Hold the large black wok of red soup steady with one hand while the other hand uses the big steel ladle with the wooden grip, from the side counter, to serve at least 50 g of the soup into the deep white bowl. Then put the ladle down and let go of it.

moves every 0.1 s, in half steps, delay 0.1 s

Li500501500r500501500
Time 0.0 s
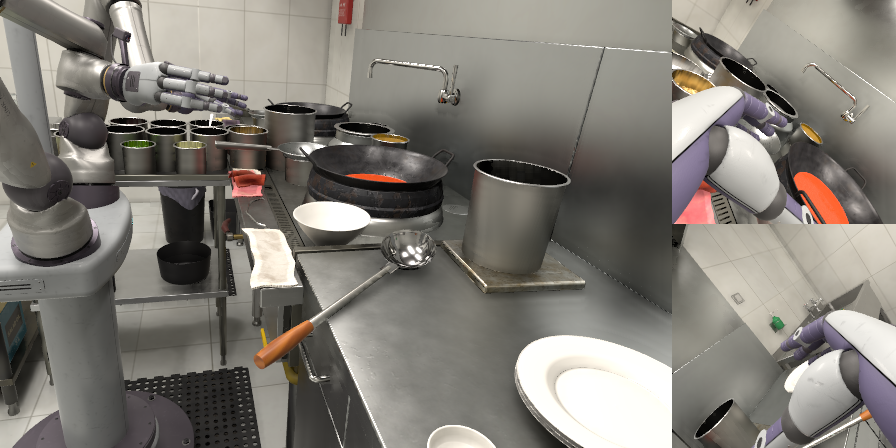C522 R447527466593519532536479409105t516488636i528615637m506616638r482616634 L436550576597523499497508400106t517512636i528385637m505384638r482384634

R504498498t500506501i499494501m500494500r501494500 L502500499t500494501i499506501m500506500r501506500
R506498494500502500500t500511501i499489501m500488500r501488500 L504500500503502501500t500489501i499511501m500512500r501512500
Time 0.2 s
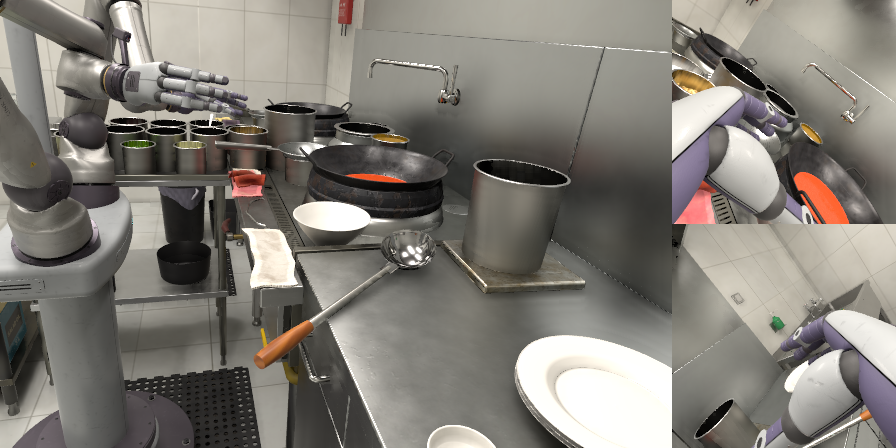C522 R447527466593519532536479409105t516488636i528615637m505616638r482616634 L436550576597523499497508400106t517512636i528386637m505384638r482384634

R516496484496506500500t500511501i499487500m500488500r501488500 L509502500507504505500t500489501i499513500m500512500r501512500
R531496474491510500500t500512500i499489500m500488500r501489500 L513506499513508511500t500488500i499511500m500512500r501512500
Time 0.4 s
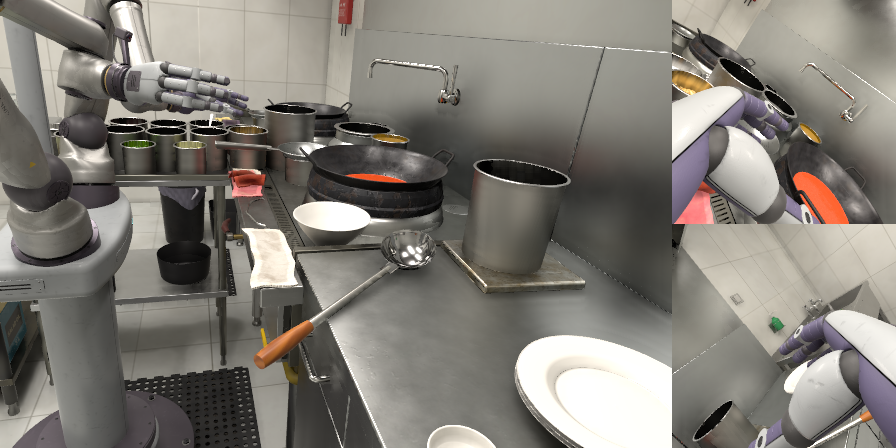C522 R448527465593519531535478409095t517496637i528607639m506608638r483608634 L437550576597524498496509401095t517504637i528393638m506392638r483392634

R544502460485514502500t500504500i500498500m500500499r500495500 L522506499519512514500t500489500i499510500m500512500r501512500
R550510450478516505500t500511501i500496501m500496500r500495500 L529508498525514516500t500496500i500502500m500502500r501506500
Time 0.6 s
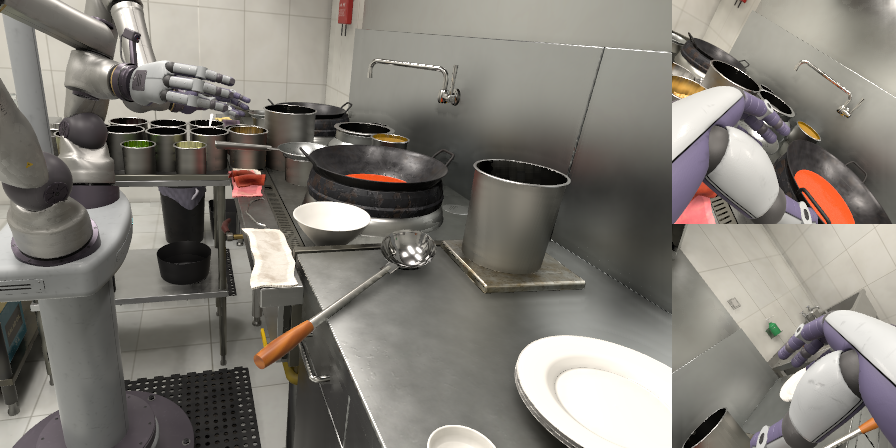C522 R454527460595521524530473408081t517503637i527600638m505601638r484601634 L439551576595530496490517402078t517496637i527402638m506401638r484401634

R550522442474518510500t500502500i500498500m500497500r500498500 L533508498528516517500t500484500i499510500m500505500r500505500
R547532440472516511500t500503499m500495500r500496500 L531508499527516519500t500497500i500503500m500503500
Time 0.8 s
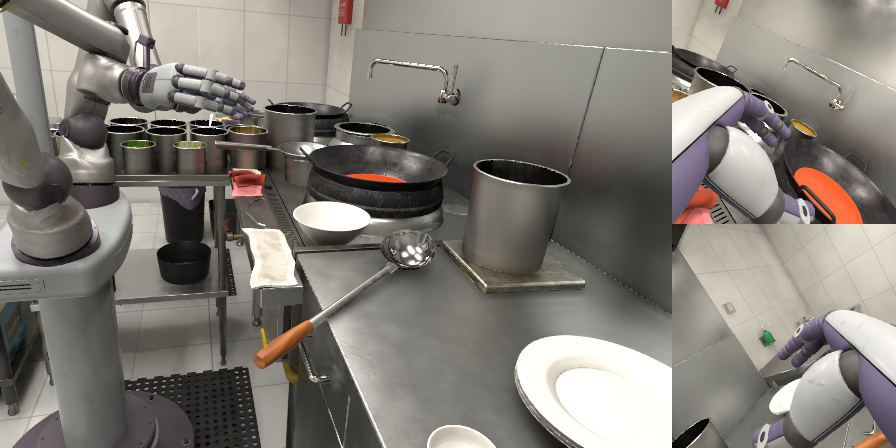C522 R459530454595527516525465410076t517507638i527599639m506601638r484599634 L443552576593537494483526405073t517493637i527404638m505402638r484404634

R543542442471512514500t500500499m500496500 L531508499527516519500t500491500i500505500r500502500
R541550441471510518500i500501500m500499500 L532508496528516517500t501480497i499512499m500510499
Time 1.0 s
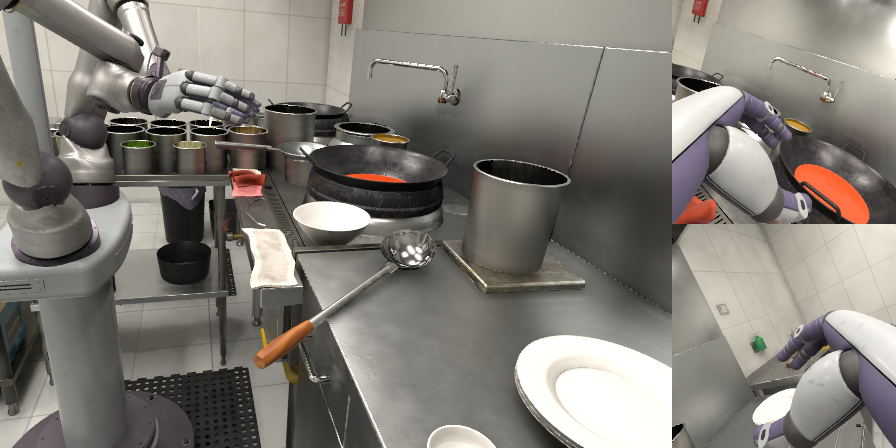C522 R463533448594531510523459412075t517507637i527598638m505599638r484598634 L445553576590543493477532408064t517487637i526408638m506405638r484405634

R538556445472510520500t500515500i499492500m500494500 L532510496526516518500t500503500i500499500m500501500
R536562446473508522500t500500501i500499500m500499500 L534508495527516519500
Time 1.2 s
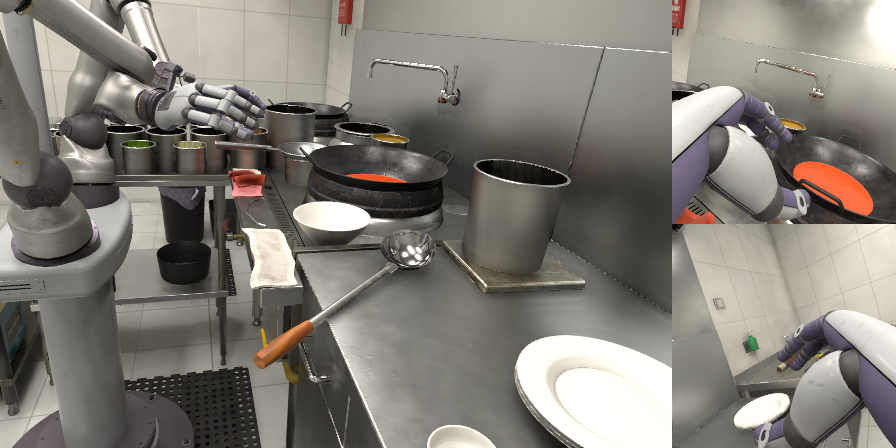C522 R468540440591541502524449417071t517509637i527597638m506597638r484597634 L450555575585552492467542415047t517476636i526414638m506411638r484406634

R531568449475504525500t500504500i500498500m500498500 L533508498529516519500
R525572450479502528500t500492500m500502500 L532508496529518519500
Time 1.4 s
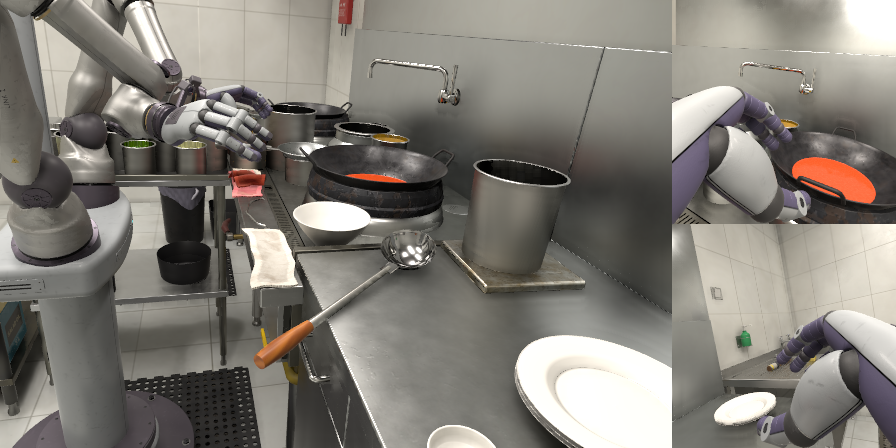C522 R471548434587549497528444422067t517511637i526595638m506595638r484597634 L453556575581558493459548422065t517489637i526408638m506407638r484406634

R522580453480502529500m500501500 L532510496527518519500
R520586457480500529500 L532510496527516519500
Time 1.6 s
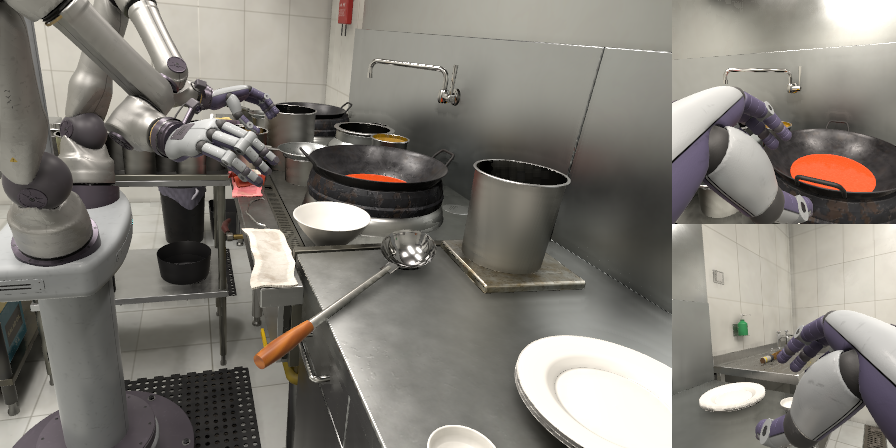C522 R474557429581558492534442426070t517509637i527595638m505596638r484597634 L457557574576565495450552431067t517490637i526407638m506407638r484406634

R516588459484498529500 L534510495526516518500
R514588460486498528500 L534510495526516518500
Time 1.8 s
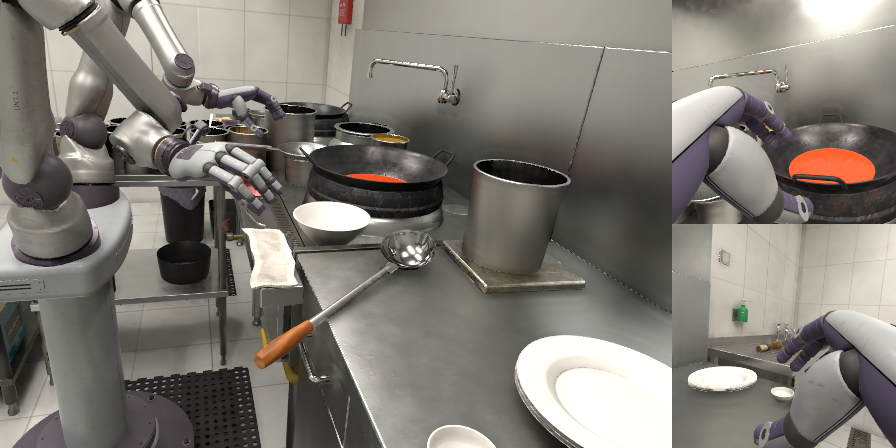C522 R475564425576564490539441429072t517507637i527595638m505596638r484597634 L459558574572569497444555437067t517490637i526407638m505407638r484406634

R517588461488498527500 L534510495529516519500
R522588461489496526500 L534510495529516519500
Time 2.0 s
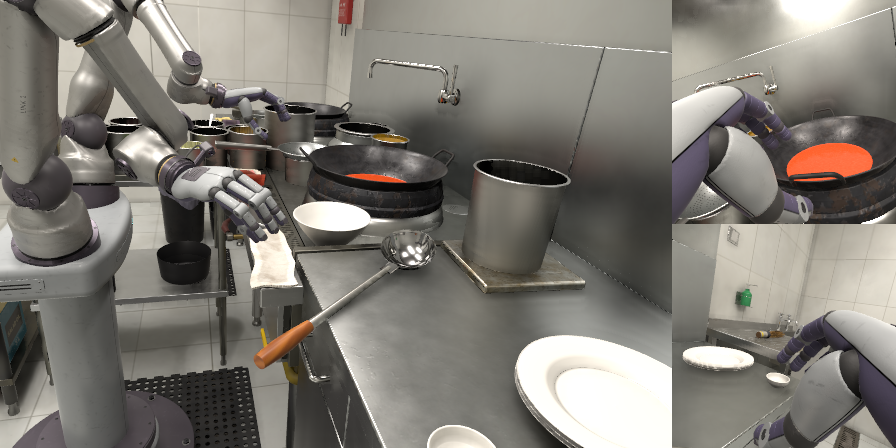C522 R477577420568573487548443433072t517507637i527595638m506596638r484597634 L464560574565576501435557449067t517490637i526407638m506407638r484406634

R523588460491496525500 L534510495529518519500
R526586460492496523500 L533510493527518519500
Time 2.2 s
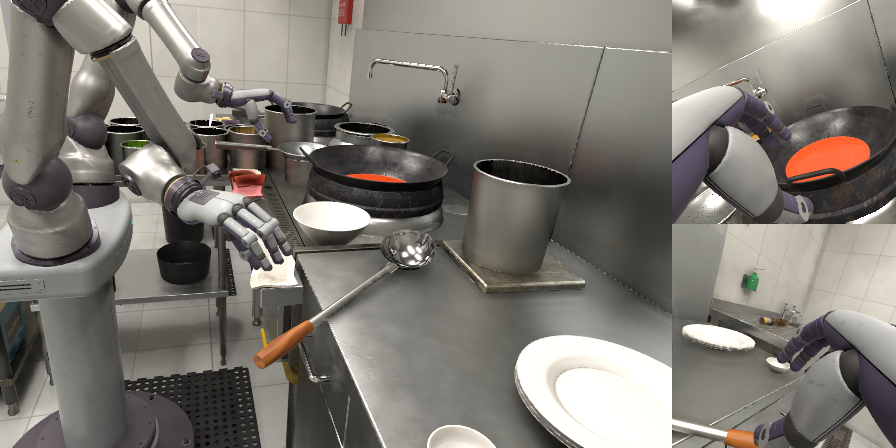C522 R479587415561578486555446436072t517507637i527595638m506596638r484597634 L467561573560580506428557460067t517490637i526407638m506407638r484406634

R524576464495496519500 L529510495523514517500
R520564471496498514500 L525506495520512512500
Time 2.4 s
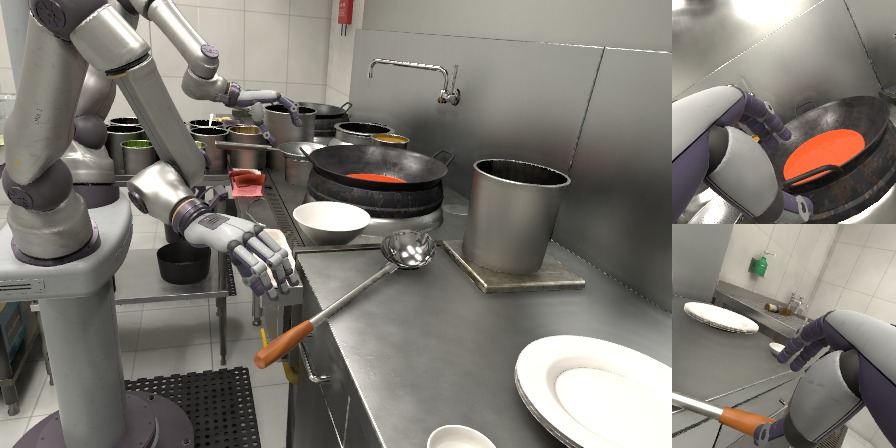C522 R481596411555582485560449438072t517507637i527595638m505596638r484597634 L471562573555583510422555469067t517490637i526407638m505407638r484406634

R513544479496498509500 L517504498514510508500
R508526489497498506500 L511504499508506507500
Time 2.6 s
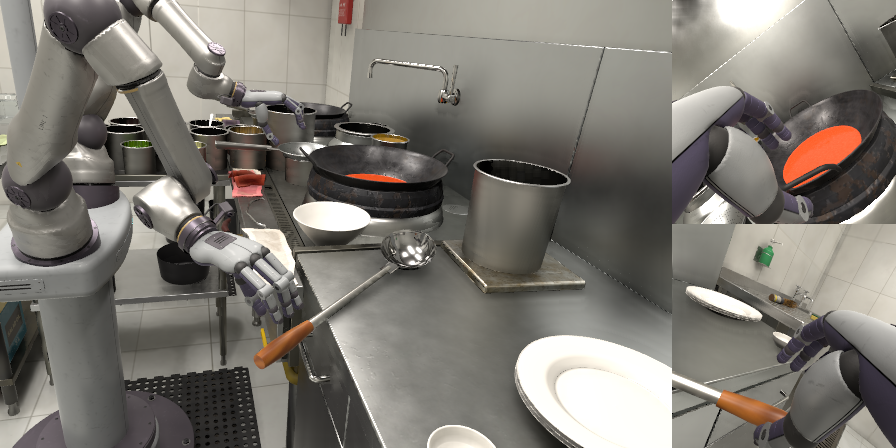C522 R483601409552584484562450439072t517507637i527595638m505596638r484597634 L472563573553584513420554474067t517490637i526407638m505407638r484406634

R503510496499500503500
R502502499
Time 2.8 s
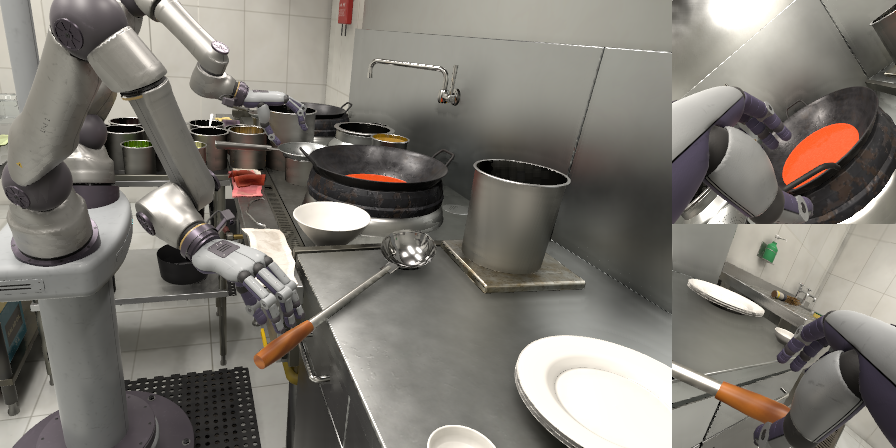C522 R483603408550585484563451440072t517507637i527595638m505596638r484597634 L473563573551585514418553477067t517490637i526407638m506407638r484406634

hold
hold
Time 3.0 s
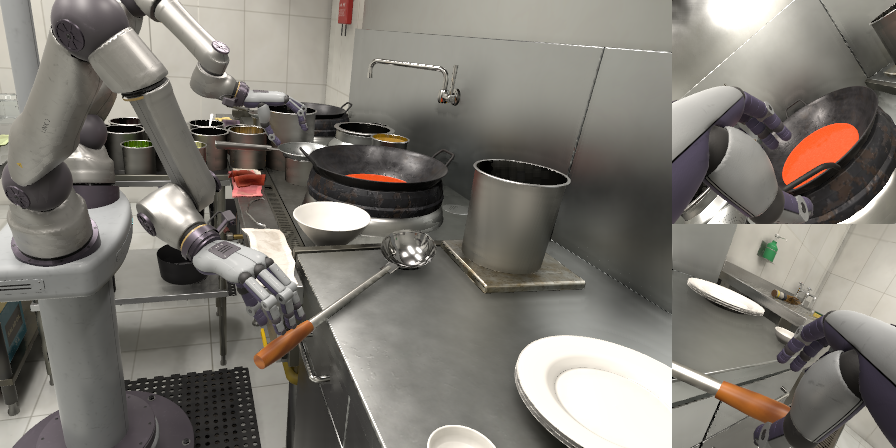C522 R483603408551585484563451440072t517507637i527595638m505596638r484597634 L473563573551585514418553477067t517490637i526407638m506407638r484406634

R500500500i500502500m500499500 Lm500501500
R503506501499500498500t500504500i500496500m500495500r500495500 L504504503t500496500i500504500m500505500r500505500
R508516498497500495500i499492500 L509512504
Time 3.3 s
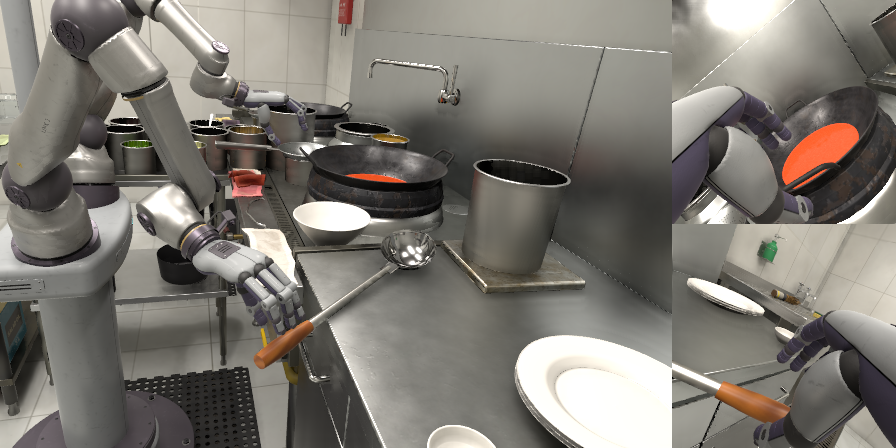C522 R484603408551584484563451440072t517507637i527596638m506595638r484596634 L473563573551585514418553477066t517490637i526407638m505408638r484407634

R516534496495500487500t500504500m500495500r500495500 L516526509m500505500r500505500
R524548494494500481500t500504500i500497500m500495500r500495500 L523536512t500496500i500505500m500505500r500505500
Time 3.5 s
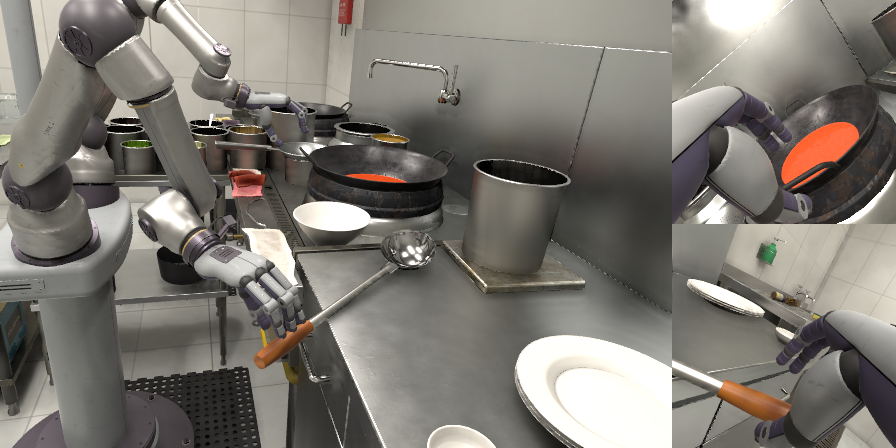C522 R485606407555582482561447441063t517510637i526589639m505591638r485592634 L475566574551585514418553477059t517487637i526410638m505412638r485410634

R528554493492500477500t500504500i500498500 L527540512t500496500m500505500r500505500
R530550492491500475500t500504500 L525538512i500505500m500505500r500505500
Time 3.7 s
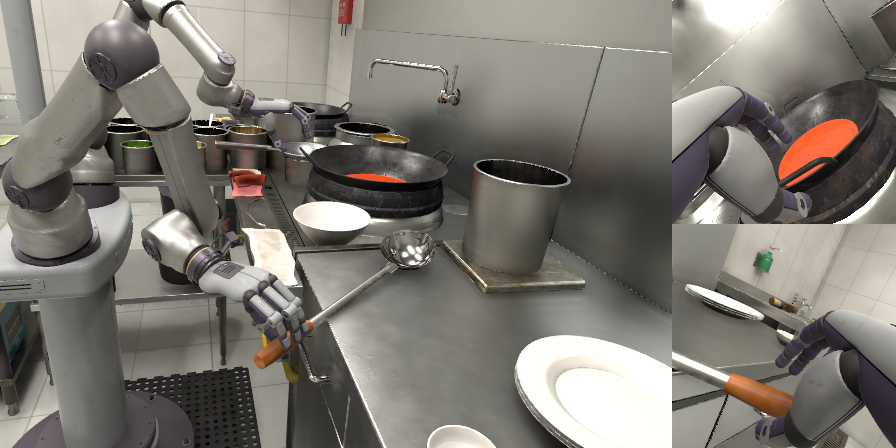C522 R489612407561576480556440442060t517512637i526589639m505588638r485589634 L478570575551585514418553477054t517485637i526413638m505415638r485413634

R532544492491500475500t500501500i500497500 L521532509t500496500i499505500m500505500r500505500
R532538492493500474500t500507499i500495499m500497499 L517526506t500496500i499506500m500505500r500505500
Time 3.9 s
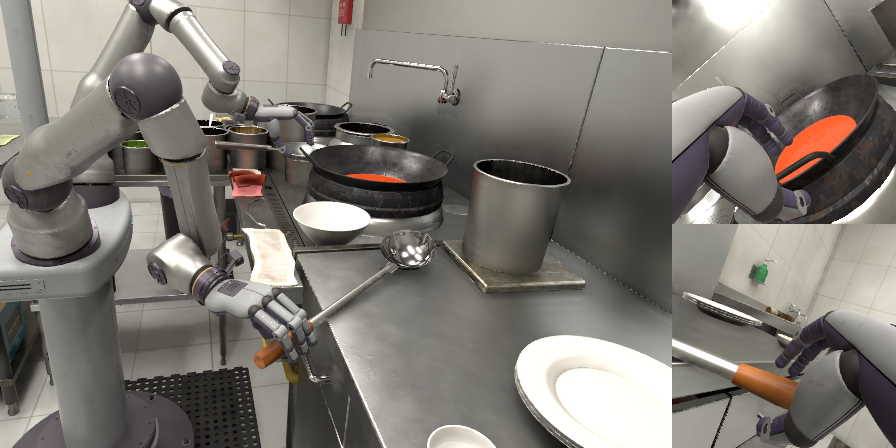C522 R492615406566572478552435444057t517514637i526588639m505588638r485589634 L480573576551585514418553477051t517483637i526415638m505417638r485415634

R526528490493500479500t500501500i500499500m500499500 L511516503t500496500i499506500m500505500r500505500
R521518493494500485500i500502500m500501500 L505508502t500495500i499506500m500505500r500505500
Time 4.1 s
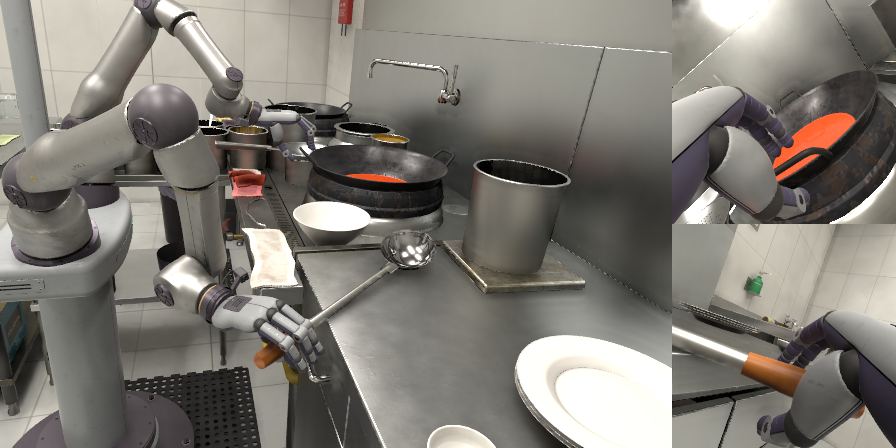C522 R495619405573565476545429446053t517516637i526585638m506586637r485588634 L482576577551585514418553477045t517481637i525419638m505420638r485419634

R513510495497500490500 Lt500495500i499506500m500505500r500505500
R506504499498500496500 L500502500t500495500i499506500m500505500r500505500
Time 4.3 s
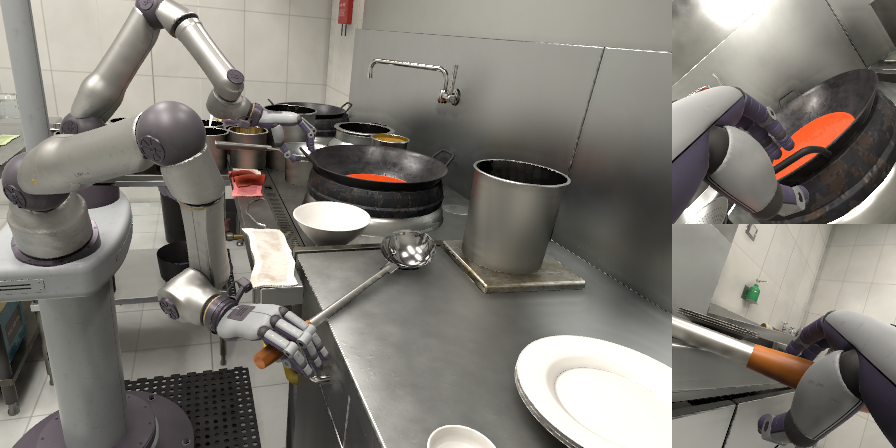C522 R498620404576560475541426448055t517516637i526587638m505588638r485588634 L482576577551585514418553477038t517478637i525423638m505424638r486422634

Lt500495500i499506500m500505500r500505500
Lt499494500i499507500m500505500r500505500
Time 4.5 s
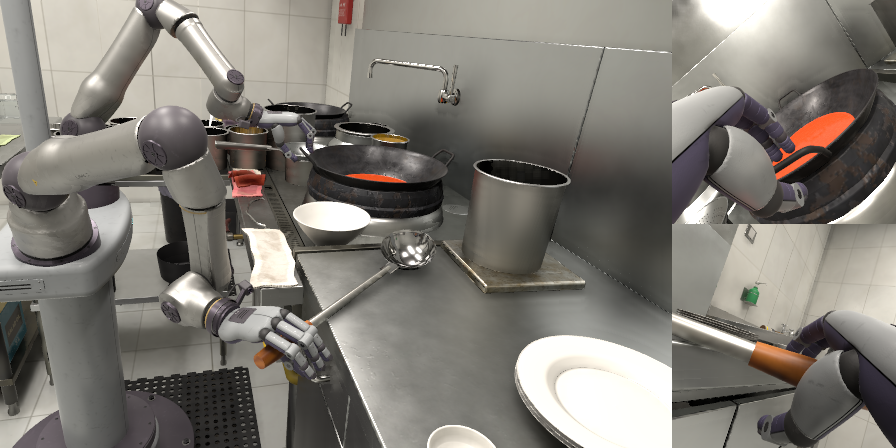C522 R498621404576560475541425448056t517515637i526587638m505588638r485588634 L482577577551585514418553477032t517475637i524427638m506427638r486425634

R500500500 Lt499494500i499507500m500505500r500505500
Lt500494500i499507500m500505500r500505500
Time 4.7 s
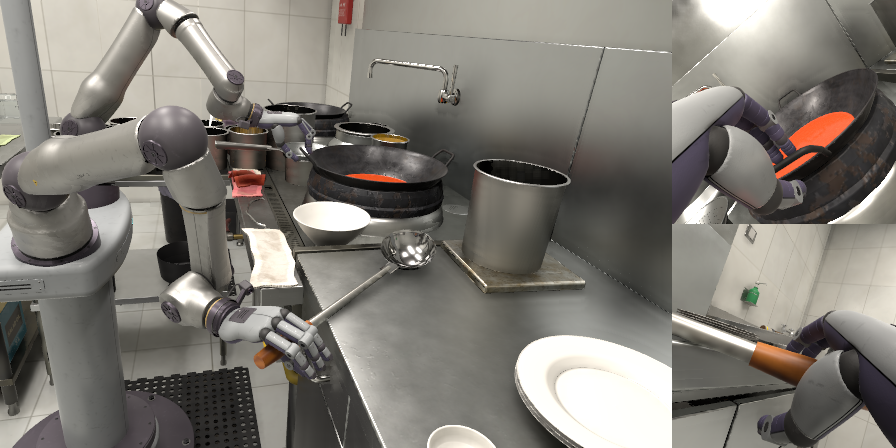C522 R498621404576560475541425448056t517515637i526588638m506588638r485588634 L482577577551585514418553477024t516471637i524431638m506430638r486428634

Lt500494500i499507500m500505500r500505500
Lt500494500i499507500m500505500r500505500
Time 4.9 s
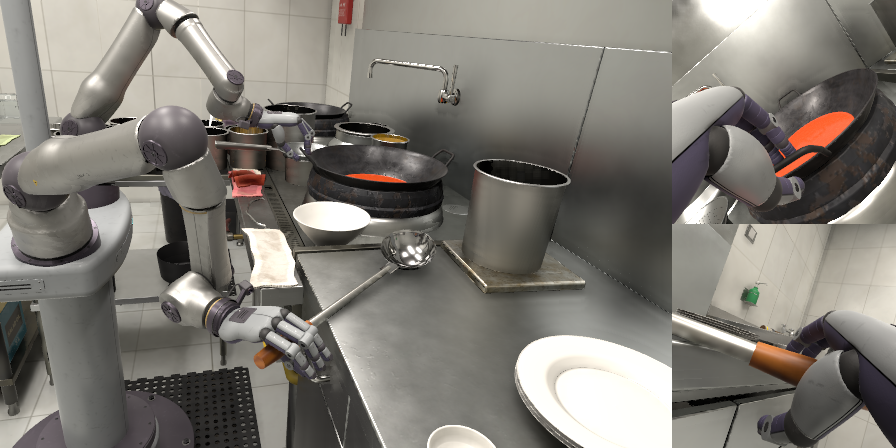C522 R498621404576560475541425448056t517515637i526588638m506588638r485588634 L482577577551585514418553477017t517468637i524435639m506433638r487431634

Lt500494500m500505500r500505500
Lt500494500i500501499m500505500r500505500
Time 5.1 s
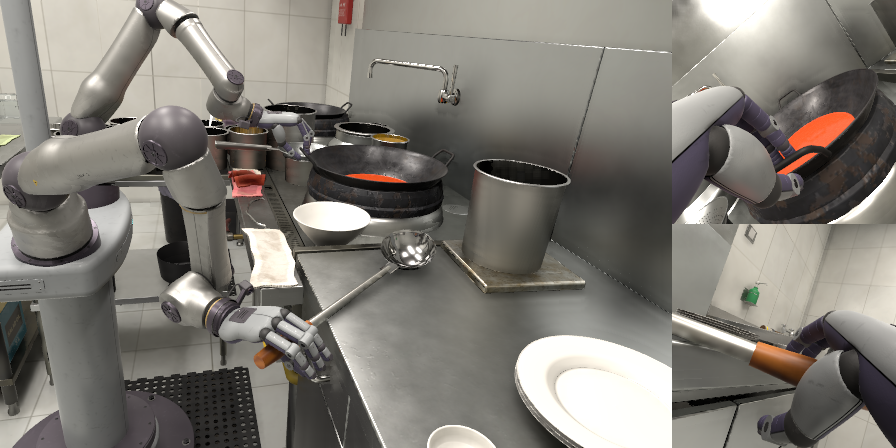C522 R498621404576560475541425448056t517515637i526588638m505588638r485588634 L482576577551585514418553477011t517464637i523437639m506436638r487434634

Rt511501500i499492500m500490500r501491500 Lt500494500m500505500r500505500
Rt515501499i499494501m500493502r501493502 Lt500494500m500501500r500501500
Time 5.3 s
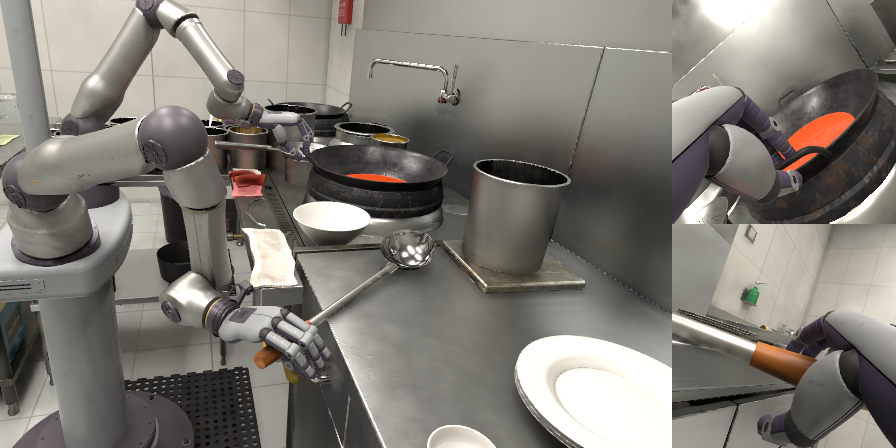C522 R498621404576560475541425448055t518515637i526586638m506586638r485587634 L482576577551585514418553477007t517461637i523437639m506438639r487436634

Rt515501500i499485498m500485496r501485497 Lt500494499m500500499
Rt513500499i499485497m500485495r501486496 Lt500494499
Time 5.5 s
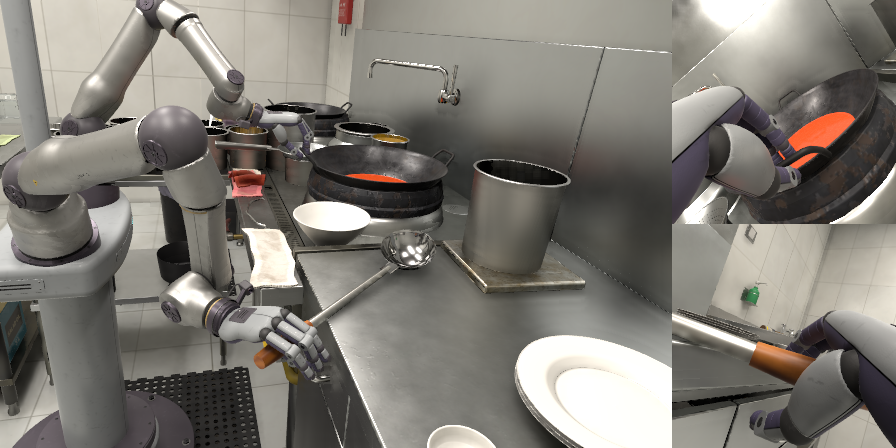C522 R498621404576560475541425448047t530516637i525580639m505579638r486580635 L482577577551585514418553477004t517457637i524436638m506438639r487436634

Rt512500499i499485497m500486495r501486496 Lt500495498i500504499m500504499r500503499
Rt511500499i499486496m500486494r501486495 Lt502484494i499511496m500508497r500504498
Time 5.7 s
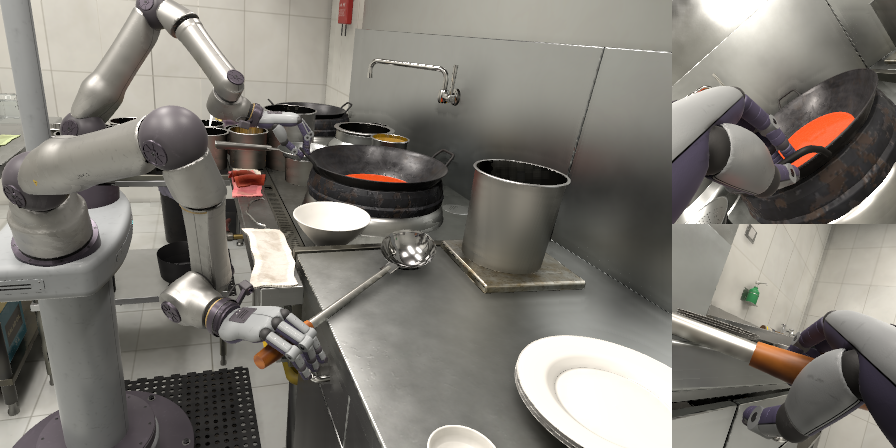C522 R498621404576560475541425448036t537516636i524569636m506568634r486570631 L482577577551585514418553477002t517455637i524436638m506437638r487436634

Rt510500498i499486495m500487493r501487494 Lt503473487i498519492m500512495r500506498
Rt509500498i499486494m500487492r501487494 Lt504468483i498521490m500513493r501507497
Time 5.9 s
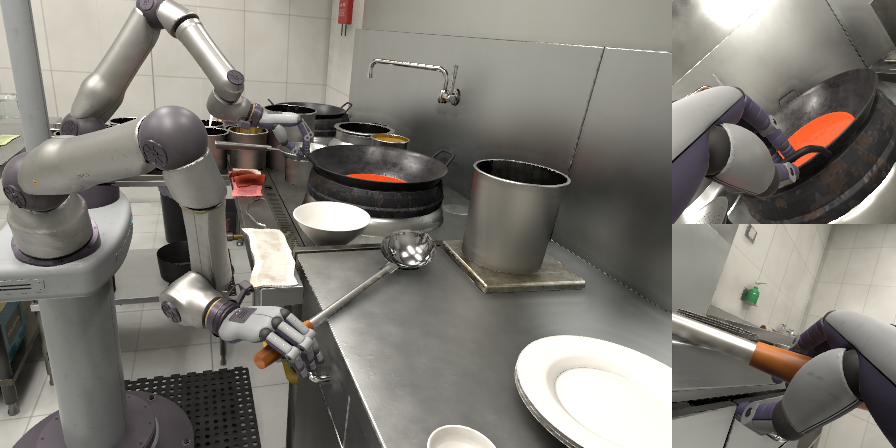C522 R498621404576560475541425448028t544516636i523561634m505560630r487561628 L482577577551585514418553477000t517453636i523438638m506440638r487437634

Rt509500498i499487494m500488492r501488493 Li498520491m500512494
Rt509500498i499487493m500489491r501488492
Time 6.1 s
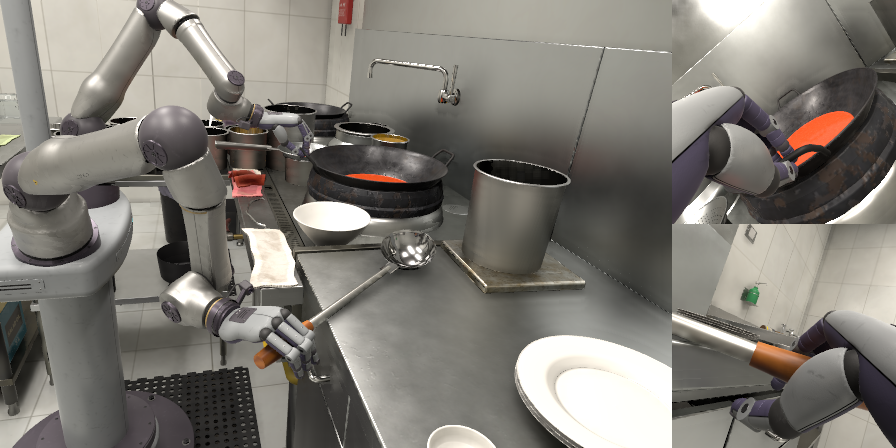C522 R498621404576560475541425448020t549516634i523552630m505553625r488554624 L482577577551585514418553477000t517452635i523439637m506441638r487438634

Rt509500498i499488492m500489491r501489492 Lt504471485
Rt509501497i499488491m500490490r501489491 Lt504473486
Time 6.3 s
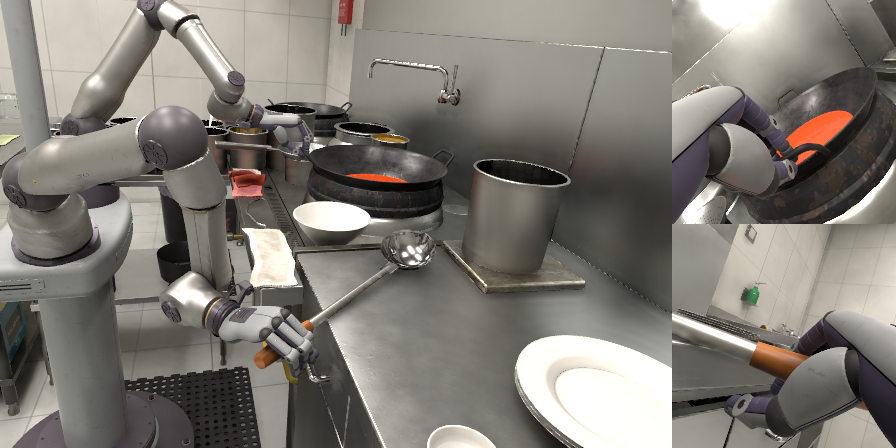C522 R498621404576560475541425448015t553516633i522546627m506548621r488548620 L482577577551585514418553477000t517450634i523440637m505442637r487439633

Rt508501497i499490492m500491490r501490491
Rt501514500i500493493m500491489r501490490
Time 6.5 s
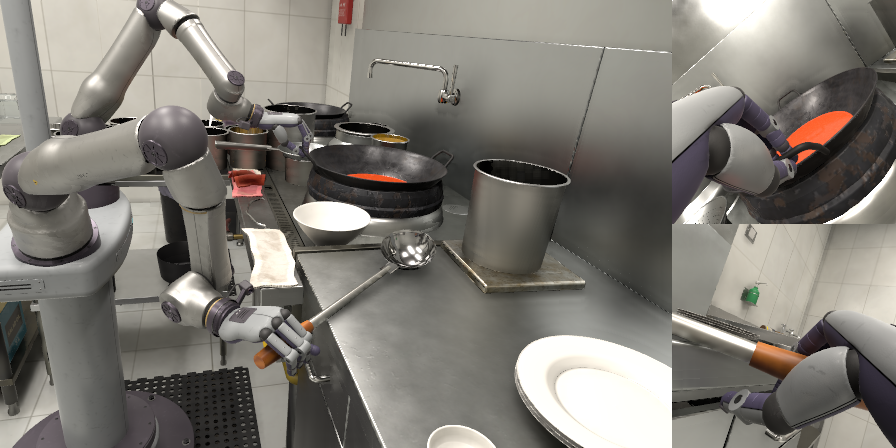C522 R498621404576560475541425448006t560516631i522537620m506540613r489540613 L482577577551585514418553477000t517450634i523440637m506443637r487439633

Rt497519501i500496495m500492489r501491490
Rt494528497i500498496m500493489r501492489
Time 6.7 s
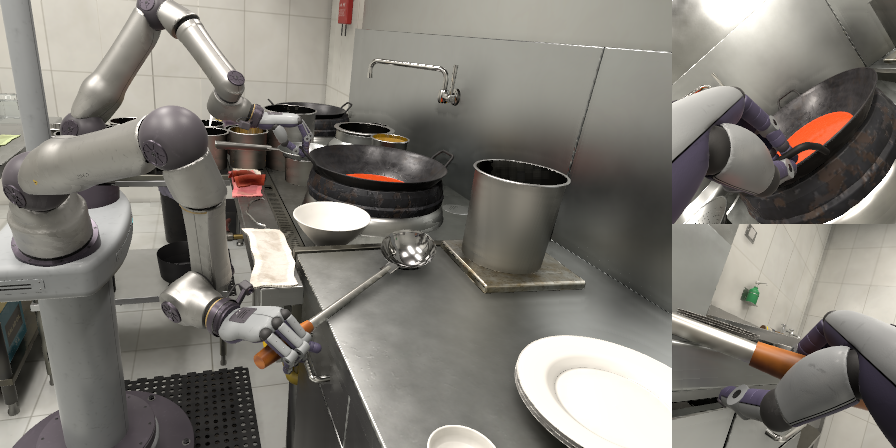C522 R498621404576560475541425448000t561522631i521534617m506536608r489536609 L482577577551585514418553477000t517450634i523440637m506443637r487439633

Rt495530493i500498495m500494488r500493489
Rt496529492m500494488r500493489
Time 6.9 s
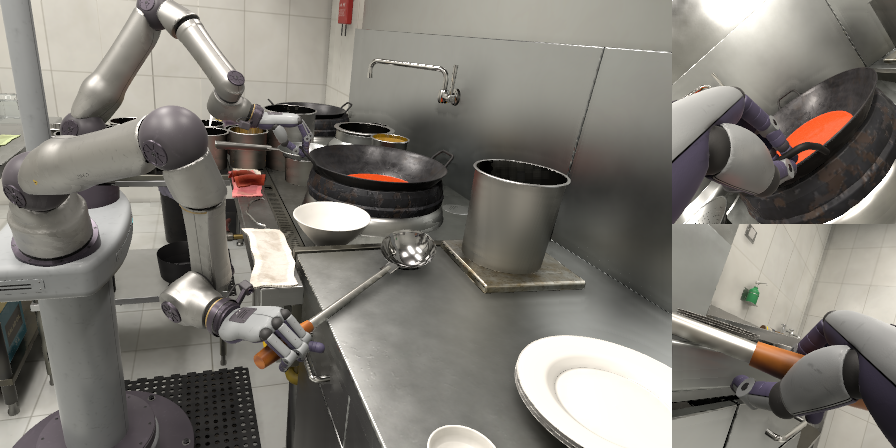C522 R498621404576560475541425448000t557539631i521533615m506532602r489531602 L482577577551585514418553477000t517450634i523440637m505443637r487439633

Rt498521494i500498496m500495488r500494488
Rt497521492i500498496m500496488r500495488
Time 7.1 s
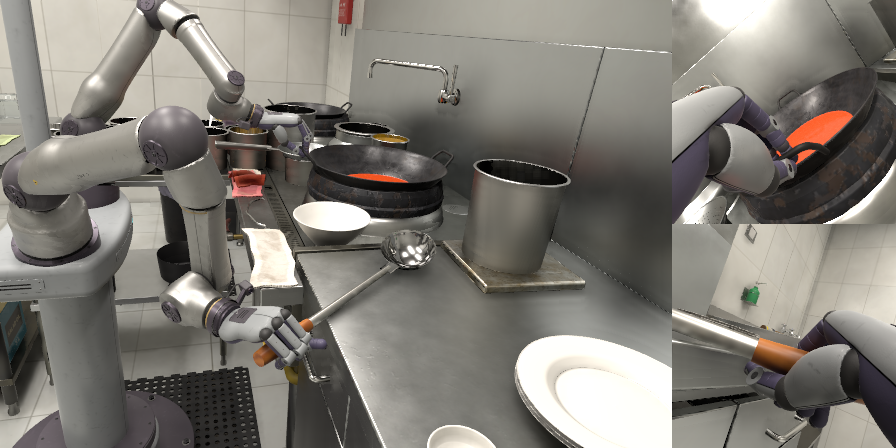C522 R498621404576560475541425448000t554557626i521532611m506527592r490526594 L482577577551585514418553477000t517450634i523440637m505443637r487439633

Rt497517493i500499496m500497488r500495488
Rt497513495i500499496m500500493r500496488
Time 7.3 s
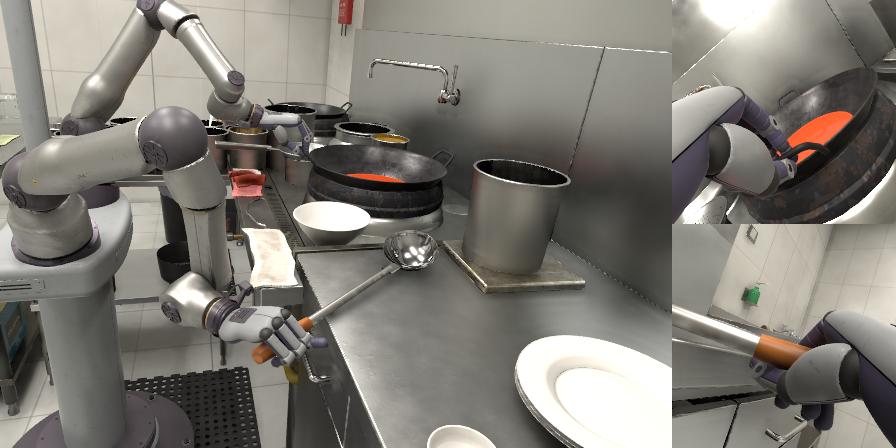C522 R498621404576560474542425449000t552563624i521531608m505525585r490523587 L482577577551585514418553477000t517450634i523440637m505443637r487439633

Rt498506497i500499496m500502497r500497488
Rt499499499i500499495m500505500r500498489
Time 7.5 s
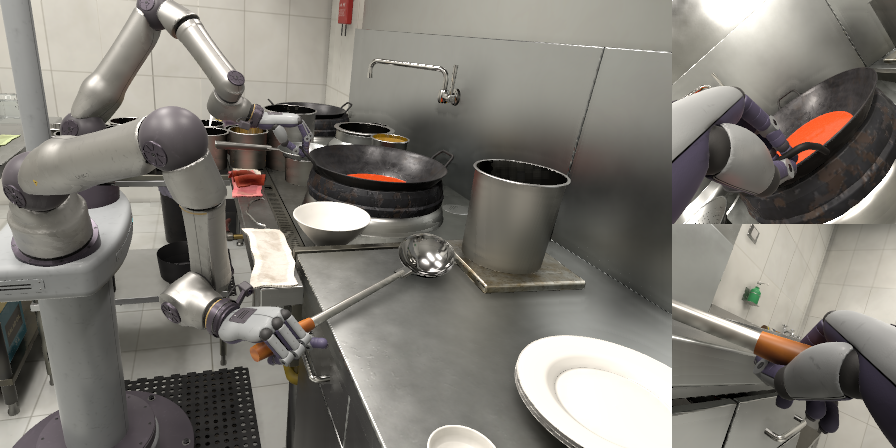C522 R498621404575560474542425449000t550565624i521530606m506526582r490521580 L482577577551585514418553477000t517450634i523440637m506443637r487439633

Rt500493501m500506502r500500493 Lt503474487i498520491
R500498500
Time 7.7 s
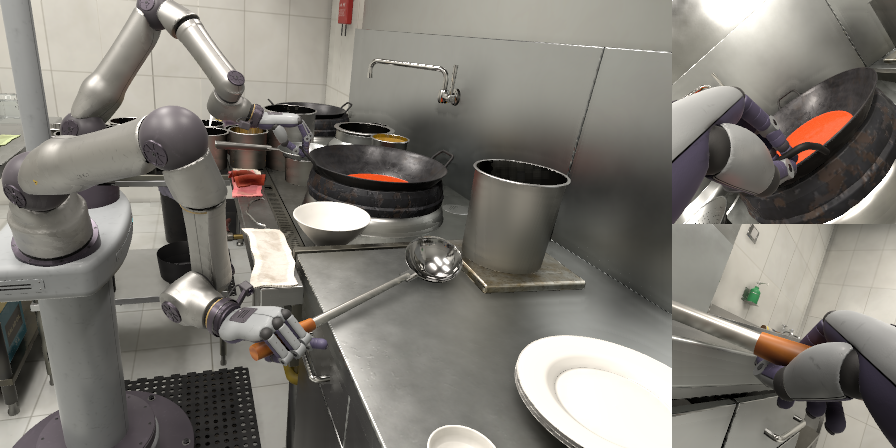C522 R498621404576560474542425449000t549562624i521530603m506529584r490521575 L482577577551585514418553477000t517450634i523440637m506443637r487439633

Rt503505496i500500496m500498500r500505502
Rt500509495i500500496m500495499
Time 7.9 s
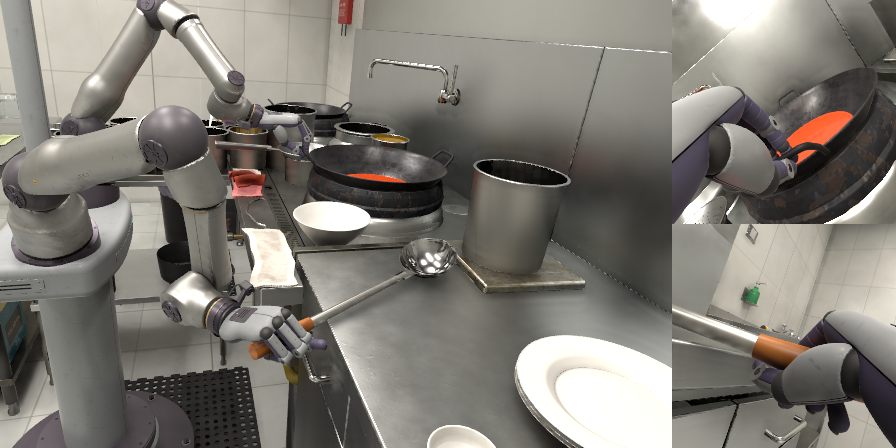C522 R498621404576560474541425448000t550559625i521530602m506531584r490521574 L482577577551585514418553477000t517450635i523440637m505443637r487439633

R499498498t497511494i500500495m500494498r500505502
R499492498499500498500t497509495i500500495m500498499r500502502
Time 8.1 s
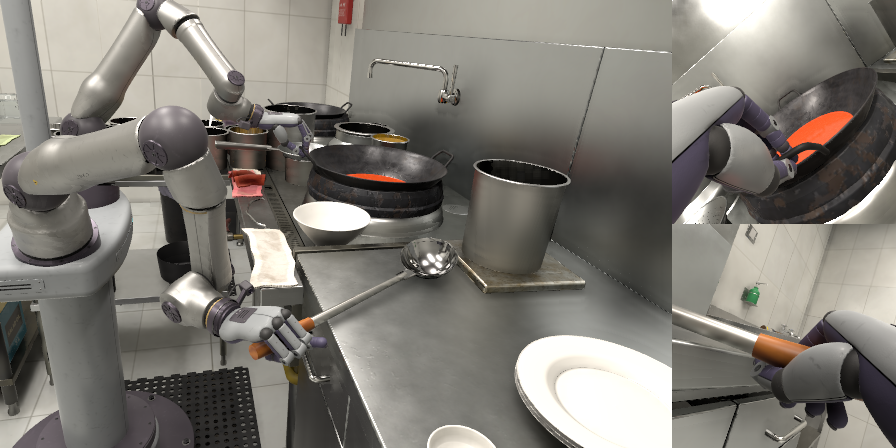C522 R498621404576560474542425448000t551563623i521530599m506527584r489525576 L482577577551585514418553477000t517450635i523440637m506443637r487439633

R499476498t498507496i500500495m500501500r500500501
R499460498497500499500t498505496i500499494m500504500r500498501
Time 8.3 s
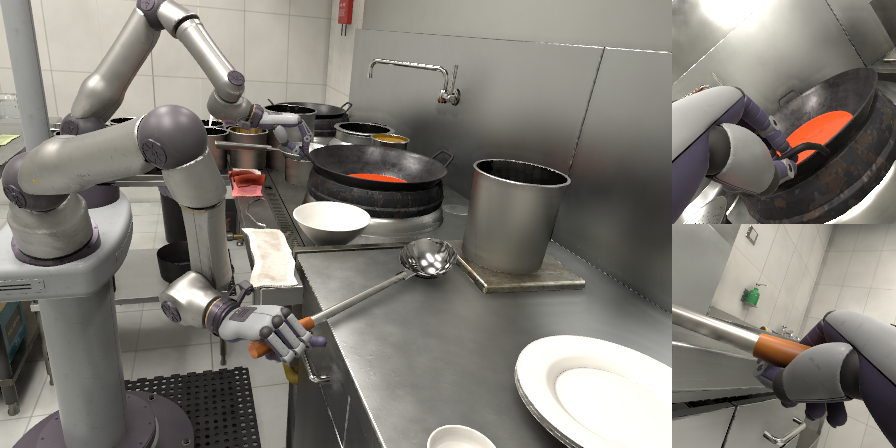C522 R498618403576559473542424450000t548565622i522530596m505526583r489526577 L482577577551585514418553477000t517450635i523440637m506443637r487439633

R502442499495498498500t499503497i500499494m500505500
R504428500495498498500t499502498i500499494m500505500
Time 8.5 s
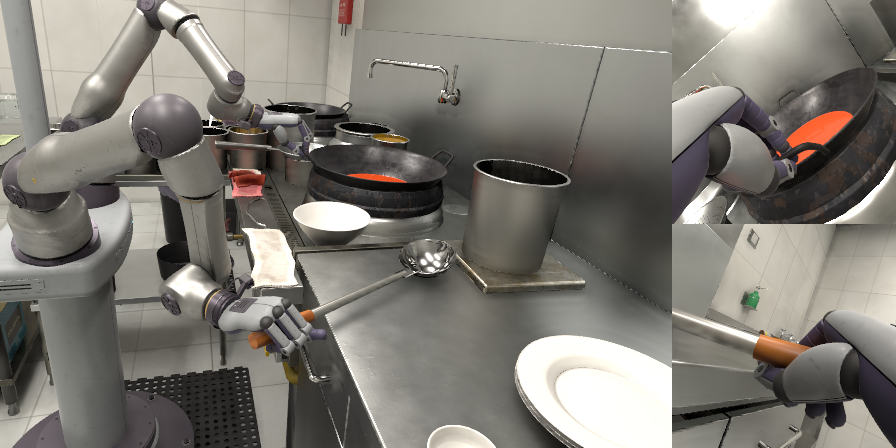C522 R498613403576559472542423453000t547564621i522529594m505529583r489525578 L482577577551585514418553477000t517450635i523440637m505443637r487439633

R508418502496496497500t499503497i500499494m500503500
R512412505496494500500t499506496i500499494m500499500r500500499
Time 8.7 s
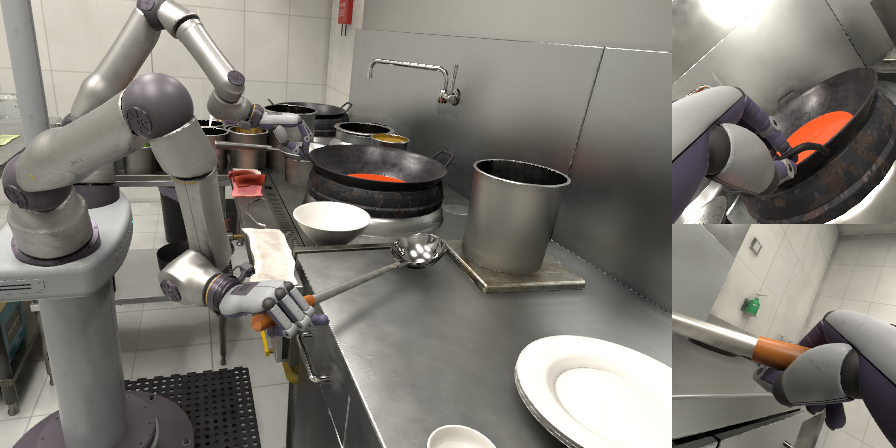C522 R499604403576558470543421456000t546562622i522529592m506531584r489524578 L482577577551585514418553477000t517450635i523440637m506443637r487439633

R514408508496494500500t498509495i500499494m500495500
R515406510496494500500
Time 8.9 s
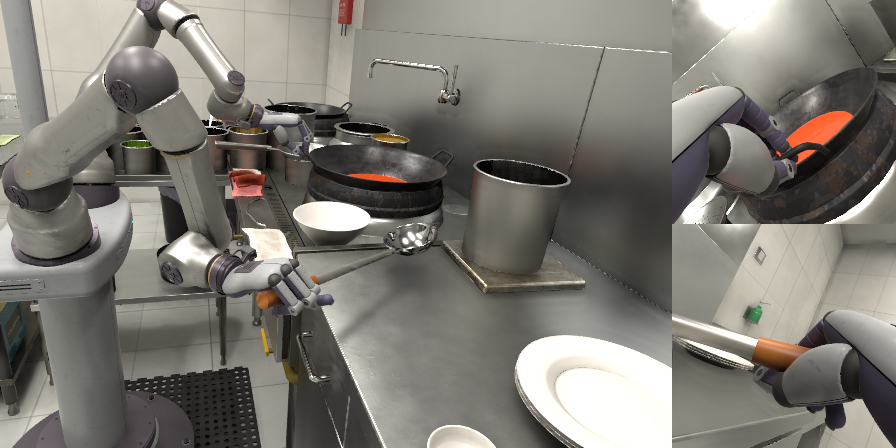C522 R501594404575558470546420460000t545563621i522529591m505530584r489525577 L482577577551585514418553477000t517450635i523440637m505443637r487439633

R515410510496494500500
R513420511496494500500
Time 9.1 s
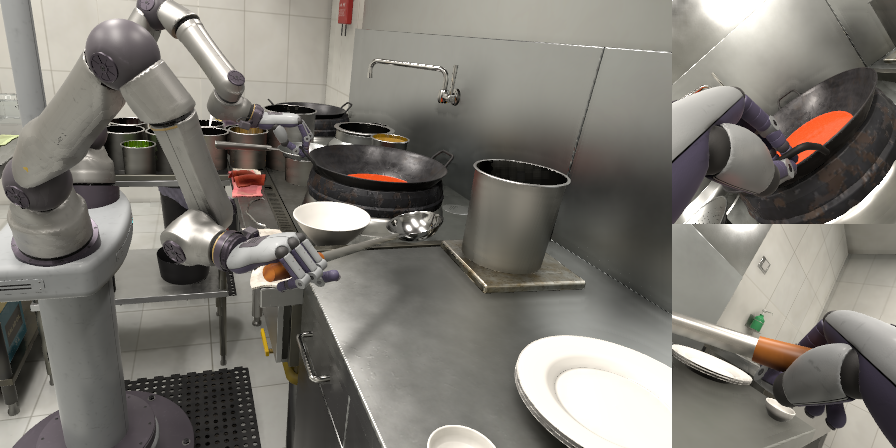C522 R502587405575558470547420463000t545564621i522529591m506527584r489525577 L482577577551585514418553477000t517450635i523440637m506443637r487439633

R509440509497494499500t502510493m500501499
R506462506t500512492m500502498
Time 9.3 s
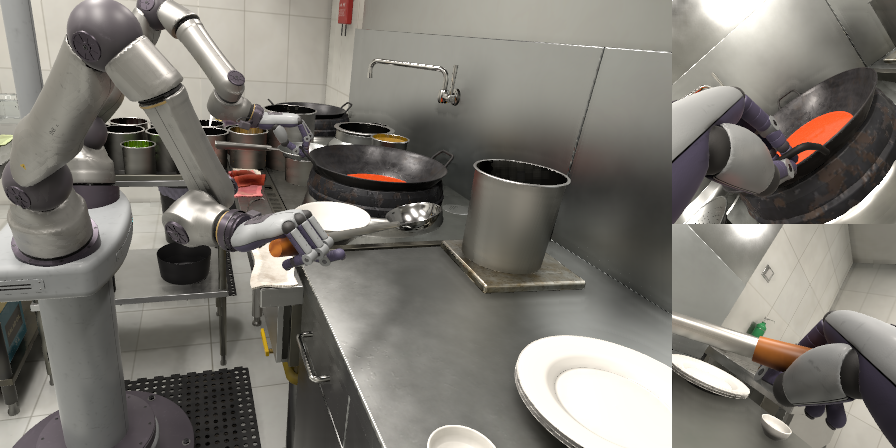C522 R504578406575558469549419468000t545564621i522529591m506527584r489525577 L482577577551585514418553477000t517450635i523440637m505443637r487439633

R501482502t497513492m500503498
R501492502505500497500t496514491m500503498
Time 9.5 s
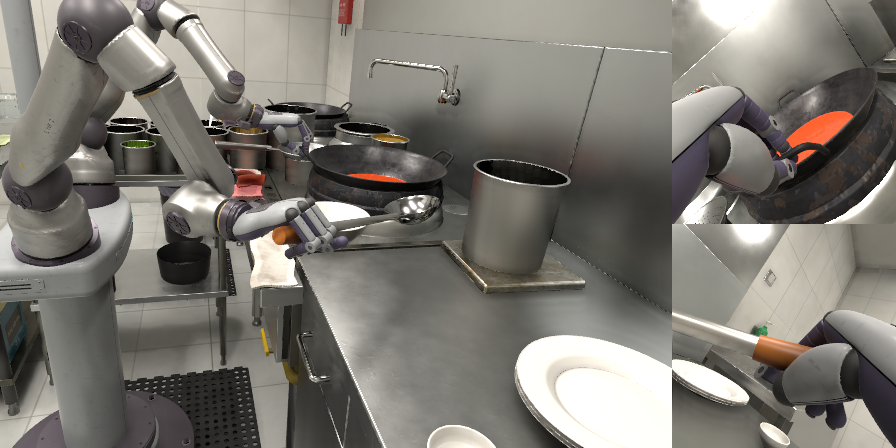C522 R504576407576558469549419469000t546566619i522530591m505528583r489525577 L482577577551585514418553477000t517450635i523440637m505443637r487439633

Rt496513491m500502499
R500498500t497512492m500500501
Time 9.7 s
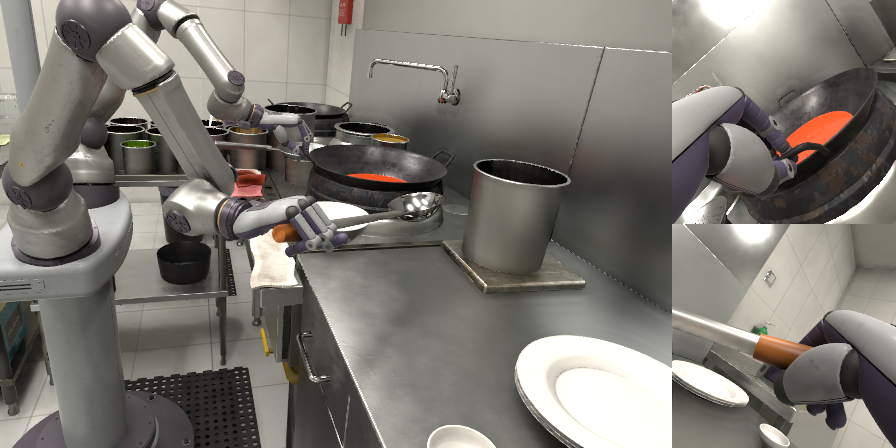C522 R504575407575558469550419469000t544569617i522530590m506530582r489525577 L482577577551585514418553477000t517450635i523440637m505443637r487439633

hold
R499496503
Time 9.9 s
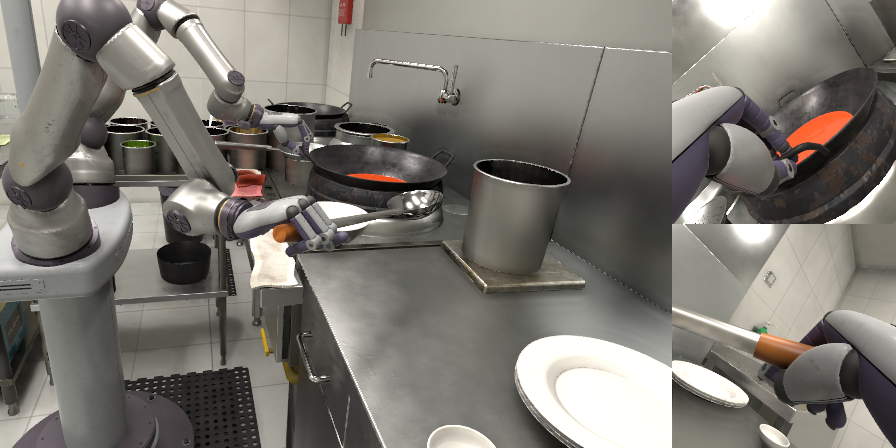C522 R504575407576558469549419469000t543570616i522530590m505530583r489525577 L482577577551585514418553477000t517450635i523440637m506443637r487439633

R499492507504498500500t505500500i500499495m500496500
R502482517503496501500t503500499m500498500
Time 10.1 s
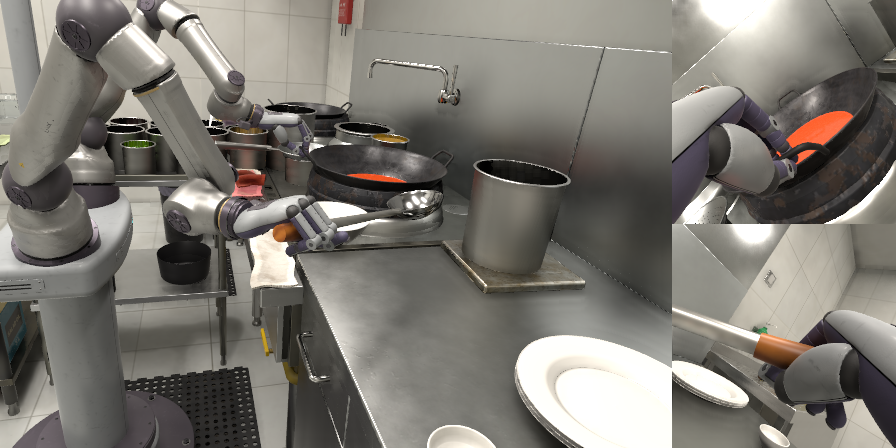C522 R504575407575558469550419470000t544570617i522530590m505529584r489525577 L482577577551585514418553477000t517450635i523440637m506443637r487439633

R504468532501494502500t501500498
R507450549498492505500t499502497 Lt503475487i498520490m500509495
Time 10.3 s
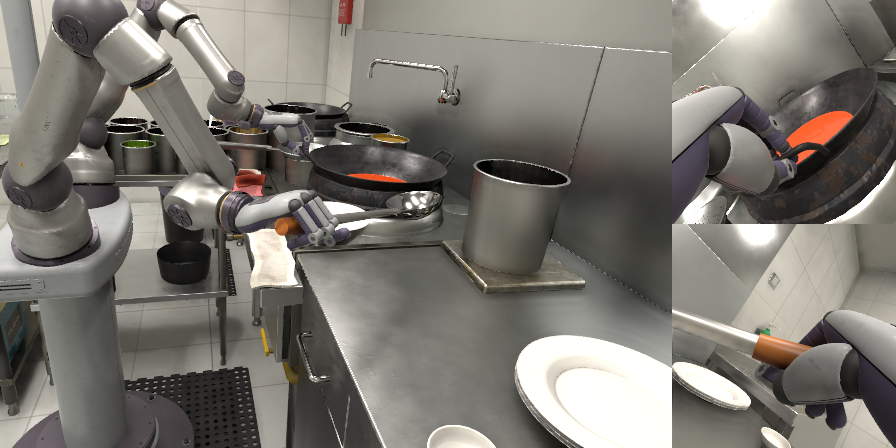C522 R505573409575559470551419471000t546566618i522530590m506527583r489525577 L482577577551585514418553477000t517450635i523440637m506443637r487439633

R510438563498490508500t499504496
R513432573498488508500t498508494
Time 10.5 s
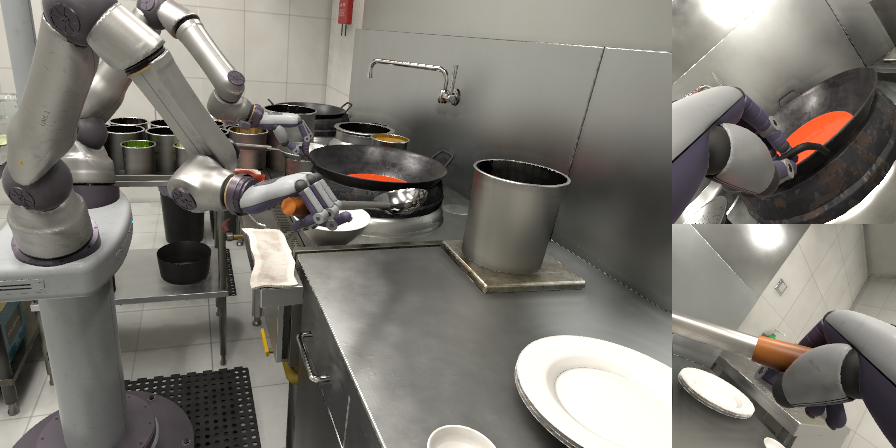C522 R506565417574561470556421477000t545565618i522529590m506527584r489525577 L482577577551585514418553477000t517450635i523440637m506443637r487440633

R514432579495486507500
R515430581495486507500
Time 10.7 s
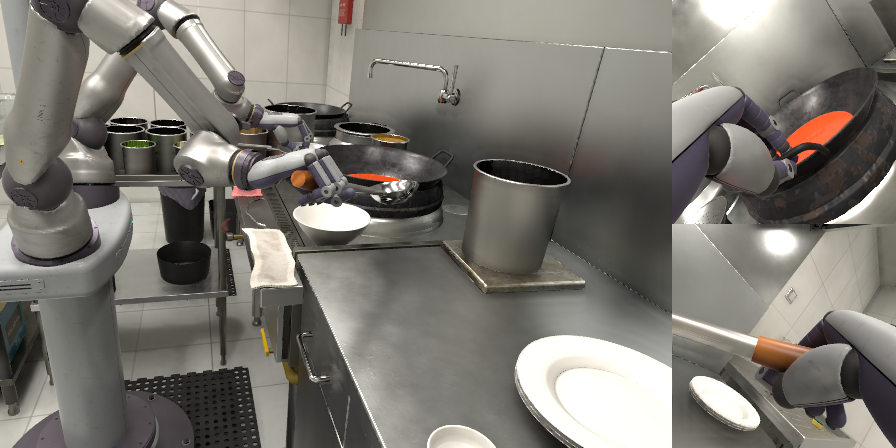C522 R508558426573562471560422483000t544567616i522529589m506527584r489525577 L482577577551585514418553477000t517450635i523441637m506443637r487440633

R516434578496488509500
R517434580496488509500
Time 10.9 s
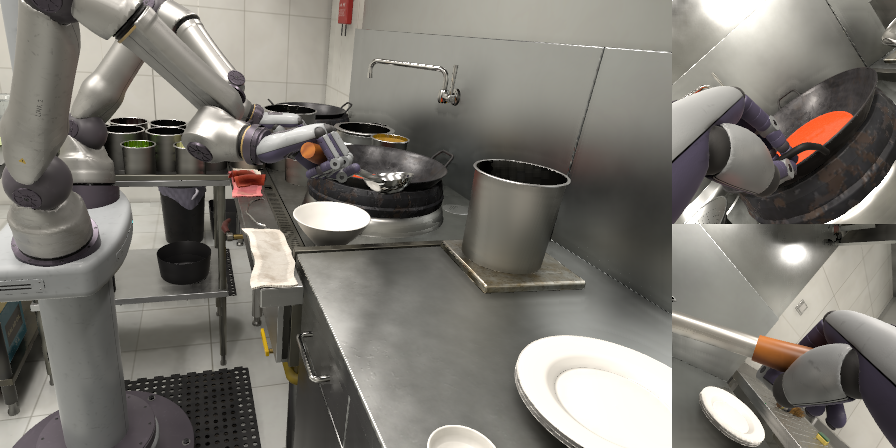C522 R509553433572563472563423487000t544568616i522529589m505527584r489525577 L482577577551585514418553477000t517450635i523441637m505443637r487440633

R519434583496486509500
R519438583498486508500
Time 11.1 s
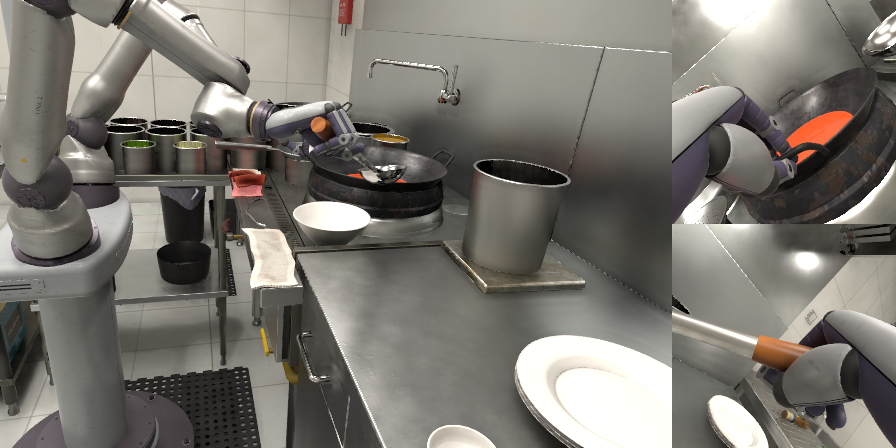C522 R512545444570566472567426495000t544568615i522530589m506527584r489525577 L482577577551585514418553477000t517450635i523441637m506443637r487440633

R520440585498488508500t505503500
R519444583496488509500t502506499
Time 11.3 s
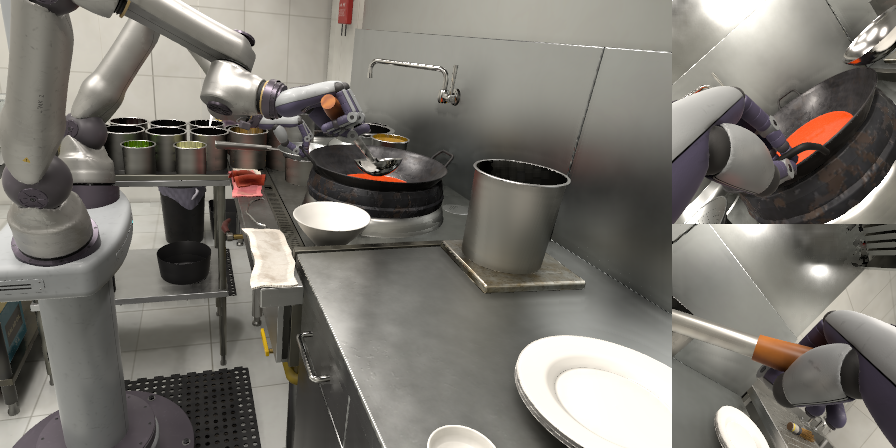C522 R514538453569568473570429500000t544568616i522530589m506527584r489525577 L482577577551585514418553477000t517450635i523441637m506443637r487440633

R520450585493490508500t499509498
R520458590491492505500t497513494i500499495
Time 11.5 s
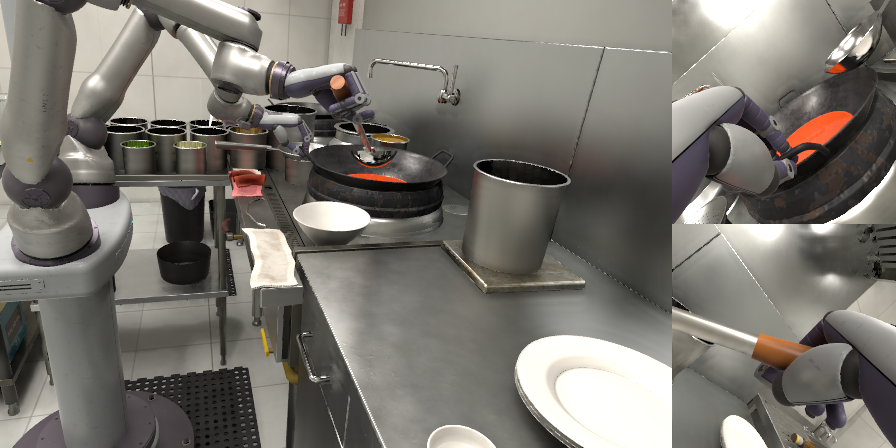C522 R516533463567569472573432506000t546567618i522530589m505527584r489525577 L482577577551585514418553477000t517450635i523441637m505443637r487440633

R517472593490494503500t496514490
R516480594487498501500t496512492
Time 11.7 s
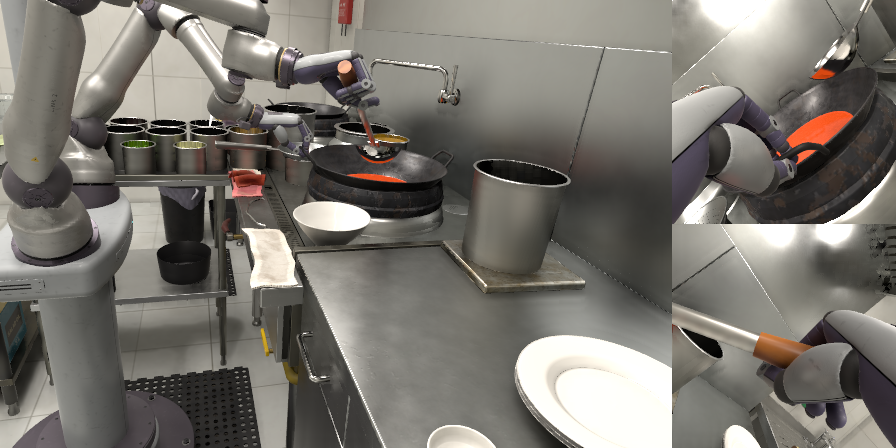C522 R518530473566568470574434512000t545571617i522530589m506527584r489525577 L482577577551585514418553477000t517450635i523441637m505443637r487440633

R515486597484500500500
R516492599483500498500t505495502
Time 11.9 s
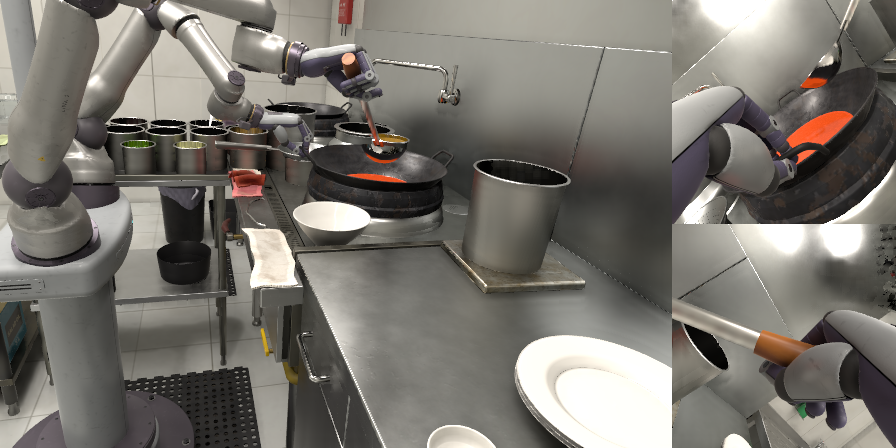C522 R520528483566566464574435518000t543573615i522530589m505527584r489525577 L482577577551585514418553477000t517450635i523441637m506443637r487440633

R515494601483500498500t504493503
R515498601483500498500t502491502
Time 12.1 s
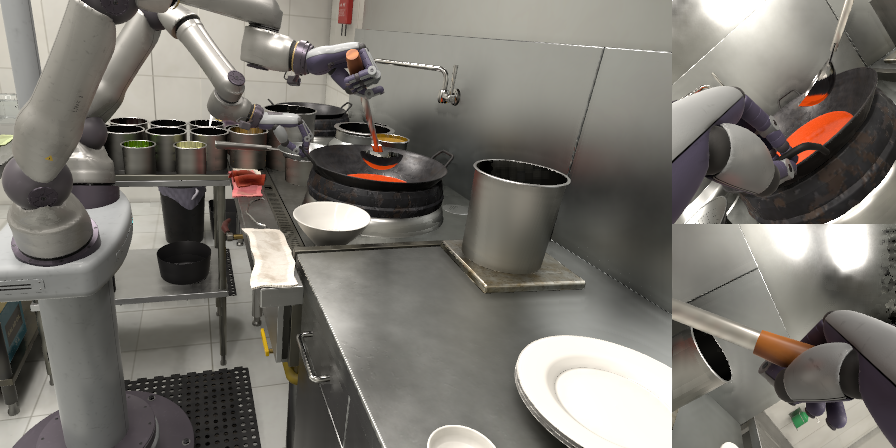C522 R522528494566562458574437523000t546568617i522530588m505527584r489525577 L482577577551585514418553477000t517450635i523441637m505443637r487440633

R513502598483500498500t501494501
R511510583488500500500t501499499 Lt503476488m500509495
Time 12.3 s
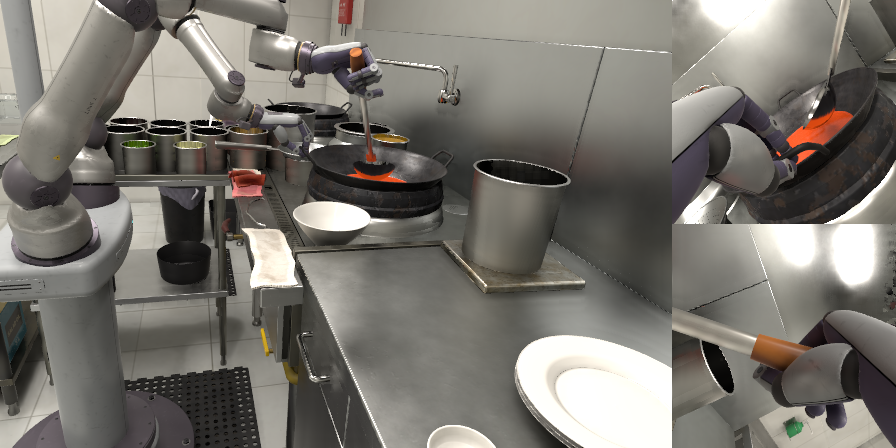C522 R524528505566559453574439528000t546562619i522529588m505527584r489525577 L482577577551585514418553477000t517450635i523441637m506443637r487440633

R510518563495500498500t499507495i500500496
R507526542
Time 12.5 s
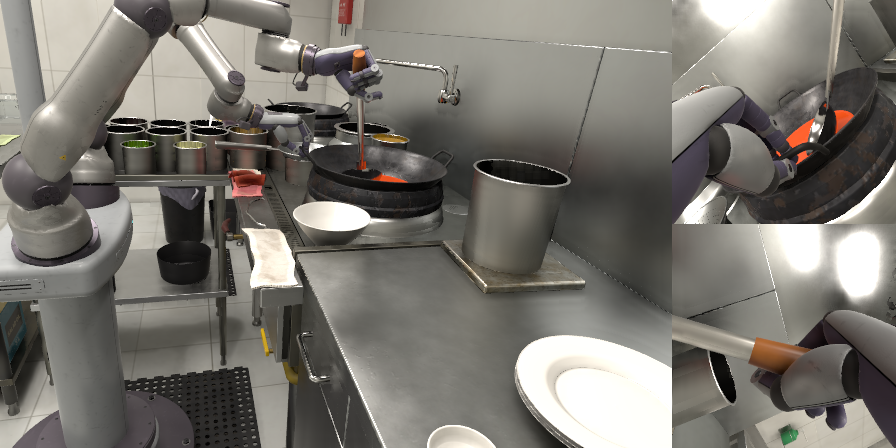C522 R525530512566557450574440531000t547561619i522529588m505527584r489525577 L482577577551585514418553477000t517450635i523441637m505443637r487440633

R505534525
R502534512
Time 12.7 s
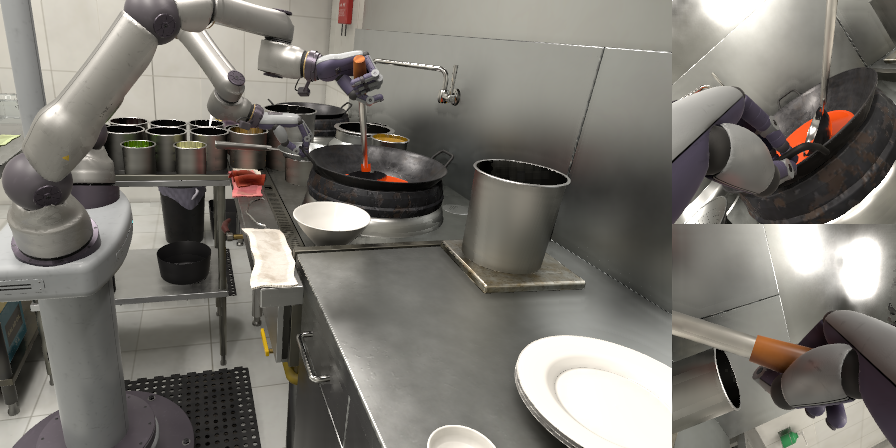C522 R526534515566556451574440531000t546565616i522530587m506527584r489525577 L482577577551585514418553477000t517450635i523441637m506443637r487440633

R501528506505500502500
R501520502t502509498
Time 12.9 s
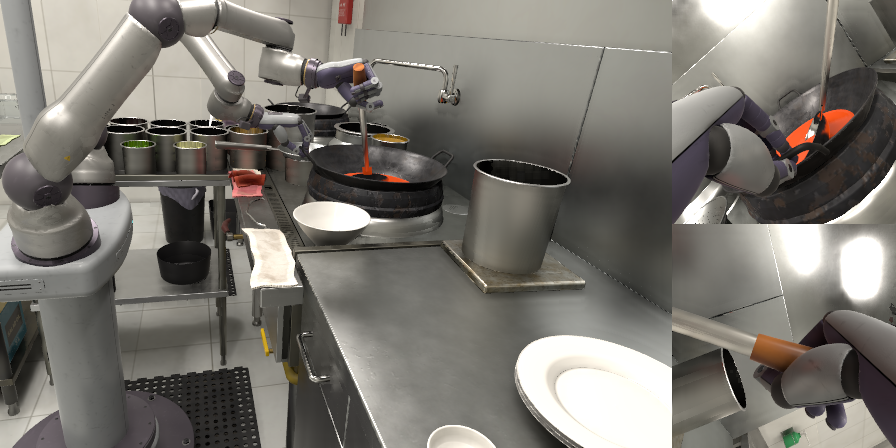C522 R526537516566557451574440531000t546566615i522530587m506527584r489525577 L482577577551585514418553477000t517450635i523441637m506443637r487440633

R500510500t498513496i500500496
R500502500t496516494i500500495
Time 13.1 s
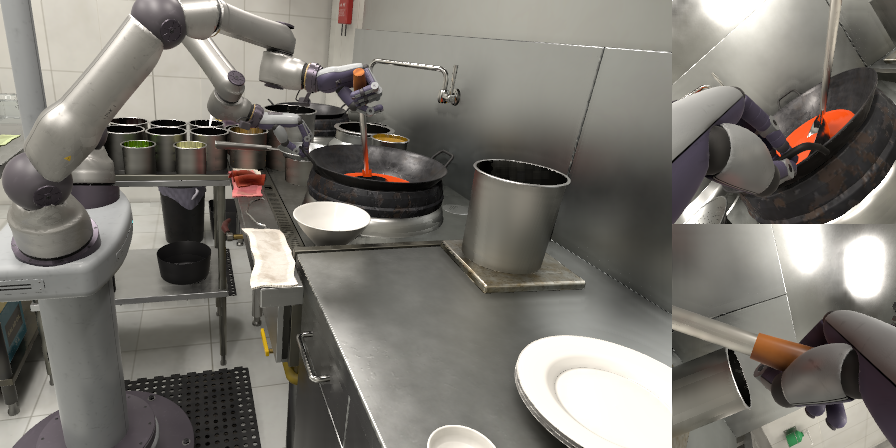C522 R526538516566557451574440531000t547568617i522530587m505527584r489525577 L482577577551585514418553477000t517450635i523441637m506443637r487440633

Rt495517491
Rt495515490i500499495
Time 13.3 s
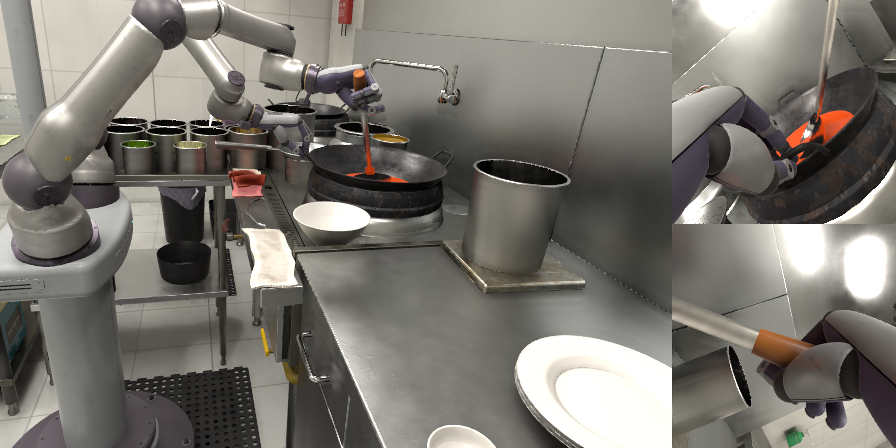C522 R526539516566557451574441531000t545573615i522531586m506527584r489525577 L482577577551585514418553477000t517450635i523441637m505443637r487440633

Rt496509493
hold
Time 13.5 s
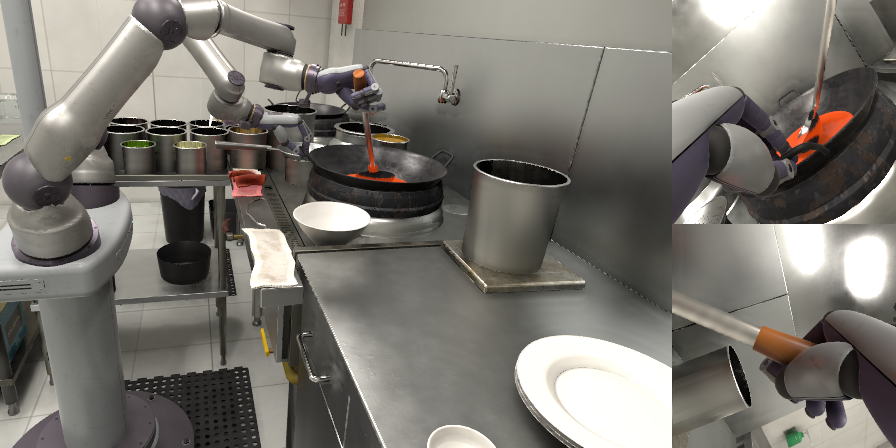C522 R526539516566557451574441531000t544575614i522531586m506527584r489525577 L482577577551585514418553477000t517450635i523441637m506443637r487440633

hold
hold
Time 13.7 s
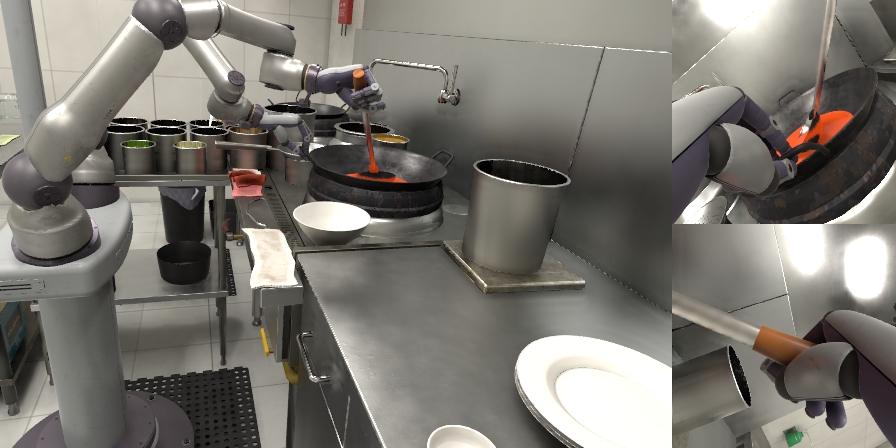C522 R526539516566557450574441531000t543575613i522531586m506527584r489525577 L482577577551585514418553477000t517450635i523441637m506443637r487440633

hold
hold
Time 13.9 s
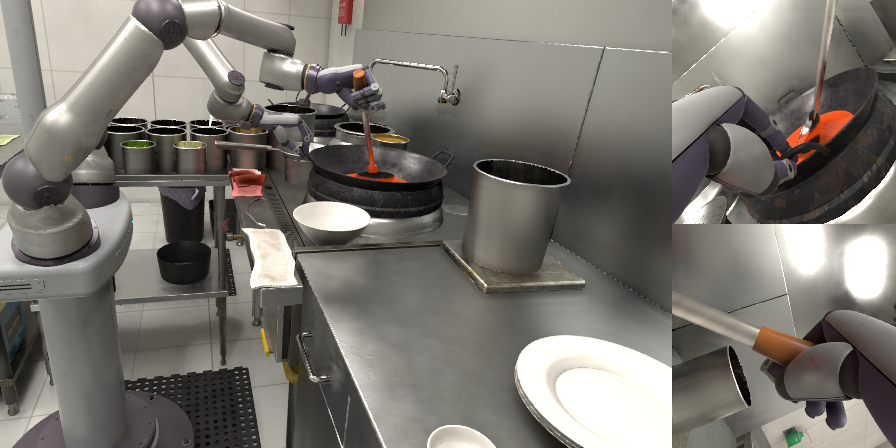C522 R526539516566557450574441531000t543575613i522531586m505527584r489525577 L482577577551585514418553477000t517450635i523441637m506443637r487440633

R498498501507500501500
hold
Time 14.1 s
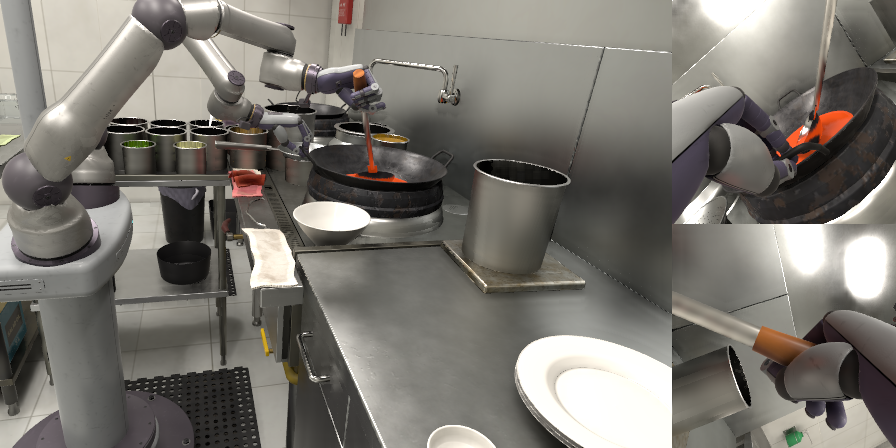C522 R526539516566557451575441531000t543575613i522531586m506527584r489525577 L482577577551585514418553477000t517450635i523441637m506443637r487440633

hold
hold
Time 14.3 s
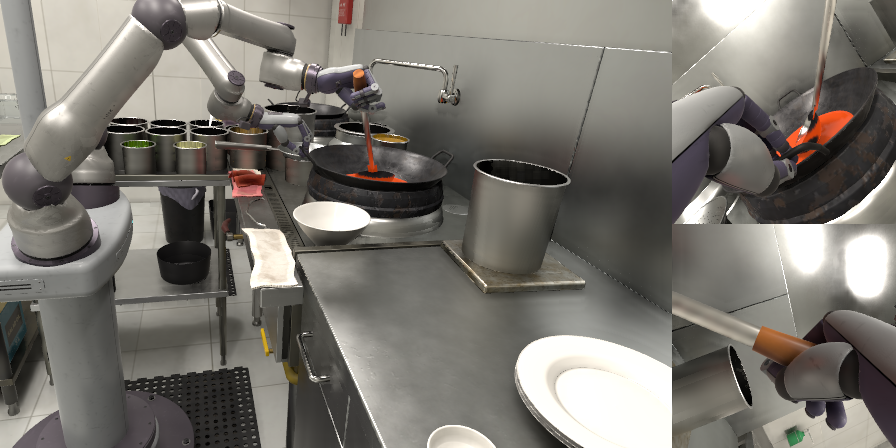C522 R526539516566557451575441531000t543575613i522531586m506527584r489525577 L482577577551585514418553477000t517450635i523441637m506443637r487440633

hold
hold
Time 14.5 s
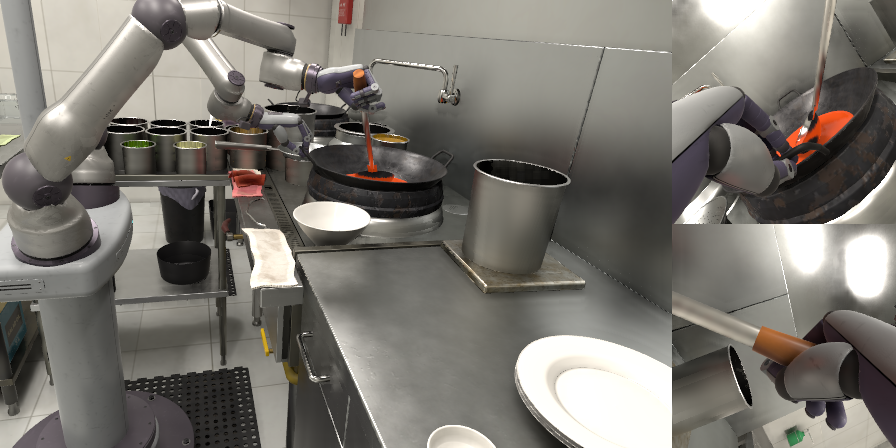C522 R526539516566557451575441531000t543575613i522531586m505527584r489525577 L482577577551585514418553477000t517450635i523441637m505443637r487440633

hold
hold
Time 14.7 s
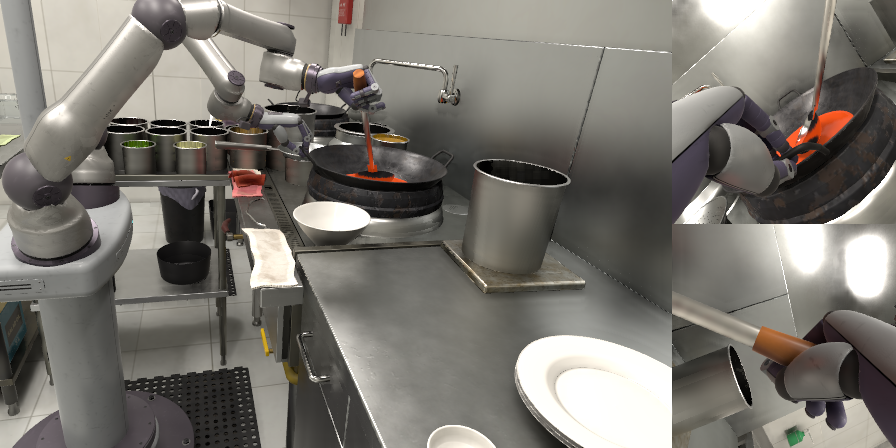C522 R526539516566557451575441531000t543575613i522531586m505527584r489525577 L482577577551585514418553477000t517450635i523441637m505443637r487440633

hold
hold
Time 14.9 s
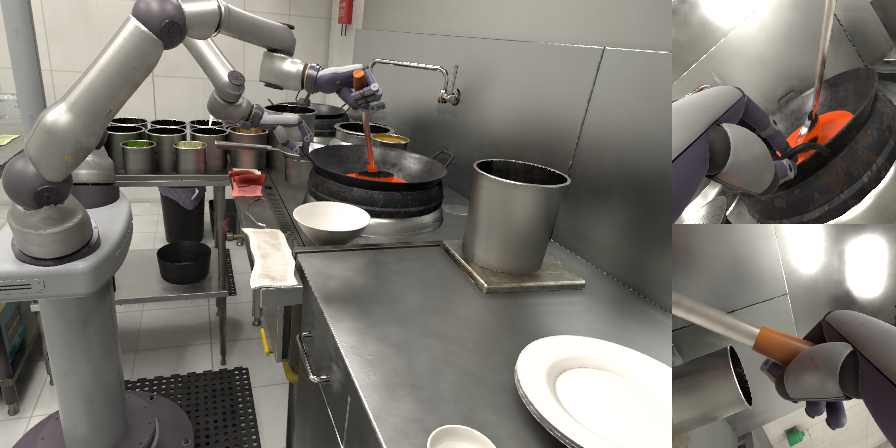C522 R526539516566557451575441531000t543575613i522531586m506527584r489525577 L482577577551585514418553477000t517450635i523441637m505443637r487440633

hold
Lt502477489i498521490
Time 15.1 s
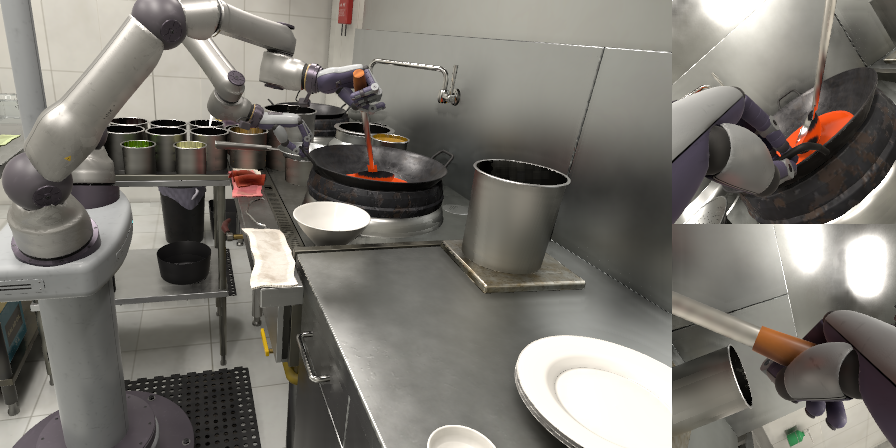C522 R526539516566557451575441531000t543575613i522531586m506527584r489525577 L482577577551585514418553477000t517450635i523441637m506443637r487440633

hold
hold
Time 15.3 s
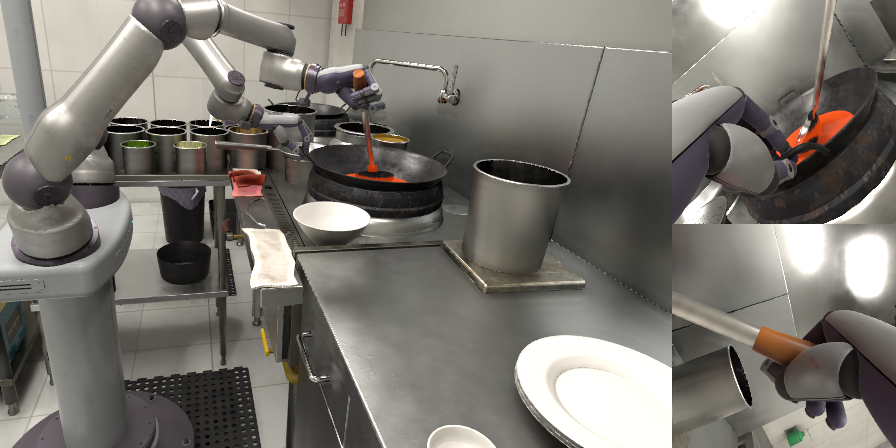C522 R526539516566557451575441531000t543575613i522531586m506527584r489525577 L482577577551585514418553477000t517450635i523441637m506443637r487440633

hold
hold
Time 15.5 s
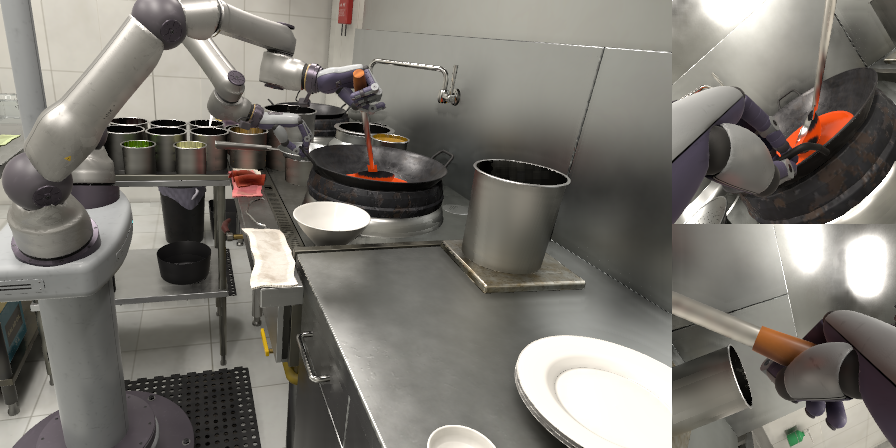C522 R526539516566557451575441531000t543575613i522531586m505527584r489525577 L482577577551585514418553477000t517451635i523441637m505443637r487440633

hold
hold
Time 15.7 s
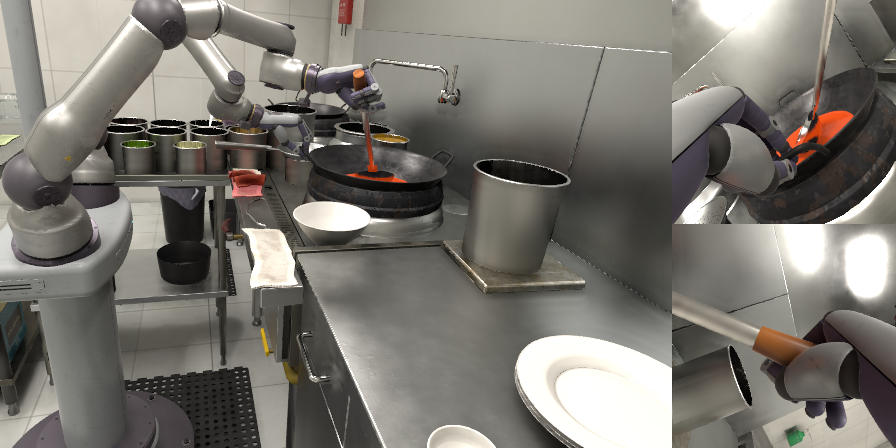C522 R526539516566557451575441531000t543575613i522531586m506527584r489525577 L482577577551585514418553477000t517451635i523441637m506443637r487440633

hold
hold
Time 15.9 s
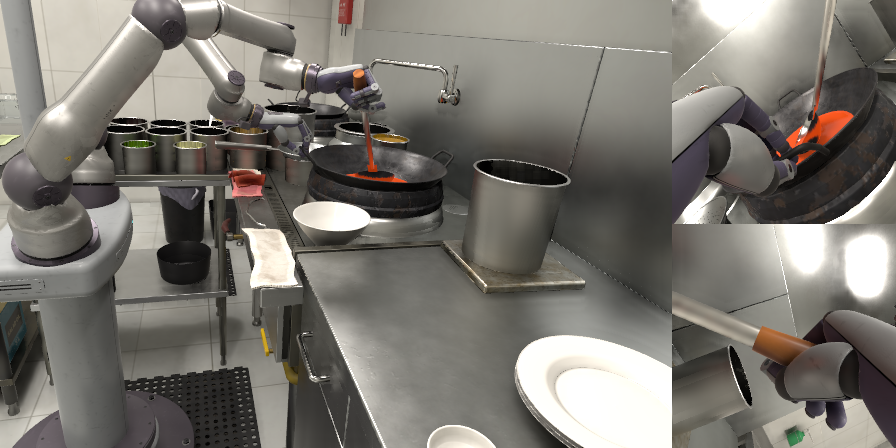C522 R526539516566557451575441531000t543575613i522531586m505527584r489525577 L482577577551585514418553477000t517451635i523441637m506443637r487440633

R499498498
R500500496504500500500
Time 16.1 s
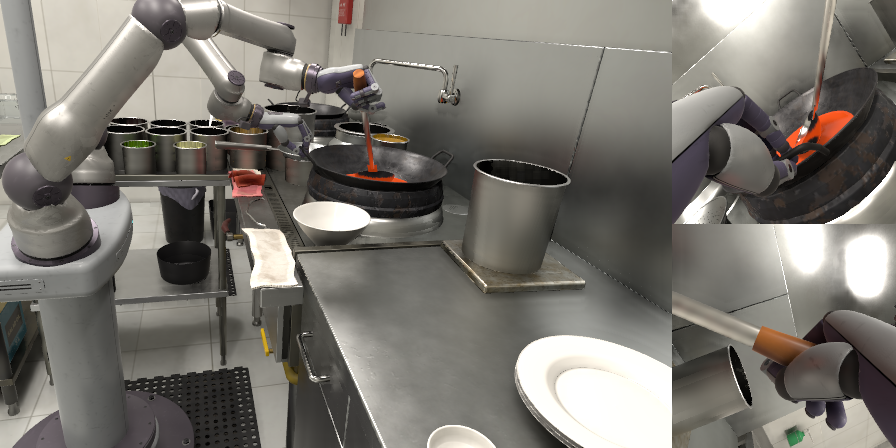C522 R526539516566557451575441531000t543575613i522531586m506527584r489525577 L482577577551585514418553477000t517451635i523441637m505443637r487440633

R500502496503502501500
R499504494502504504500
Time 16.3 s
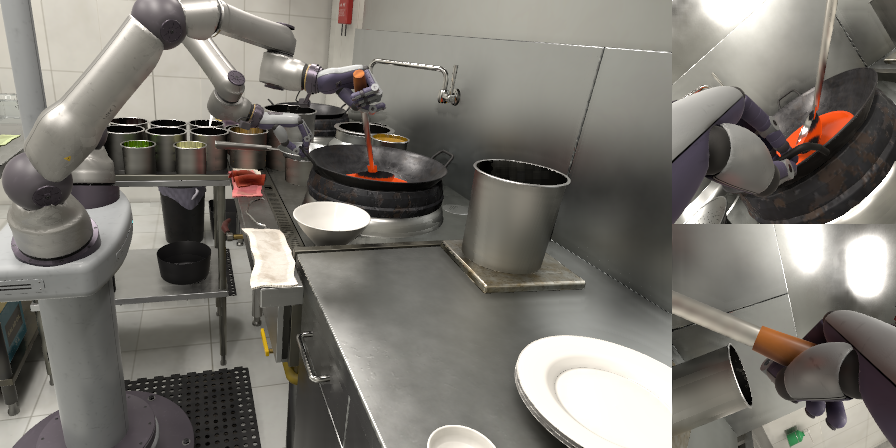C522 R526539515565557450575441531000t543575613i522531586m505527584r489525577 L483577577551585514418553477000t517451635i523441637m506443637r487440633

R499504494500504504500
R501502493500504504500
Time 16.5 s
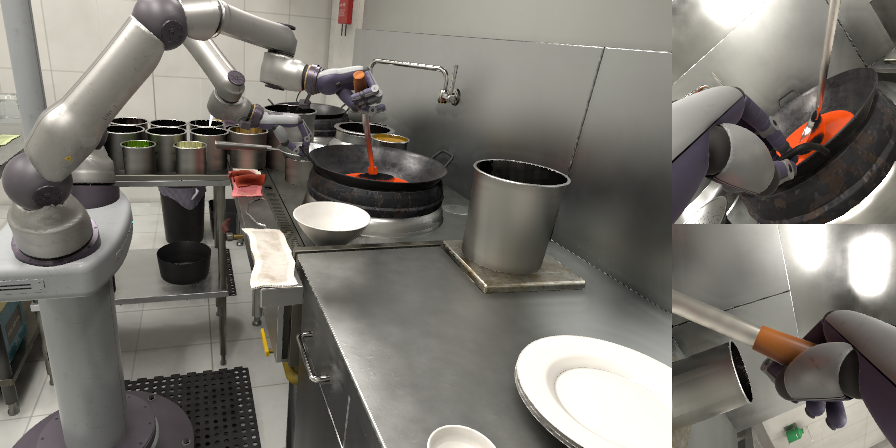C522 R526540514563558448576443530000t543575613i522531586m505527584r489525577 L483577577551585514418553477000t517451635i523441637m506443637r487440633

R500502496
R500502496503502501500t507492505
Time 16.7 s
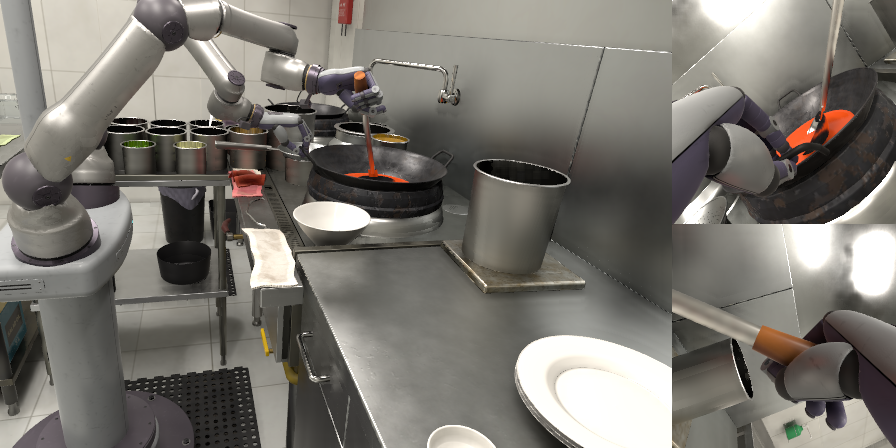C522 R526540514562558447578444530000t543575613i522531586m506527584r489525577 L483577577551585514418553477000t517451635i523441637m506443637r487440633

Rt507487507i500499495
Rt505486506
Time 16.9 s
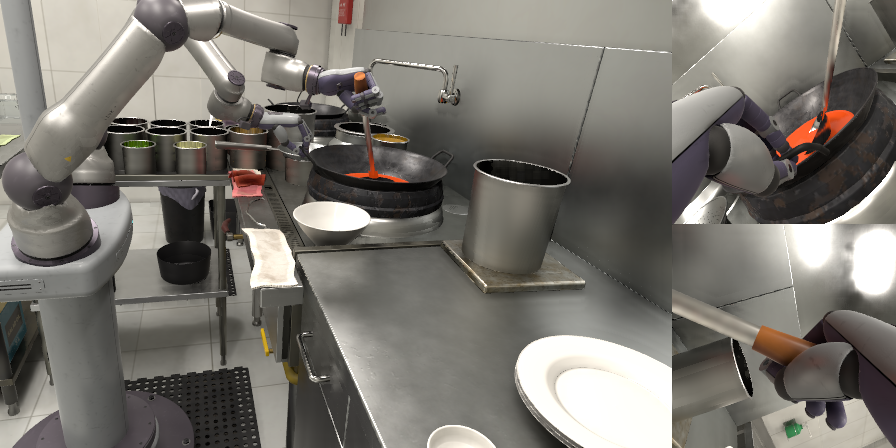C522 R526540513562558447578444530000t548569617i522531586m505527584r489525577 L483577577551585514418553477000t517451635i523441637m506443637r487440633

Rt502488503i500500495
Rt501494501i500500495
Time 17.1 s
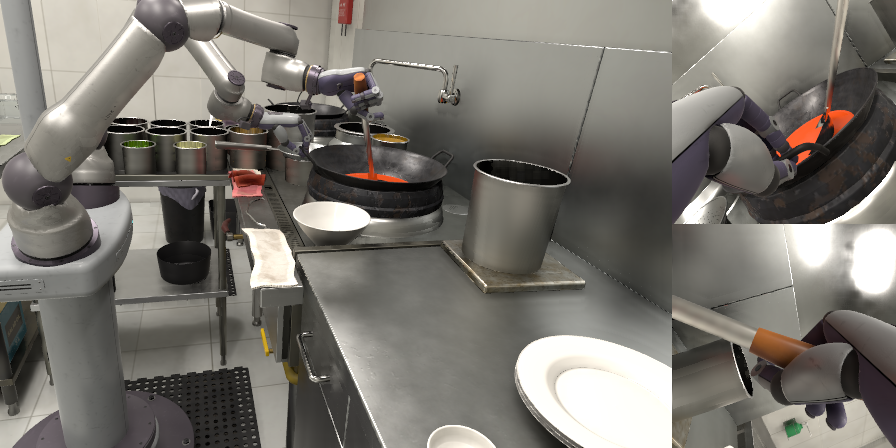C522 R526540513562558447578444529000t550561619i522531585m506527584r489524577 L483577577551585514418553477000t517451635i523441637m506443637r487440633

Rt501505497
Rt500510497
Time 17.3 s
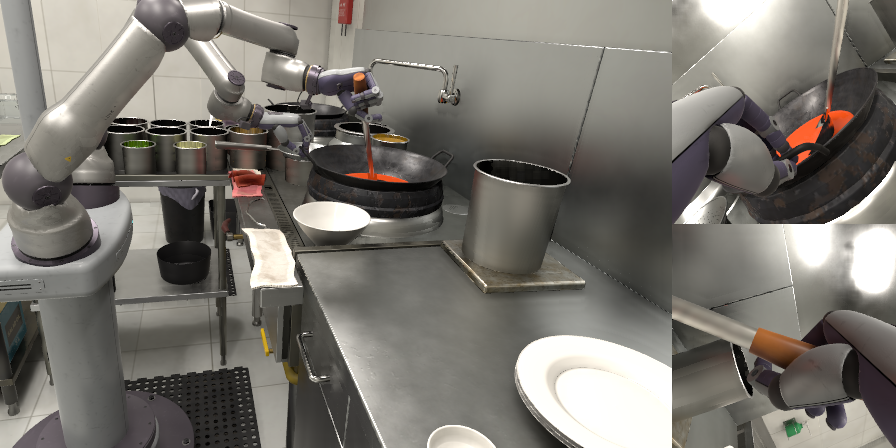C522 R526540513562558447578444529000t550559620i522531584m505527584r489524577 L483577577551585514418553477000t517451635i523441637m505443637r487440633

R499502498
R500510496506498499500
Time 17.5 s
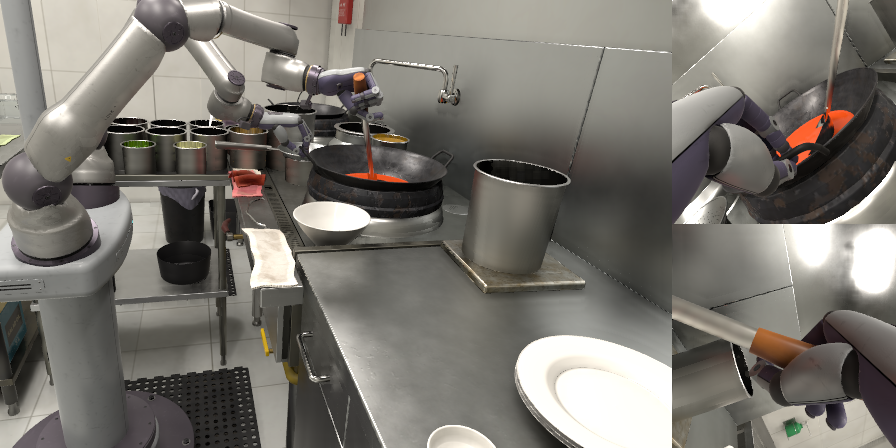C522 R526541513562558447578444529000t551566618i522531584m506527584r489524577 L483577577551585514418553477000t517451635i523441637m505443637r487440633

R500516491509498500500t499506497
R501522486512498498500t497508495
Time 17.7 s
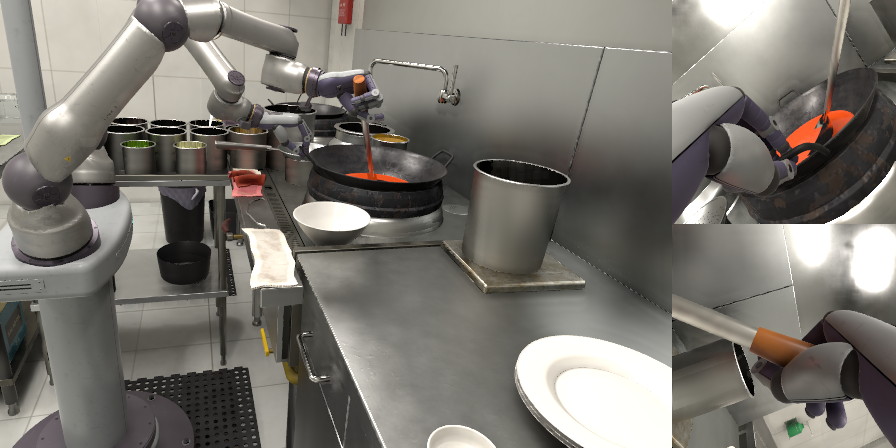C522 R526542512562559448577443528000t550567617i522531584m505527584r489524577 L483577577551585514418553477000t517451635i523441637m506443637r487440633

R502530483516496496500i500500496
R504536482518496495500
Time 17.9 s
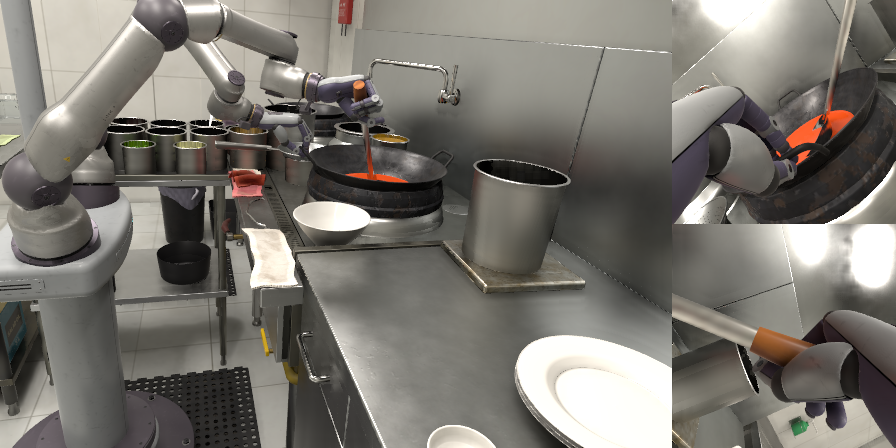C522 R526546511564560452576441527000t549570615i522531584m505527584r489524577 L483577577551585514418553477000t517451635i523441637m506443637r487440633

R505542479519496497500t498504496i500500495
R505544481520496496500t499503497
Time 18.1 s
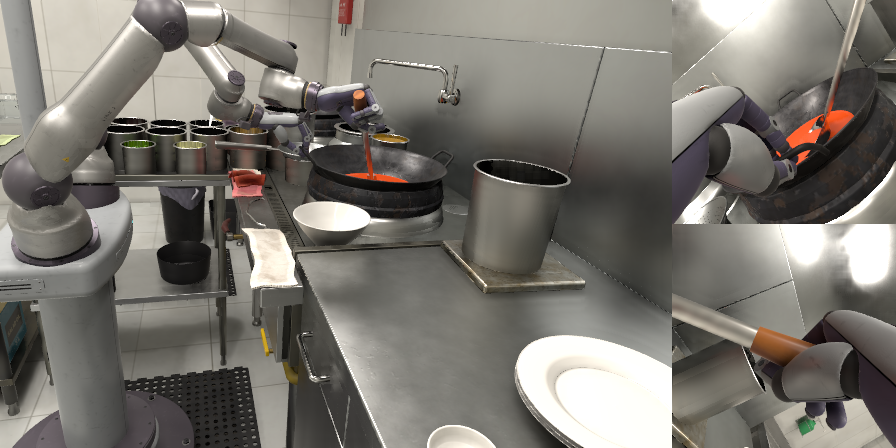C522 R527549509565561455575438525000t549570615i522532584m505527584r489524577 L483577577551585514418553477000t517451635i523441637m505443637r487440633

R507546480520496496500
R507546484520496496500
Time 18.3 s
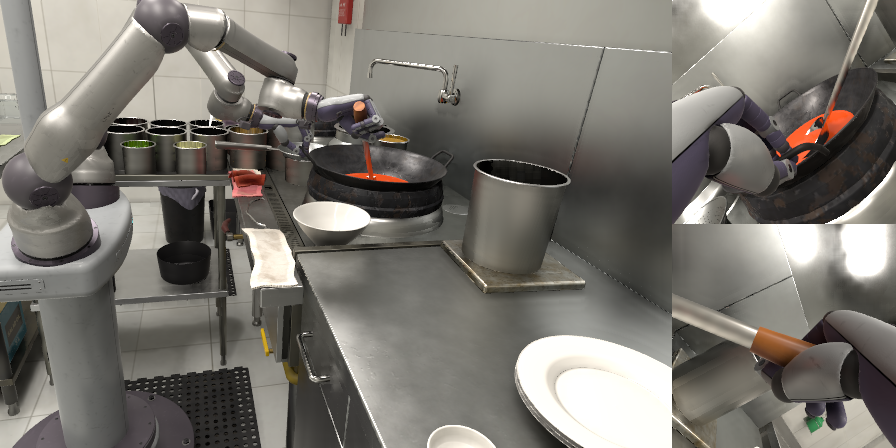C522 R528556506567563462573435521000t548571614i522532583m505527584r489524577 L482577577551585514418553477000t517451635i523441637m506443637r487440633

R506542485520496496500
R505534488519496497500
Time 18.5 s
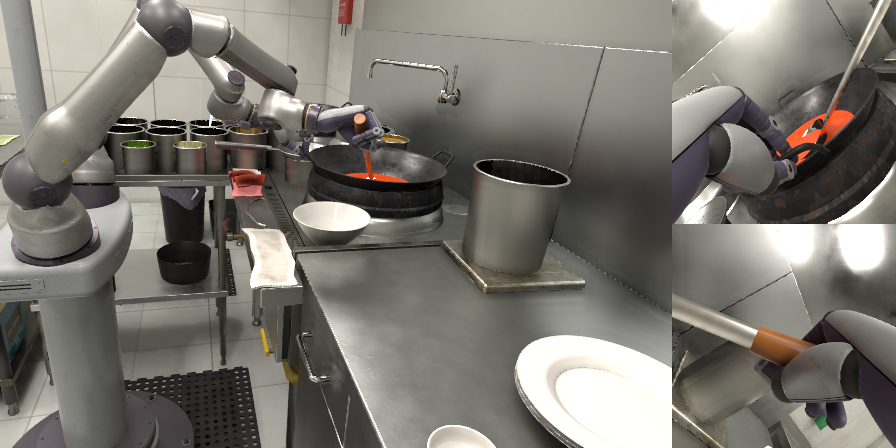C522 R529561505569564467572433519000t549571614i522532583m505527584r489524577 L482577577551585514418553477000t517451635i523441637m505443637r487440633

R506526490517498498500
R503514494515498498500t502499502
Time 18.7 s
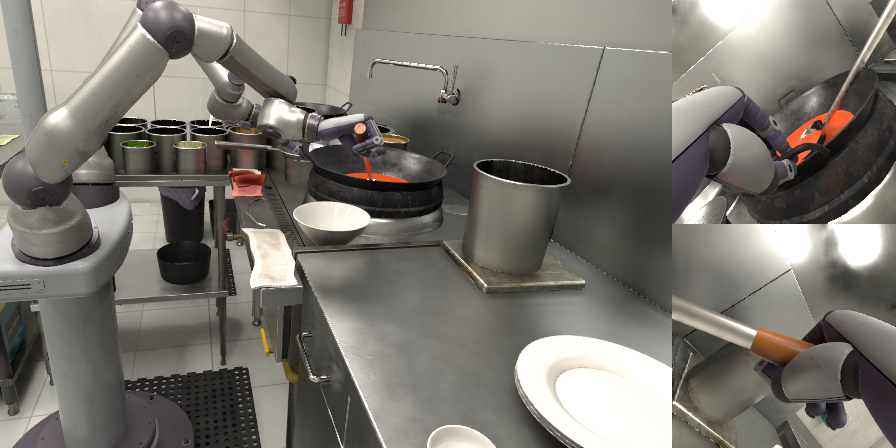C522 R529564504570565470571432517000t549570614i522532583m506527584r489524577 L482577577551585514418553477000t517451635i523441637m506443637r487440633

R501500497513500499500t500500501r500500501
R501488497514500501500t499502500
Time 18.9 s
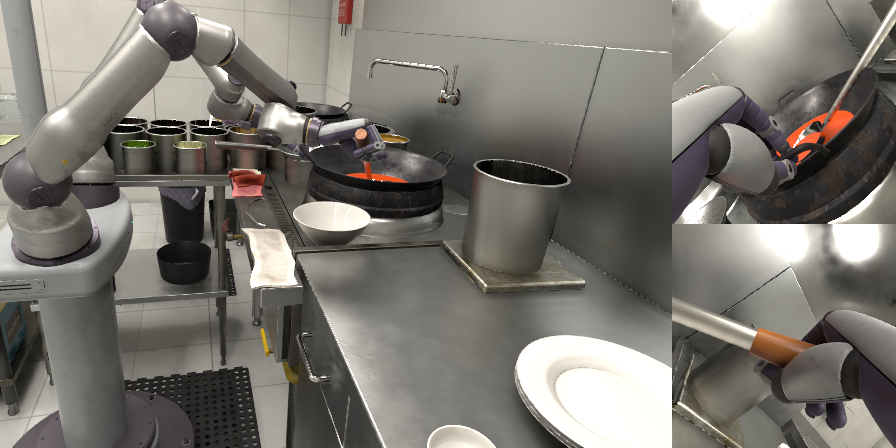C522 R530565504570566472571431514000t550568616i522532584m506527584r489525577 L483577577551585514418553477000t517451635i523441637m505443637r487440633

R498482496514500501500t498506496
R496478493514500501500t498507495
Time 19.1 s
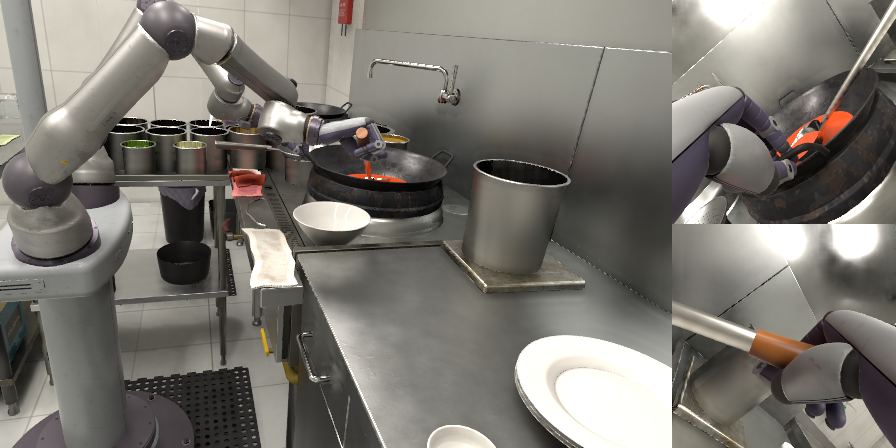C522 R530564503570567474571431512000t548567617i522531584m506527584r489525578 L483577577551585514418553477000t517451635i523441637m505443637r487440633

R496478493517500502500t497508494r500500499
R497482486519500501500
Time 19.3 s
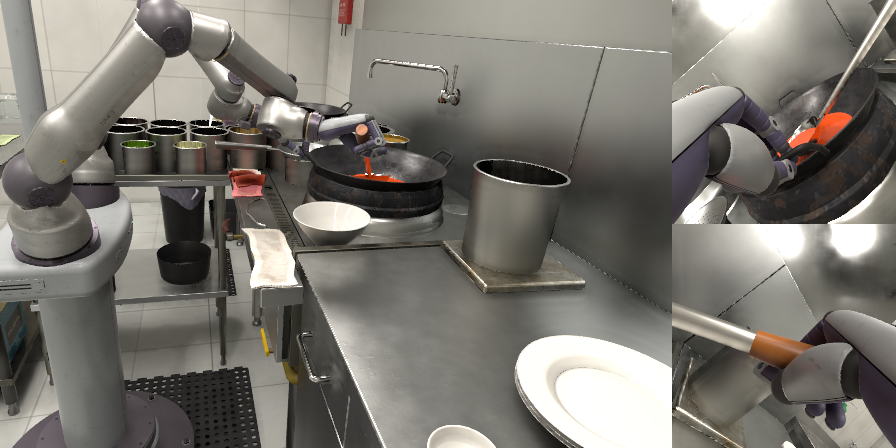C522 R529562503569568476571431510000t547569615i522531584m506527584r489525578 L483577577551585514418553477000t517451635i523441637m506443637r487440633

R497486481521500500500
R497490474522500499500
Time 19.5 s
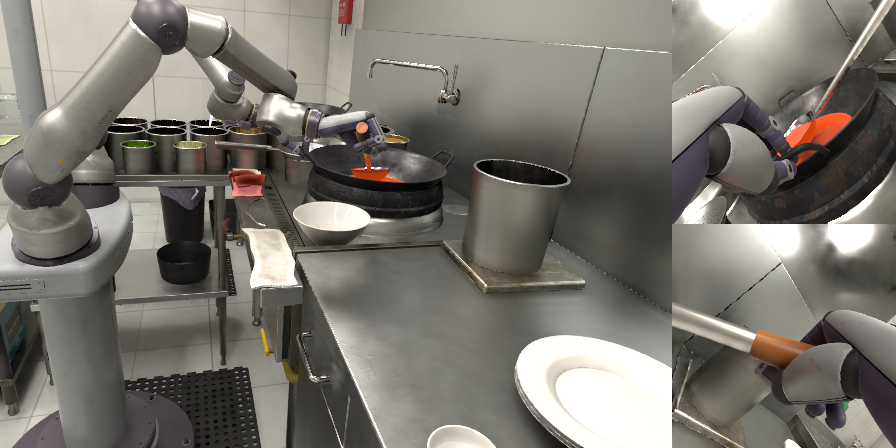C522 R529561501569569478571430508000t547569614i522531584m506527584r489525577 L483577577551585514418553477000t517451635i523441637m506443637r487440633

R496492472524498498500t504501502
R497492470526498497500t501502501
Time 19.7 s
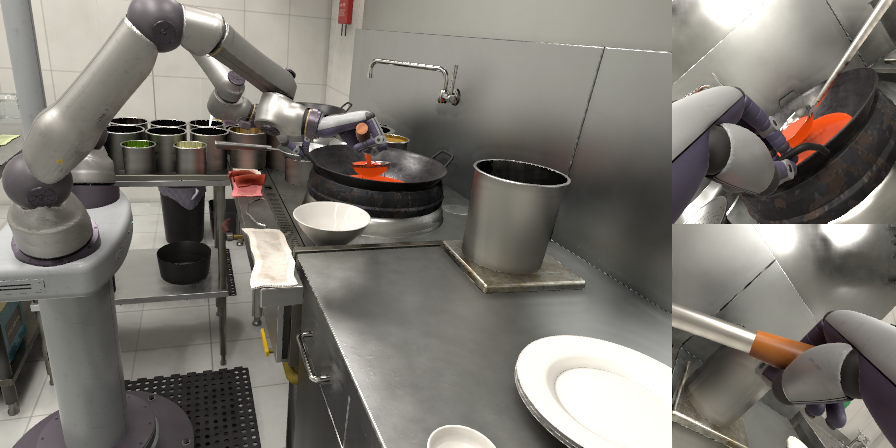C522 R529560498570569483571430504000t547569615i522531584m505527584r489525577 L483577577551585514418553477000t517451635i523441637m505443637r487440633

R496492468524498498500t499504500
R497488461522498499500t497509495
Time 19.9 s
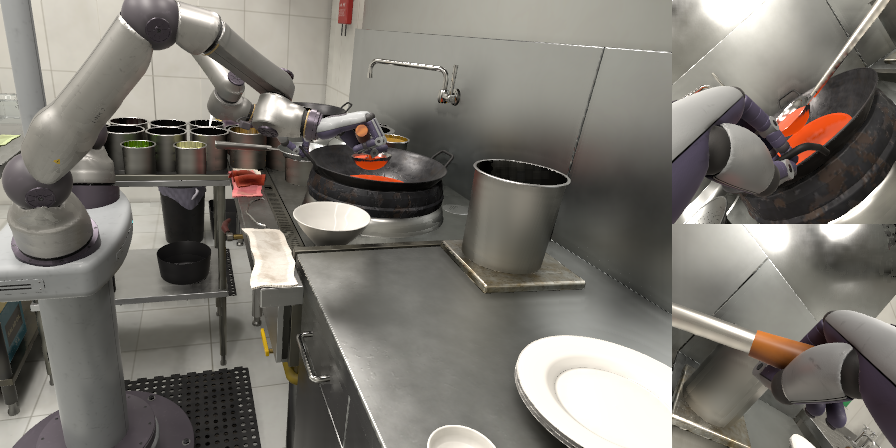C522 R529559494571570488570429501000t548566618i522531584m506527584r489525577 L483577577551585514418553477000t517451635i523441637m506443637r487440633

R497486454522496499500t497511493
R499480444518496499500t497512492r500499499
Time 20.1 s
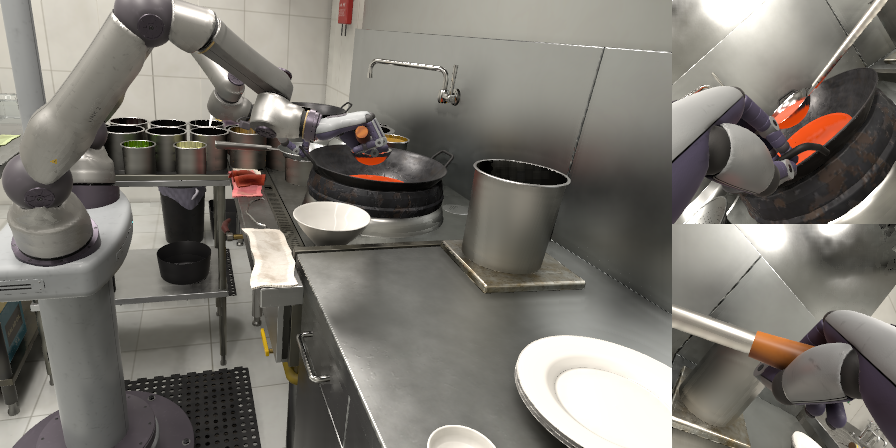C522 R528558490571570492570429498000t547568617i522531584m506527584r489525577 L483577577551585514418553477000t517451635i523441637m505443637r487440633

R497474433513496499500
R497472424512494500500t504501500r500500501
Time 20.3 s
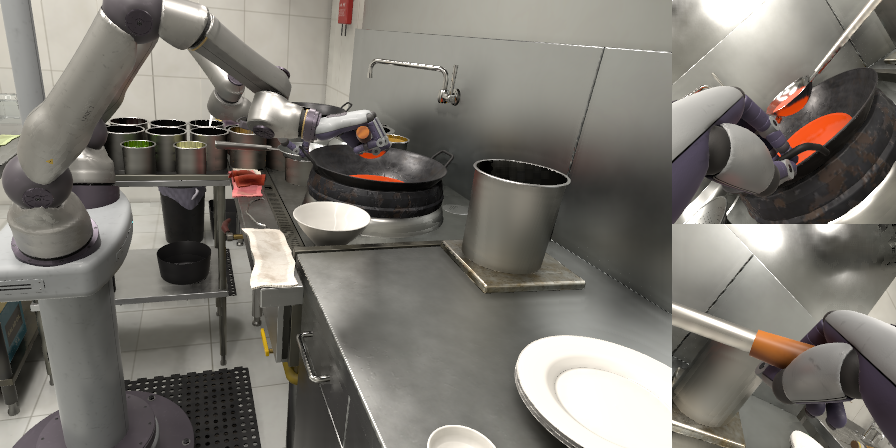C522 R528557485571570494570428498000t546569616i522532584m506527584r489524577 L483577577551585514418553477000t517451635i523441637m506443637r487440633

R498474419512492500500t501501500r500501501
R499478416511492499500t499503498
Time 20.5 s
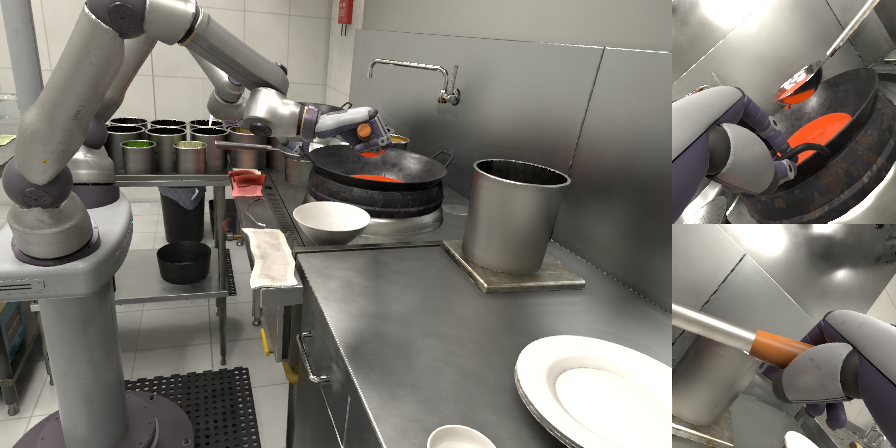C522 R528553474572570497570428500000t548567618i522532584m506527584r489525577 L483577577551585514418553477000t517451635i523441637m505443637r487440633

R497484417509494500500t498505496
R496490415510494501500t498507495r500500499
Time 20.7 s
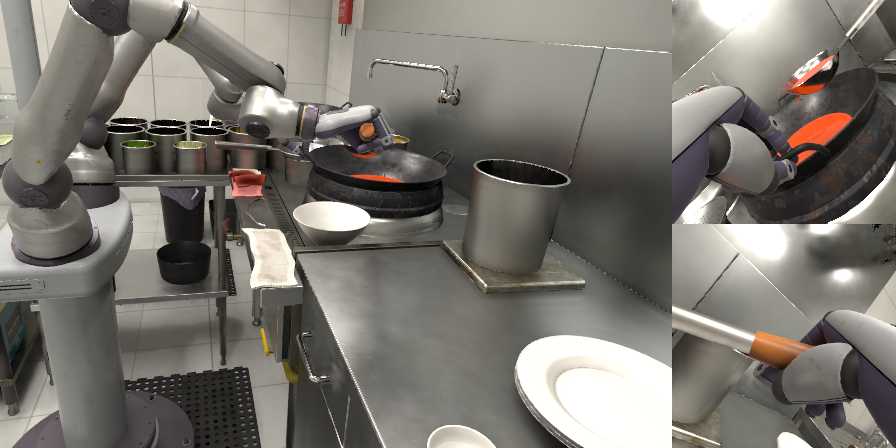C522 R528552464572570498570428502000t547567617i522531585m506527584r489525578 L483577577551585514418553477000t517451635i523441637m505443637r487440633

R498494414510494501500t498508494
R497502417510494501500 Lt503477490i498522489m500509495r500503499
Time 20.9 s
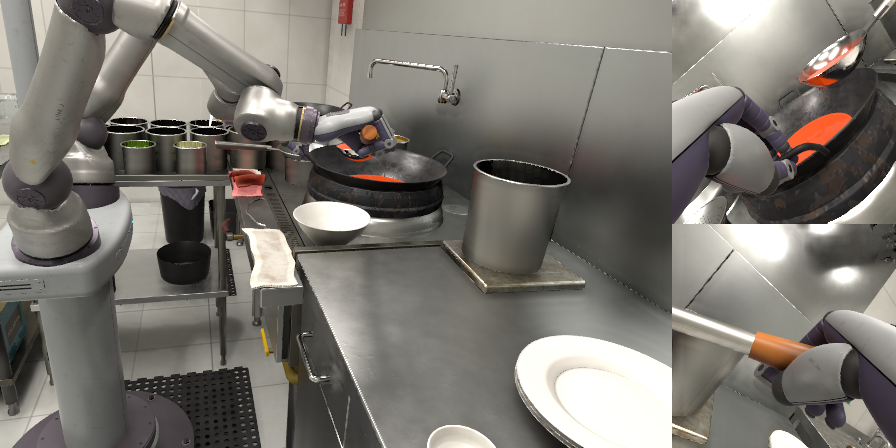C522 R528551455572570500570428504000t546567616i522531585m505527584r489525577 L483577577551585514418553477000t517451635i523441637m505444637r487440633

R498506421512494500500
R499510428512494500500
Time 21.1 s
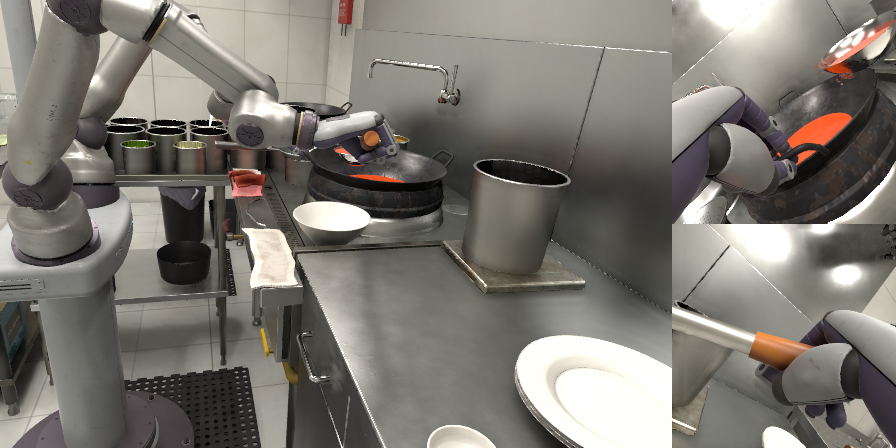C522 R528552446572570502570428506000t546568615i522531585m505527584r489525577 L483577577551585514418553477000t517451635i523441637m505444637r487440633

R498514435510496501500
R498520439510496501500
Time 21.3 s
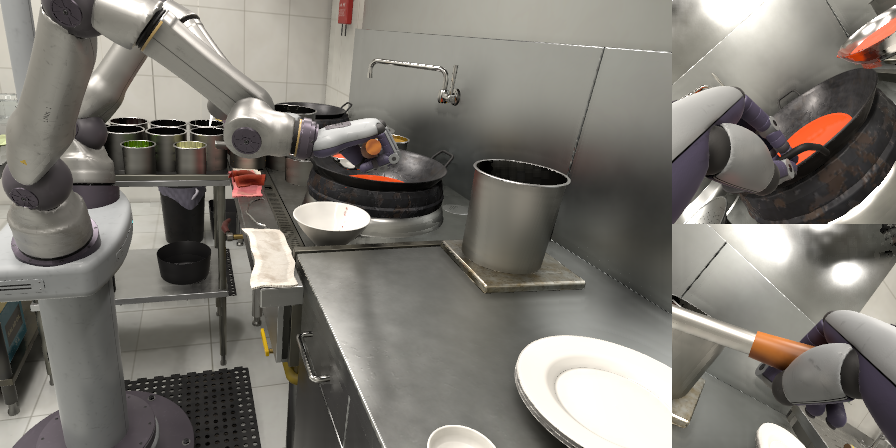C522 R528554440571570504570428507000t546569615i522531585m505527584r489525577 L483577577551585514418553477000t517451635i523441637m505444637r487440633

R498524446510496501500
R499528448510496501500
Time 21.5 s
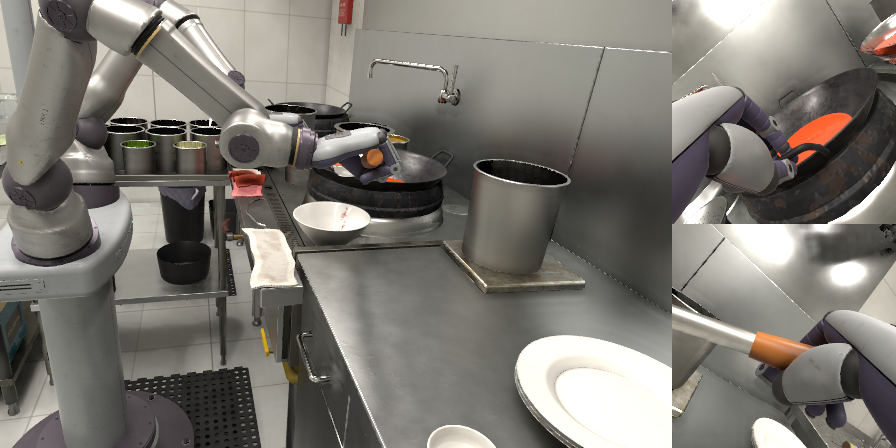C522 R527557433571570505569429509000t546569615i522531585m505527584r489525577 L483577577551585514418553477000t517451635i523441637m506444637r487440633

R498528451509496500500
R498524455
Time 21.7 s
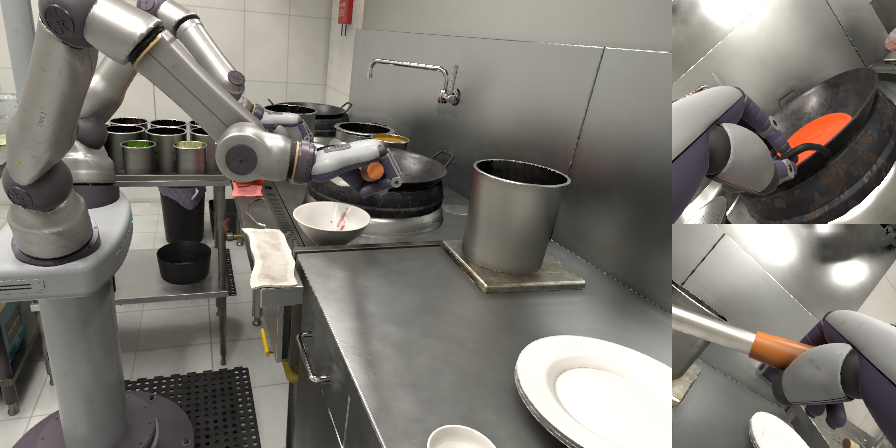C522 R528560428571570506569428510000t546569615i522531585m505527584r489525577 L483577577551585514418553477000t517451635i523441637m505444637r487440633

R499522462508498502500
R499516469508496502500
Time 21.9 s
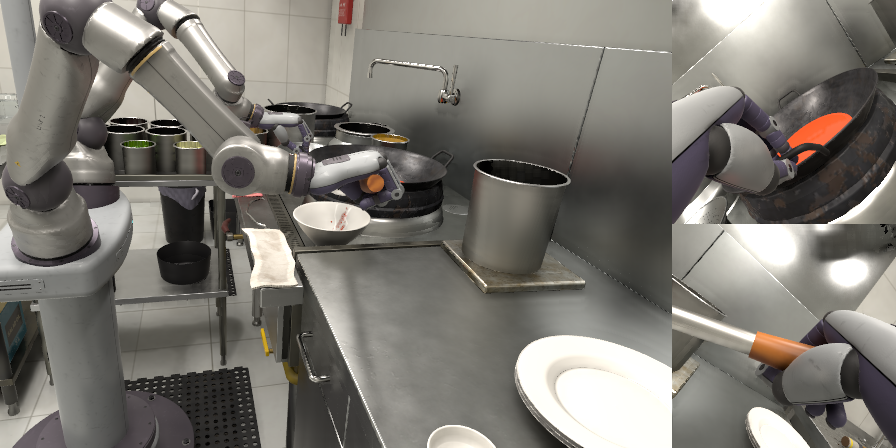C522 R527563423571570506569428511000t546569615i522531585m505527584r489525577 L483577577551585514418553477000t517451635i523441637m505444637r487440633

R496510477
R498506488
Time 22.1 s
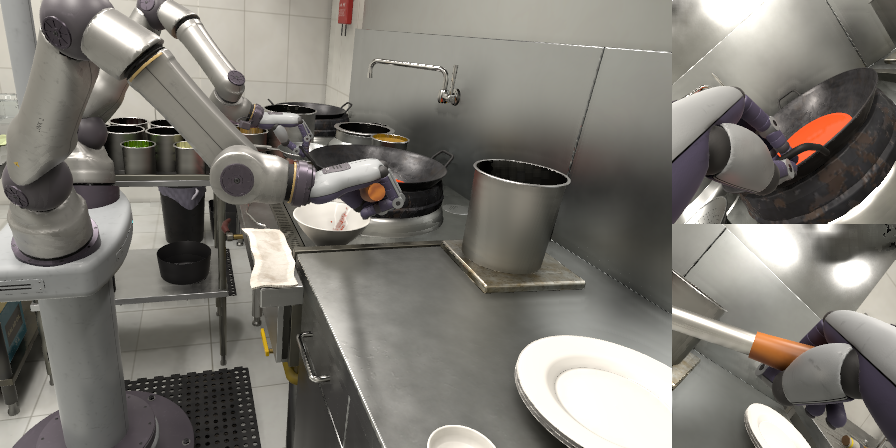C522 R527565420571570507569428512000t546569615i522531585m506527584r489525577 L483577577551585514418553477000t517451635i523441637m505444637r487440633

R500502496
R499500498
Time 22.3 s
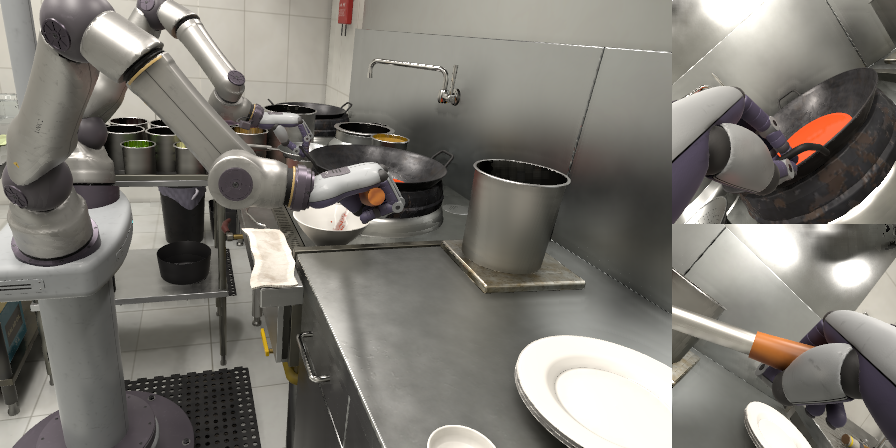C522 R527565419571570507569428512000t546569615i522531585m505527584r489525577 L483577577551585514418553477000t517451635i523441637m506444637r487440633

hold
hold
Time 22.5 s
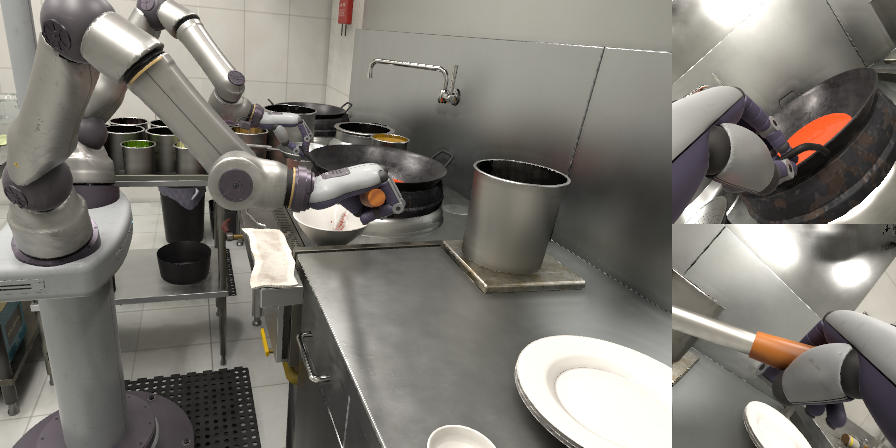C522 R527565419572570507569428512000t546569615i522531585m506527584r489525577 L483577577551585514418553477000t517451635i523441637m506444637r487440633

hold
hold
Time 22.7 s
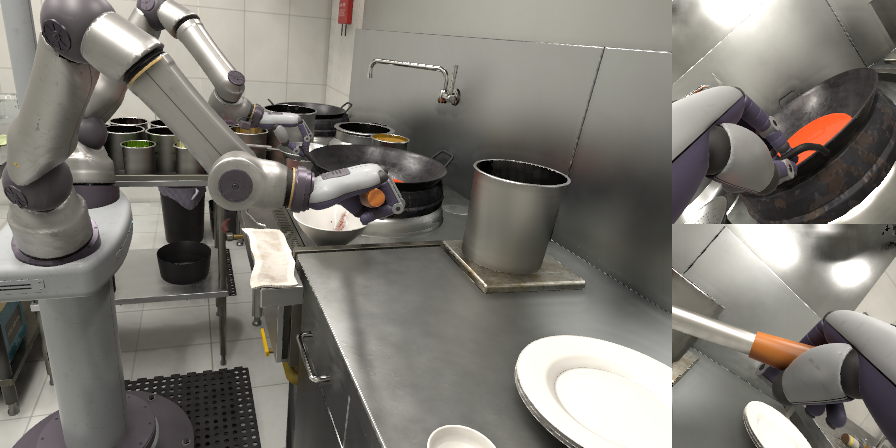C522 R527565419572570507569428512000t546569615i522531585m505527584r489525577 L483577577551585514418553477000t517451635i523441637m506444637r487440633

hold
R496496502
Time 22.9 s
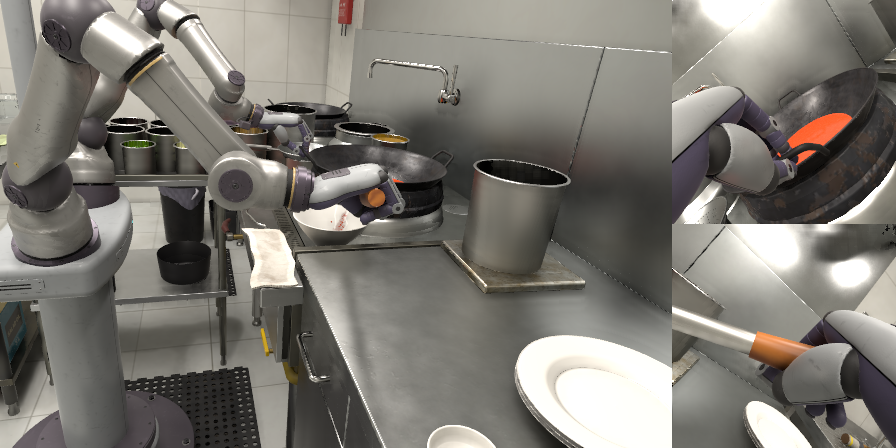C522 R527565419572570507569428512000t546569615i522531585m506527584r489525577 L483577577551585514418553477000t517451635i523441637m505444637r487440633

hold
hold
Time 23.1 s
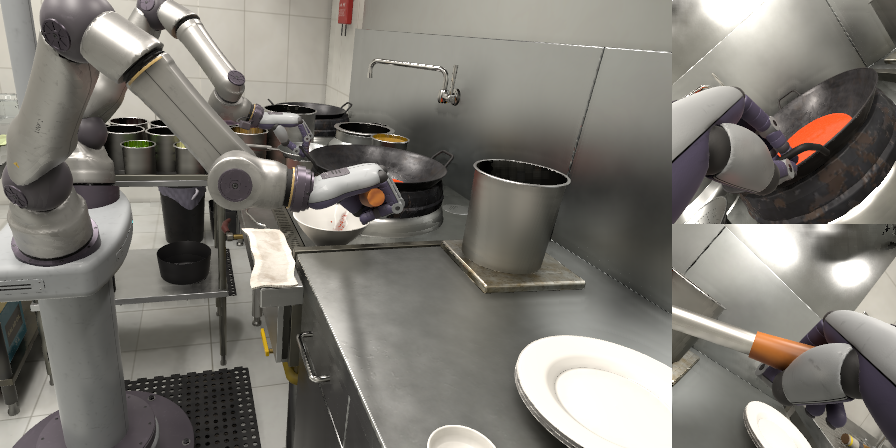C522 R527565419572569507569428512000t546569615i522531585m505527584r489525577 L483577577551585514418553477000t517451635i523441637m505444637r487440633

hold
hold
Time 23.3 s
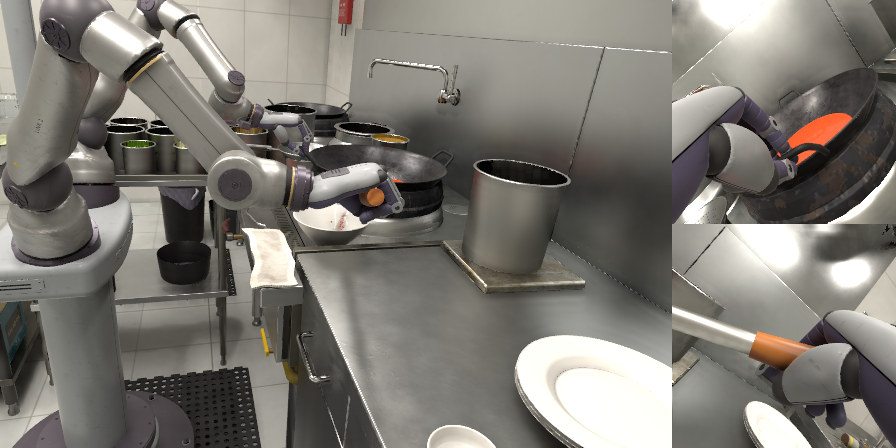C522 R527565419572570507569428512000t546569615i522531585m505527584r489525577 L483577577551585514418553477000t517451635i523441637m505444637r487440633

hold
hold
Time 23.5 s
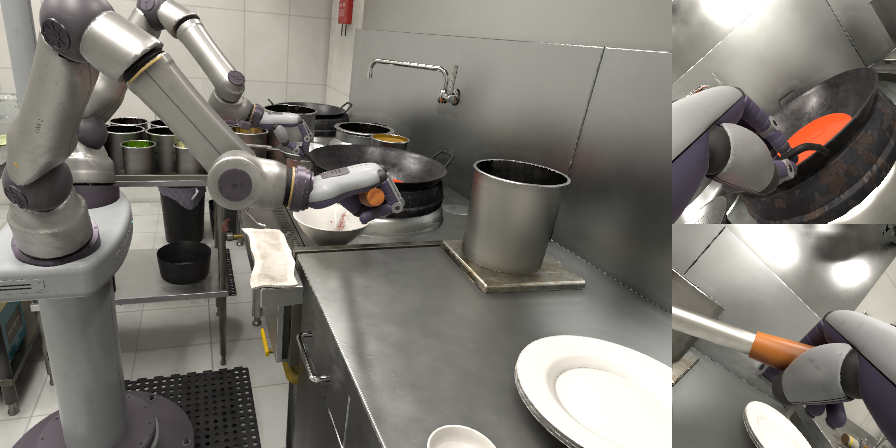C522 R527565419572570507569428512000t546569615i522531585m506527584r489525577 L483577577551585514418553477000t517451635i523441637m505444637r487440633

hold
hold
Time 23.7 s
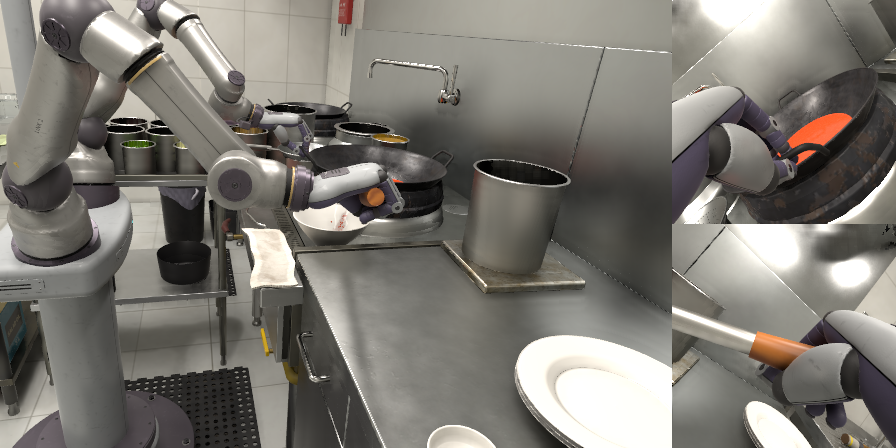C522 R527565419572570507569428512000t546569615i522531585m505527584r489525577 L483577577551585514418553477000t517451635i523441637m506444637r487440633

hold
hold
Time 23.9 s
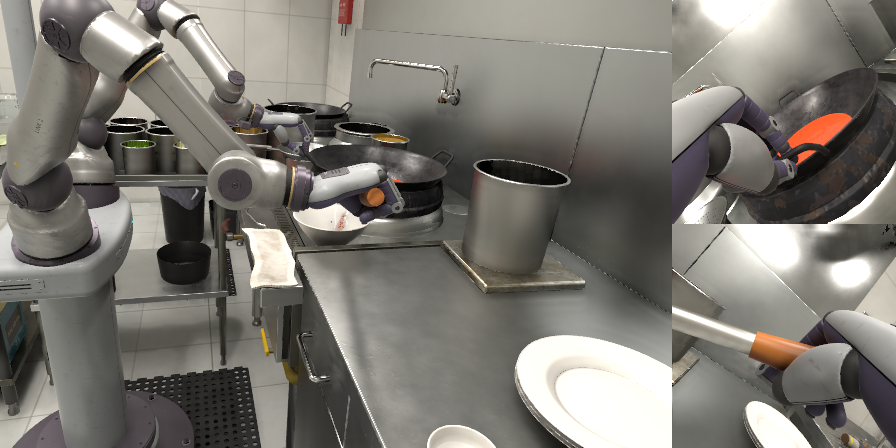C522 R527565419572570507569428512000t546569615i522531585m506527584r489525577 L483577577551585514418553477000t517451635i523441637m505444637r487440633

hold
hold
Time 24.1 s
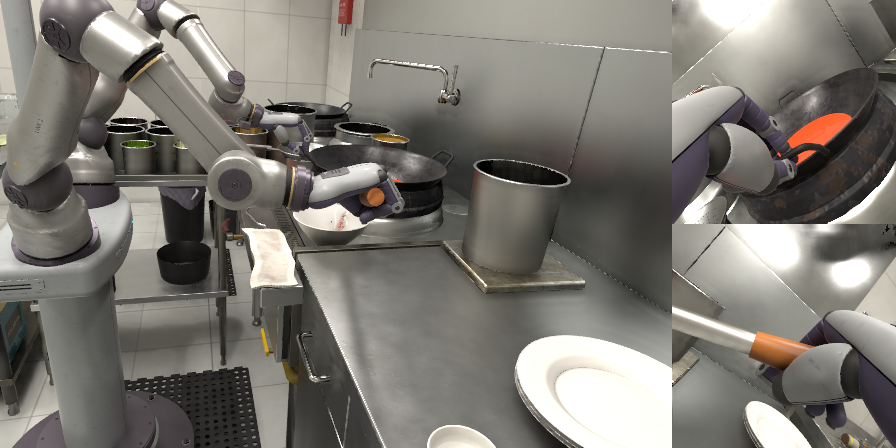C522 R527565419572570507569428512000t546569615i522531585m506527584r489525577 L483577577551585514418553477000t517451635i523441637m505444637r487440633

hold
R498496501
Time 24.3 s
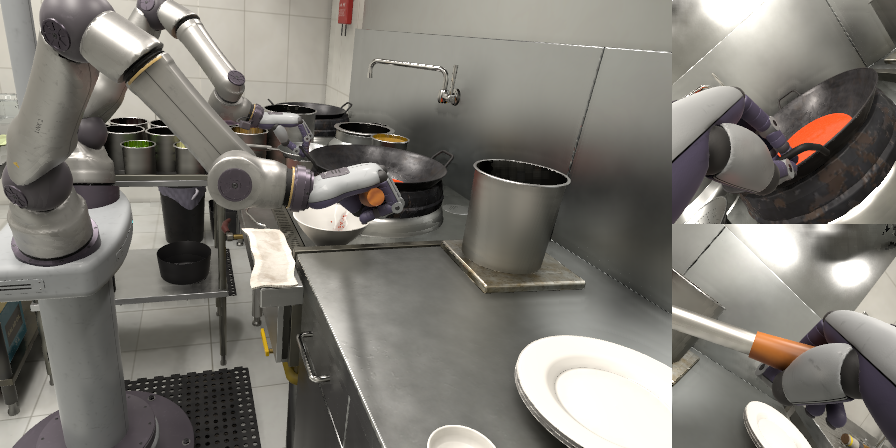C522 R527565419572570507569428512000t546569615i522531585m506527584r489525577 L483577577551585514418553477000t517451635i523441637m506444637r487440633

R497492504508502502500
R494482506507504501500
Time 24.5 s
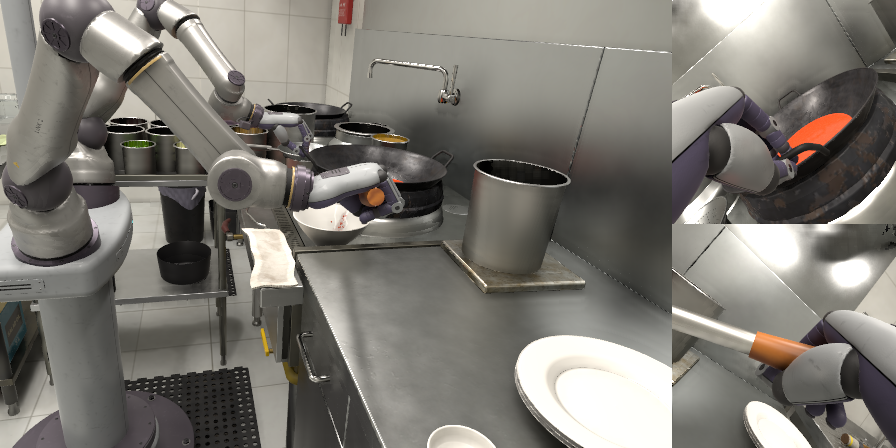C522 R527565419572570506569428512000t546569615i522531585m506527584r489525577 L483577577551585514418553477000t517451635i523441637m506444637r487440633

R489474506504506498500
R489462509501508497500
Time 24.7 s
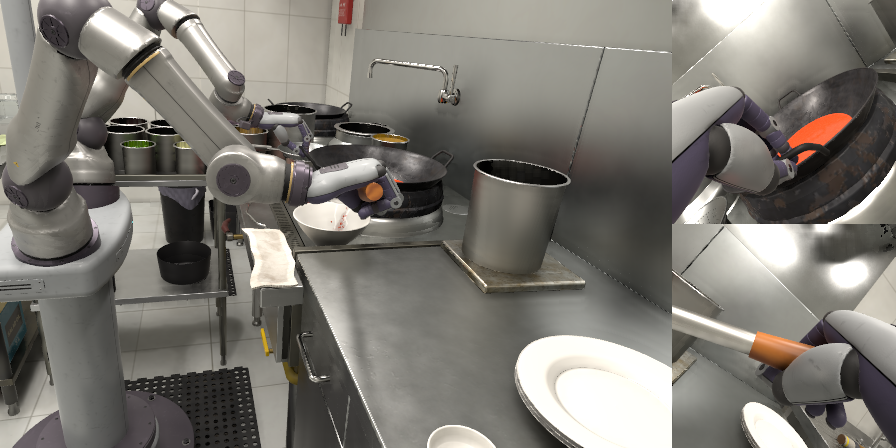C522 R526562420573569503568427512000t546569615i522531585m506527584r489525577 L483577577551585514418553477000t517451635i523441637m505444637r487440633

R488454511500508496500
R484448513496508493500
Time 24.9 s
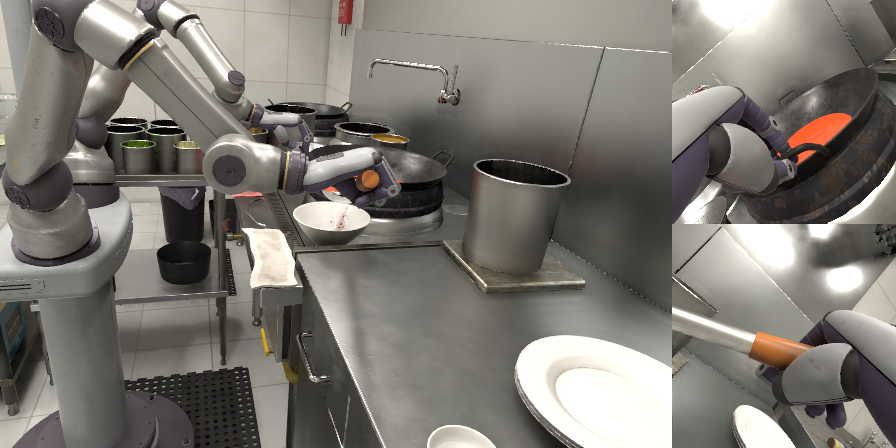C522 R525559420574567500567427513000t546569615i522531585m505527584r489525577 L483577577551585514418553477000t517451635i523441637m506444637r487440633

R484446513492506493500
R486442517492504493500
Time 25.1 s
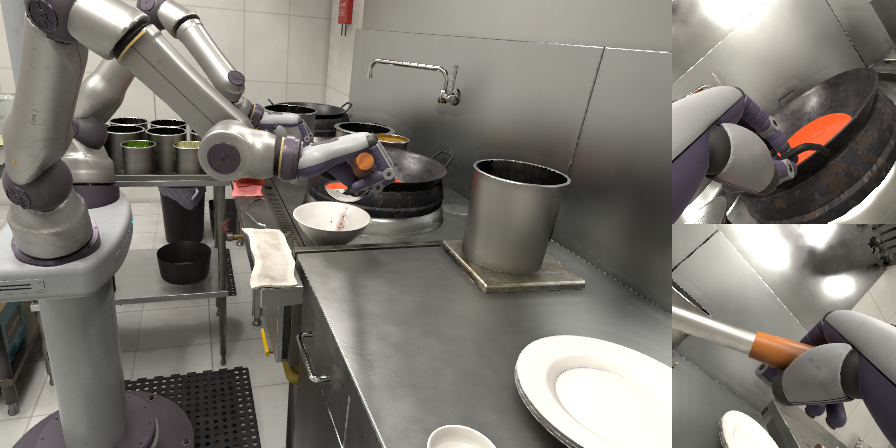C522 R524551422577564492564425516000t546569615i522531585m505527584r489525577 L483577577551585514418553477000t517451635i523441637m505444637r487440633

R485444518492502493500
R482444521491502491500
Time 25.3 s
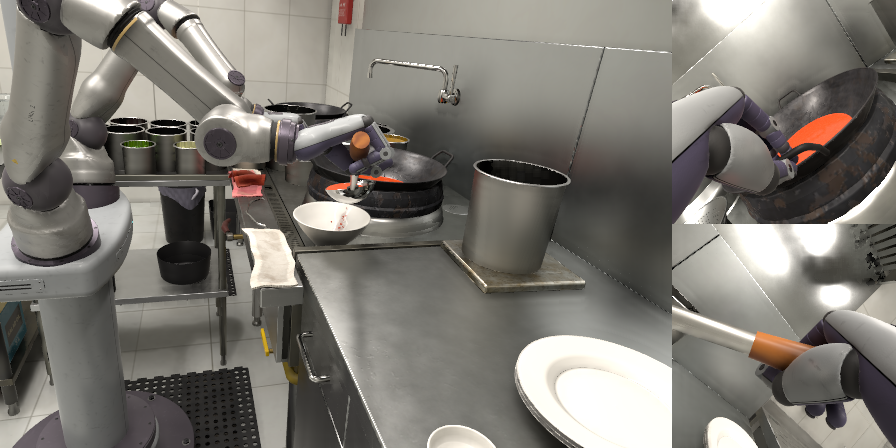C522 R522545423579561487562424521000t546569615i522531585m506527584r489525577 L483577577551585514418553477000t517451635i523441637m505444637r487440633

R483444523490502490500
R482442526490502490500
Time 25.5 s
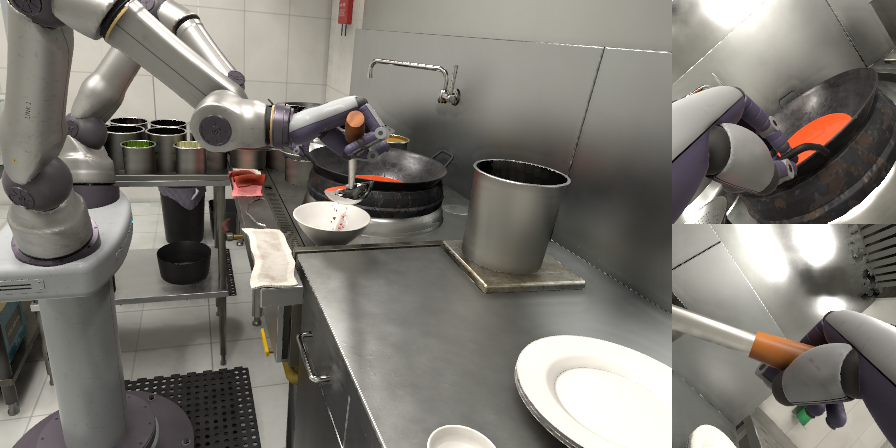C522 R521541425580557483560424525000t546569615i522531584m506527584r489525577 L483577577551585514418553477000t517451635i523441637m506444637r487440633

R481442527491502487500t503503501r500499500
R478442530491500487500t500504500
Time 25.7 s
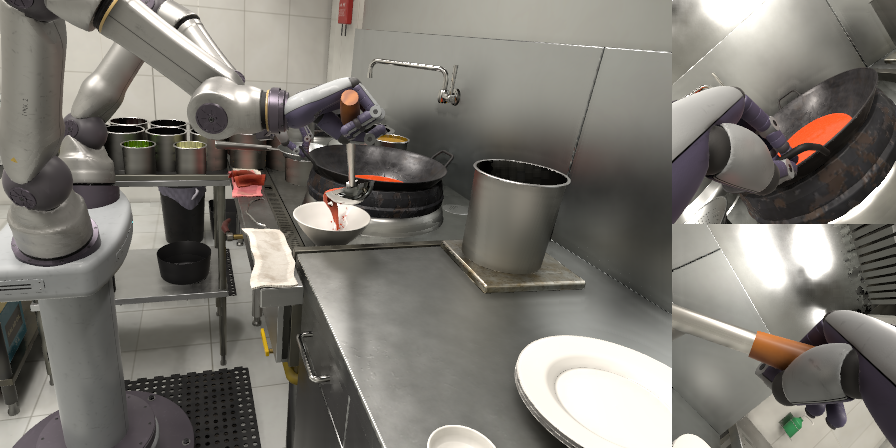C522 R519534428583552479556423530000t546569615i522531584m505527584r489525577 L483577577551585514418553477000t517451635i523441637m506444637r487440633

R475442534488500486500t498507498r500498499
R475446534488500486500t497510494
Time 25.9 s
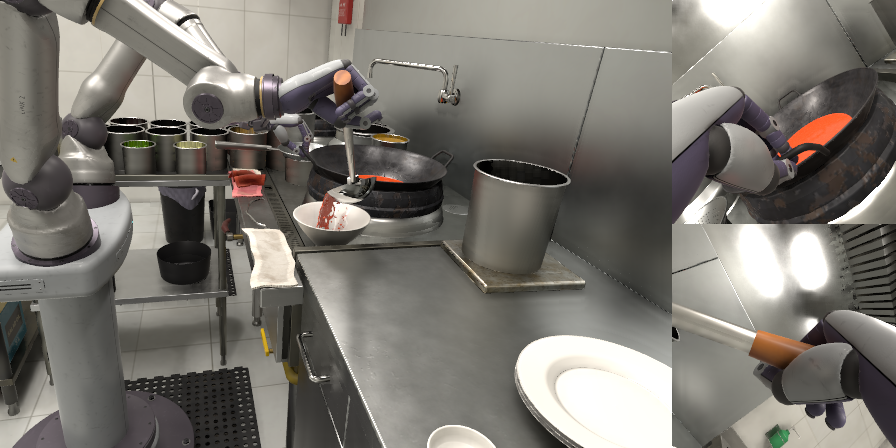C522 R516526432586544474551422537000t547567618i522532584m506527584r489524578 L483577577551585514418553477000t517451635i523441637m505444637r487440633

R476452531490500485500t496512492
R477458529492500486500r500499498
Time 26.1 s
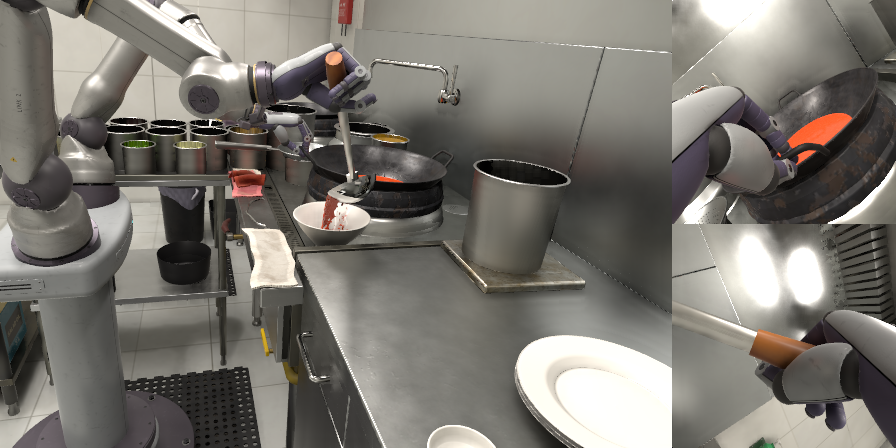C522 R514521435588537471546422542000t546570616i522532584m505527584r490524577 L483577577551585514418553477000t517451635i523441637m505444637r487440633

R479466528494500489500
R483472523496500493500t504498502r500502500
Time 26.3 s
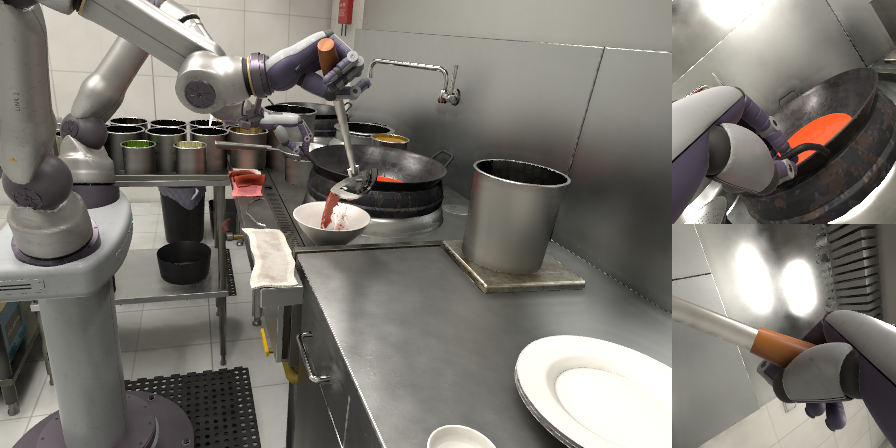C522 R512517438590532469543422546000t545572614i522532584m505527584r490524577 L483577577551585514418553477000t517451635i523441637m506444637r487440633

R488480516499498494500t502496503
R496494502504498498500i500500495r500503500 Lt504476488r500502499
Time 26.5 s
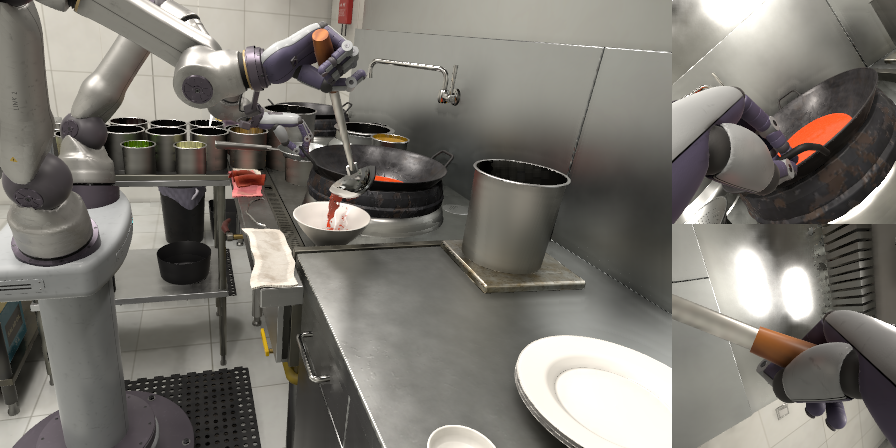C522 R510514440591529469541423549000t548568617i522532584m506527584r489525577 L483577577551585514418553477000t517451635i523441637m505444637r487440633

R508508489509500504500t500500498r500501499
R523526471517500511500t499503497r500500498
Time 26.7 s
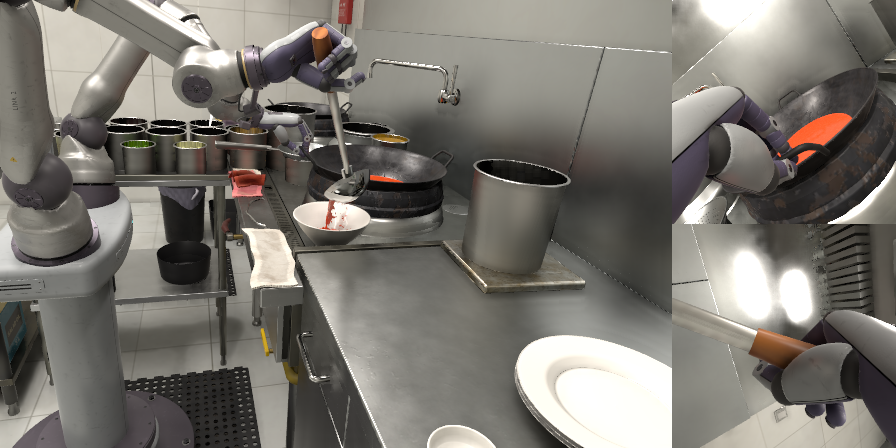C522 R511515439590530469542423548000t548565618i522532583m505527584r489527578 L483577577551585514418553477000t517451635i523441637m505444637r487440633

R532542459525500516500t499506496r500497498
R537554452529500520500
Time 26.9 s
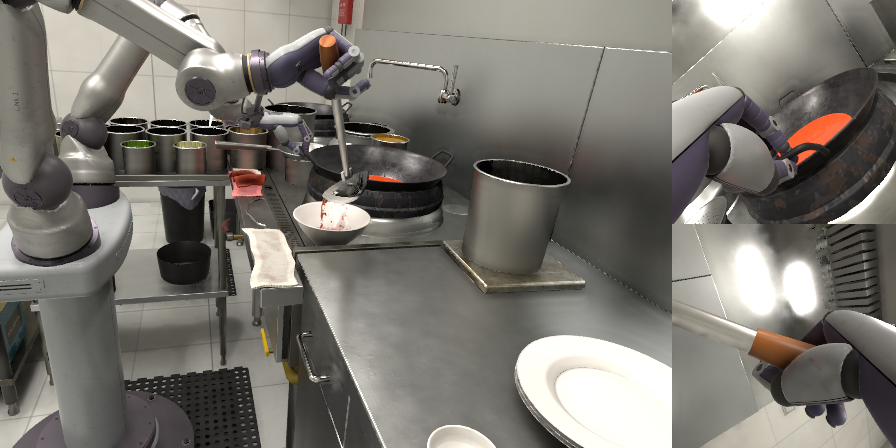C522 R515520435588537472547422542000t548566616i522532583m506527584r489526577 L483577577551585514418553477000t517450635i523441637m506444637r487440633

R536562450532500521500
R534568454532500521500
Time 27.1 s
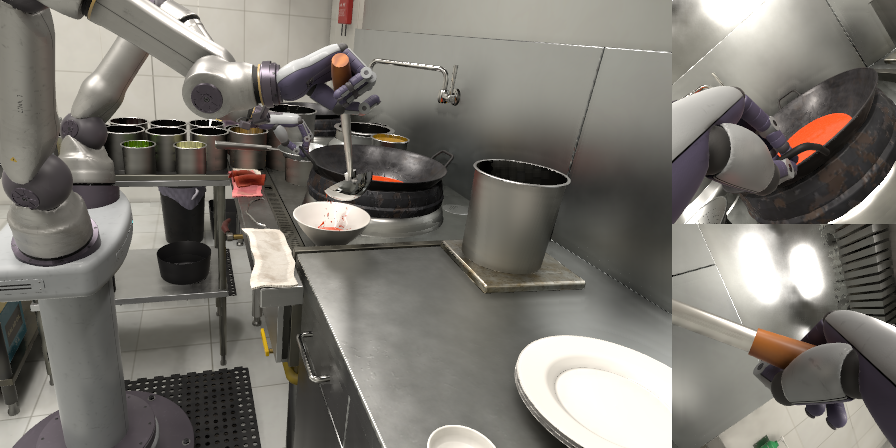C522 R518526431586545475551422537000t548568616i522532583m506527584r489525577 L483577577551585514418553477000t517450635i523441637m505444637r487440633

R529568461531500519500
R522560470528500517500
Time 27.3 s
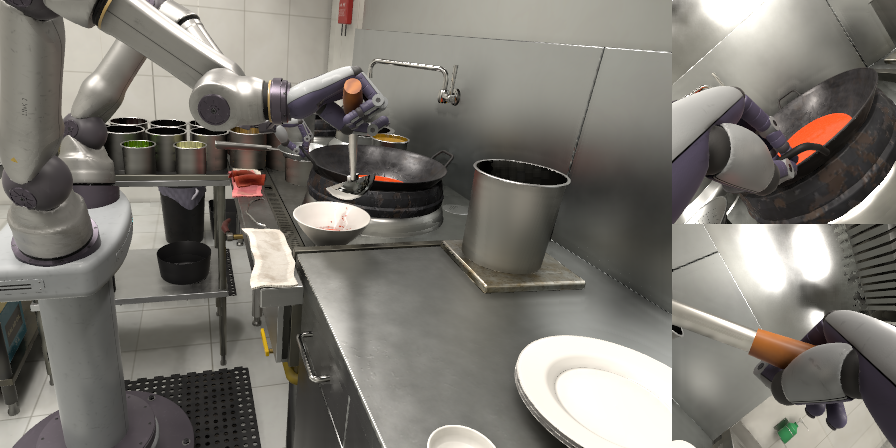C522 R522536425581555481558423527000t548568616i522532584m505527584r489524577 L483577577551585514418553477000t517450635i523441637m505444637r487440633

R513546479522500515500
R508528489516502509500
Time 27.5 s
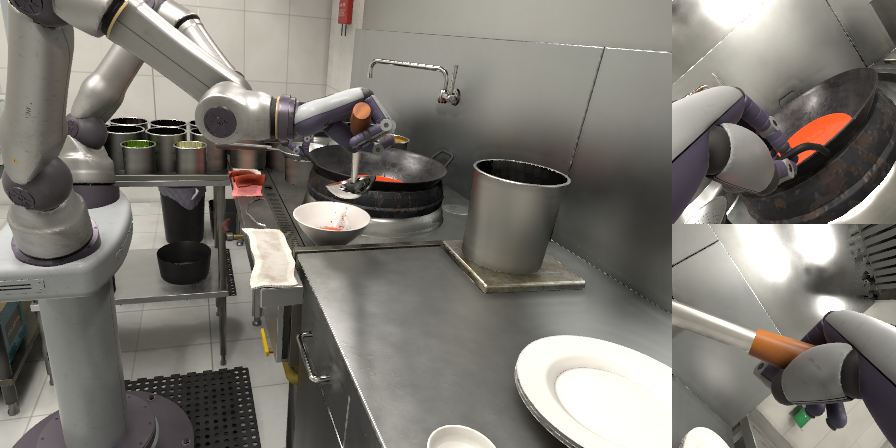C522 R524542423578561485563425522000t548568616i522532584m506527584r489524576 L483577577551585514418553477000t517450635i523441637m506444637r487440633

R503512494512502505500t503503500r500500501
Rt499506498
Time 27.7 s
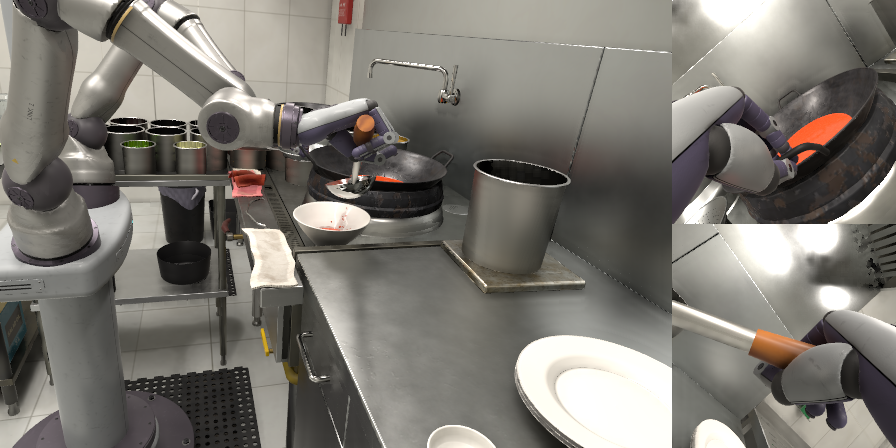C522 R524544422577562486564426520000t548568616i522532584m506527584r489524577 L483577577551585514418553477000t517450635i523441637m505444637r487440633

Rt498508496r500501502
Rt496511493
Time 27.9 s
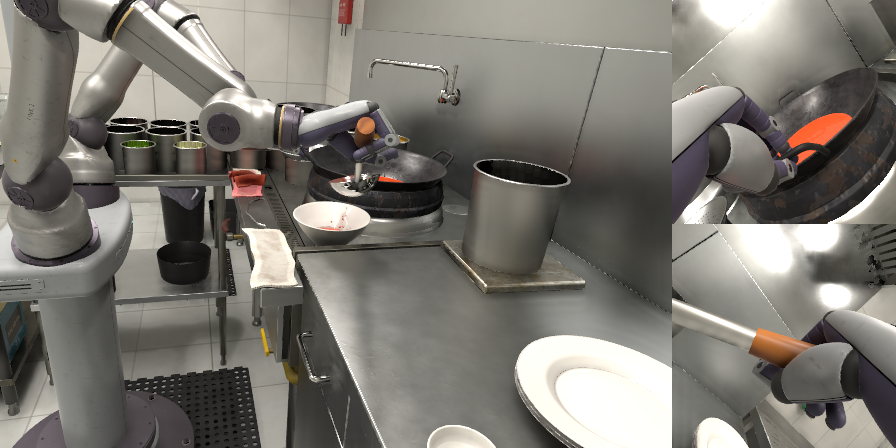C522 R524544422577563486564426520000t549568617i522532584m505527584r489525578 L483577577551585514418553477000t517450635i523441637m506444637r487440633

Rr500500499
Rt497508494r500499498
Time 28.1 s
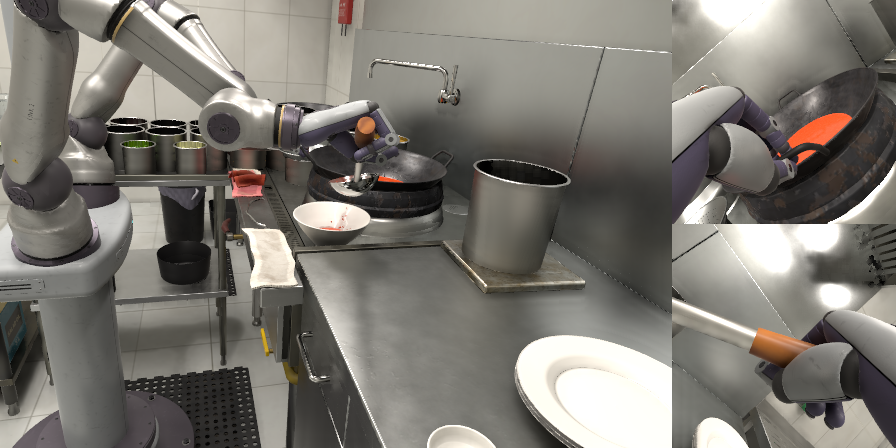C522 R524544422577563486564426520000t547571615i522533584m505527584r489525579 L483577577551585514418553477000t517450635i523441637m505444637r487440633

hold
hold
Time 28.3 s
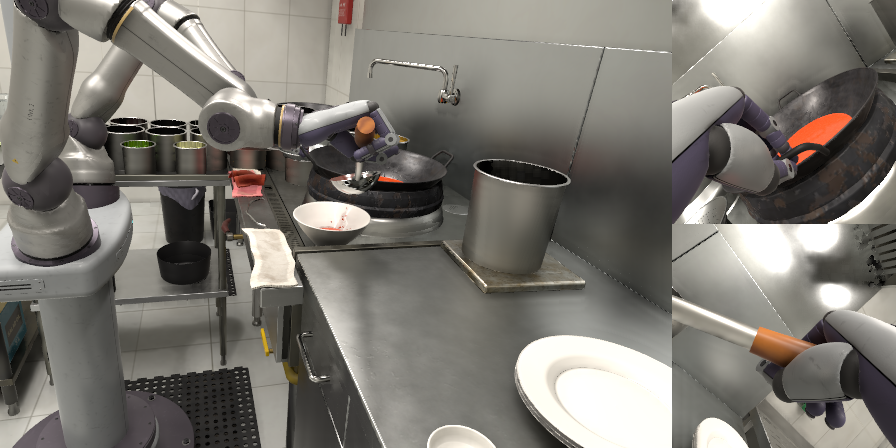C522 R524544422577563486564426520000t546572613i522533584m505527584r489525577 L483577577551585514418553477000t517450635i523441637m506444637r487440633

hold
hold
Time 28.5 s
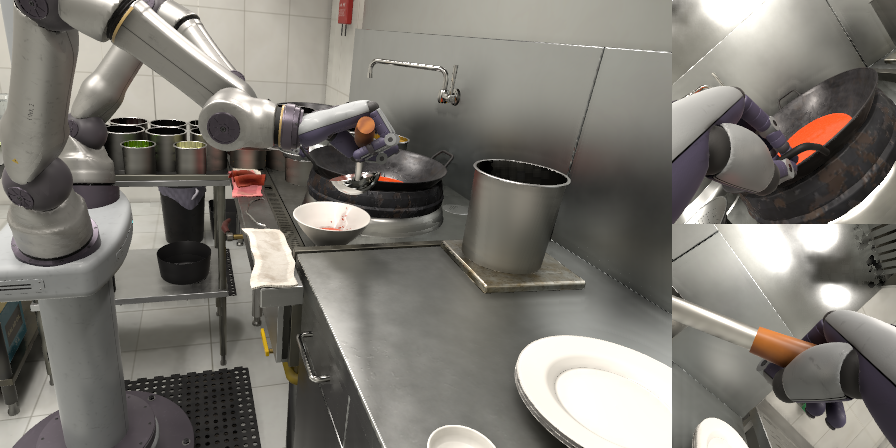C522 R524544422577563486564426520000t546572613i522533584m505527584r489525577 L483577577551585514418553477000t517450635i523441637m506444637r487440633

Lt503477489
hold
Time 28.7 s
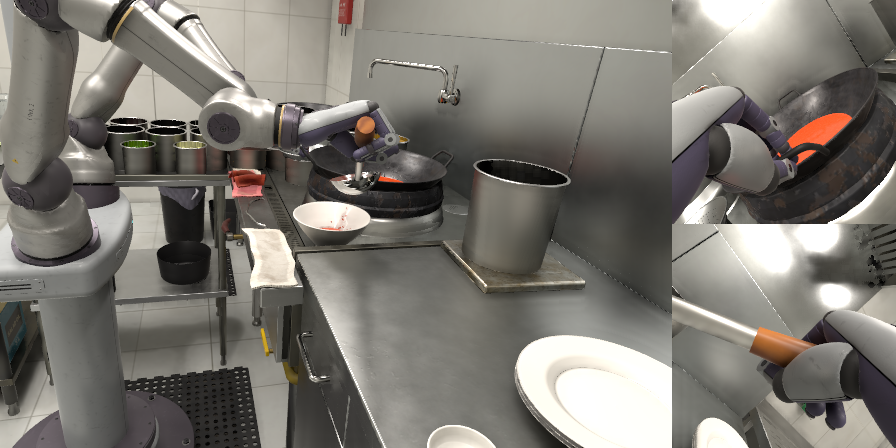C522 R524544422577563486564426520000t546572613i522533584m506527584r489525577 L483577577551585514418553477000t517450635i523441637m505444637r487440633

hold
hold
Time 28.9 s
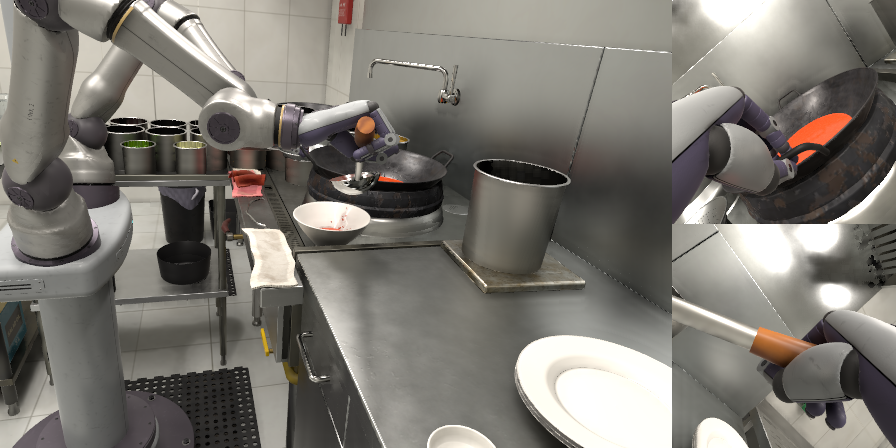C522 R524544422577563486564426520000t546572613i522533584m505527584r489525577 L483577577551585514418553477000t517450635i523441637m505444637r487440633

hold
hold
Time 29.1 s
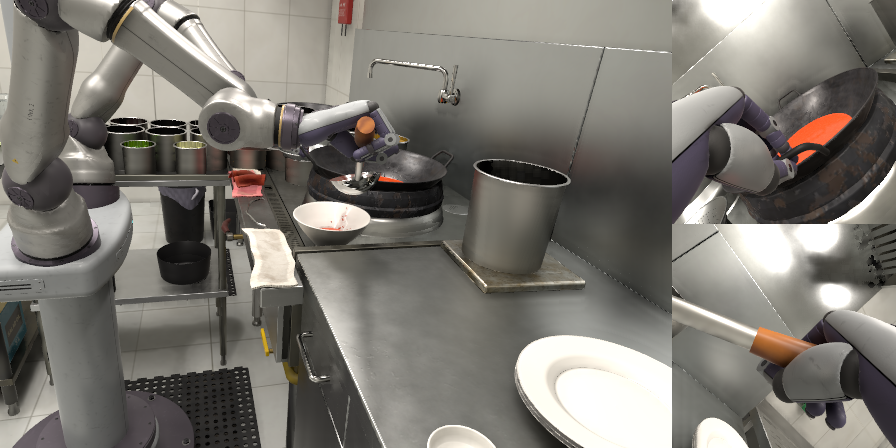C522 R524544422577563486564426520000t546572613i522533584m505527584r489525577 L483577577551585514418553477000t517450635i523441637m505444637r487440633

hold
hold
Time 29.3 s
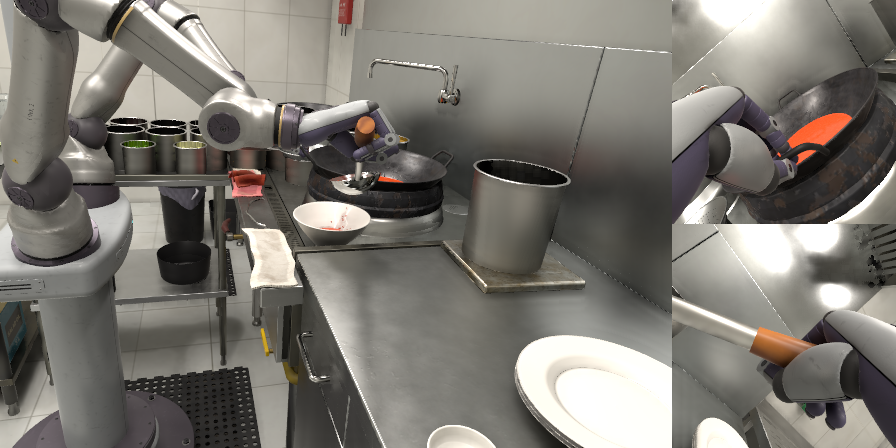C522 R524544422577563486564426520000t546572613i522533584m506527584r489525577 L483577577551585514418553477000t517450635i523441637m505444637r487440633

hold
hold
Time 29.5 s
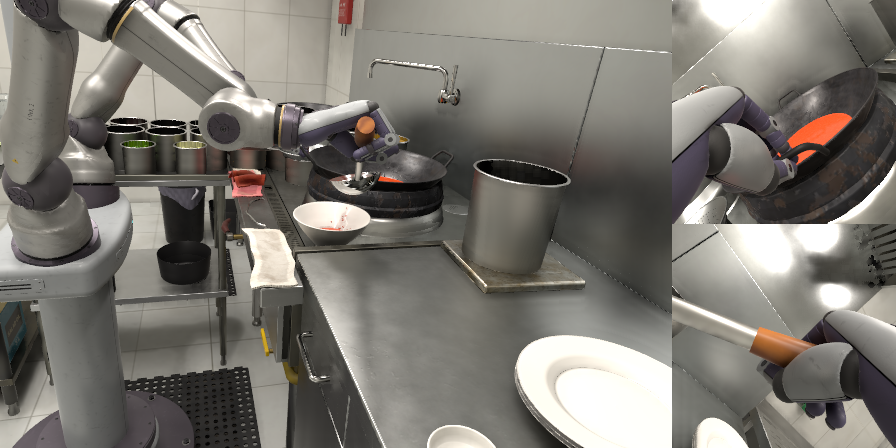C522 R524544422577563486564426520000t546572613i522533584m506527584r489525577 L483577577551585514418553477000t517450635i523441637m506444637r487440633

hold
hold
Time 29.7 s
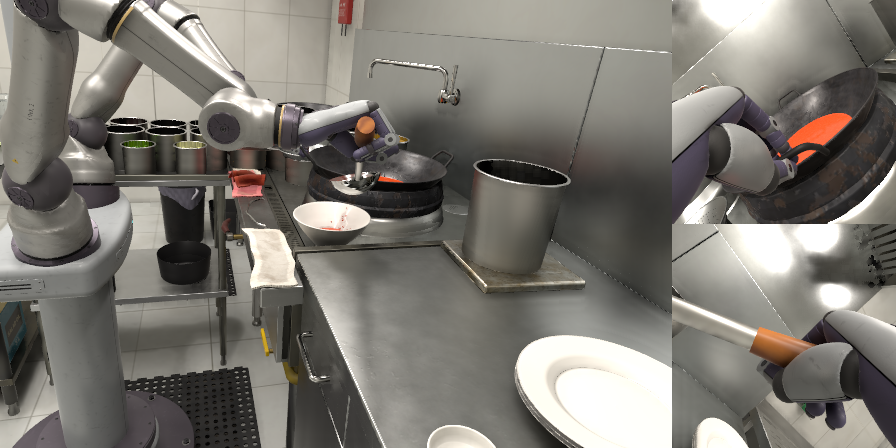C522 R524544422577563486564426520000t546572613i522533584m505527584r489525577 L483577577551585514418553477000t517450635i523441637m506444637r487440633

hold
hold
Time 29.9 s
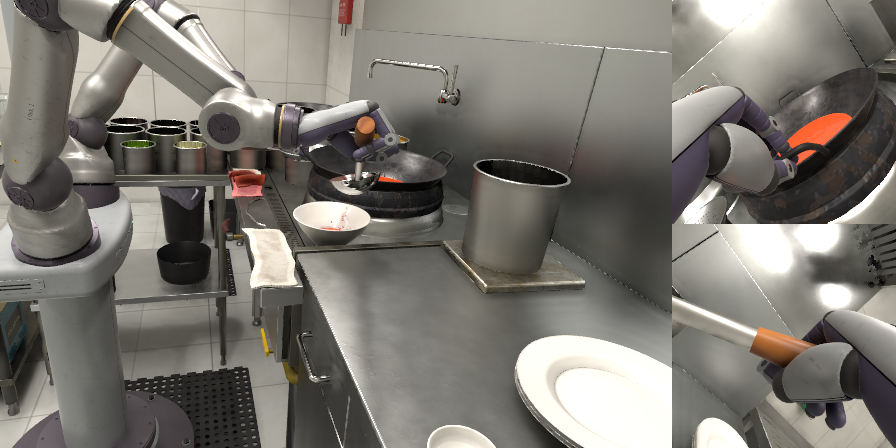C522 R524544422577563486564426520000t546572613i522533584m505527584r489525577 L483577577551585514418553477000t517450635i523441637m505444637r487440633

R498502496
R494510489509502500500
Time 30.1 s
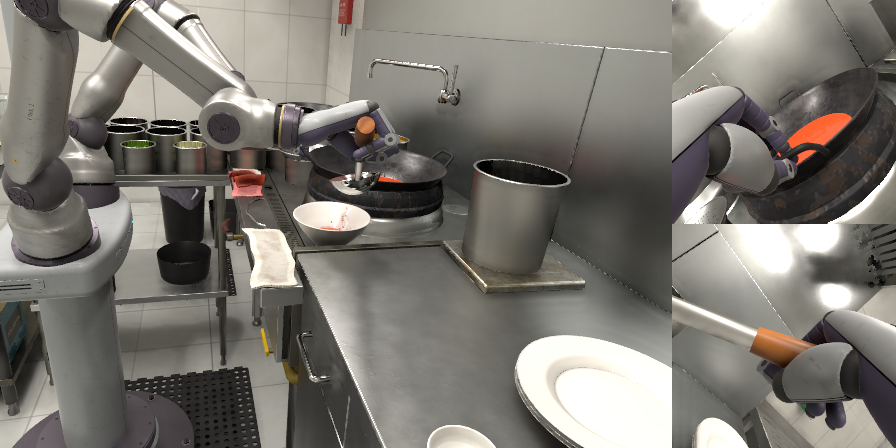C522 R524544422577563486564426520000t546572613i522533584m506527584r489525577 L483577577551585514418553477000t517450635i523441637m506444637r487440633

R489524476513508499500
R486536462515512498500
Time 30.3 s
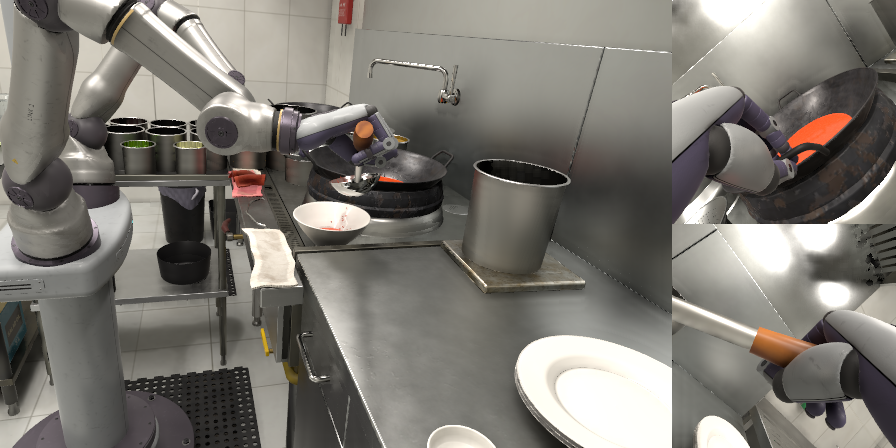C522 R523546419577562485564425516000t546572613i522533584m506527584r489525577 L483577577551585514418553477000t517450635i523441637m505444637r487440633

R480552447519518497500
R476564440522522495500
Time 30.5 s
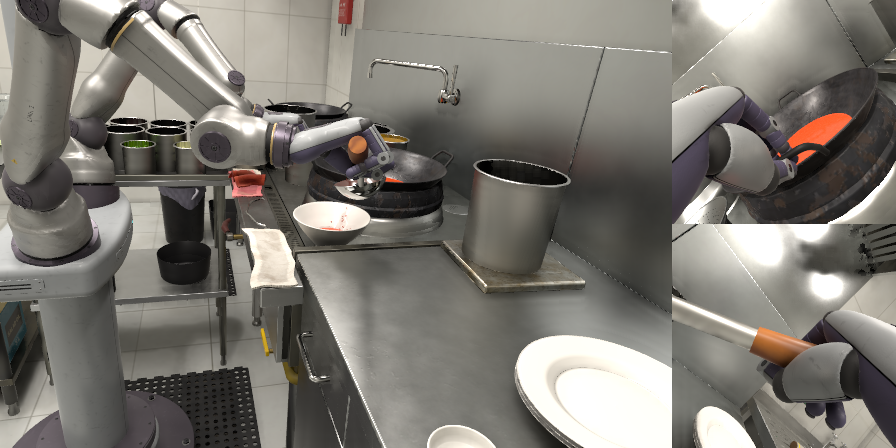C522 R522550415577562484564424512000t546572613i522533584m506527584r489525577 L483577577551585514418553477000t517450635i523441637m505444637r487440633

R474572441522522495500
R474576444523524496500
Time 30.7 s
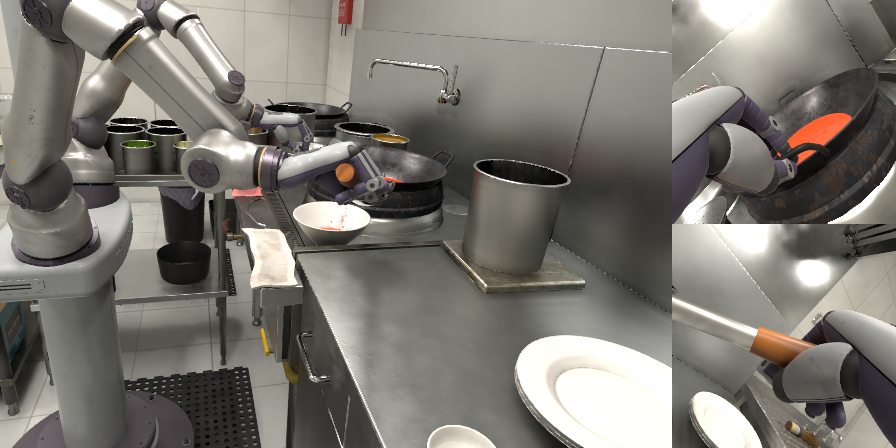C522 R518560407577561481562422499000t546572613i522533584m505527584r489525577 L483577577551585514418553477000t517450635i523441637m505444637r487440633

R474580448525524495500
R474580453524524494500
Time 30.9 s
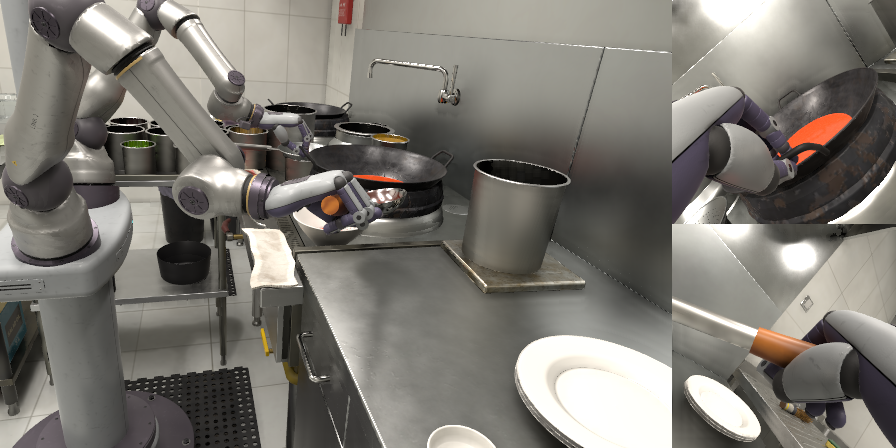C522 R515569401576561478560421488000t546572613i522533584m505527584r489525577 L483577577551585514418553477000t517450635i523441637m505444637r487440633

R474584462524524494500
R474586473524522494500
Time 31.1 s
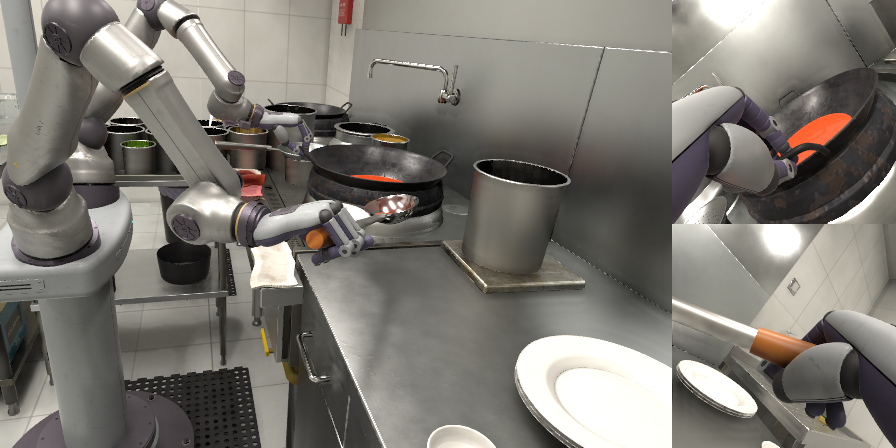C522 R512578396575561475557421477000t546572613i522533584m505527584r489525577 L483577577551585514418553477000t517450635i523441637m506444637r487440633

R471590489524520494500
R470590503521518493500
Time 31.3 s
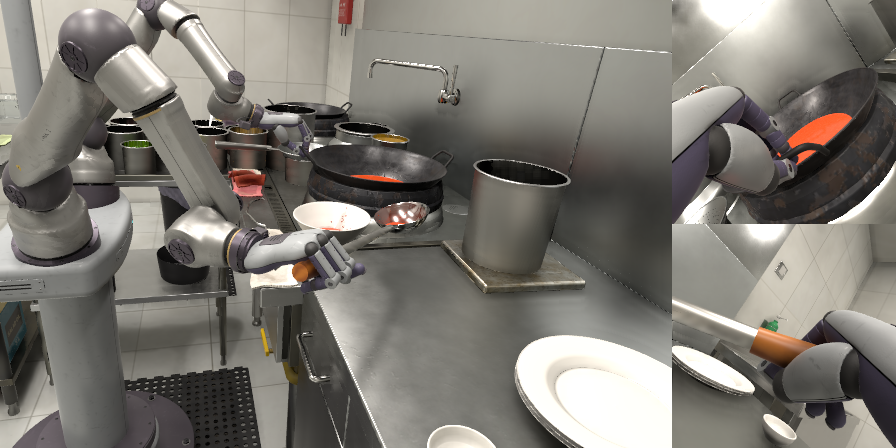C522 R509588395575561474553422468000t546572613i522533584m506527584r489525577 L483577577551585514418553477000t517450635i523441637m505444637r487440633

R471590514518516492500
R471588518518512490500
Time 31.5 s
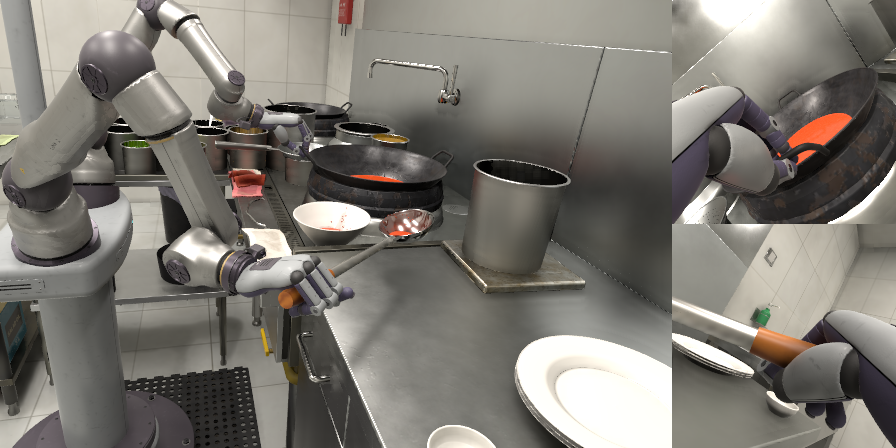C522 R506598396574561472549422461000t546572613i522533584m505527584r489525577 L483577577551585514418553477000t517450635i523441637m506444637r487440633

R473584522516510491500
R477578520516508491500
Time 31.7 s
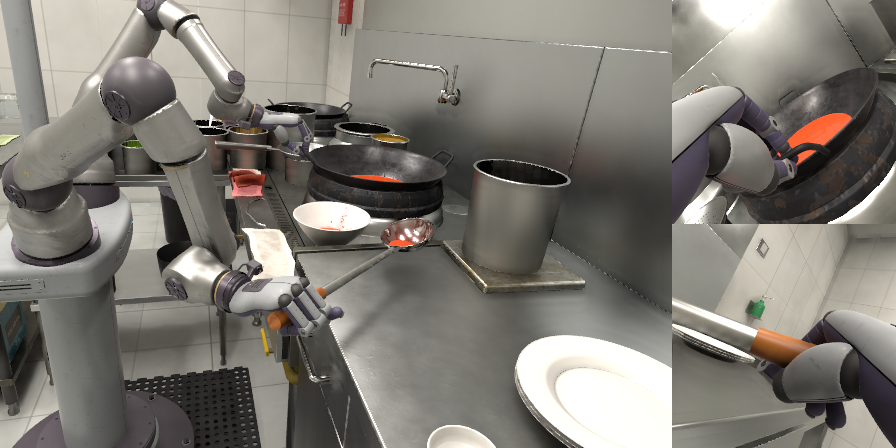C522 R503608398575560471545422456000t546572613i522533584m506527584r489525577 L483577577551585514418553477000t517450635i523441637m506444637r487440633

R485568518514506492500
R490556510514506492500
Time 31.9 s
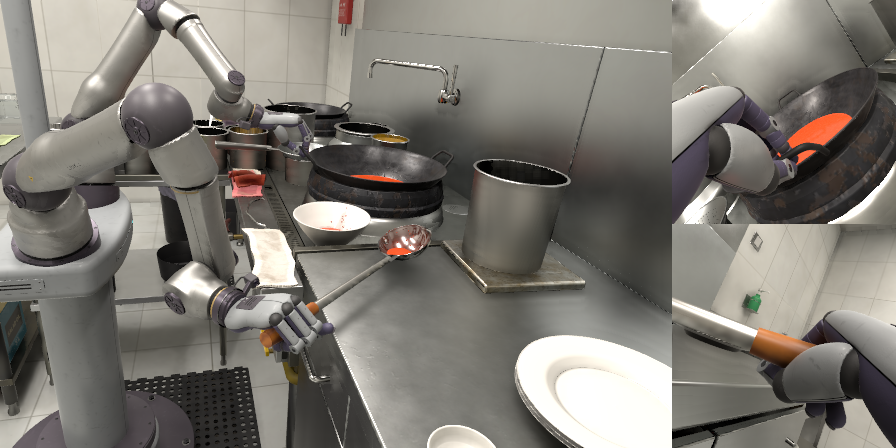C522 R501616400576559471542423452000t546572613i522533584m506527584r489525577 L483577577551585514418553477000t517450635i523441637m505444637r487440633

R495544507512504493500 Lm500508496r499502499
R497532506511502494500
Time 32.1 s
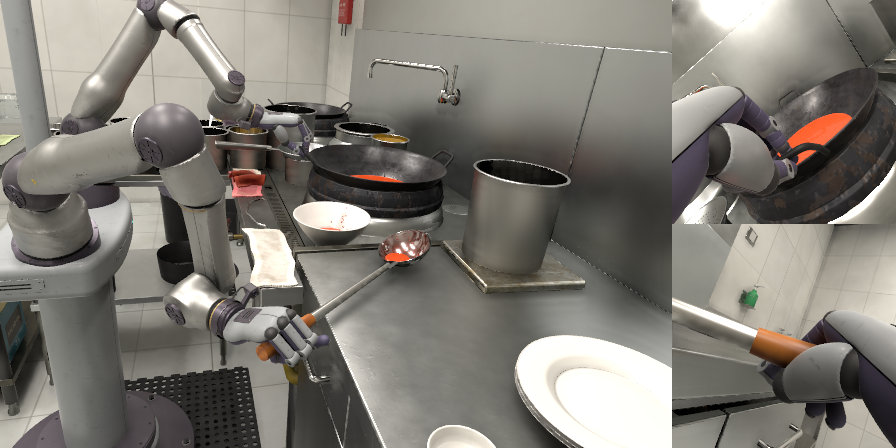C522 R500621401576558472540423450000t546572613i522533584m505527584r489525577 L483577577551585514418553477000t517450635i523441637m506444637r487440633

R498520505509500495500
R499510503507500496500
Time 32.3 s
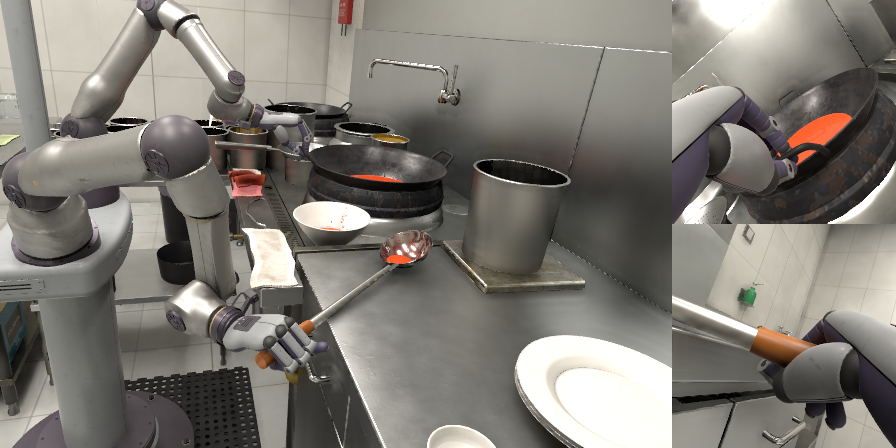C522 R500623401577558472539424449000t546572613i522533584m505527584r489525577 L483577577551585514418553477000t517450635i523441637m506444637r487440633

hold
hold
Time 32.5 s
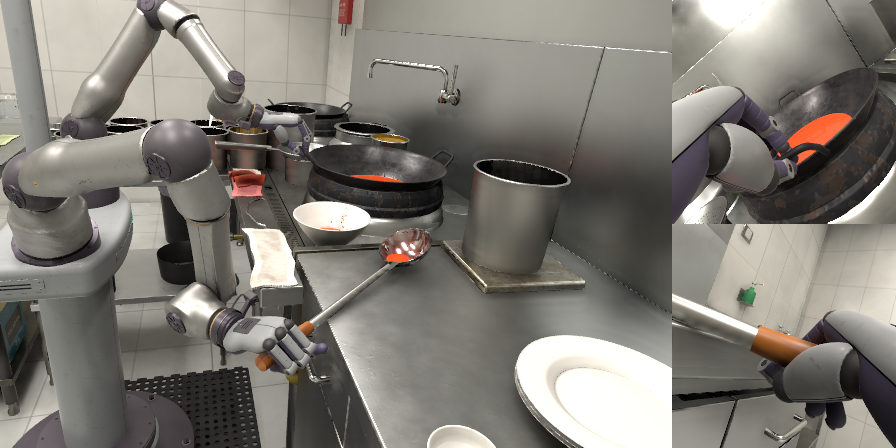C522 R500624401577558473539424448000t546573613i522533583m506527584r489525577 L483577577551585514418553477000t517450635i523441637m506444637r487440633

hold
hold
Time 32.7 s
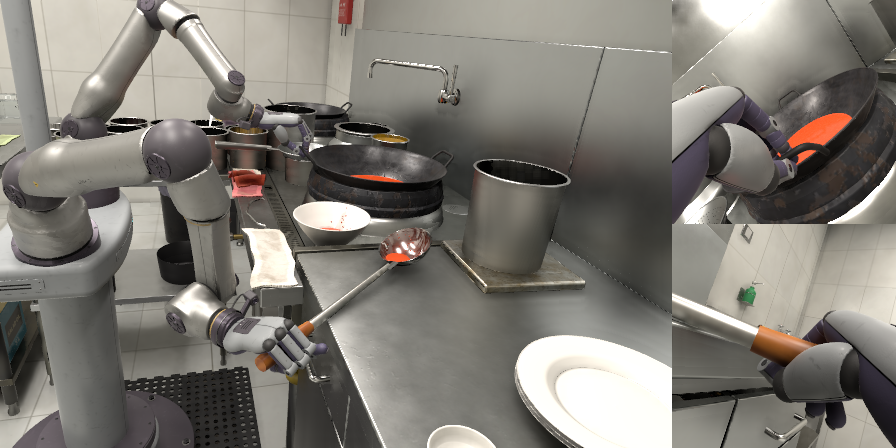C522 R500624401577558473539424448000t546573613i522533583m506527584r489525577 L483577577551585514418553477000t517450635i523441637m505444637r487440633

hold
hold
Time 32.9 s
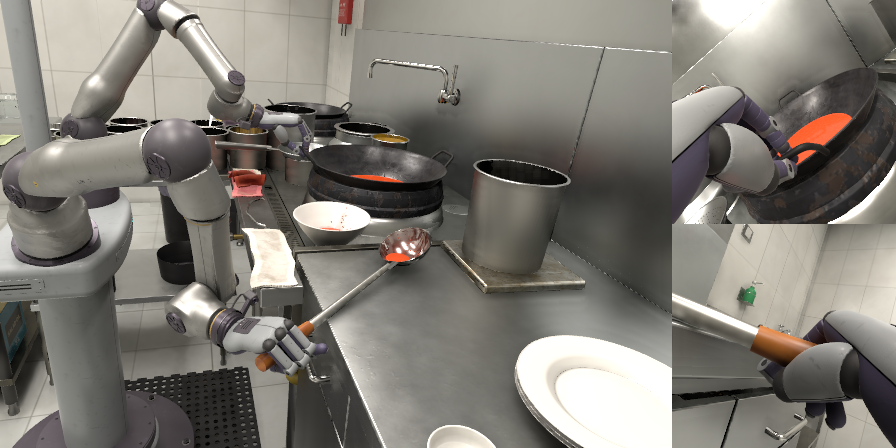C522 R500624401577558473539424448000t546573613i522533583m505527584r489525577 L483577577551585514418553477000t517450635i523441637m505444637r487440633

hold
hold
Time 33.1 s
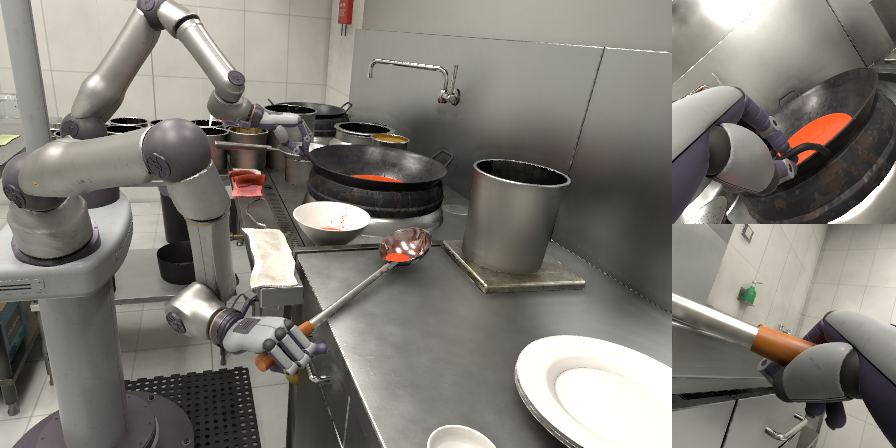C522 R500624401577558473539424448000t546573613i522533583m506527584r489525577 L483577577551585514418553477000t517450635i523441637m505444637r487440633

hold
hold
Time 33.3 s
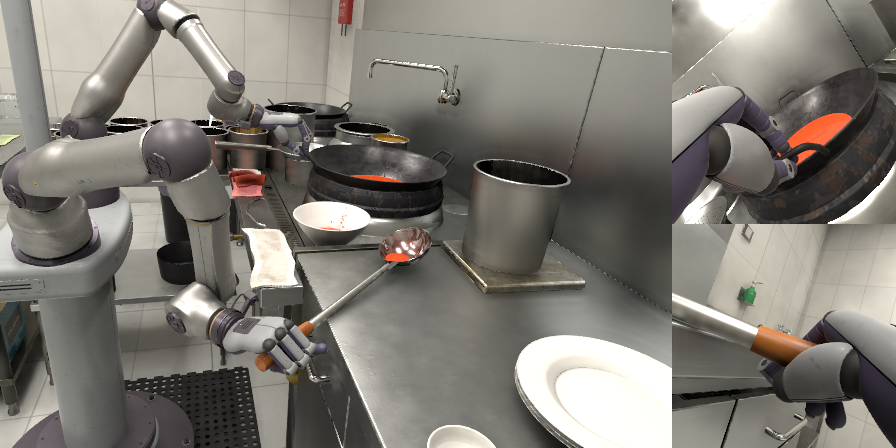C522 R500624401577558473539424448000t546573613i522533583m505527584r489525577 L483577577551585514418553477000t517450635i523441637m506444637r487440633

L500500500
hold
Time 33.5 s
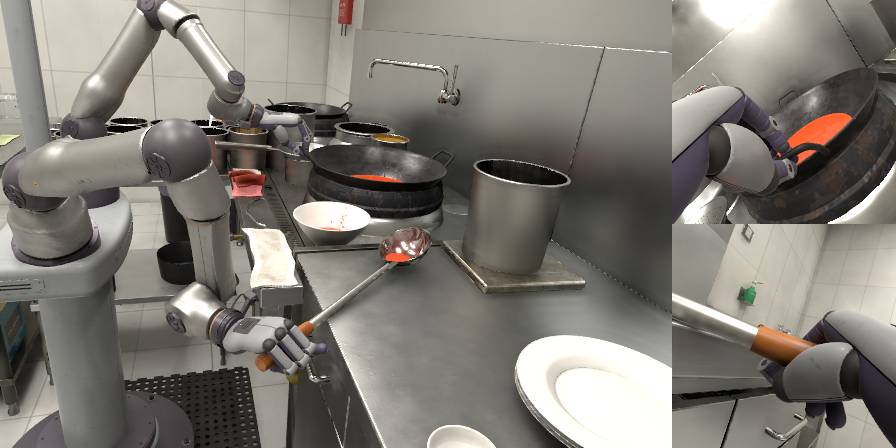C522 R500624401577558473539424448000t546573613i522533583m505527584r489525577 L483577577551585514418553477000t517450635i523442637m506444637r487440633

hold
Lm500508496r499501500
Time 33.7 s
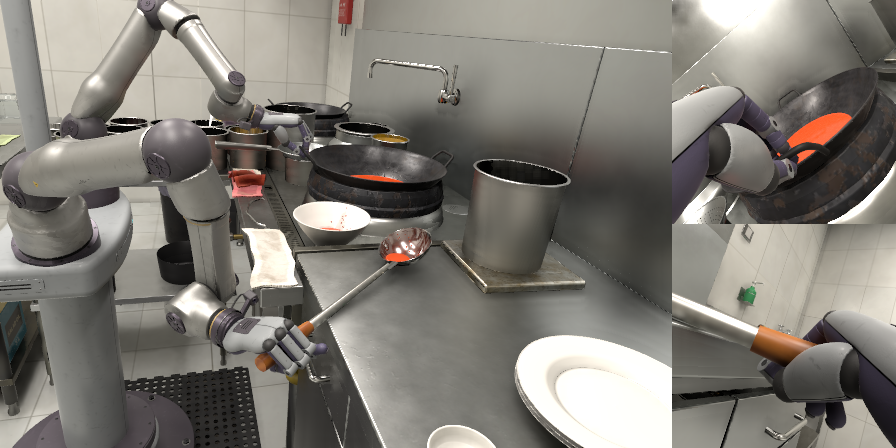C522 R500624401577558473539424448000t546573613i522533583m505527584r489525577 L483577577551585514418553477000t517450635i523442637m506444637r487440632

L500500500
hold
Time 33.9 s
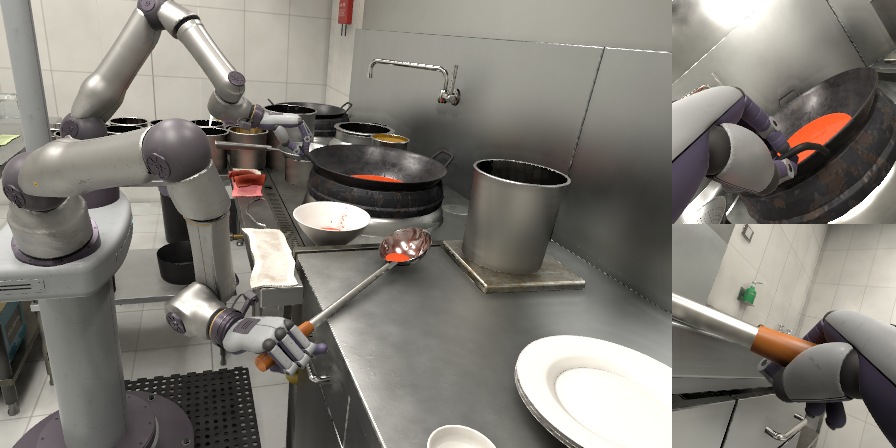C522 R500624401577558473539424448000t546573613i522533583m505527584r489525577 L483577577551585514418553477000t517450635i523442637m505445637r487440633

Lt504471484i499517492r500502499
Lt504472484
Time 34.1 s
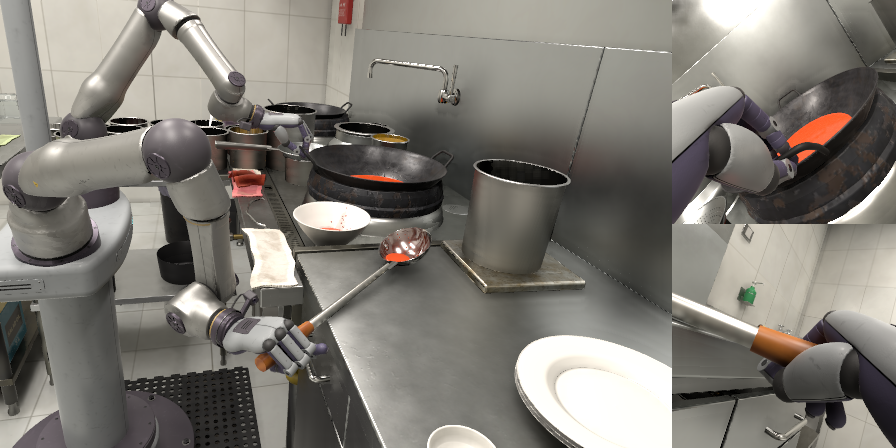C522 R500624401577558473539424448000t546573613i522533583m505527584r489525577 L483578577551585514418553477000t516450635i523442637m505445637r487441633

Li499516492
R502502499496500497500t501498502i500500498 Lt501487493i499507497m500503498r500501500
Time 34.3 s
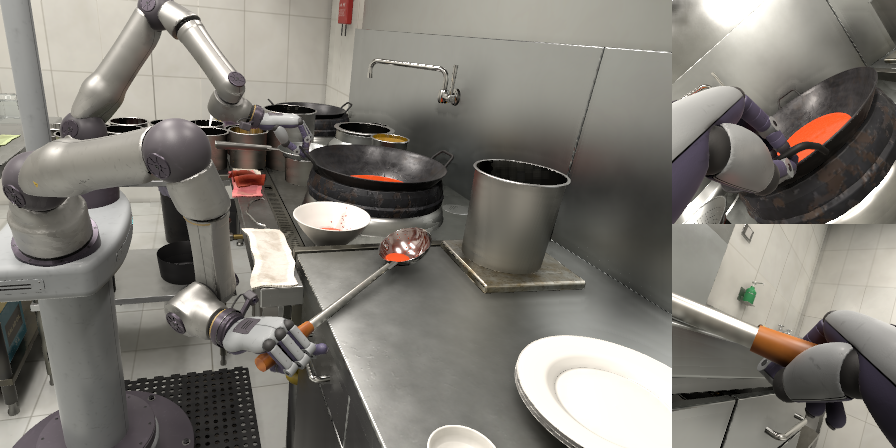C522 R500624401577558473539424448000t546573613i522533583m505527584r489525577 L483578577551585514418553477000t516449634i523441637m506445637r487441632

Rt500500499i500500501 Lt499503500i500498500m500499500r500499500
R500502500t500499499i500501501m500501500r500501501 Lt499505500i500497501m500498501
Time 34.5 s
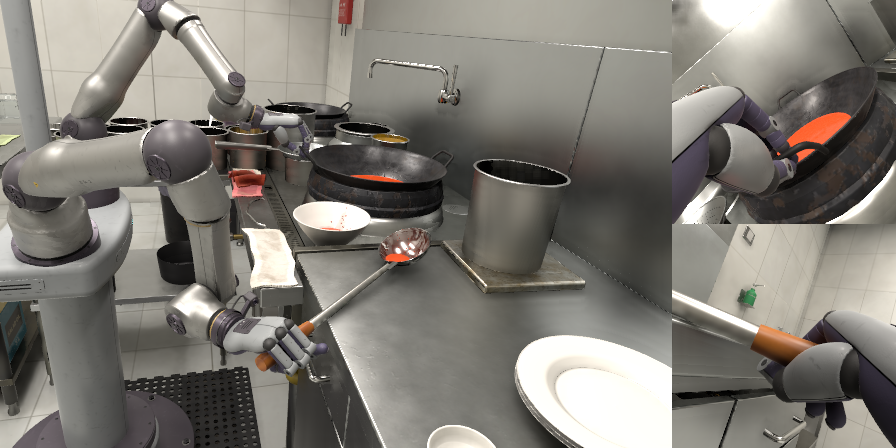C522 R500624401577557471539422450000t547572613i522533584m506527584r489525577 L483578577551585514418553477000t516450634i523441637m506444637r487441632

Rt500499499i500501502m500502501 Lt499505500i500496501m500497501r500498500
Rt500498500i500502502r500502501 Lt499504499i500496500m500496500r500497500
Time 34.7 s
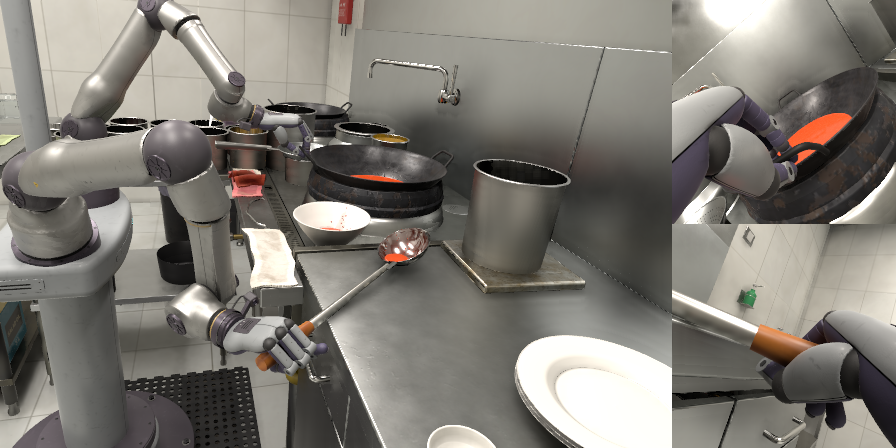C522 R500623401577557471539423450000t547571612i522534585m505528584r489525578 L483577577551585514418553477000t516454634i523438638m506443637r487440632

Rt500495503i500502505m500503506r500503506 Lt499504500m500496500r500497500
Rt493470517i501515533m500519531r498528540 Lt500510501i501492500m500490500r499491501
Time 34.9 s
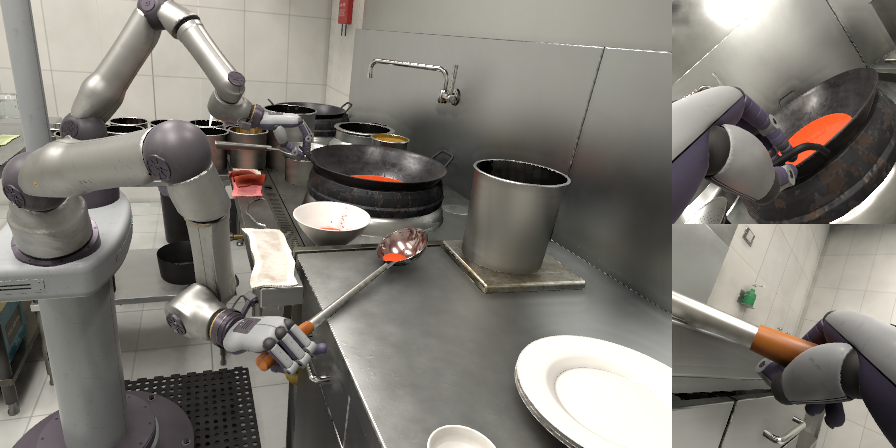C522 R500623401577557471539423450000t547569613i522535587m506530585r489527579 L483577577551585514418553477001t516456634i524436637m506440637r487438632

Rt478450523i502537547m500536543r496555551 Lt500516502i501486501m500486501r499486501
R500504500502500499500t478450519i503541542m500544541r495569544 Lt500520502i502482501m500483501r498482501
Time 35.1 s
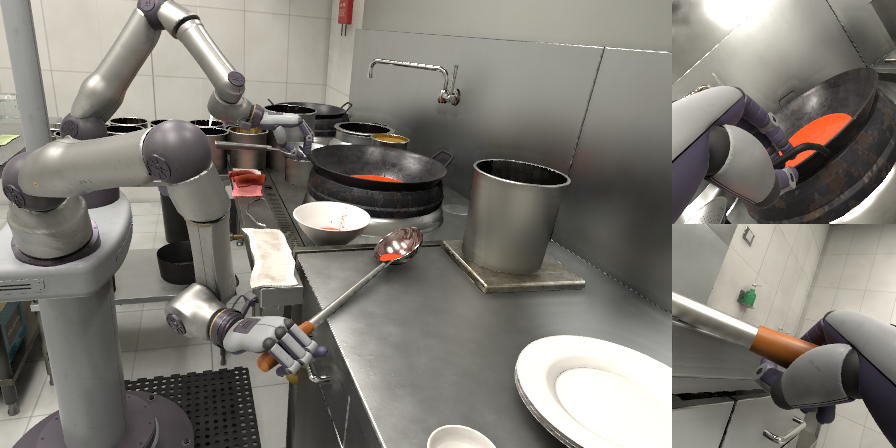C522 R500624401577557472539423449000t541547628i523546615m505544611r488547614 L483577577551585514418553477015t516463635i524430638m506433638r487431633

Rt482469508i503537522m500534524r497540519 Lt500521501i502481500m500482500
Rt490486502i502521506m500524511r499516505 Lt500519501i502483500m500482500r499483500
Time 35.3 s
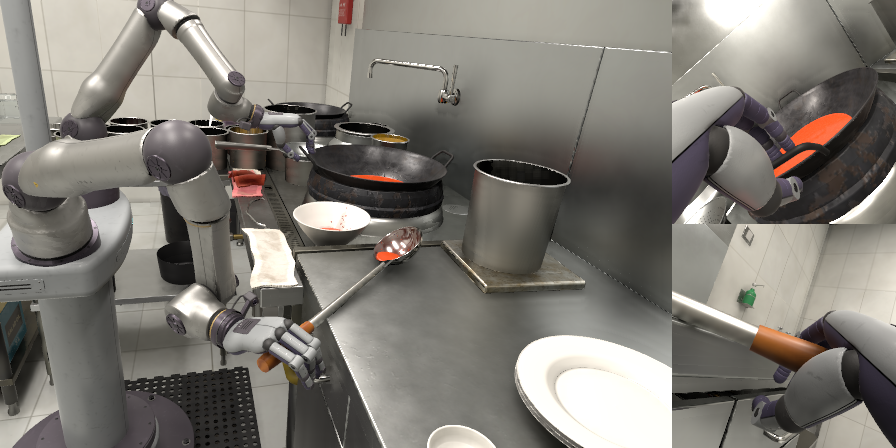C522 R500624401577557472539423449038t525519636i525574635m505572632r485589633 L483577577551585514418553477039t515476636i525418638m506422638r486420634

Rt492495501i501514503m500517506r500500501 Li501491500
Rt494497501i501508501m500512503r500501501 Lt501507500i500497500m500493500r499492500
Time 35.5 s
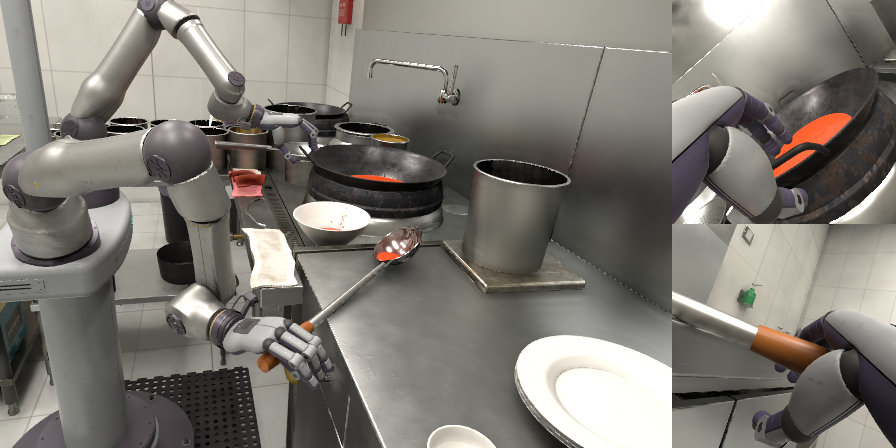C522 R500624401577557472538423449052t521515637i526584637m505582636r485589633 L483577577551585514418553477059t515486637i526409638m505412638r485411634

Rt496498500i500505501m500508501 Lt501502500
Ri500503500r500501500 Lt501500500
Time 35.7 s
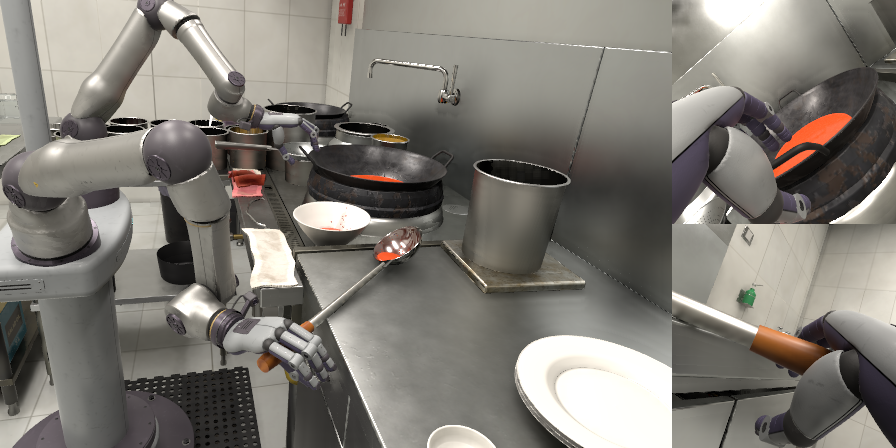C522 R500624401577557472538423449058t518513637i526588638m505589638r485590634 L483577577551585514418553477062t516488636i526409638m506410638r485409634

Rm500502500r500501500 Li500501500
hold
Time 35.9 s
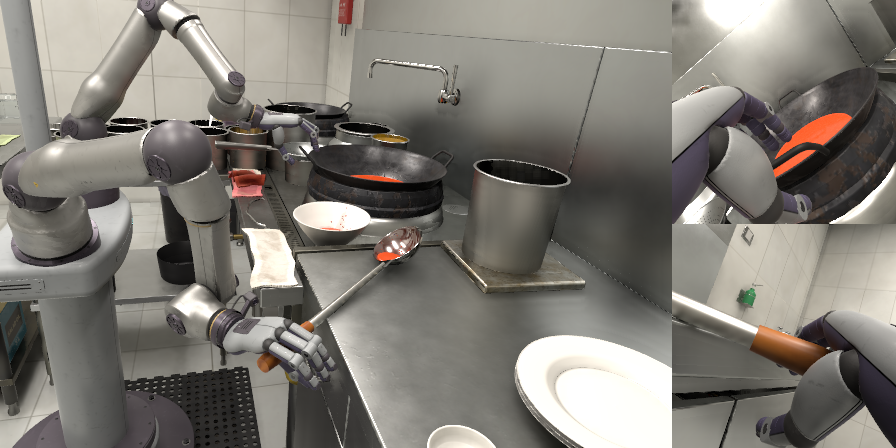C522 R500624401577557472538423449060t517513637i526589638m505590637r485590634 L483577577551585514418553477062t516488637i526409638m505409638r485409634

hold
hold
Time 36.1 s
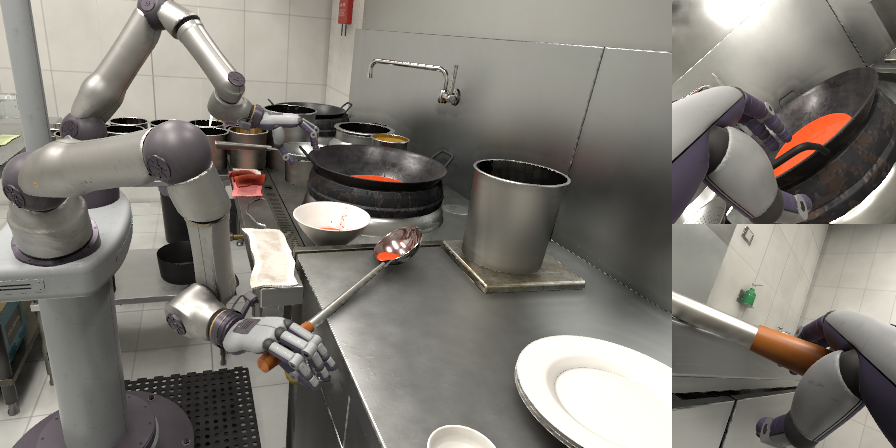C522 R500624401577557472538423449061t517513637i526590638m506591638r485591634 L483577577551585514418553477062t516488637i526410638m505409638r485409634

hold
hold
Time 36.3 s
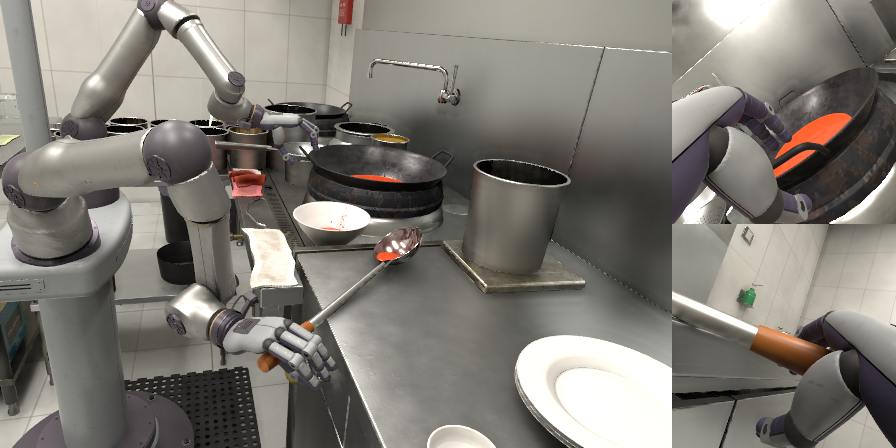C522 R500624401577557472538423449061t517513637i526590638m505591638r485591634 L483577577551585514418553477062t516488637i526410638m506409638r485409634

hold
R498500501 L497496499
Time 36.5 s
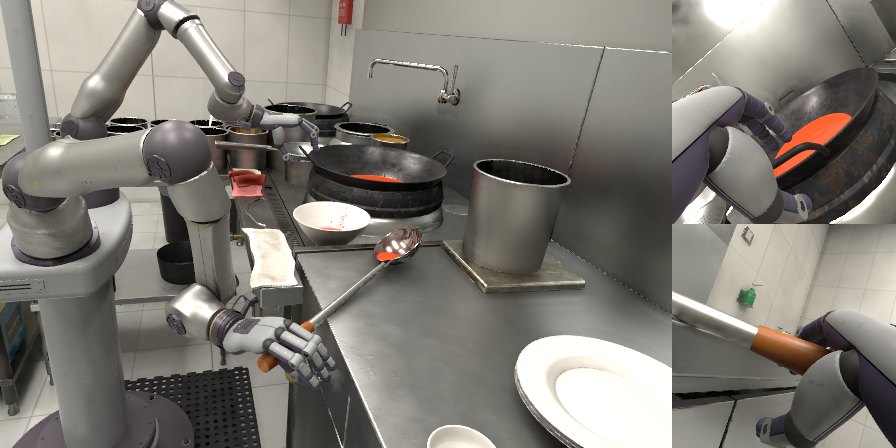C522 R500624401577557472538423449061t517513637i526590638m505591638r485591634 L483577577551585514418553477062t516488637i526410638m506409638r485409634

R496498502501500502500 L494490497
R490494503503500505500 L489484497
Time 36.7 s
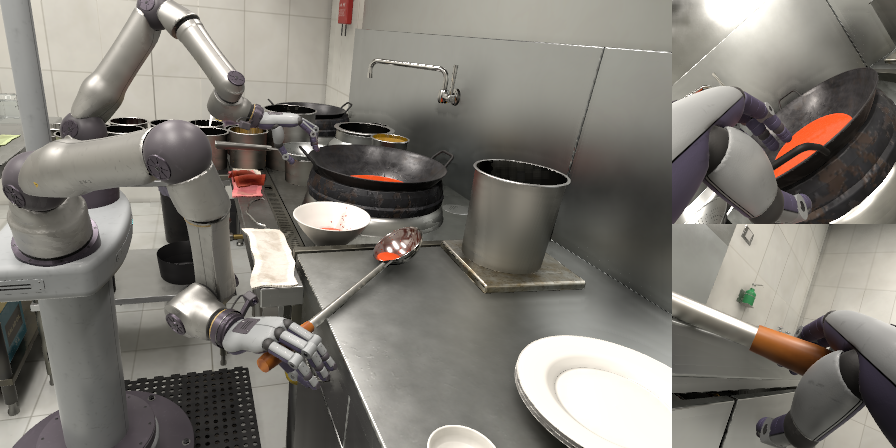C522 R500623401577558472539423449061t517513637i526590638m505591638r485591634 L482576577551585514418553477062t516488637i526410638m506409638r485409634

R482486505505500509500 L486478496
R477478508504500511500 L481468495
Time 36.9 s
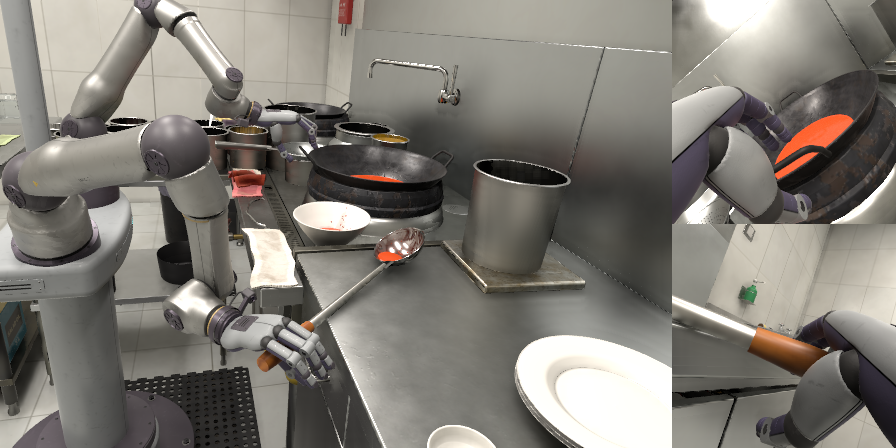C522 R498622402575561473541426447061t517513637i526590638m505591638r485591634 L481574576551585514418553477062t517488637i526410638m506409638r485409634

R475476509506498515500 L476456493
R471470509507498517500 L471440493
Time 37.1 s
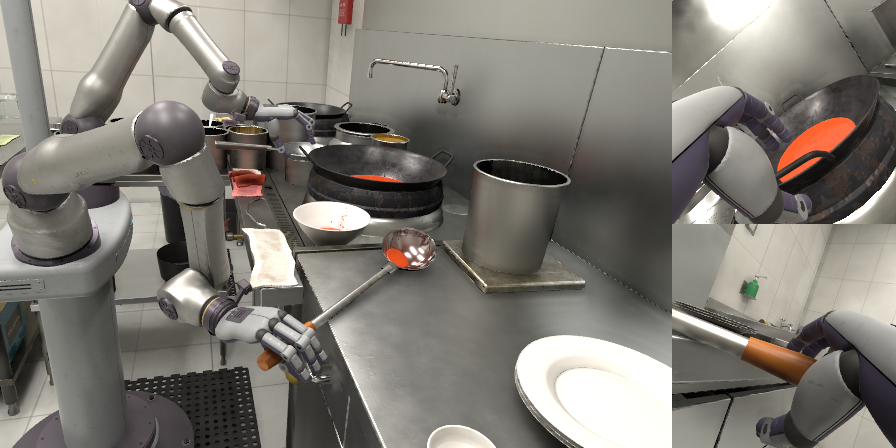C522 R495620403571565475546429446061t517513637i526590638m506591638r485591634 L478569576551585514418553477062t517488637i526410638m506409638r485409634

R469464510506500519500 L467428491
R467454511508500523500 L466422489
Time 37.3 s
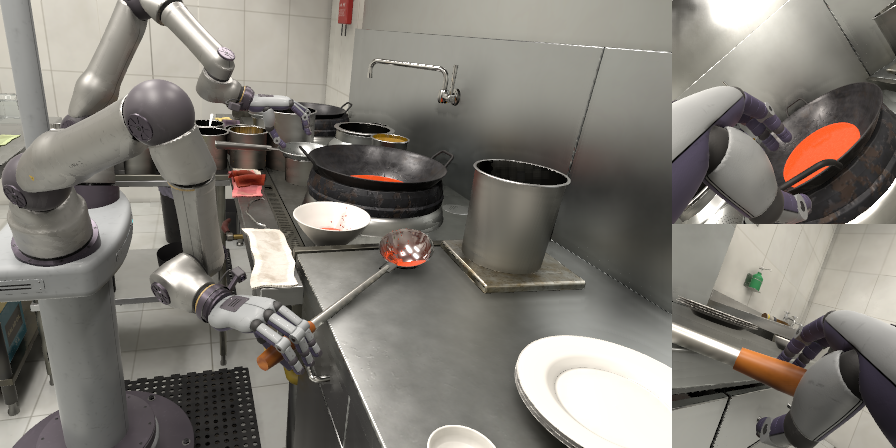C522 R491616404567571477551434445061t517513637i526590638m506591638r485591634 L474562575551585514418553477062t517488637i526410638m506409638r485409634

R465444510512500525500 L467426491
R466434509511500524500 L473442492
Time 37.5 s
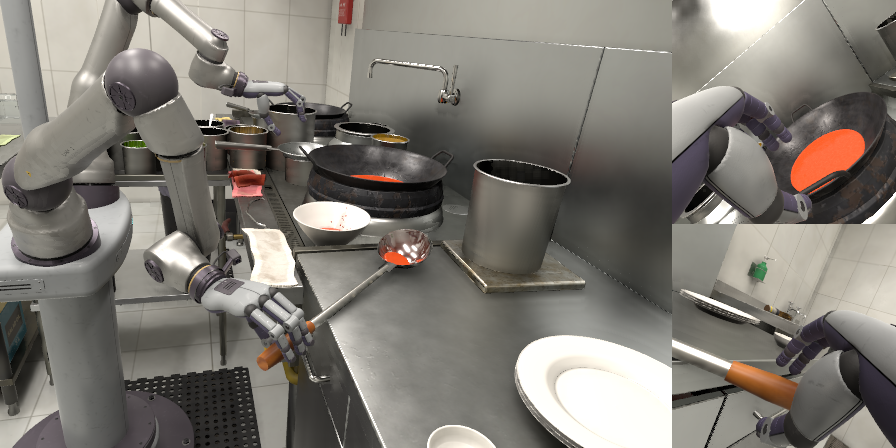C522 R487611406560578480557442442061t517513637i526590638m505591638r485591634 L470553574551585514418553477062t517488637i526410638m506409638r485409634

R473424508509498520500 L484464495
R481420506506498515500 L494484497
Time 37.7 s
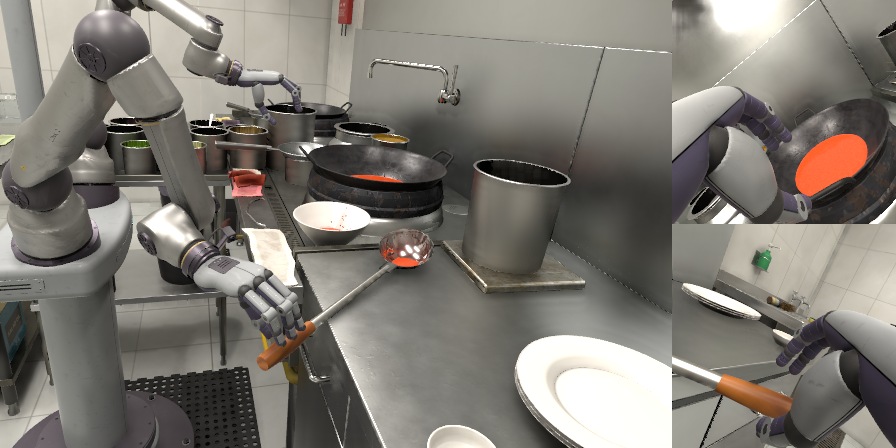C522 R483602407554583483561448440061t517513637i526590638m506591638r485591634 L468549573551585514418553477062t517488637i526410638m505409638r485409634

R490422503502500508500
R496434502502500504500
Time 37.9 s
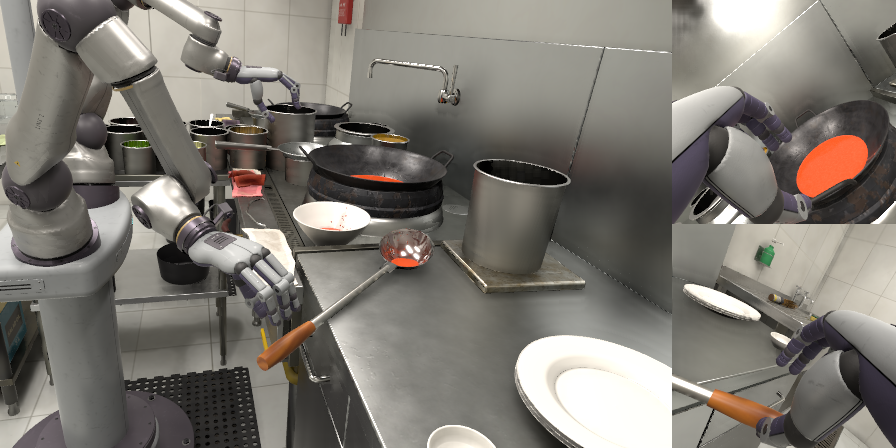C522 R482594407551585484563451440061t517513637i526590638m506591638r485591634 L468548573551585514418553477062t517488637i526410638m506409638r485409634

R500460500 L500500500
R500480500
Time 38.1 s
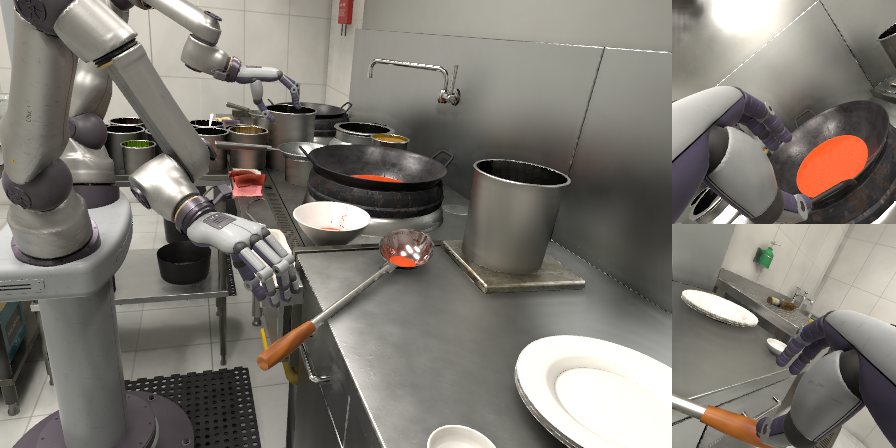C522 R482589407550585484563452439061t517513637i526590638m505591638r485591634 L468548573551585514418553477062t517488637i526410638m505409638r485409634

hold
hold
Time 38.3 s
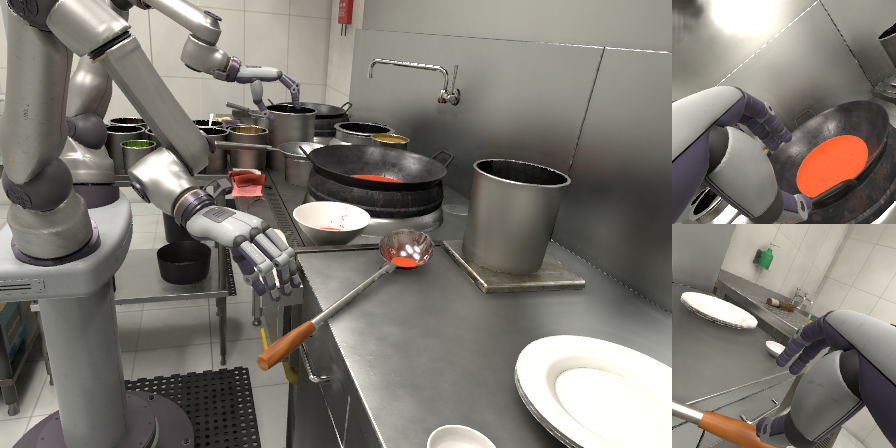C522 R482588407550585484563451439061t517513637i526590638m506591638r485591634 L468548573551585514418553477062t517488637i526410638m506409638r485409634

hold
hold
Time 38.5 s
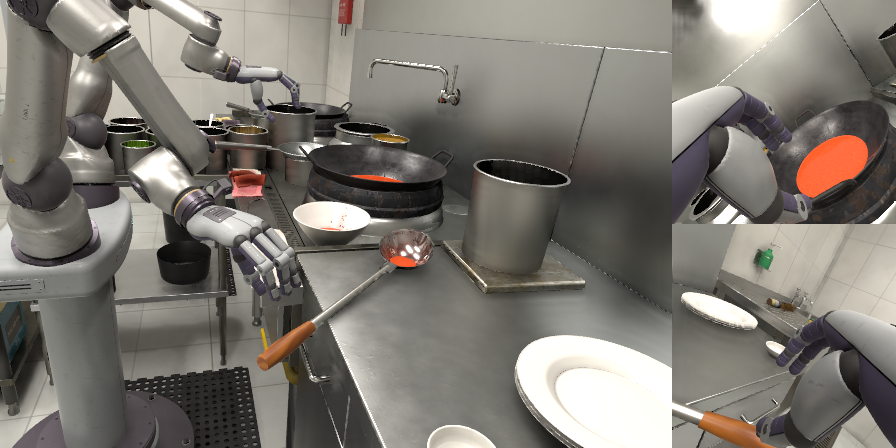C522 R482588407550585484563451439061t517513637i526590638m505591638r485591634 L468548573551585514418553477062t517488637i526410638m506409638r485409634

hold
R501502497
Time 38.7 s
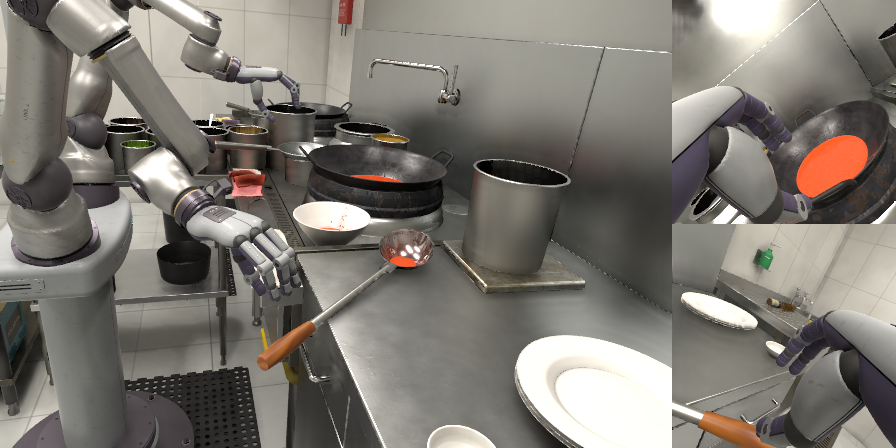C522 R482588407550585484563451439061t517513637i526590638m506591638r485591634 L468548573551585514418553477062t517488637i526410638m505409638r485409634

R503502496
hold
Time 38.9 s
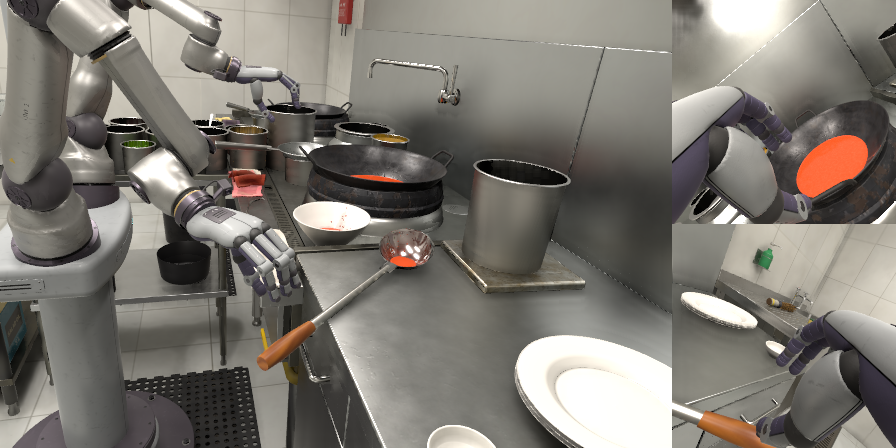C522 R482589407550585484563451439061t517513637i526590638m506591638r485591634 L468548573551585514418553477062t517488637i526410638m505409638r485409634

hold
hold
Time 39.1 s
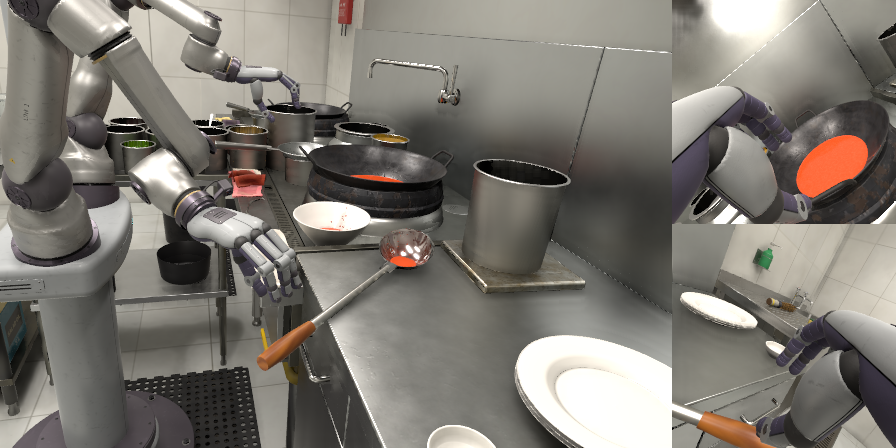C522 R482589407550585484563451439061t517513637i526590638m505591638r485591634 L468548573551585514418553477062t517488637i526410638m505409638r485409634

hold
hold
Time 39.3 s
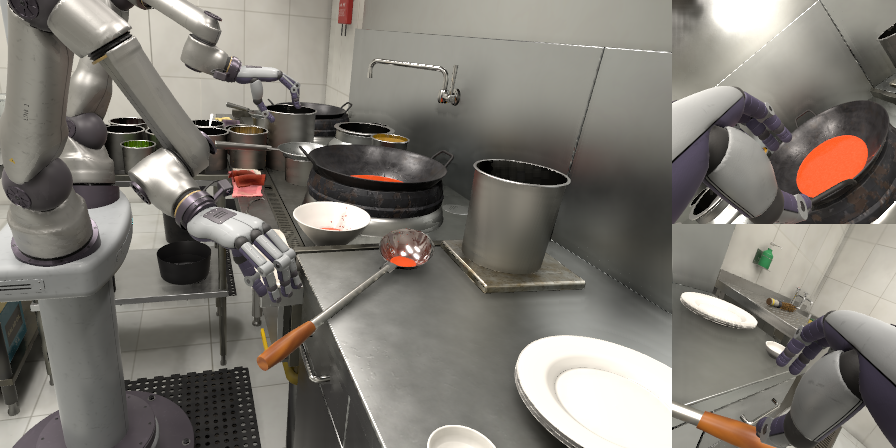C522 R482589407550585484563451439061t517513637i526590638m505591638r485591634 L468548573551585514418553477062t517488637i526410638m506409638r485409634

hold
hold
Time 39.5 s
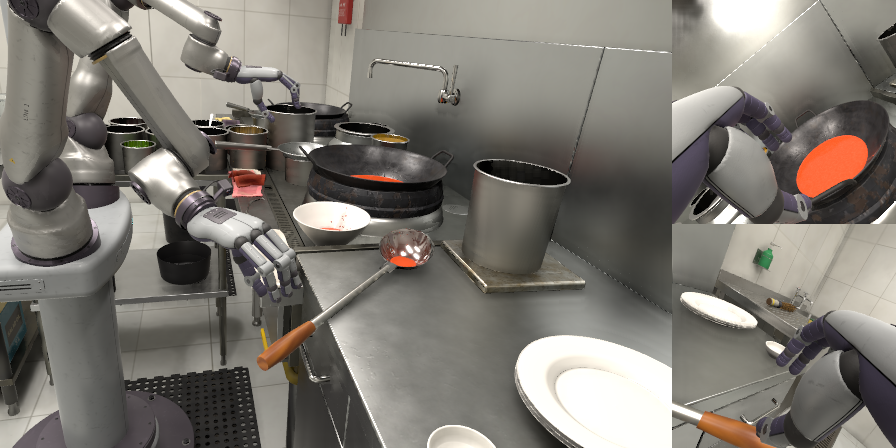C522 R482589407550585484563451439061t517513637i526590638m505591638r485591634 L468548573551585514418553477062t517488637i526410638m505409638r485409634

hold
hold
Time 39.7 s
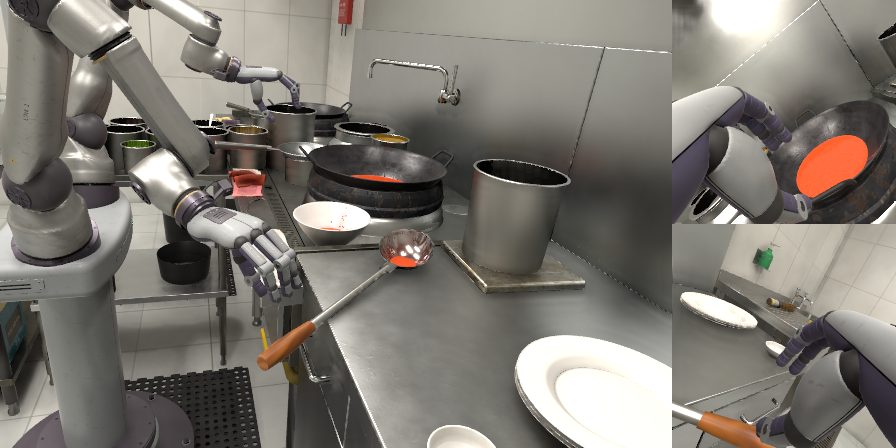C522 R482589407550585484563451439061t517513637i526590638m506591638r485591634 L468548573551585514418553477062t517488637i526410638m505409638r485409634

hold
hold
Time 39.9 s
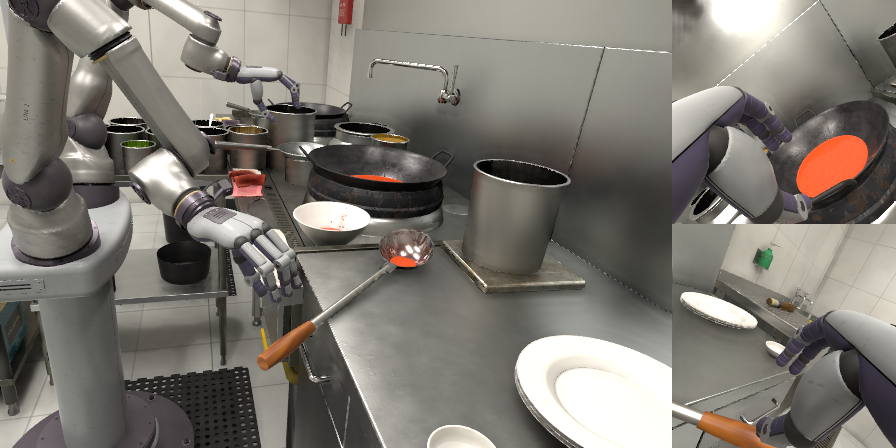C522 R482589407550585484563451439061t517513637i526590638m505591638r485591634 L468548573551585514418553477062t517488637i526410638m505409638r485409634

hold
hold
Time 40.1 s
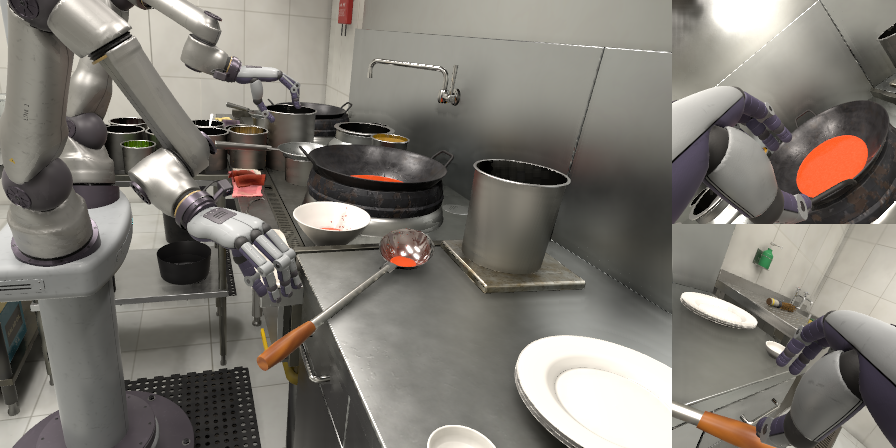C522 R482589407550585484563451439061t517513637i526590638m505591638r485591634 L468548573551585514418553477062t517488637i526410638m506409638r485409634

hold
hold
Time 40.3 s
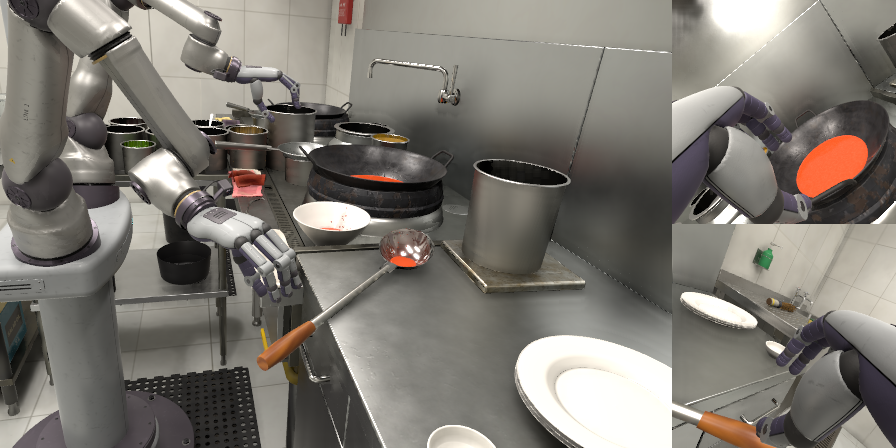C522 R482589407550585484563451439061t517513637i526590638m505591638r485591634 L468548573551585514418553477062t517488637i526410638m505409638r485409634

done
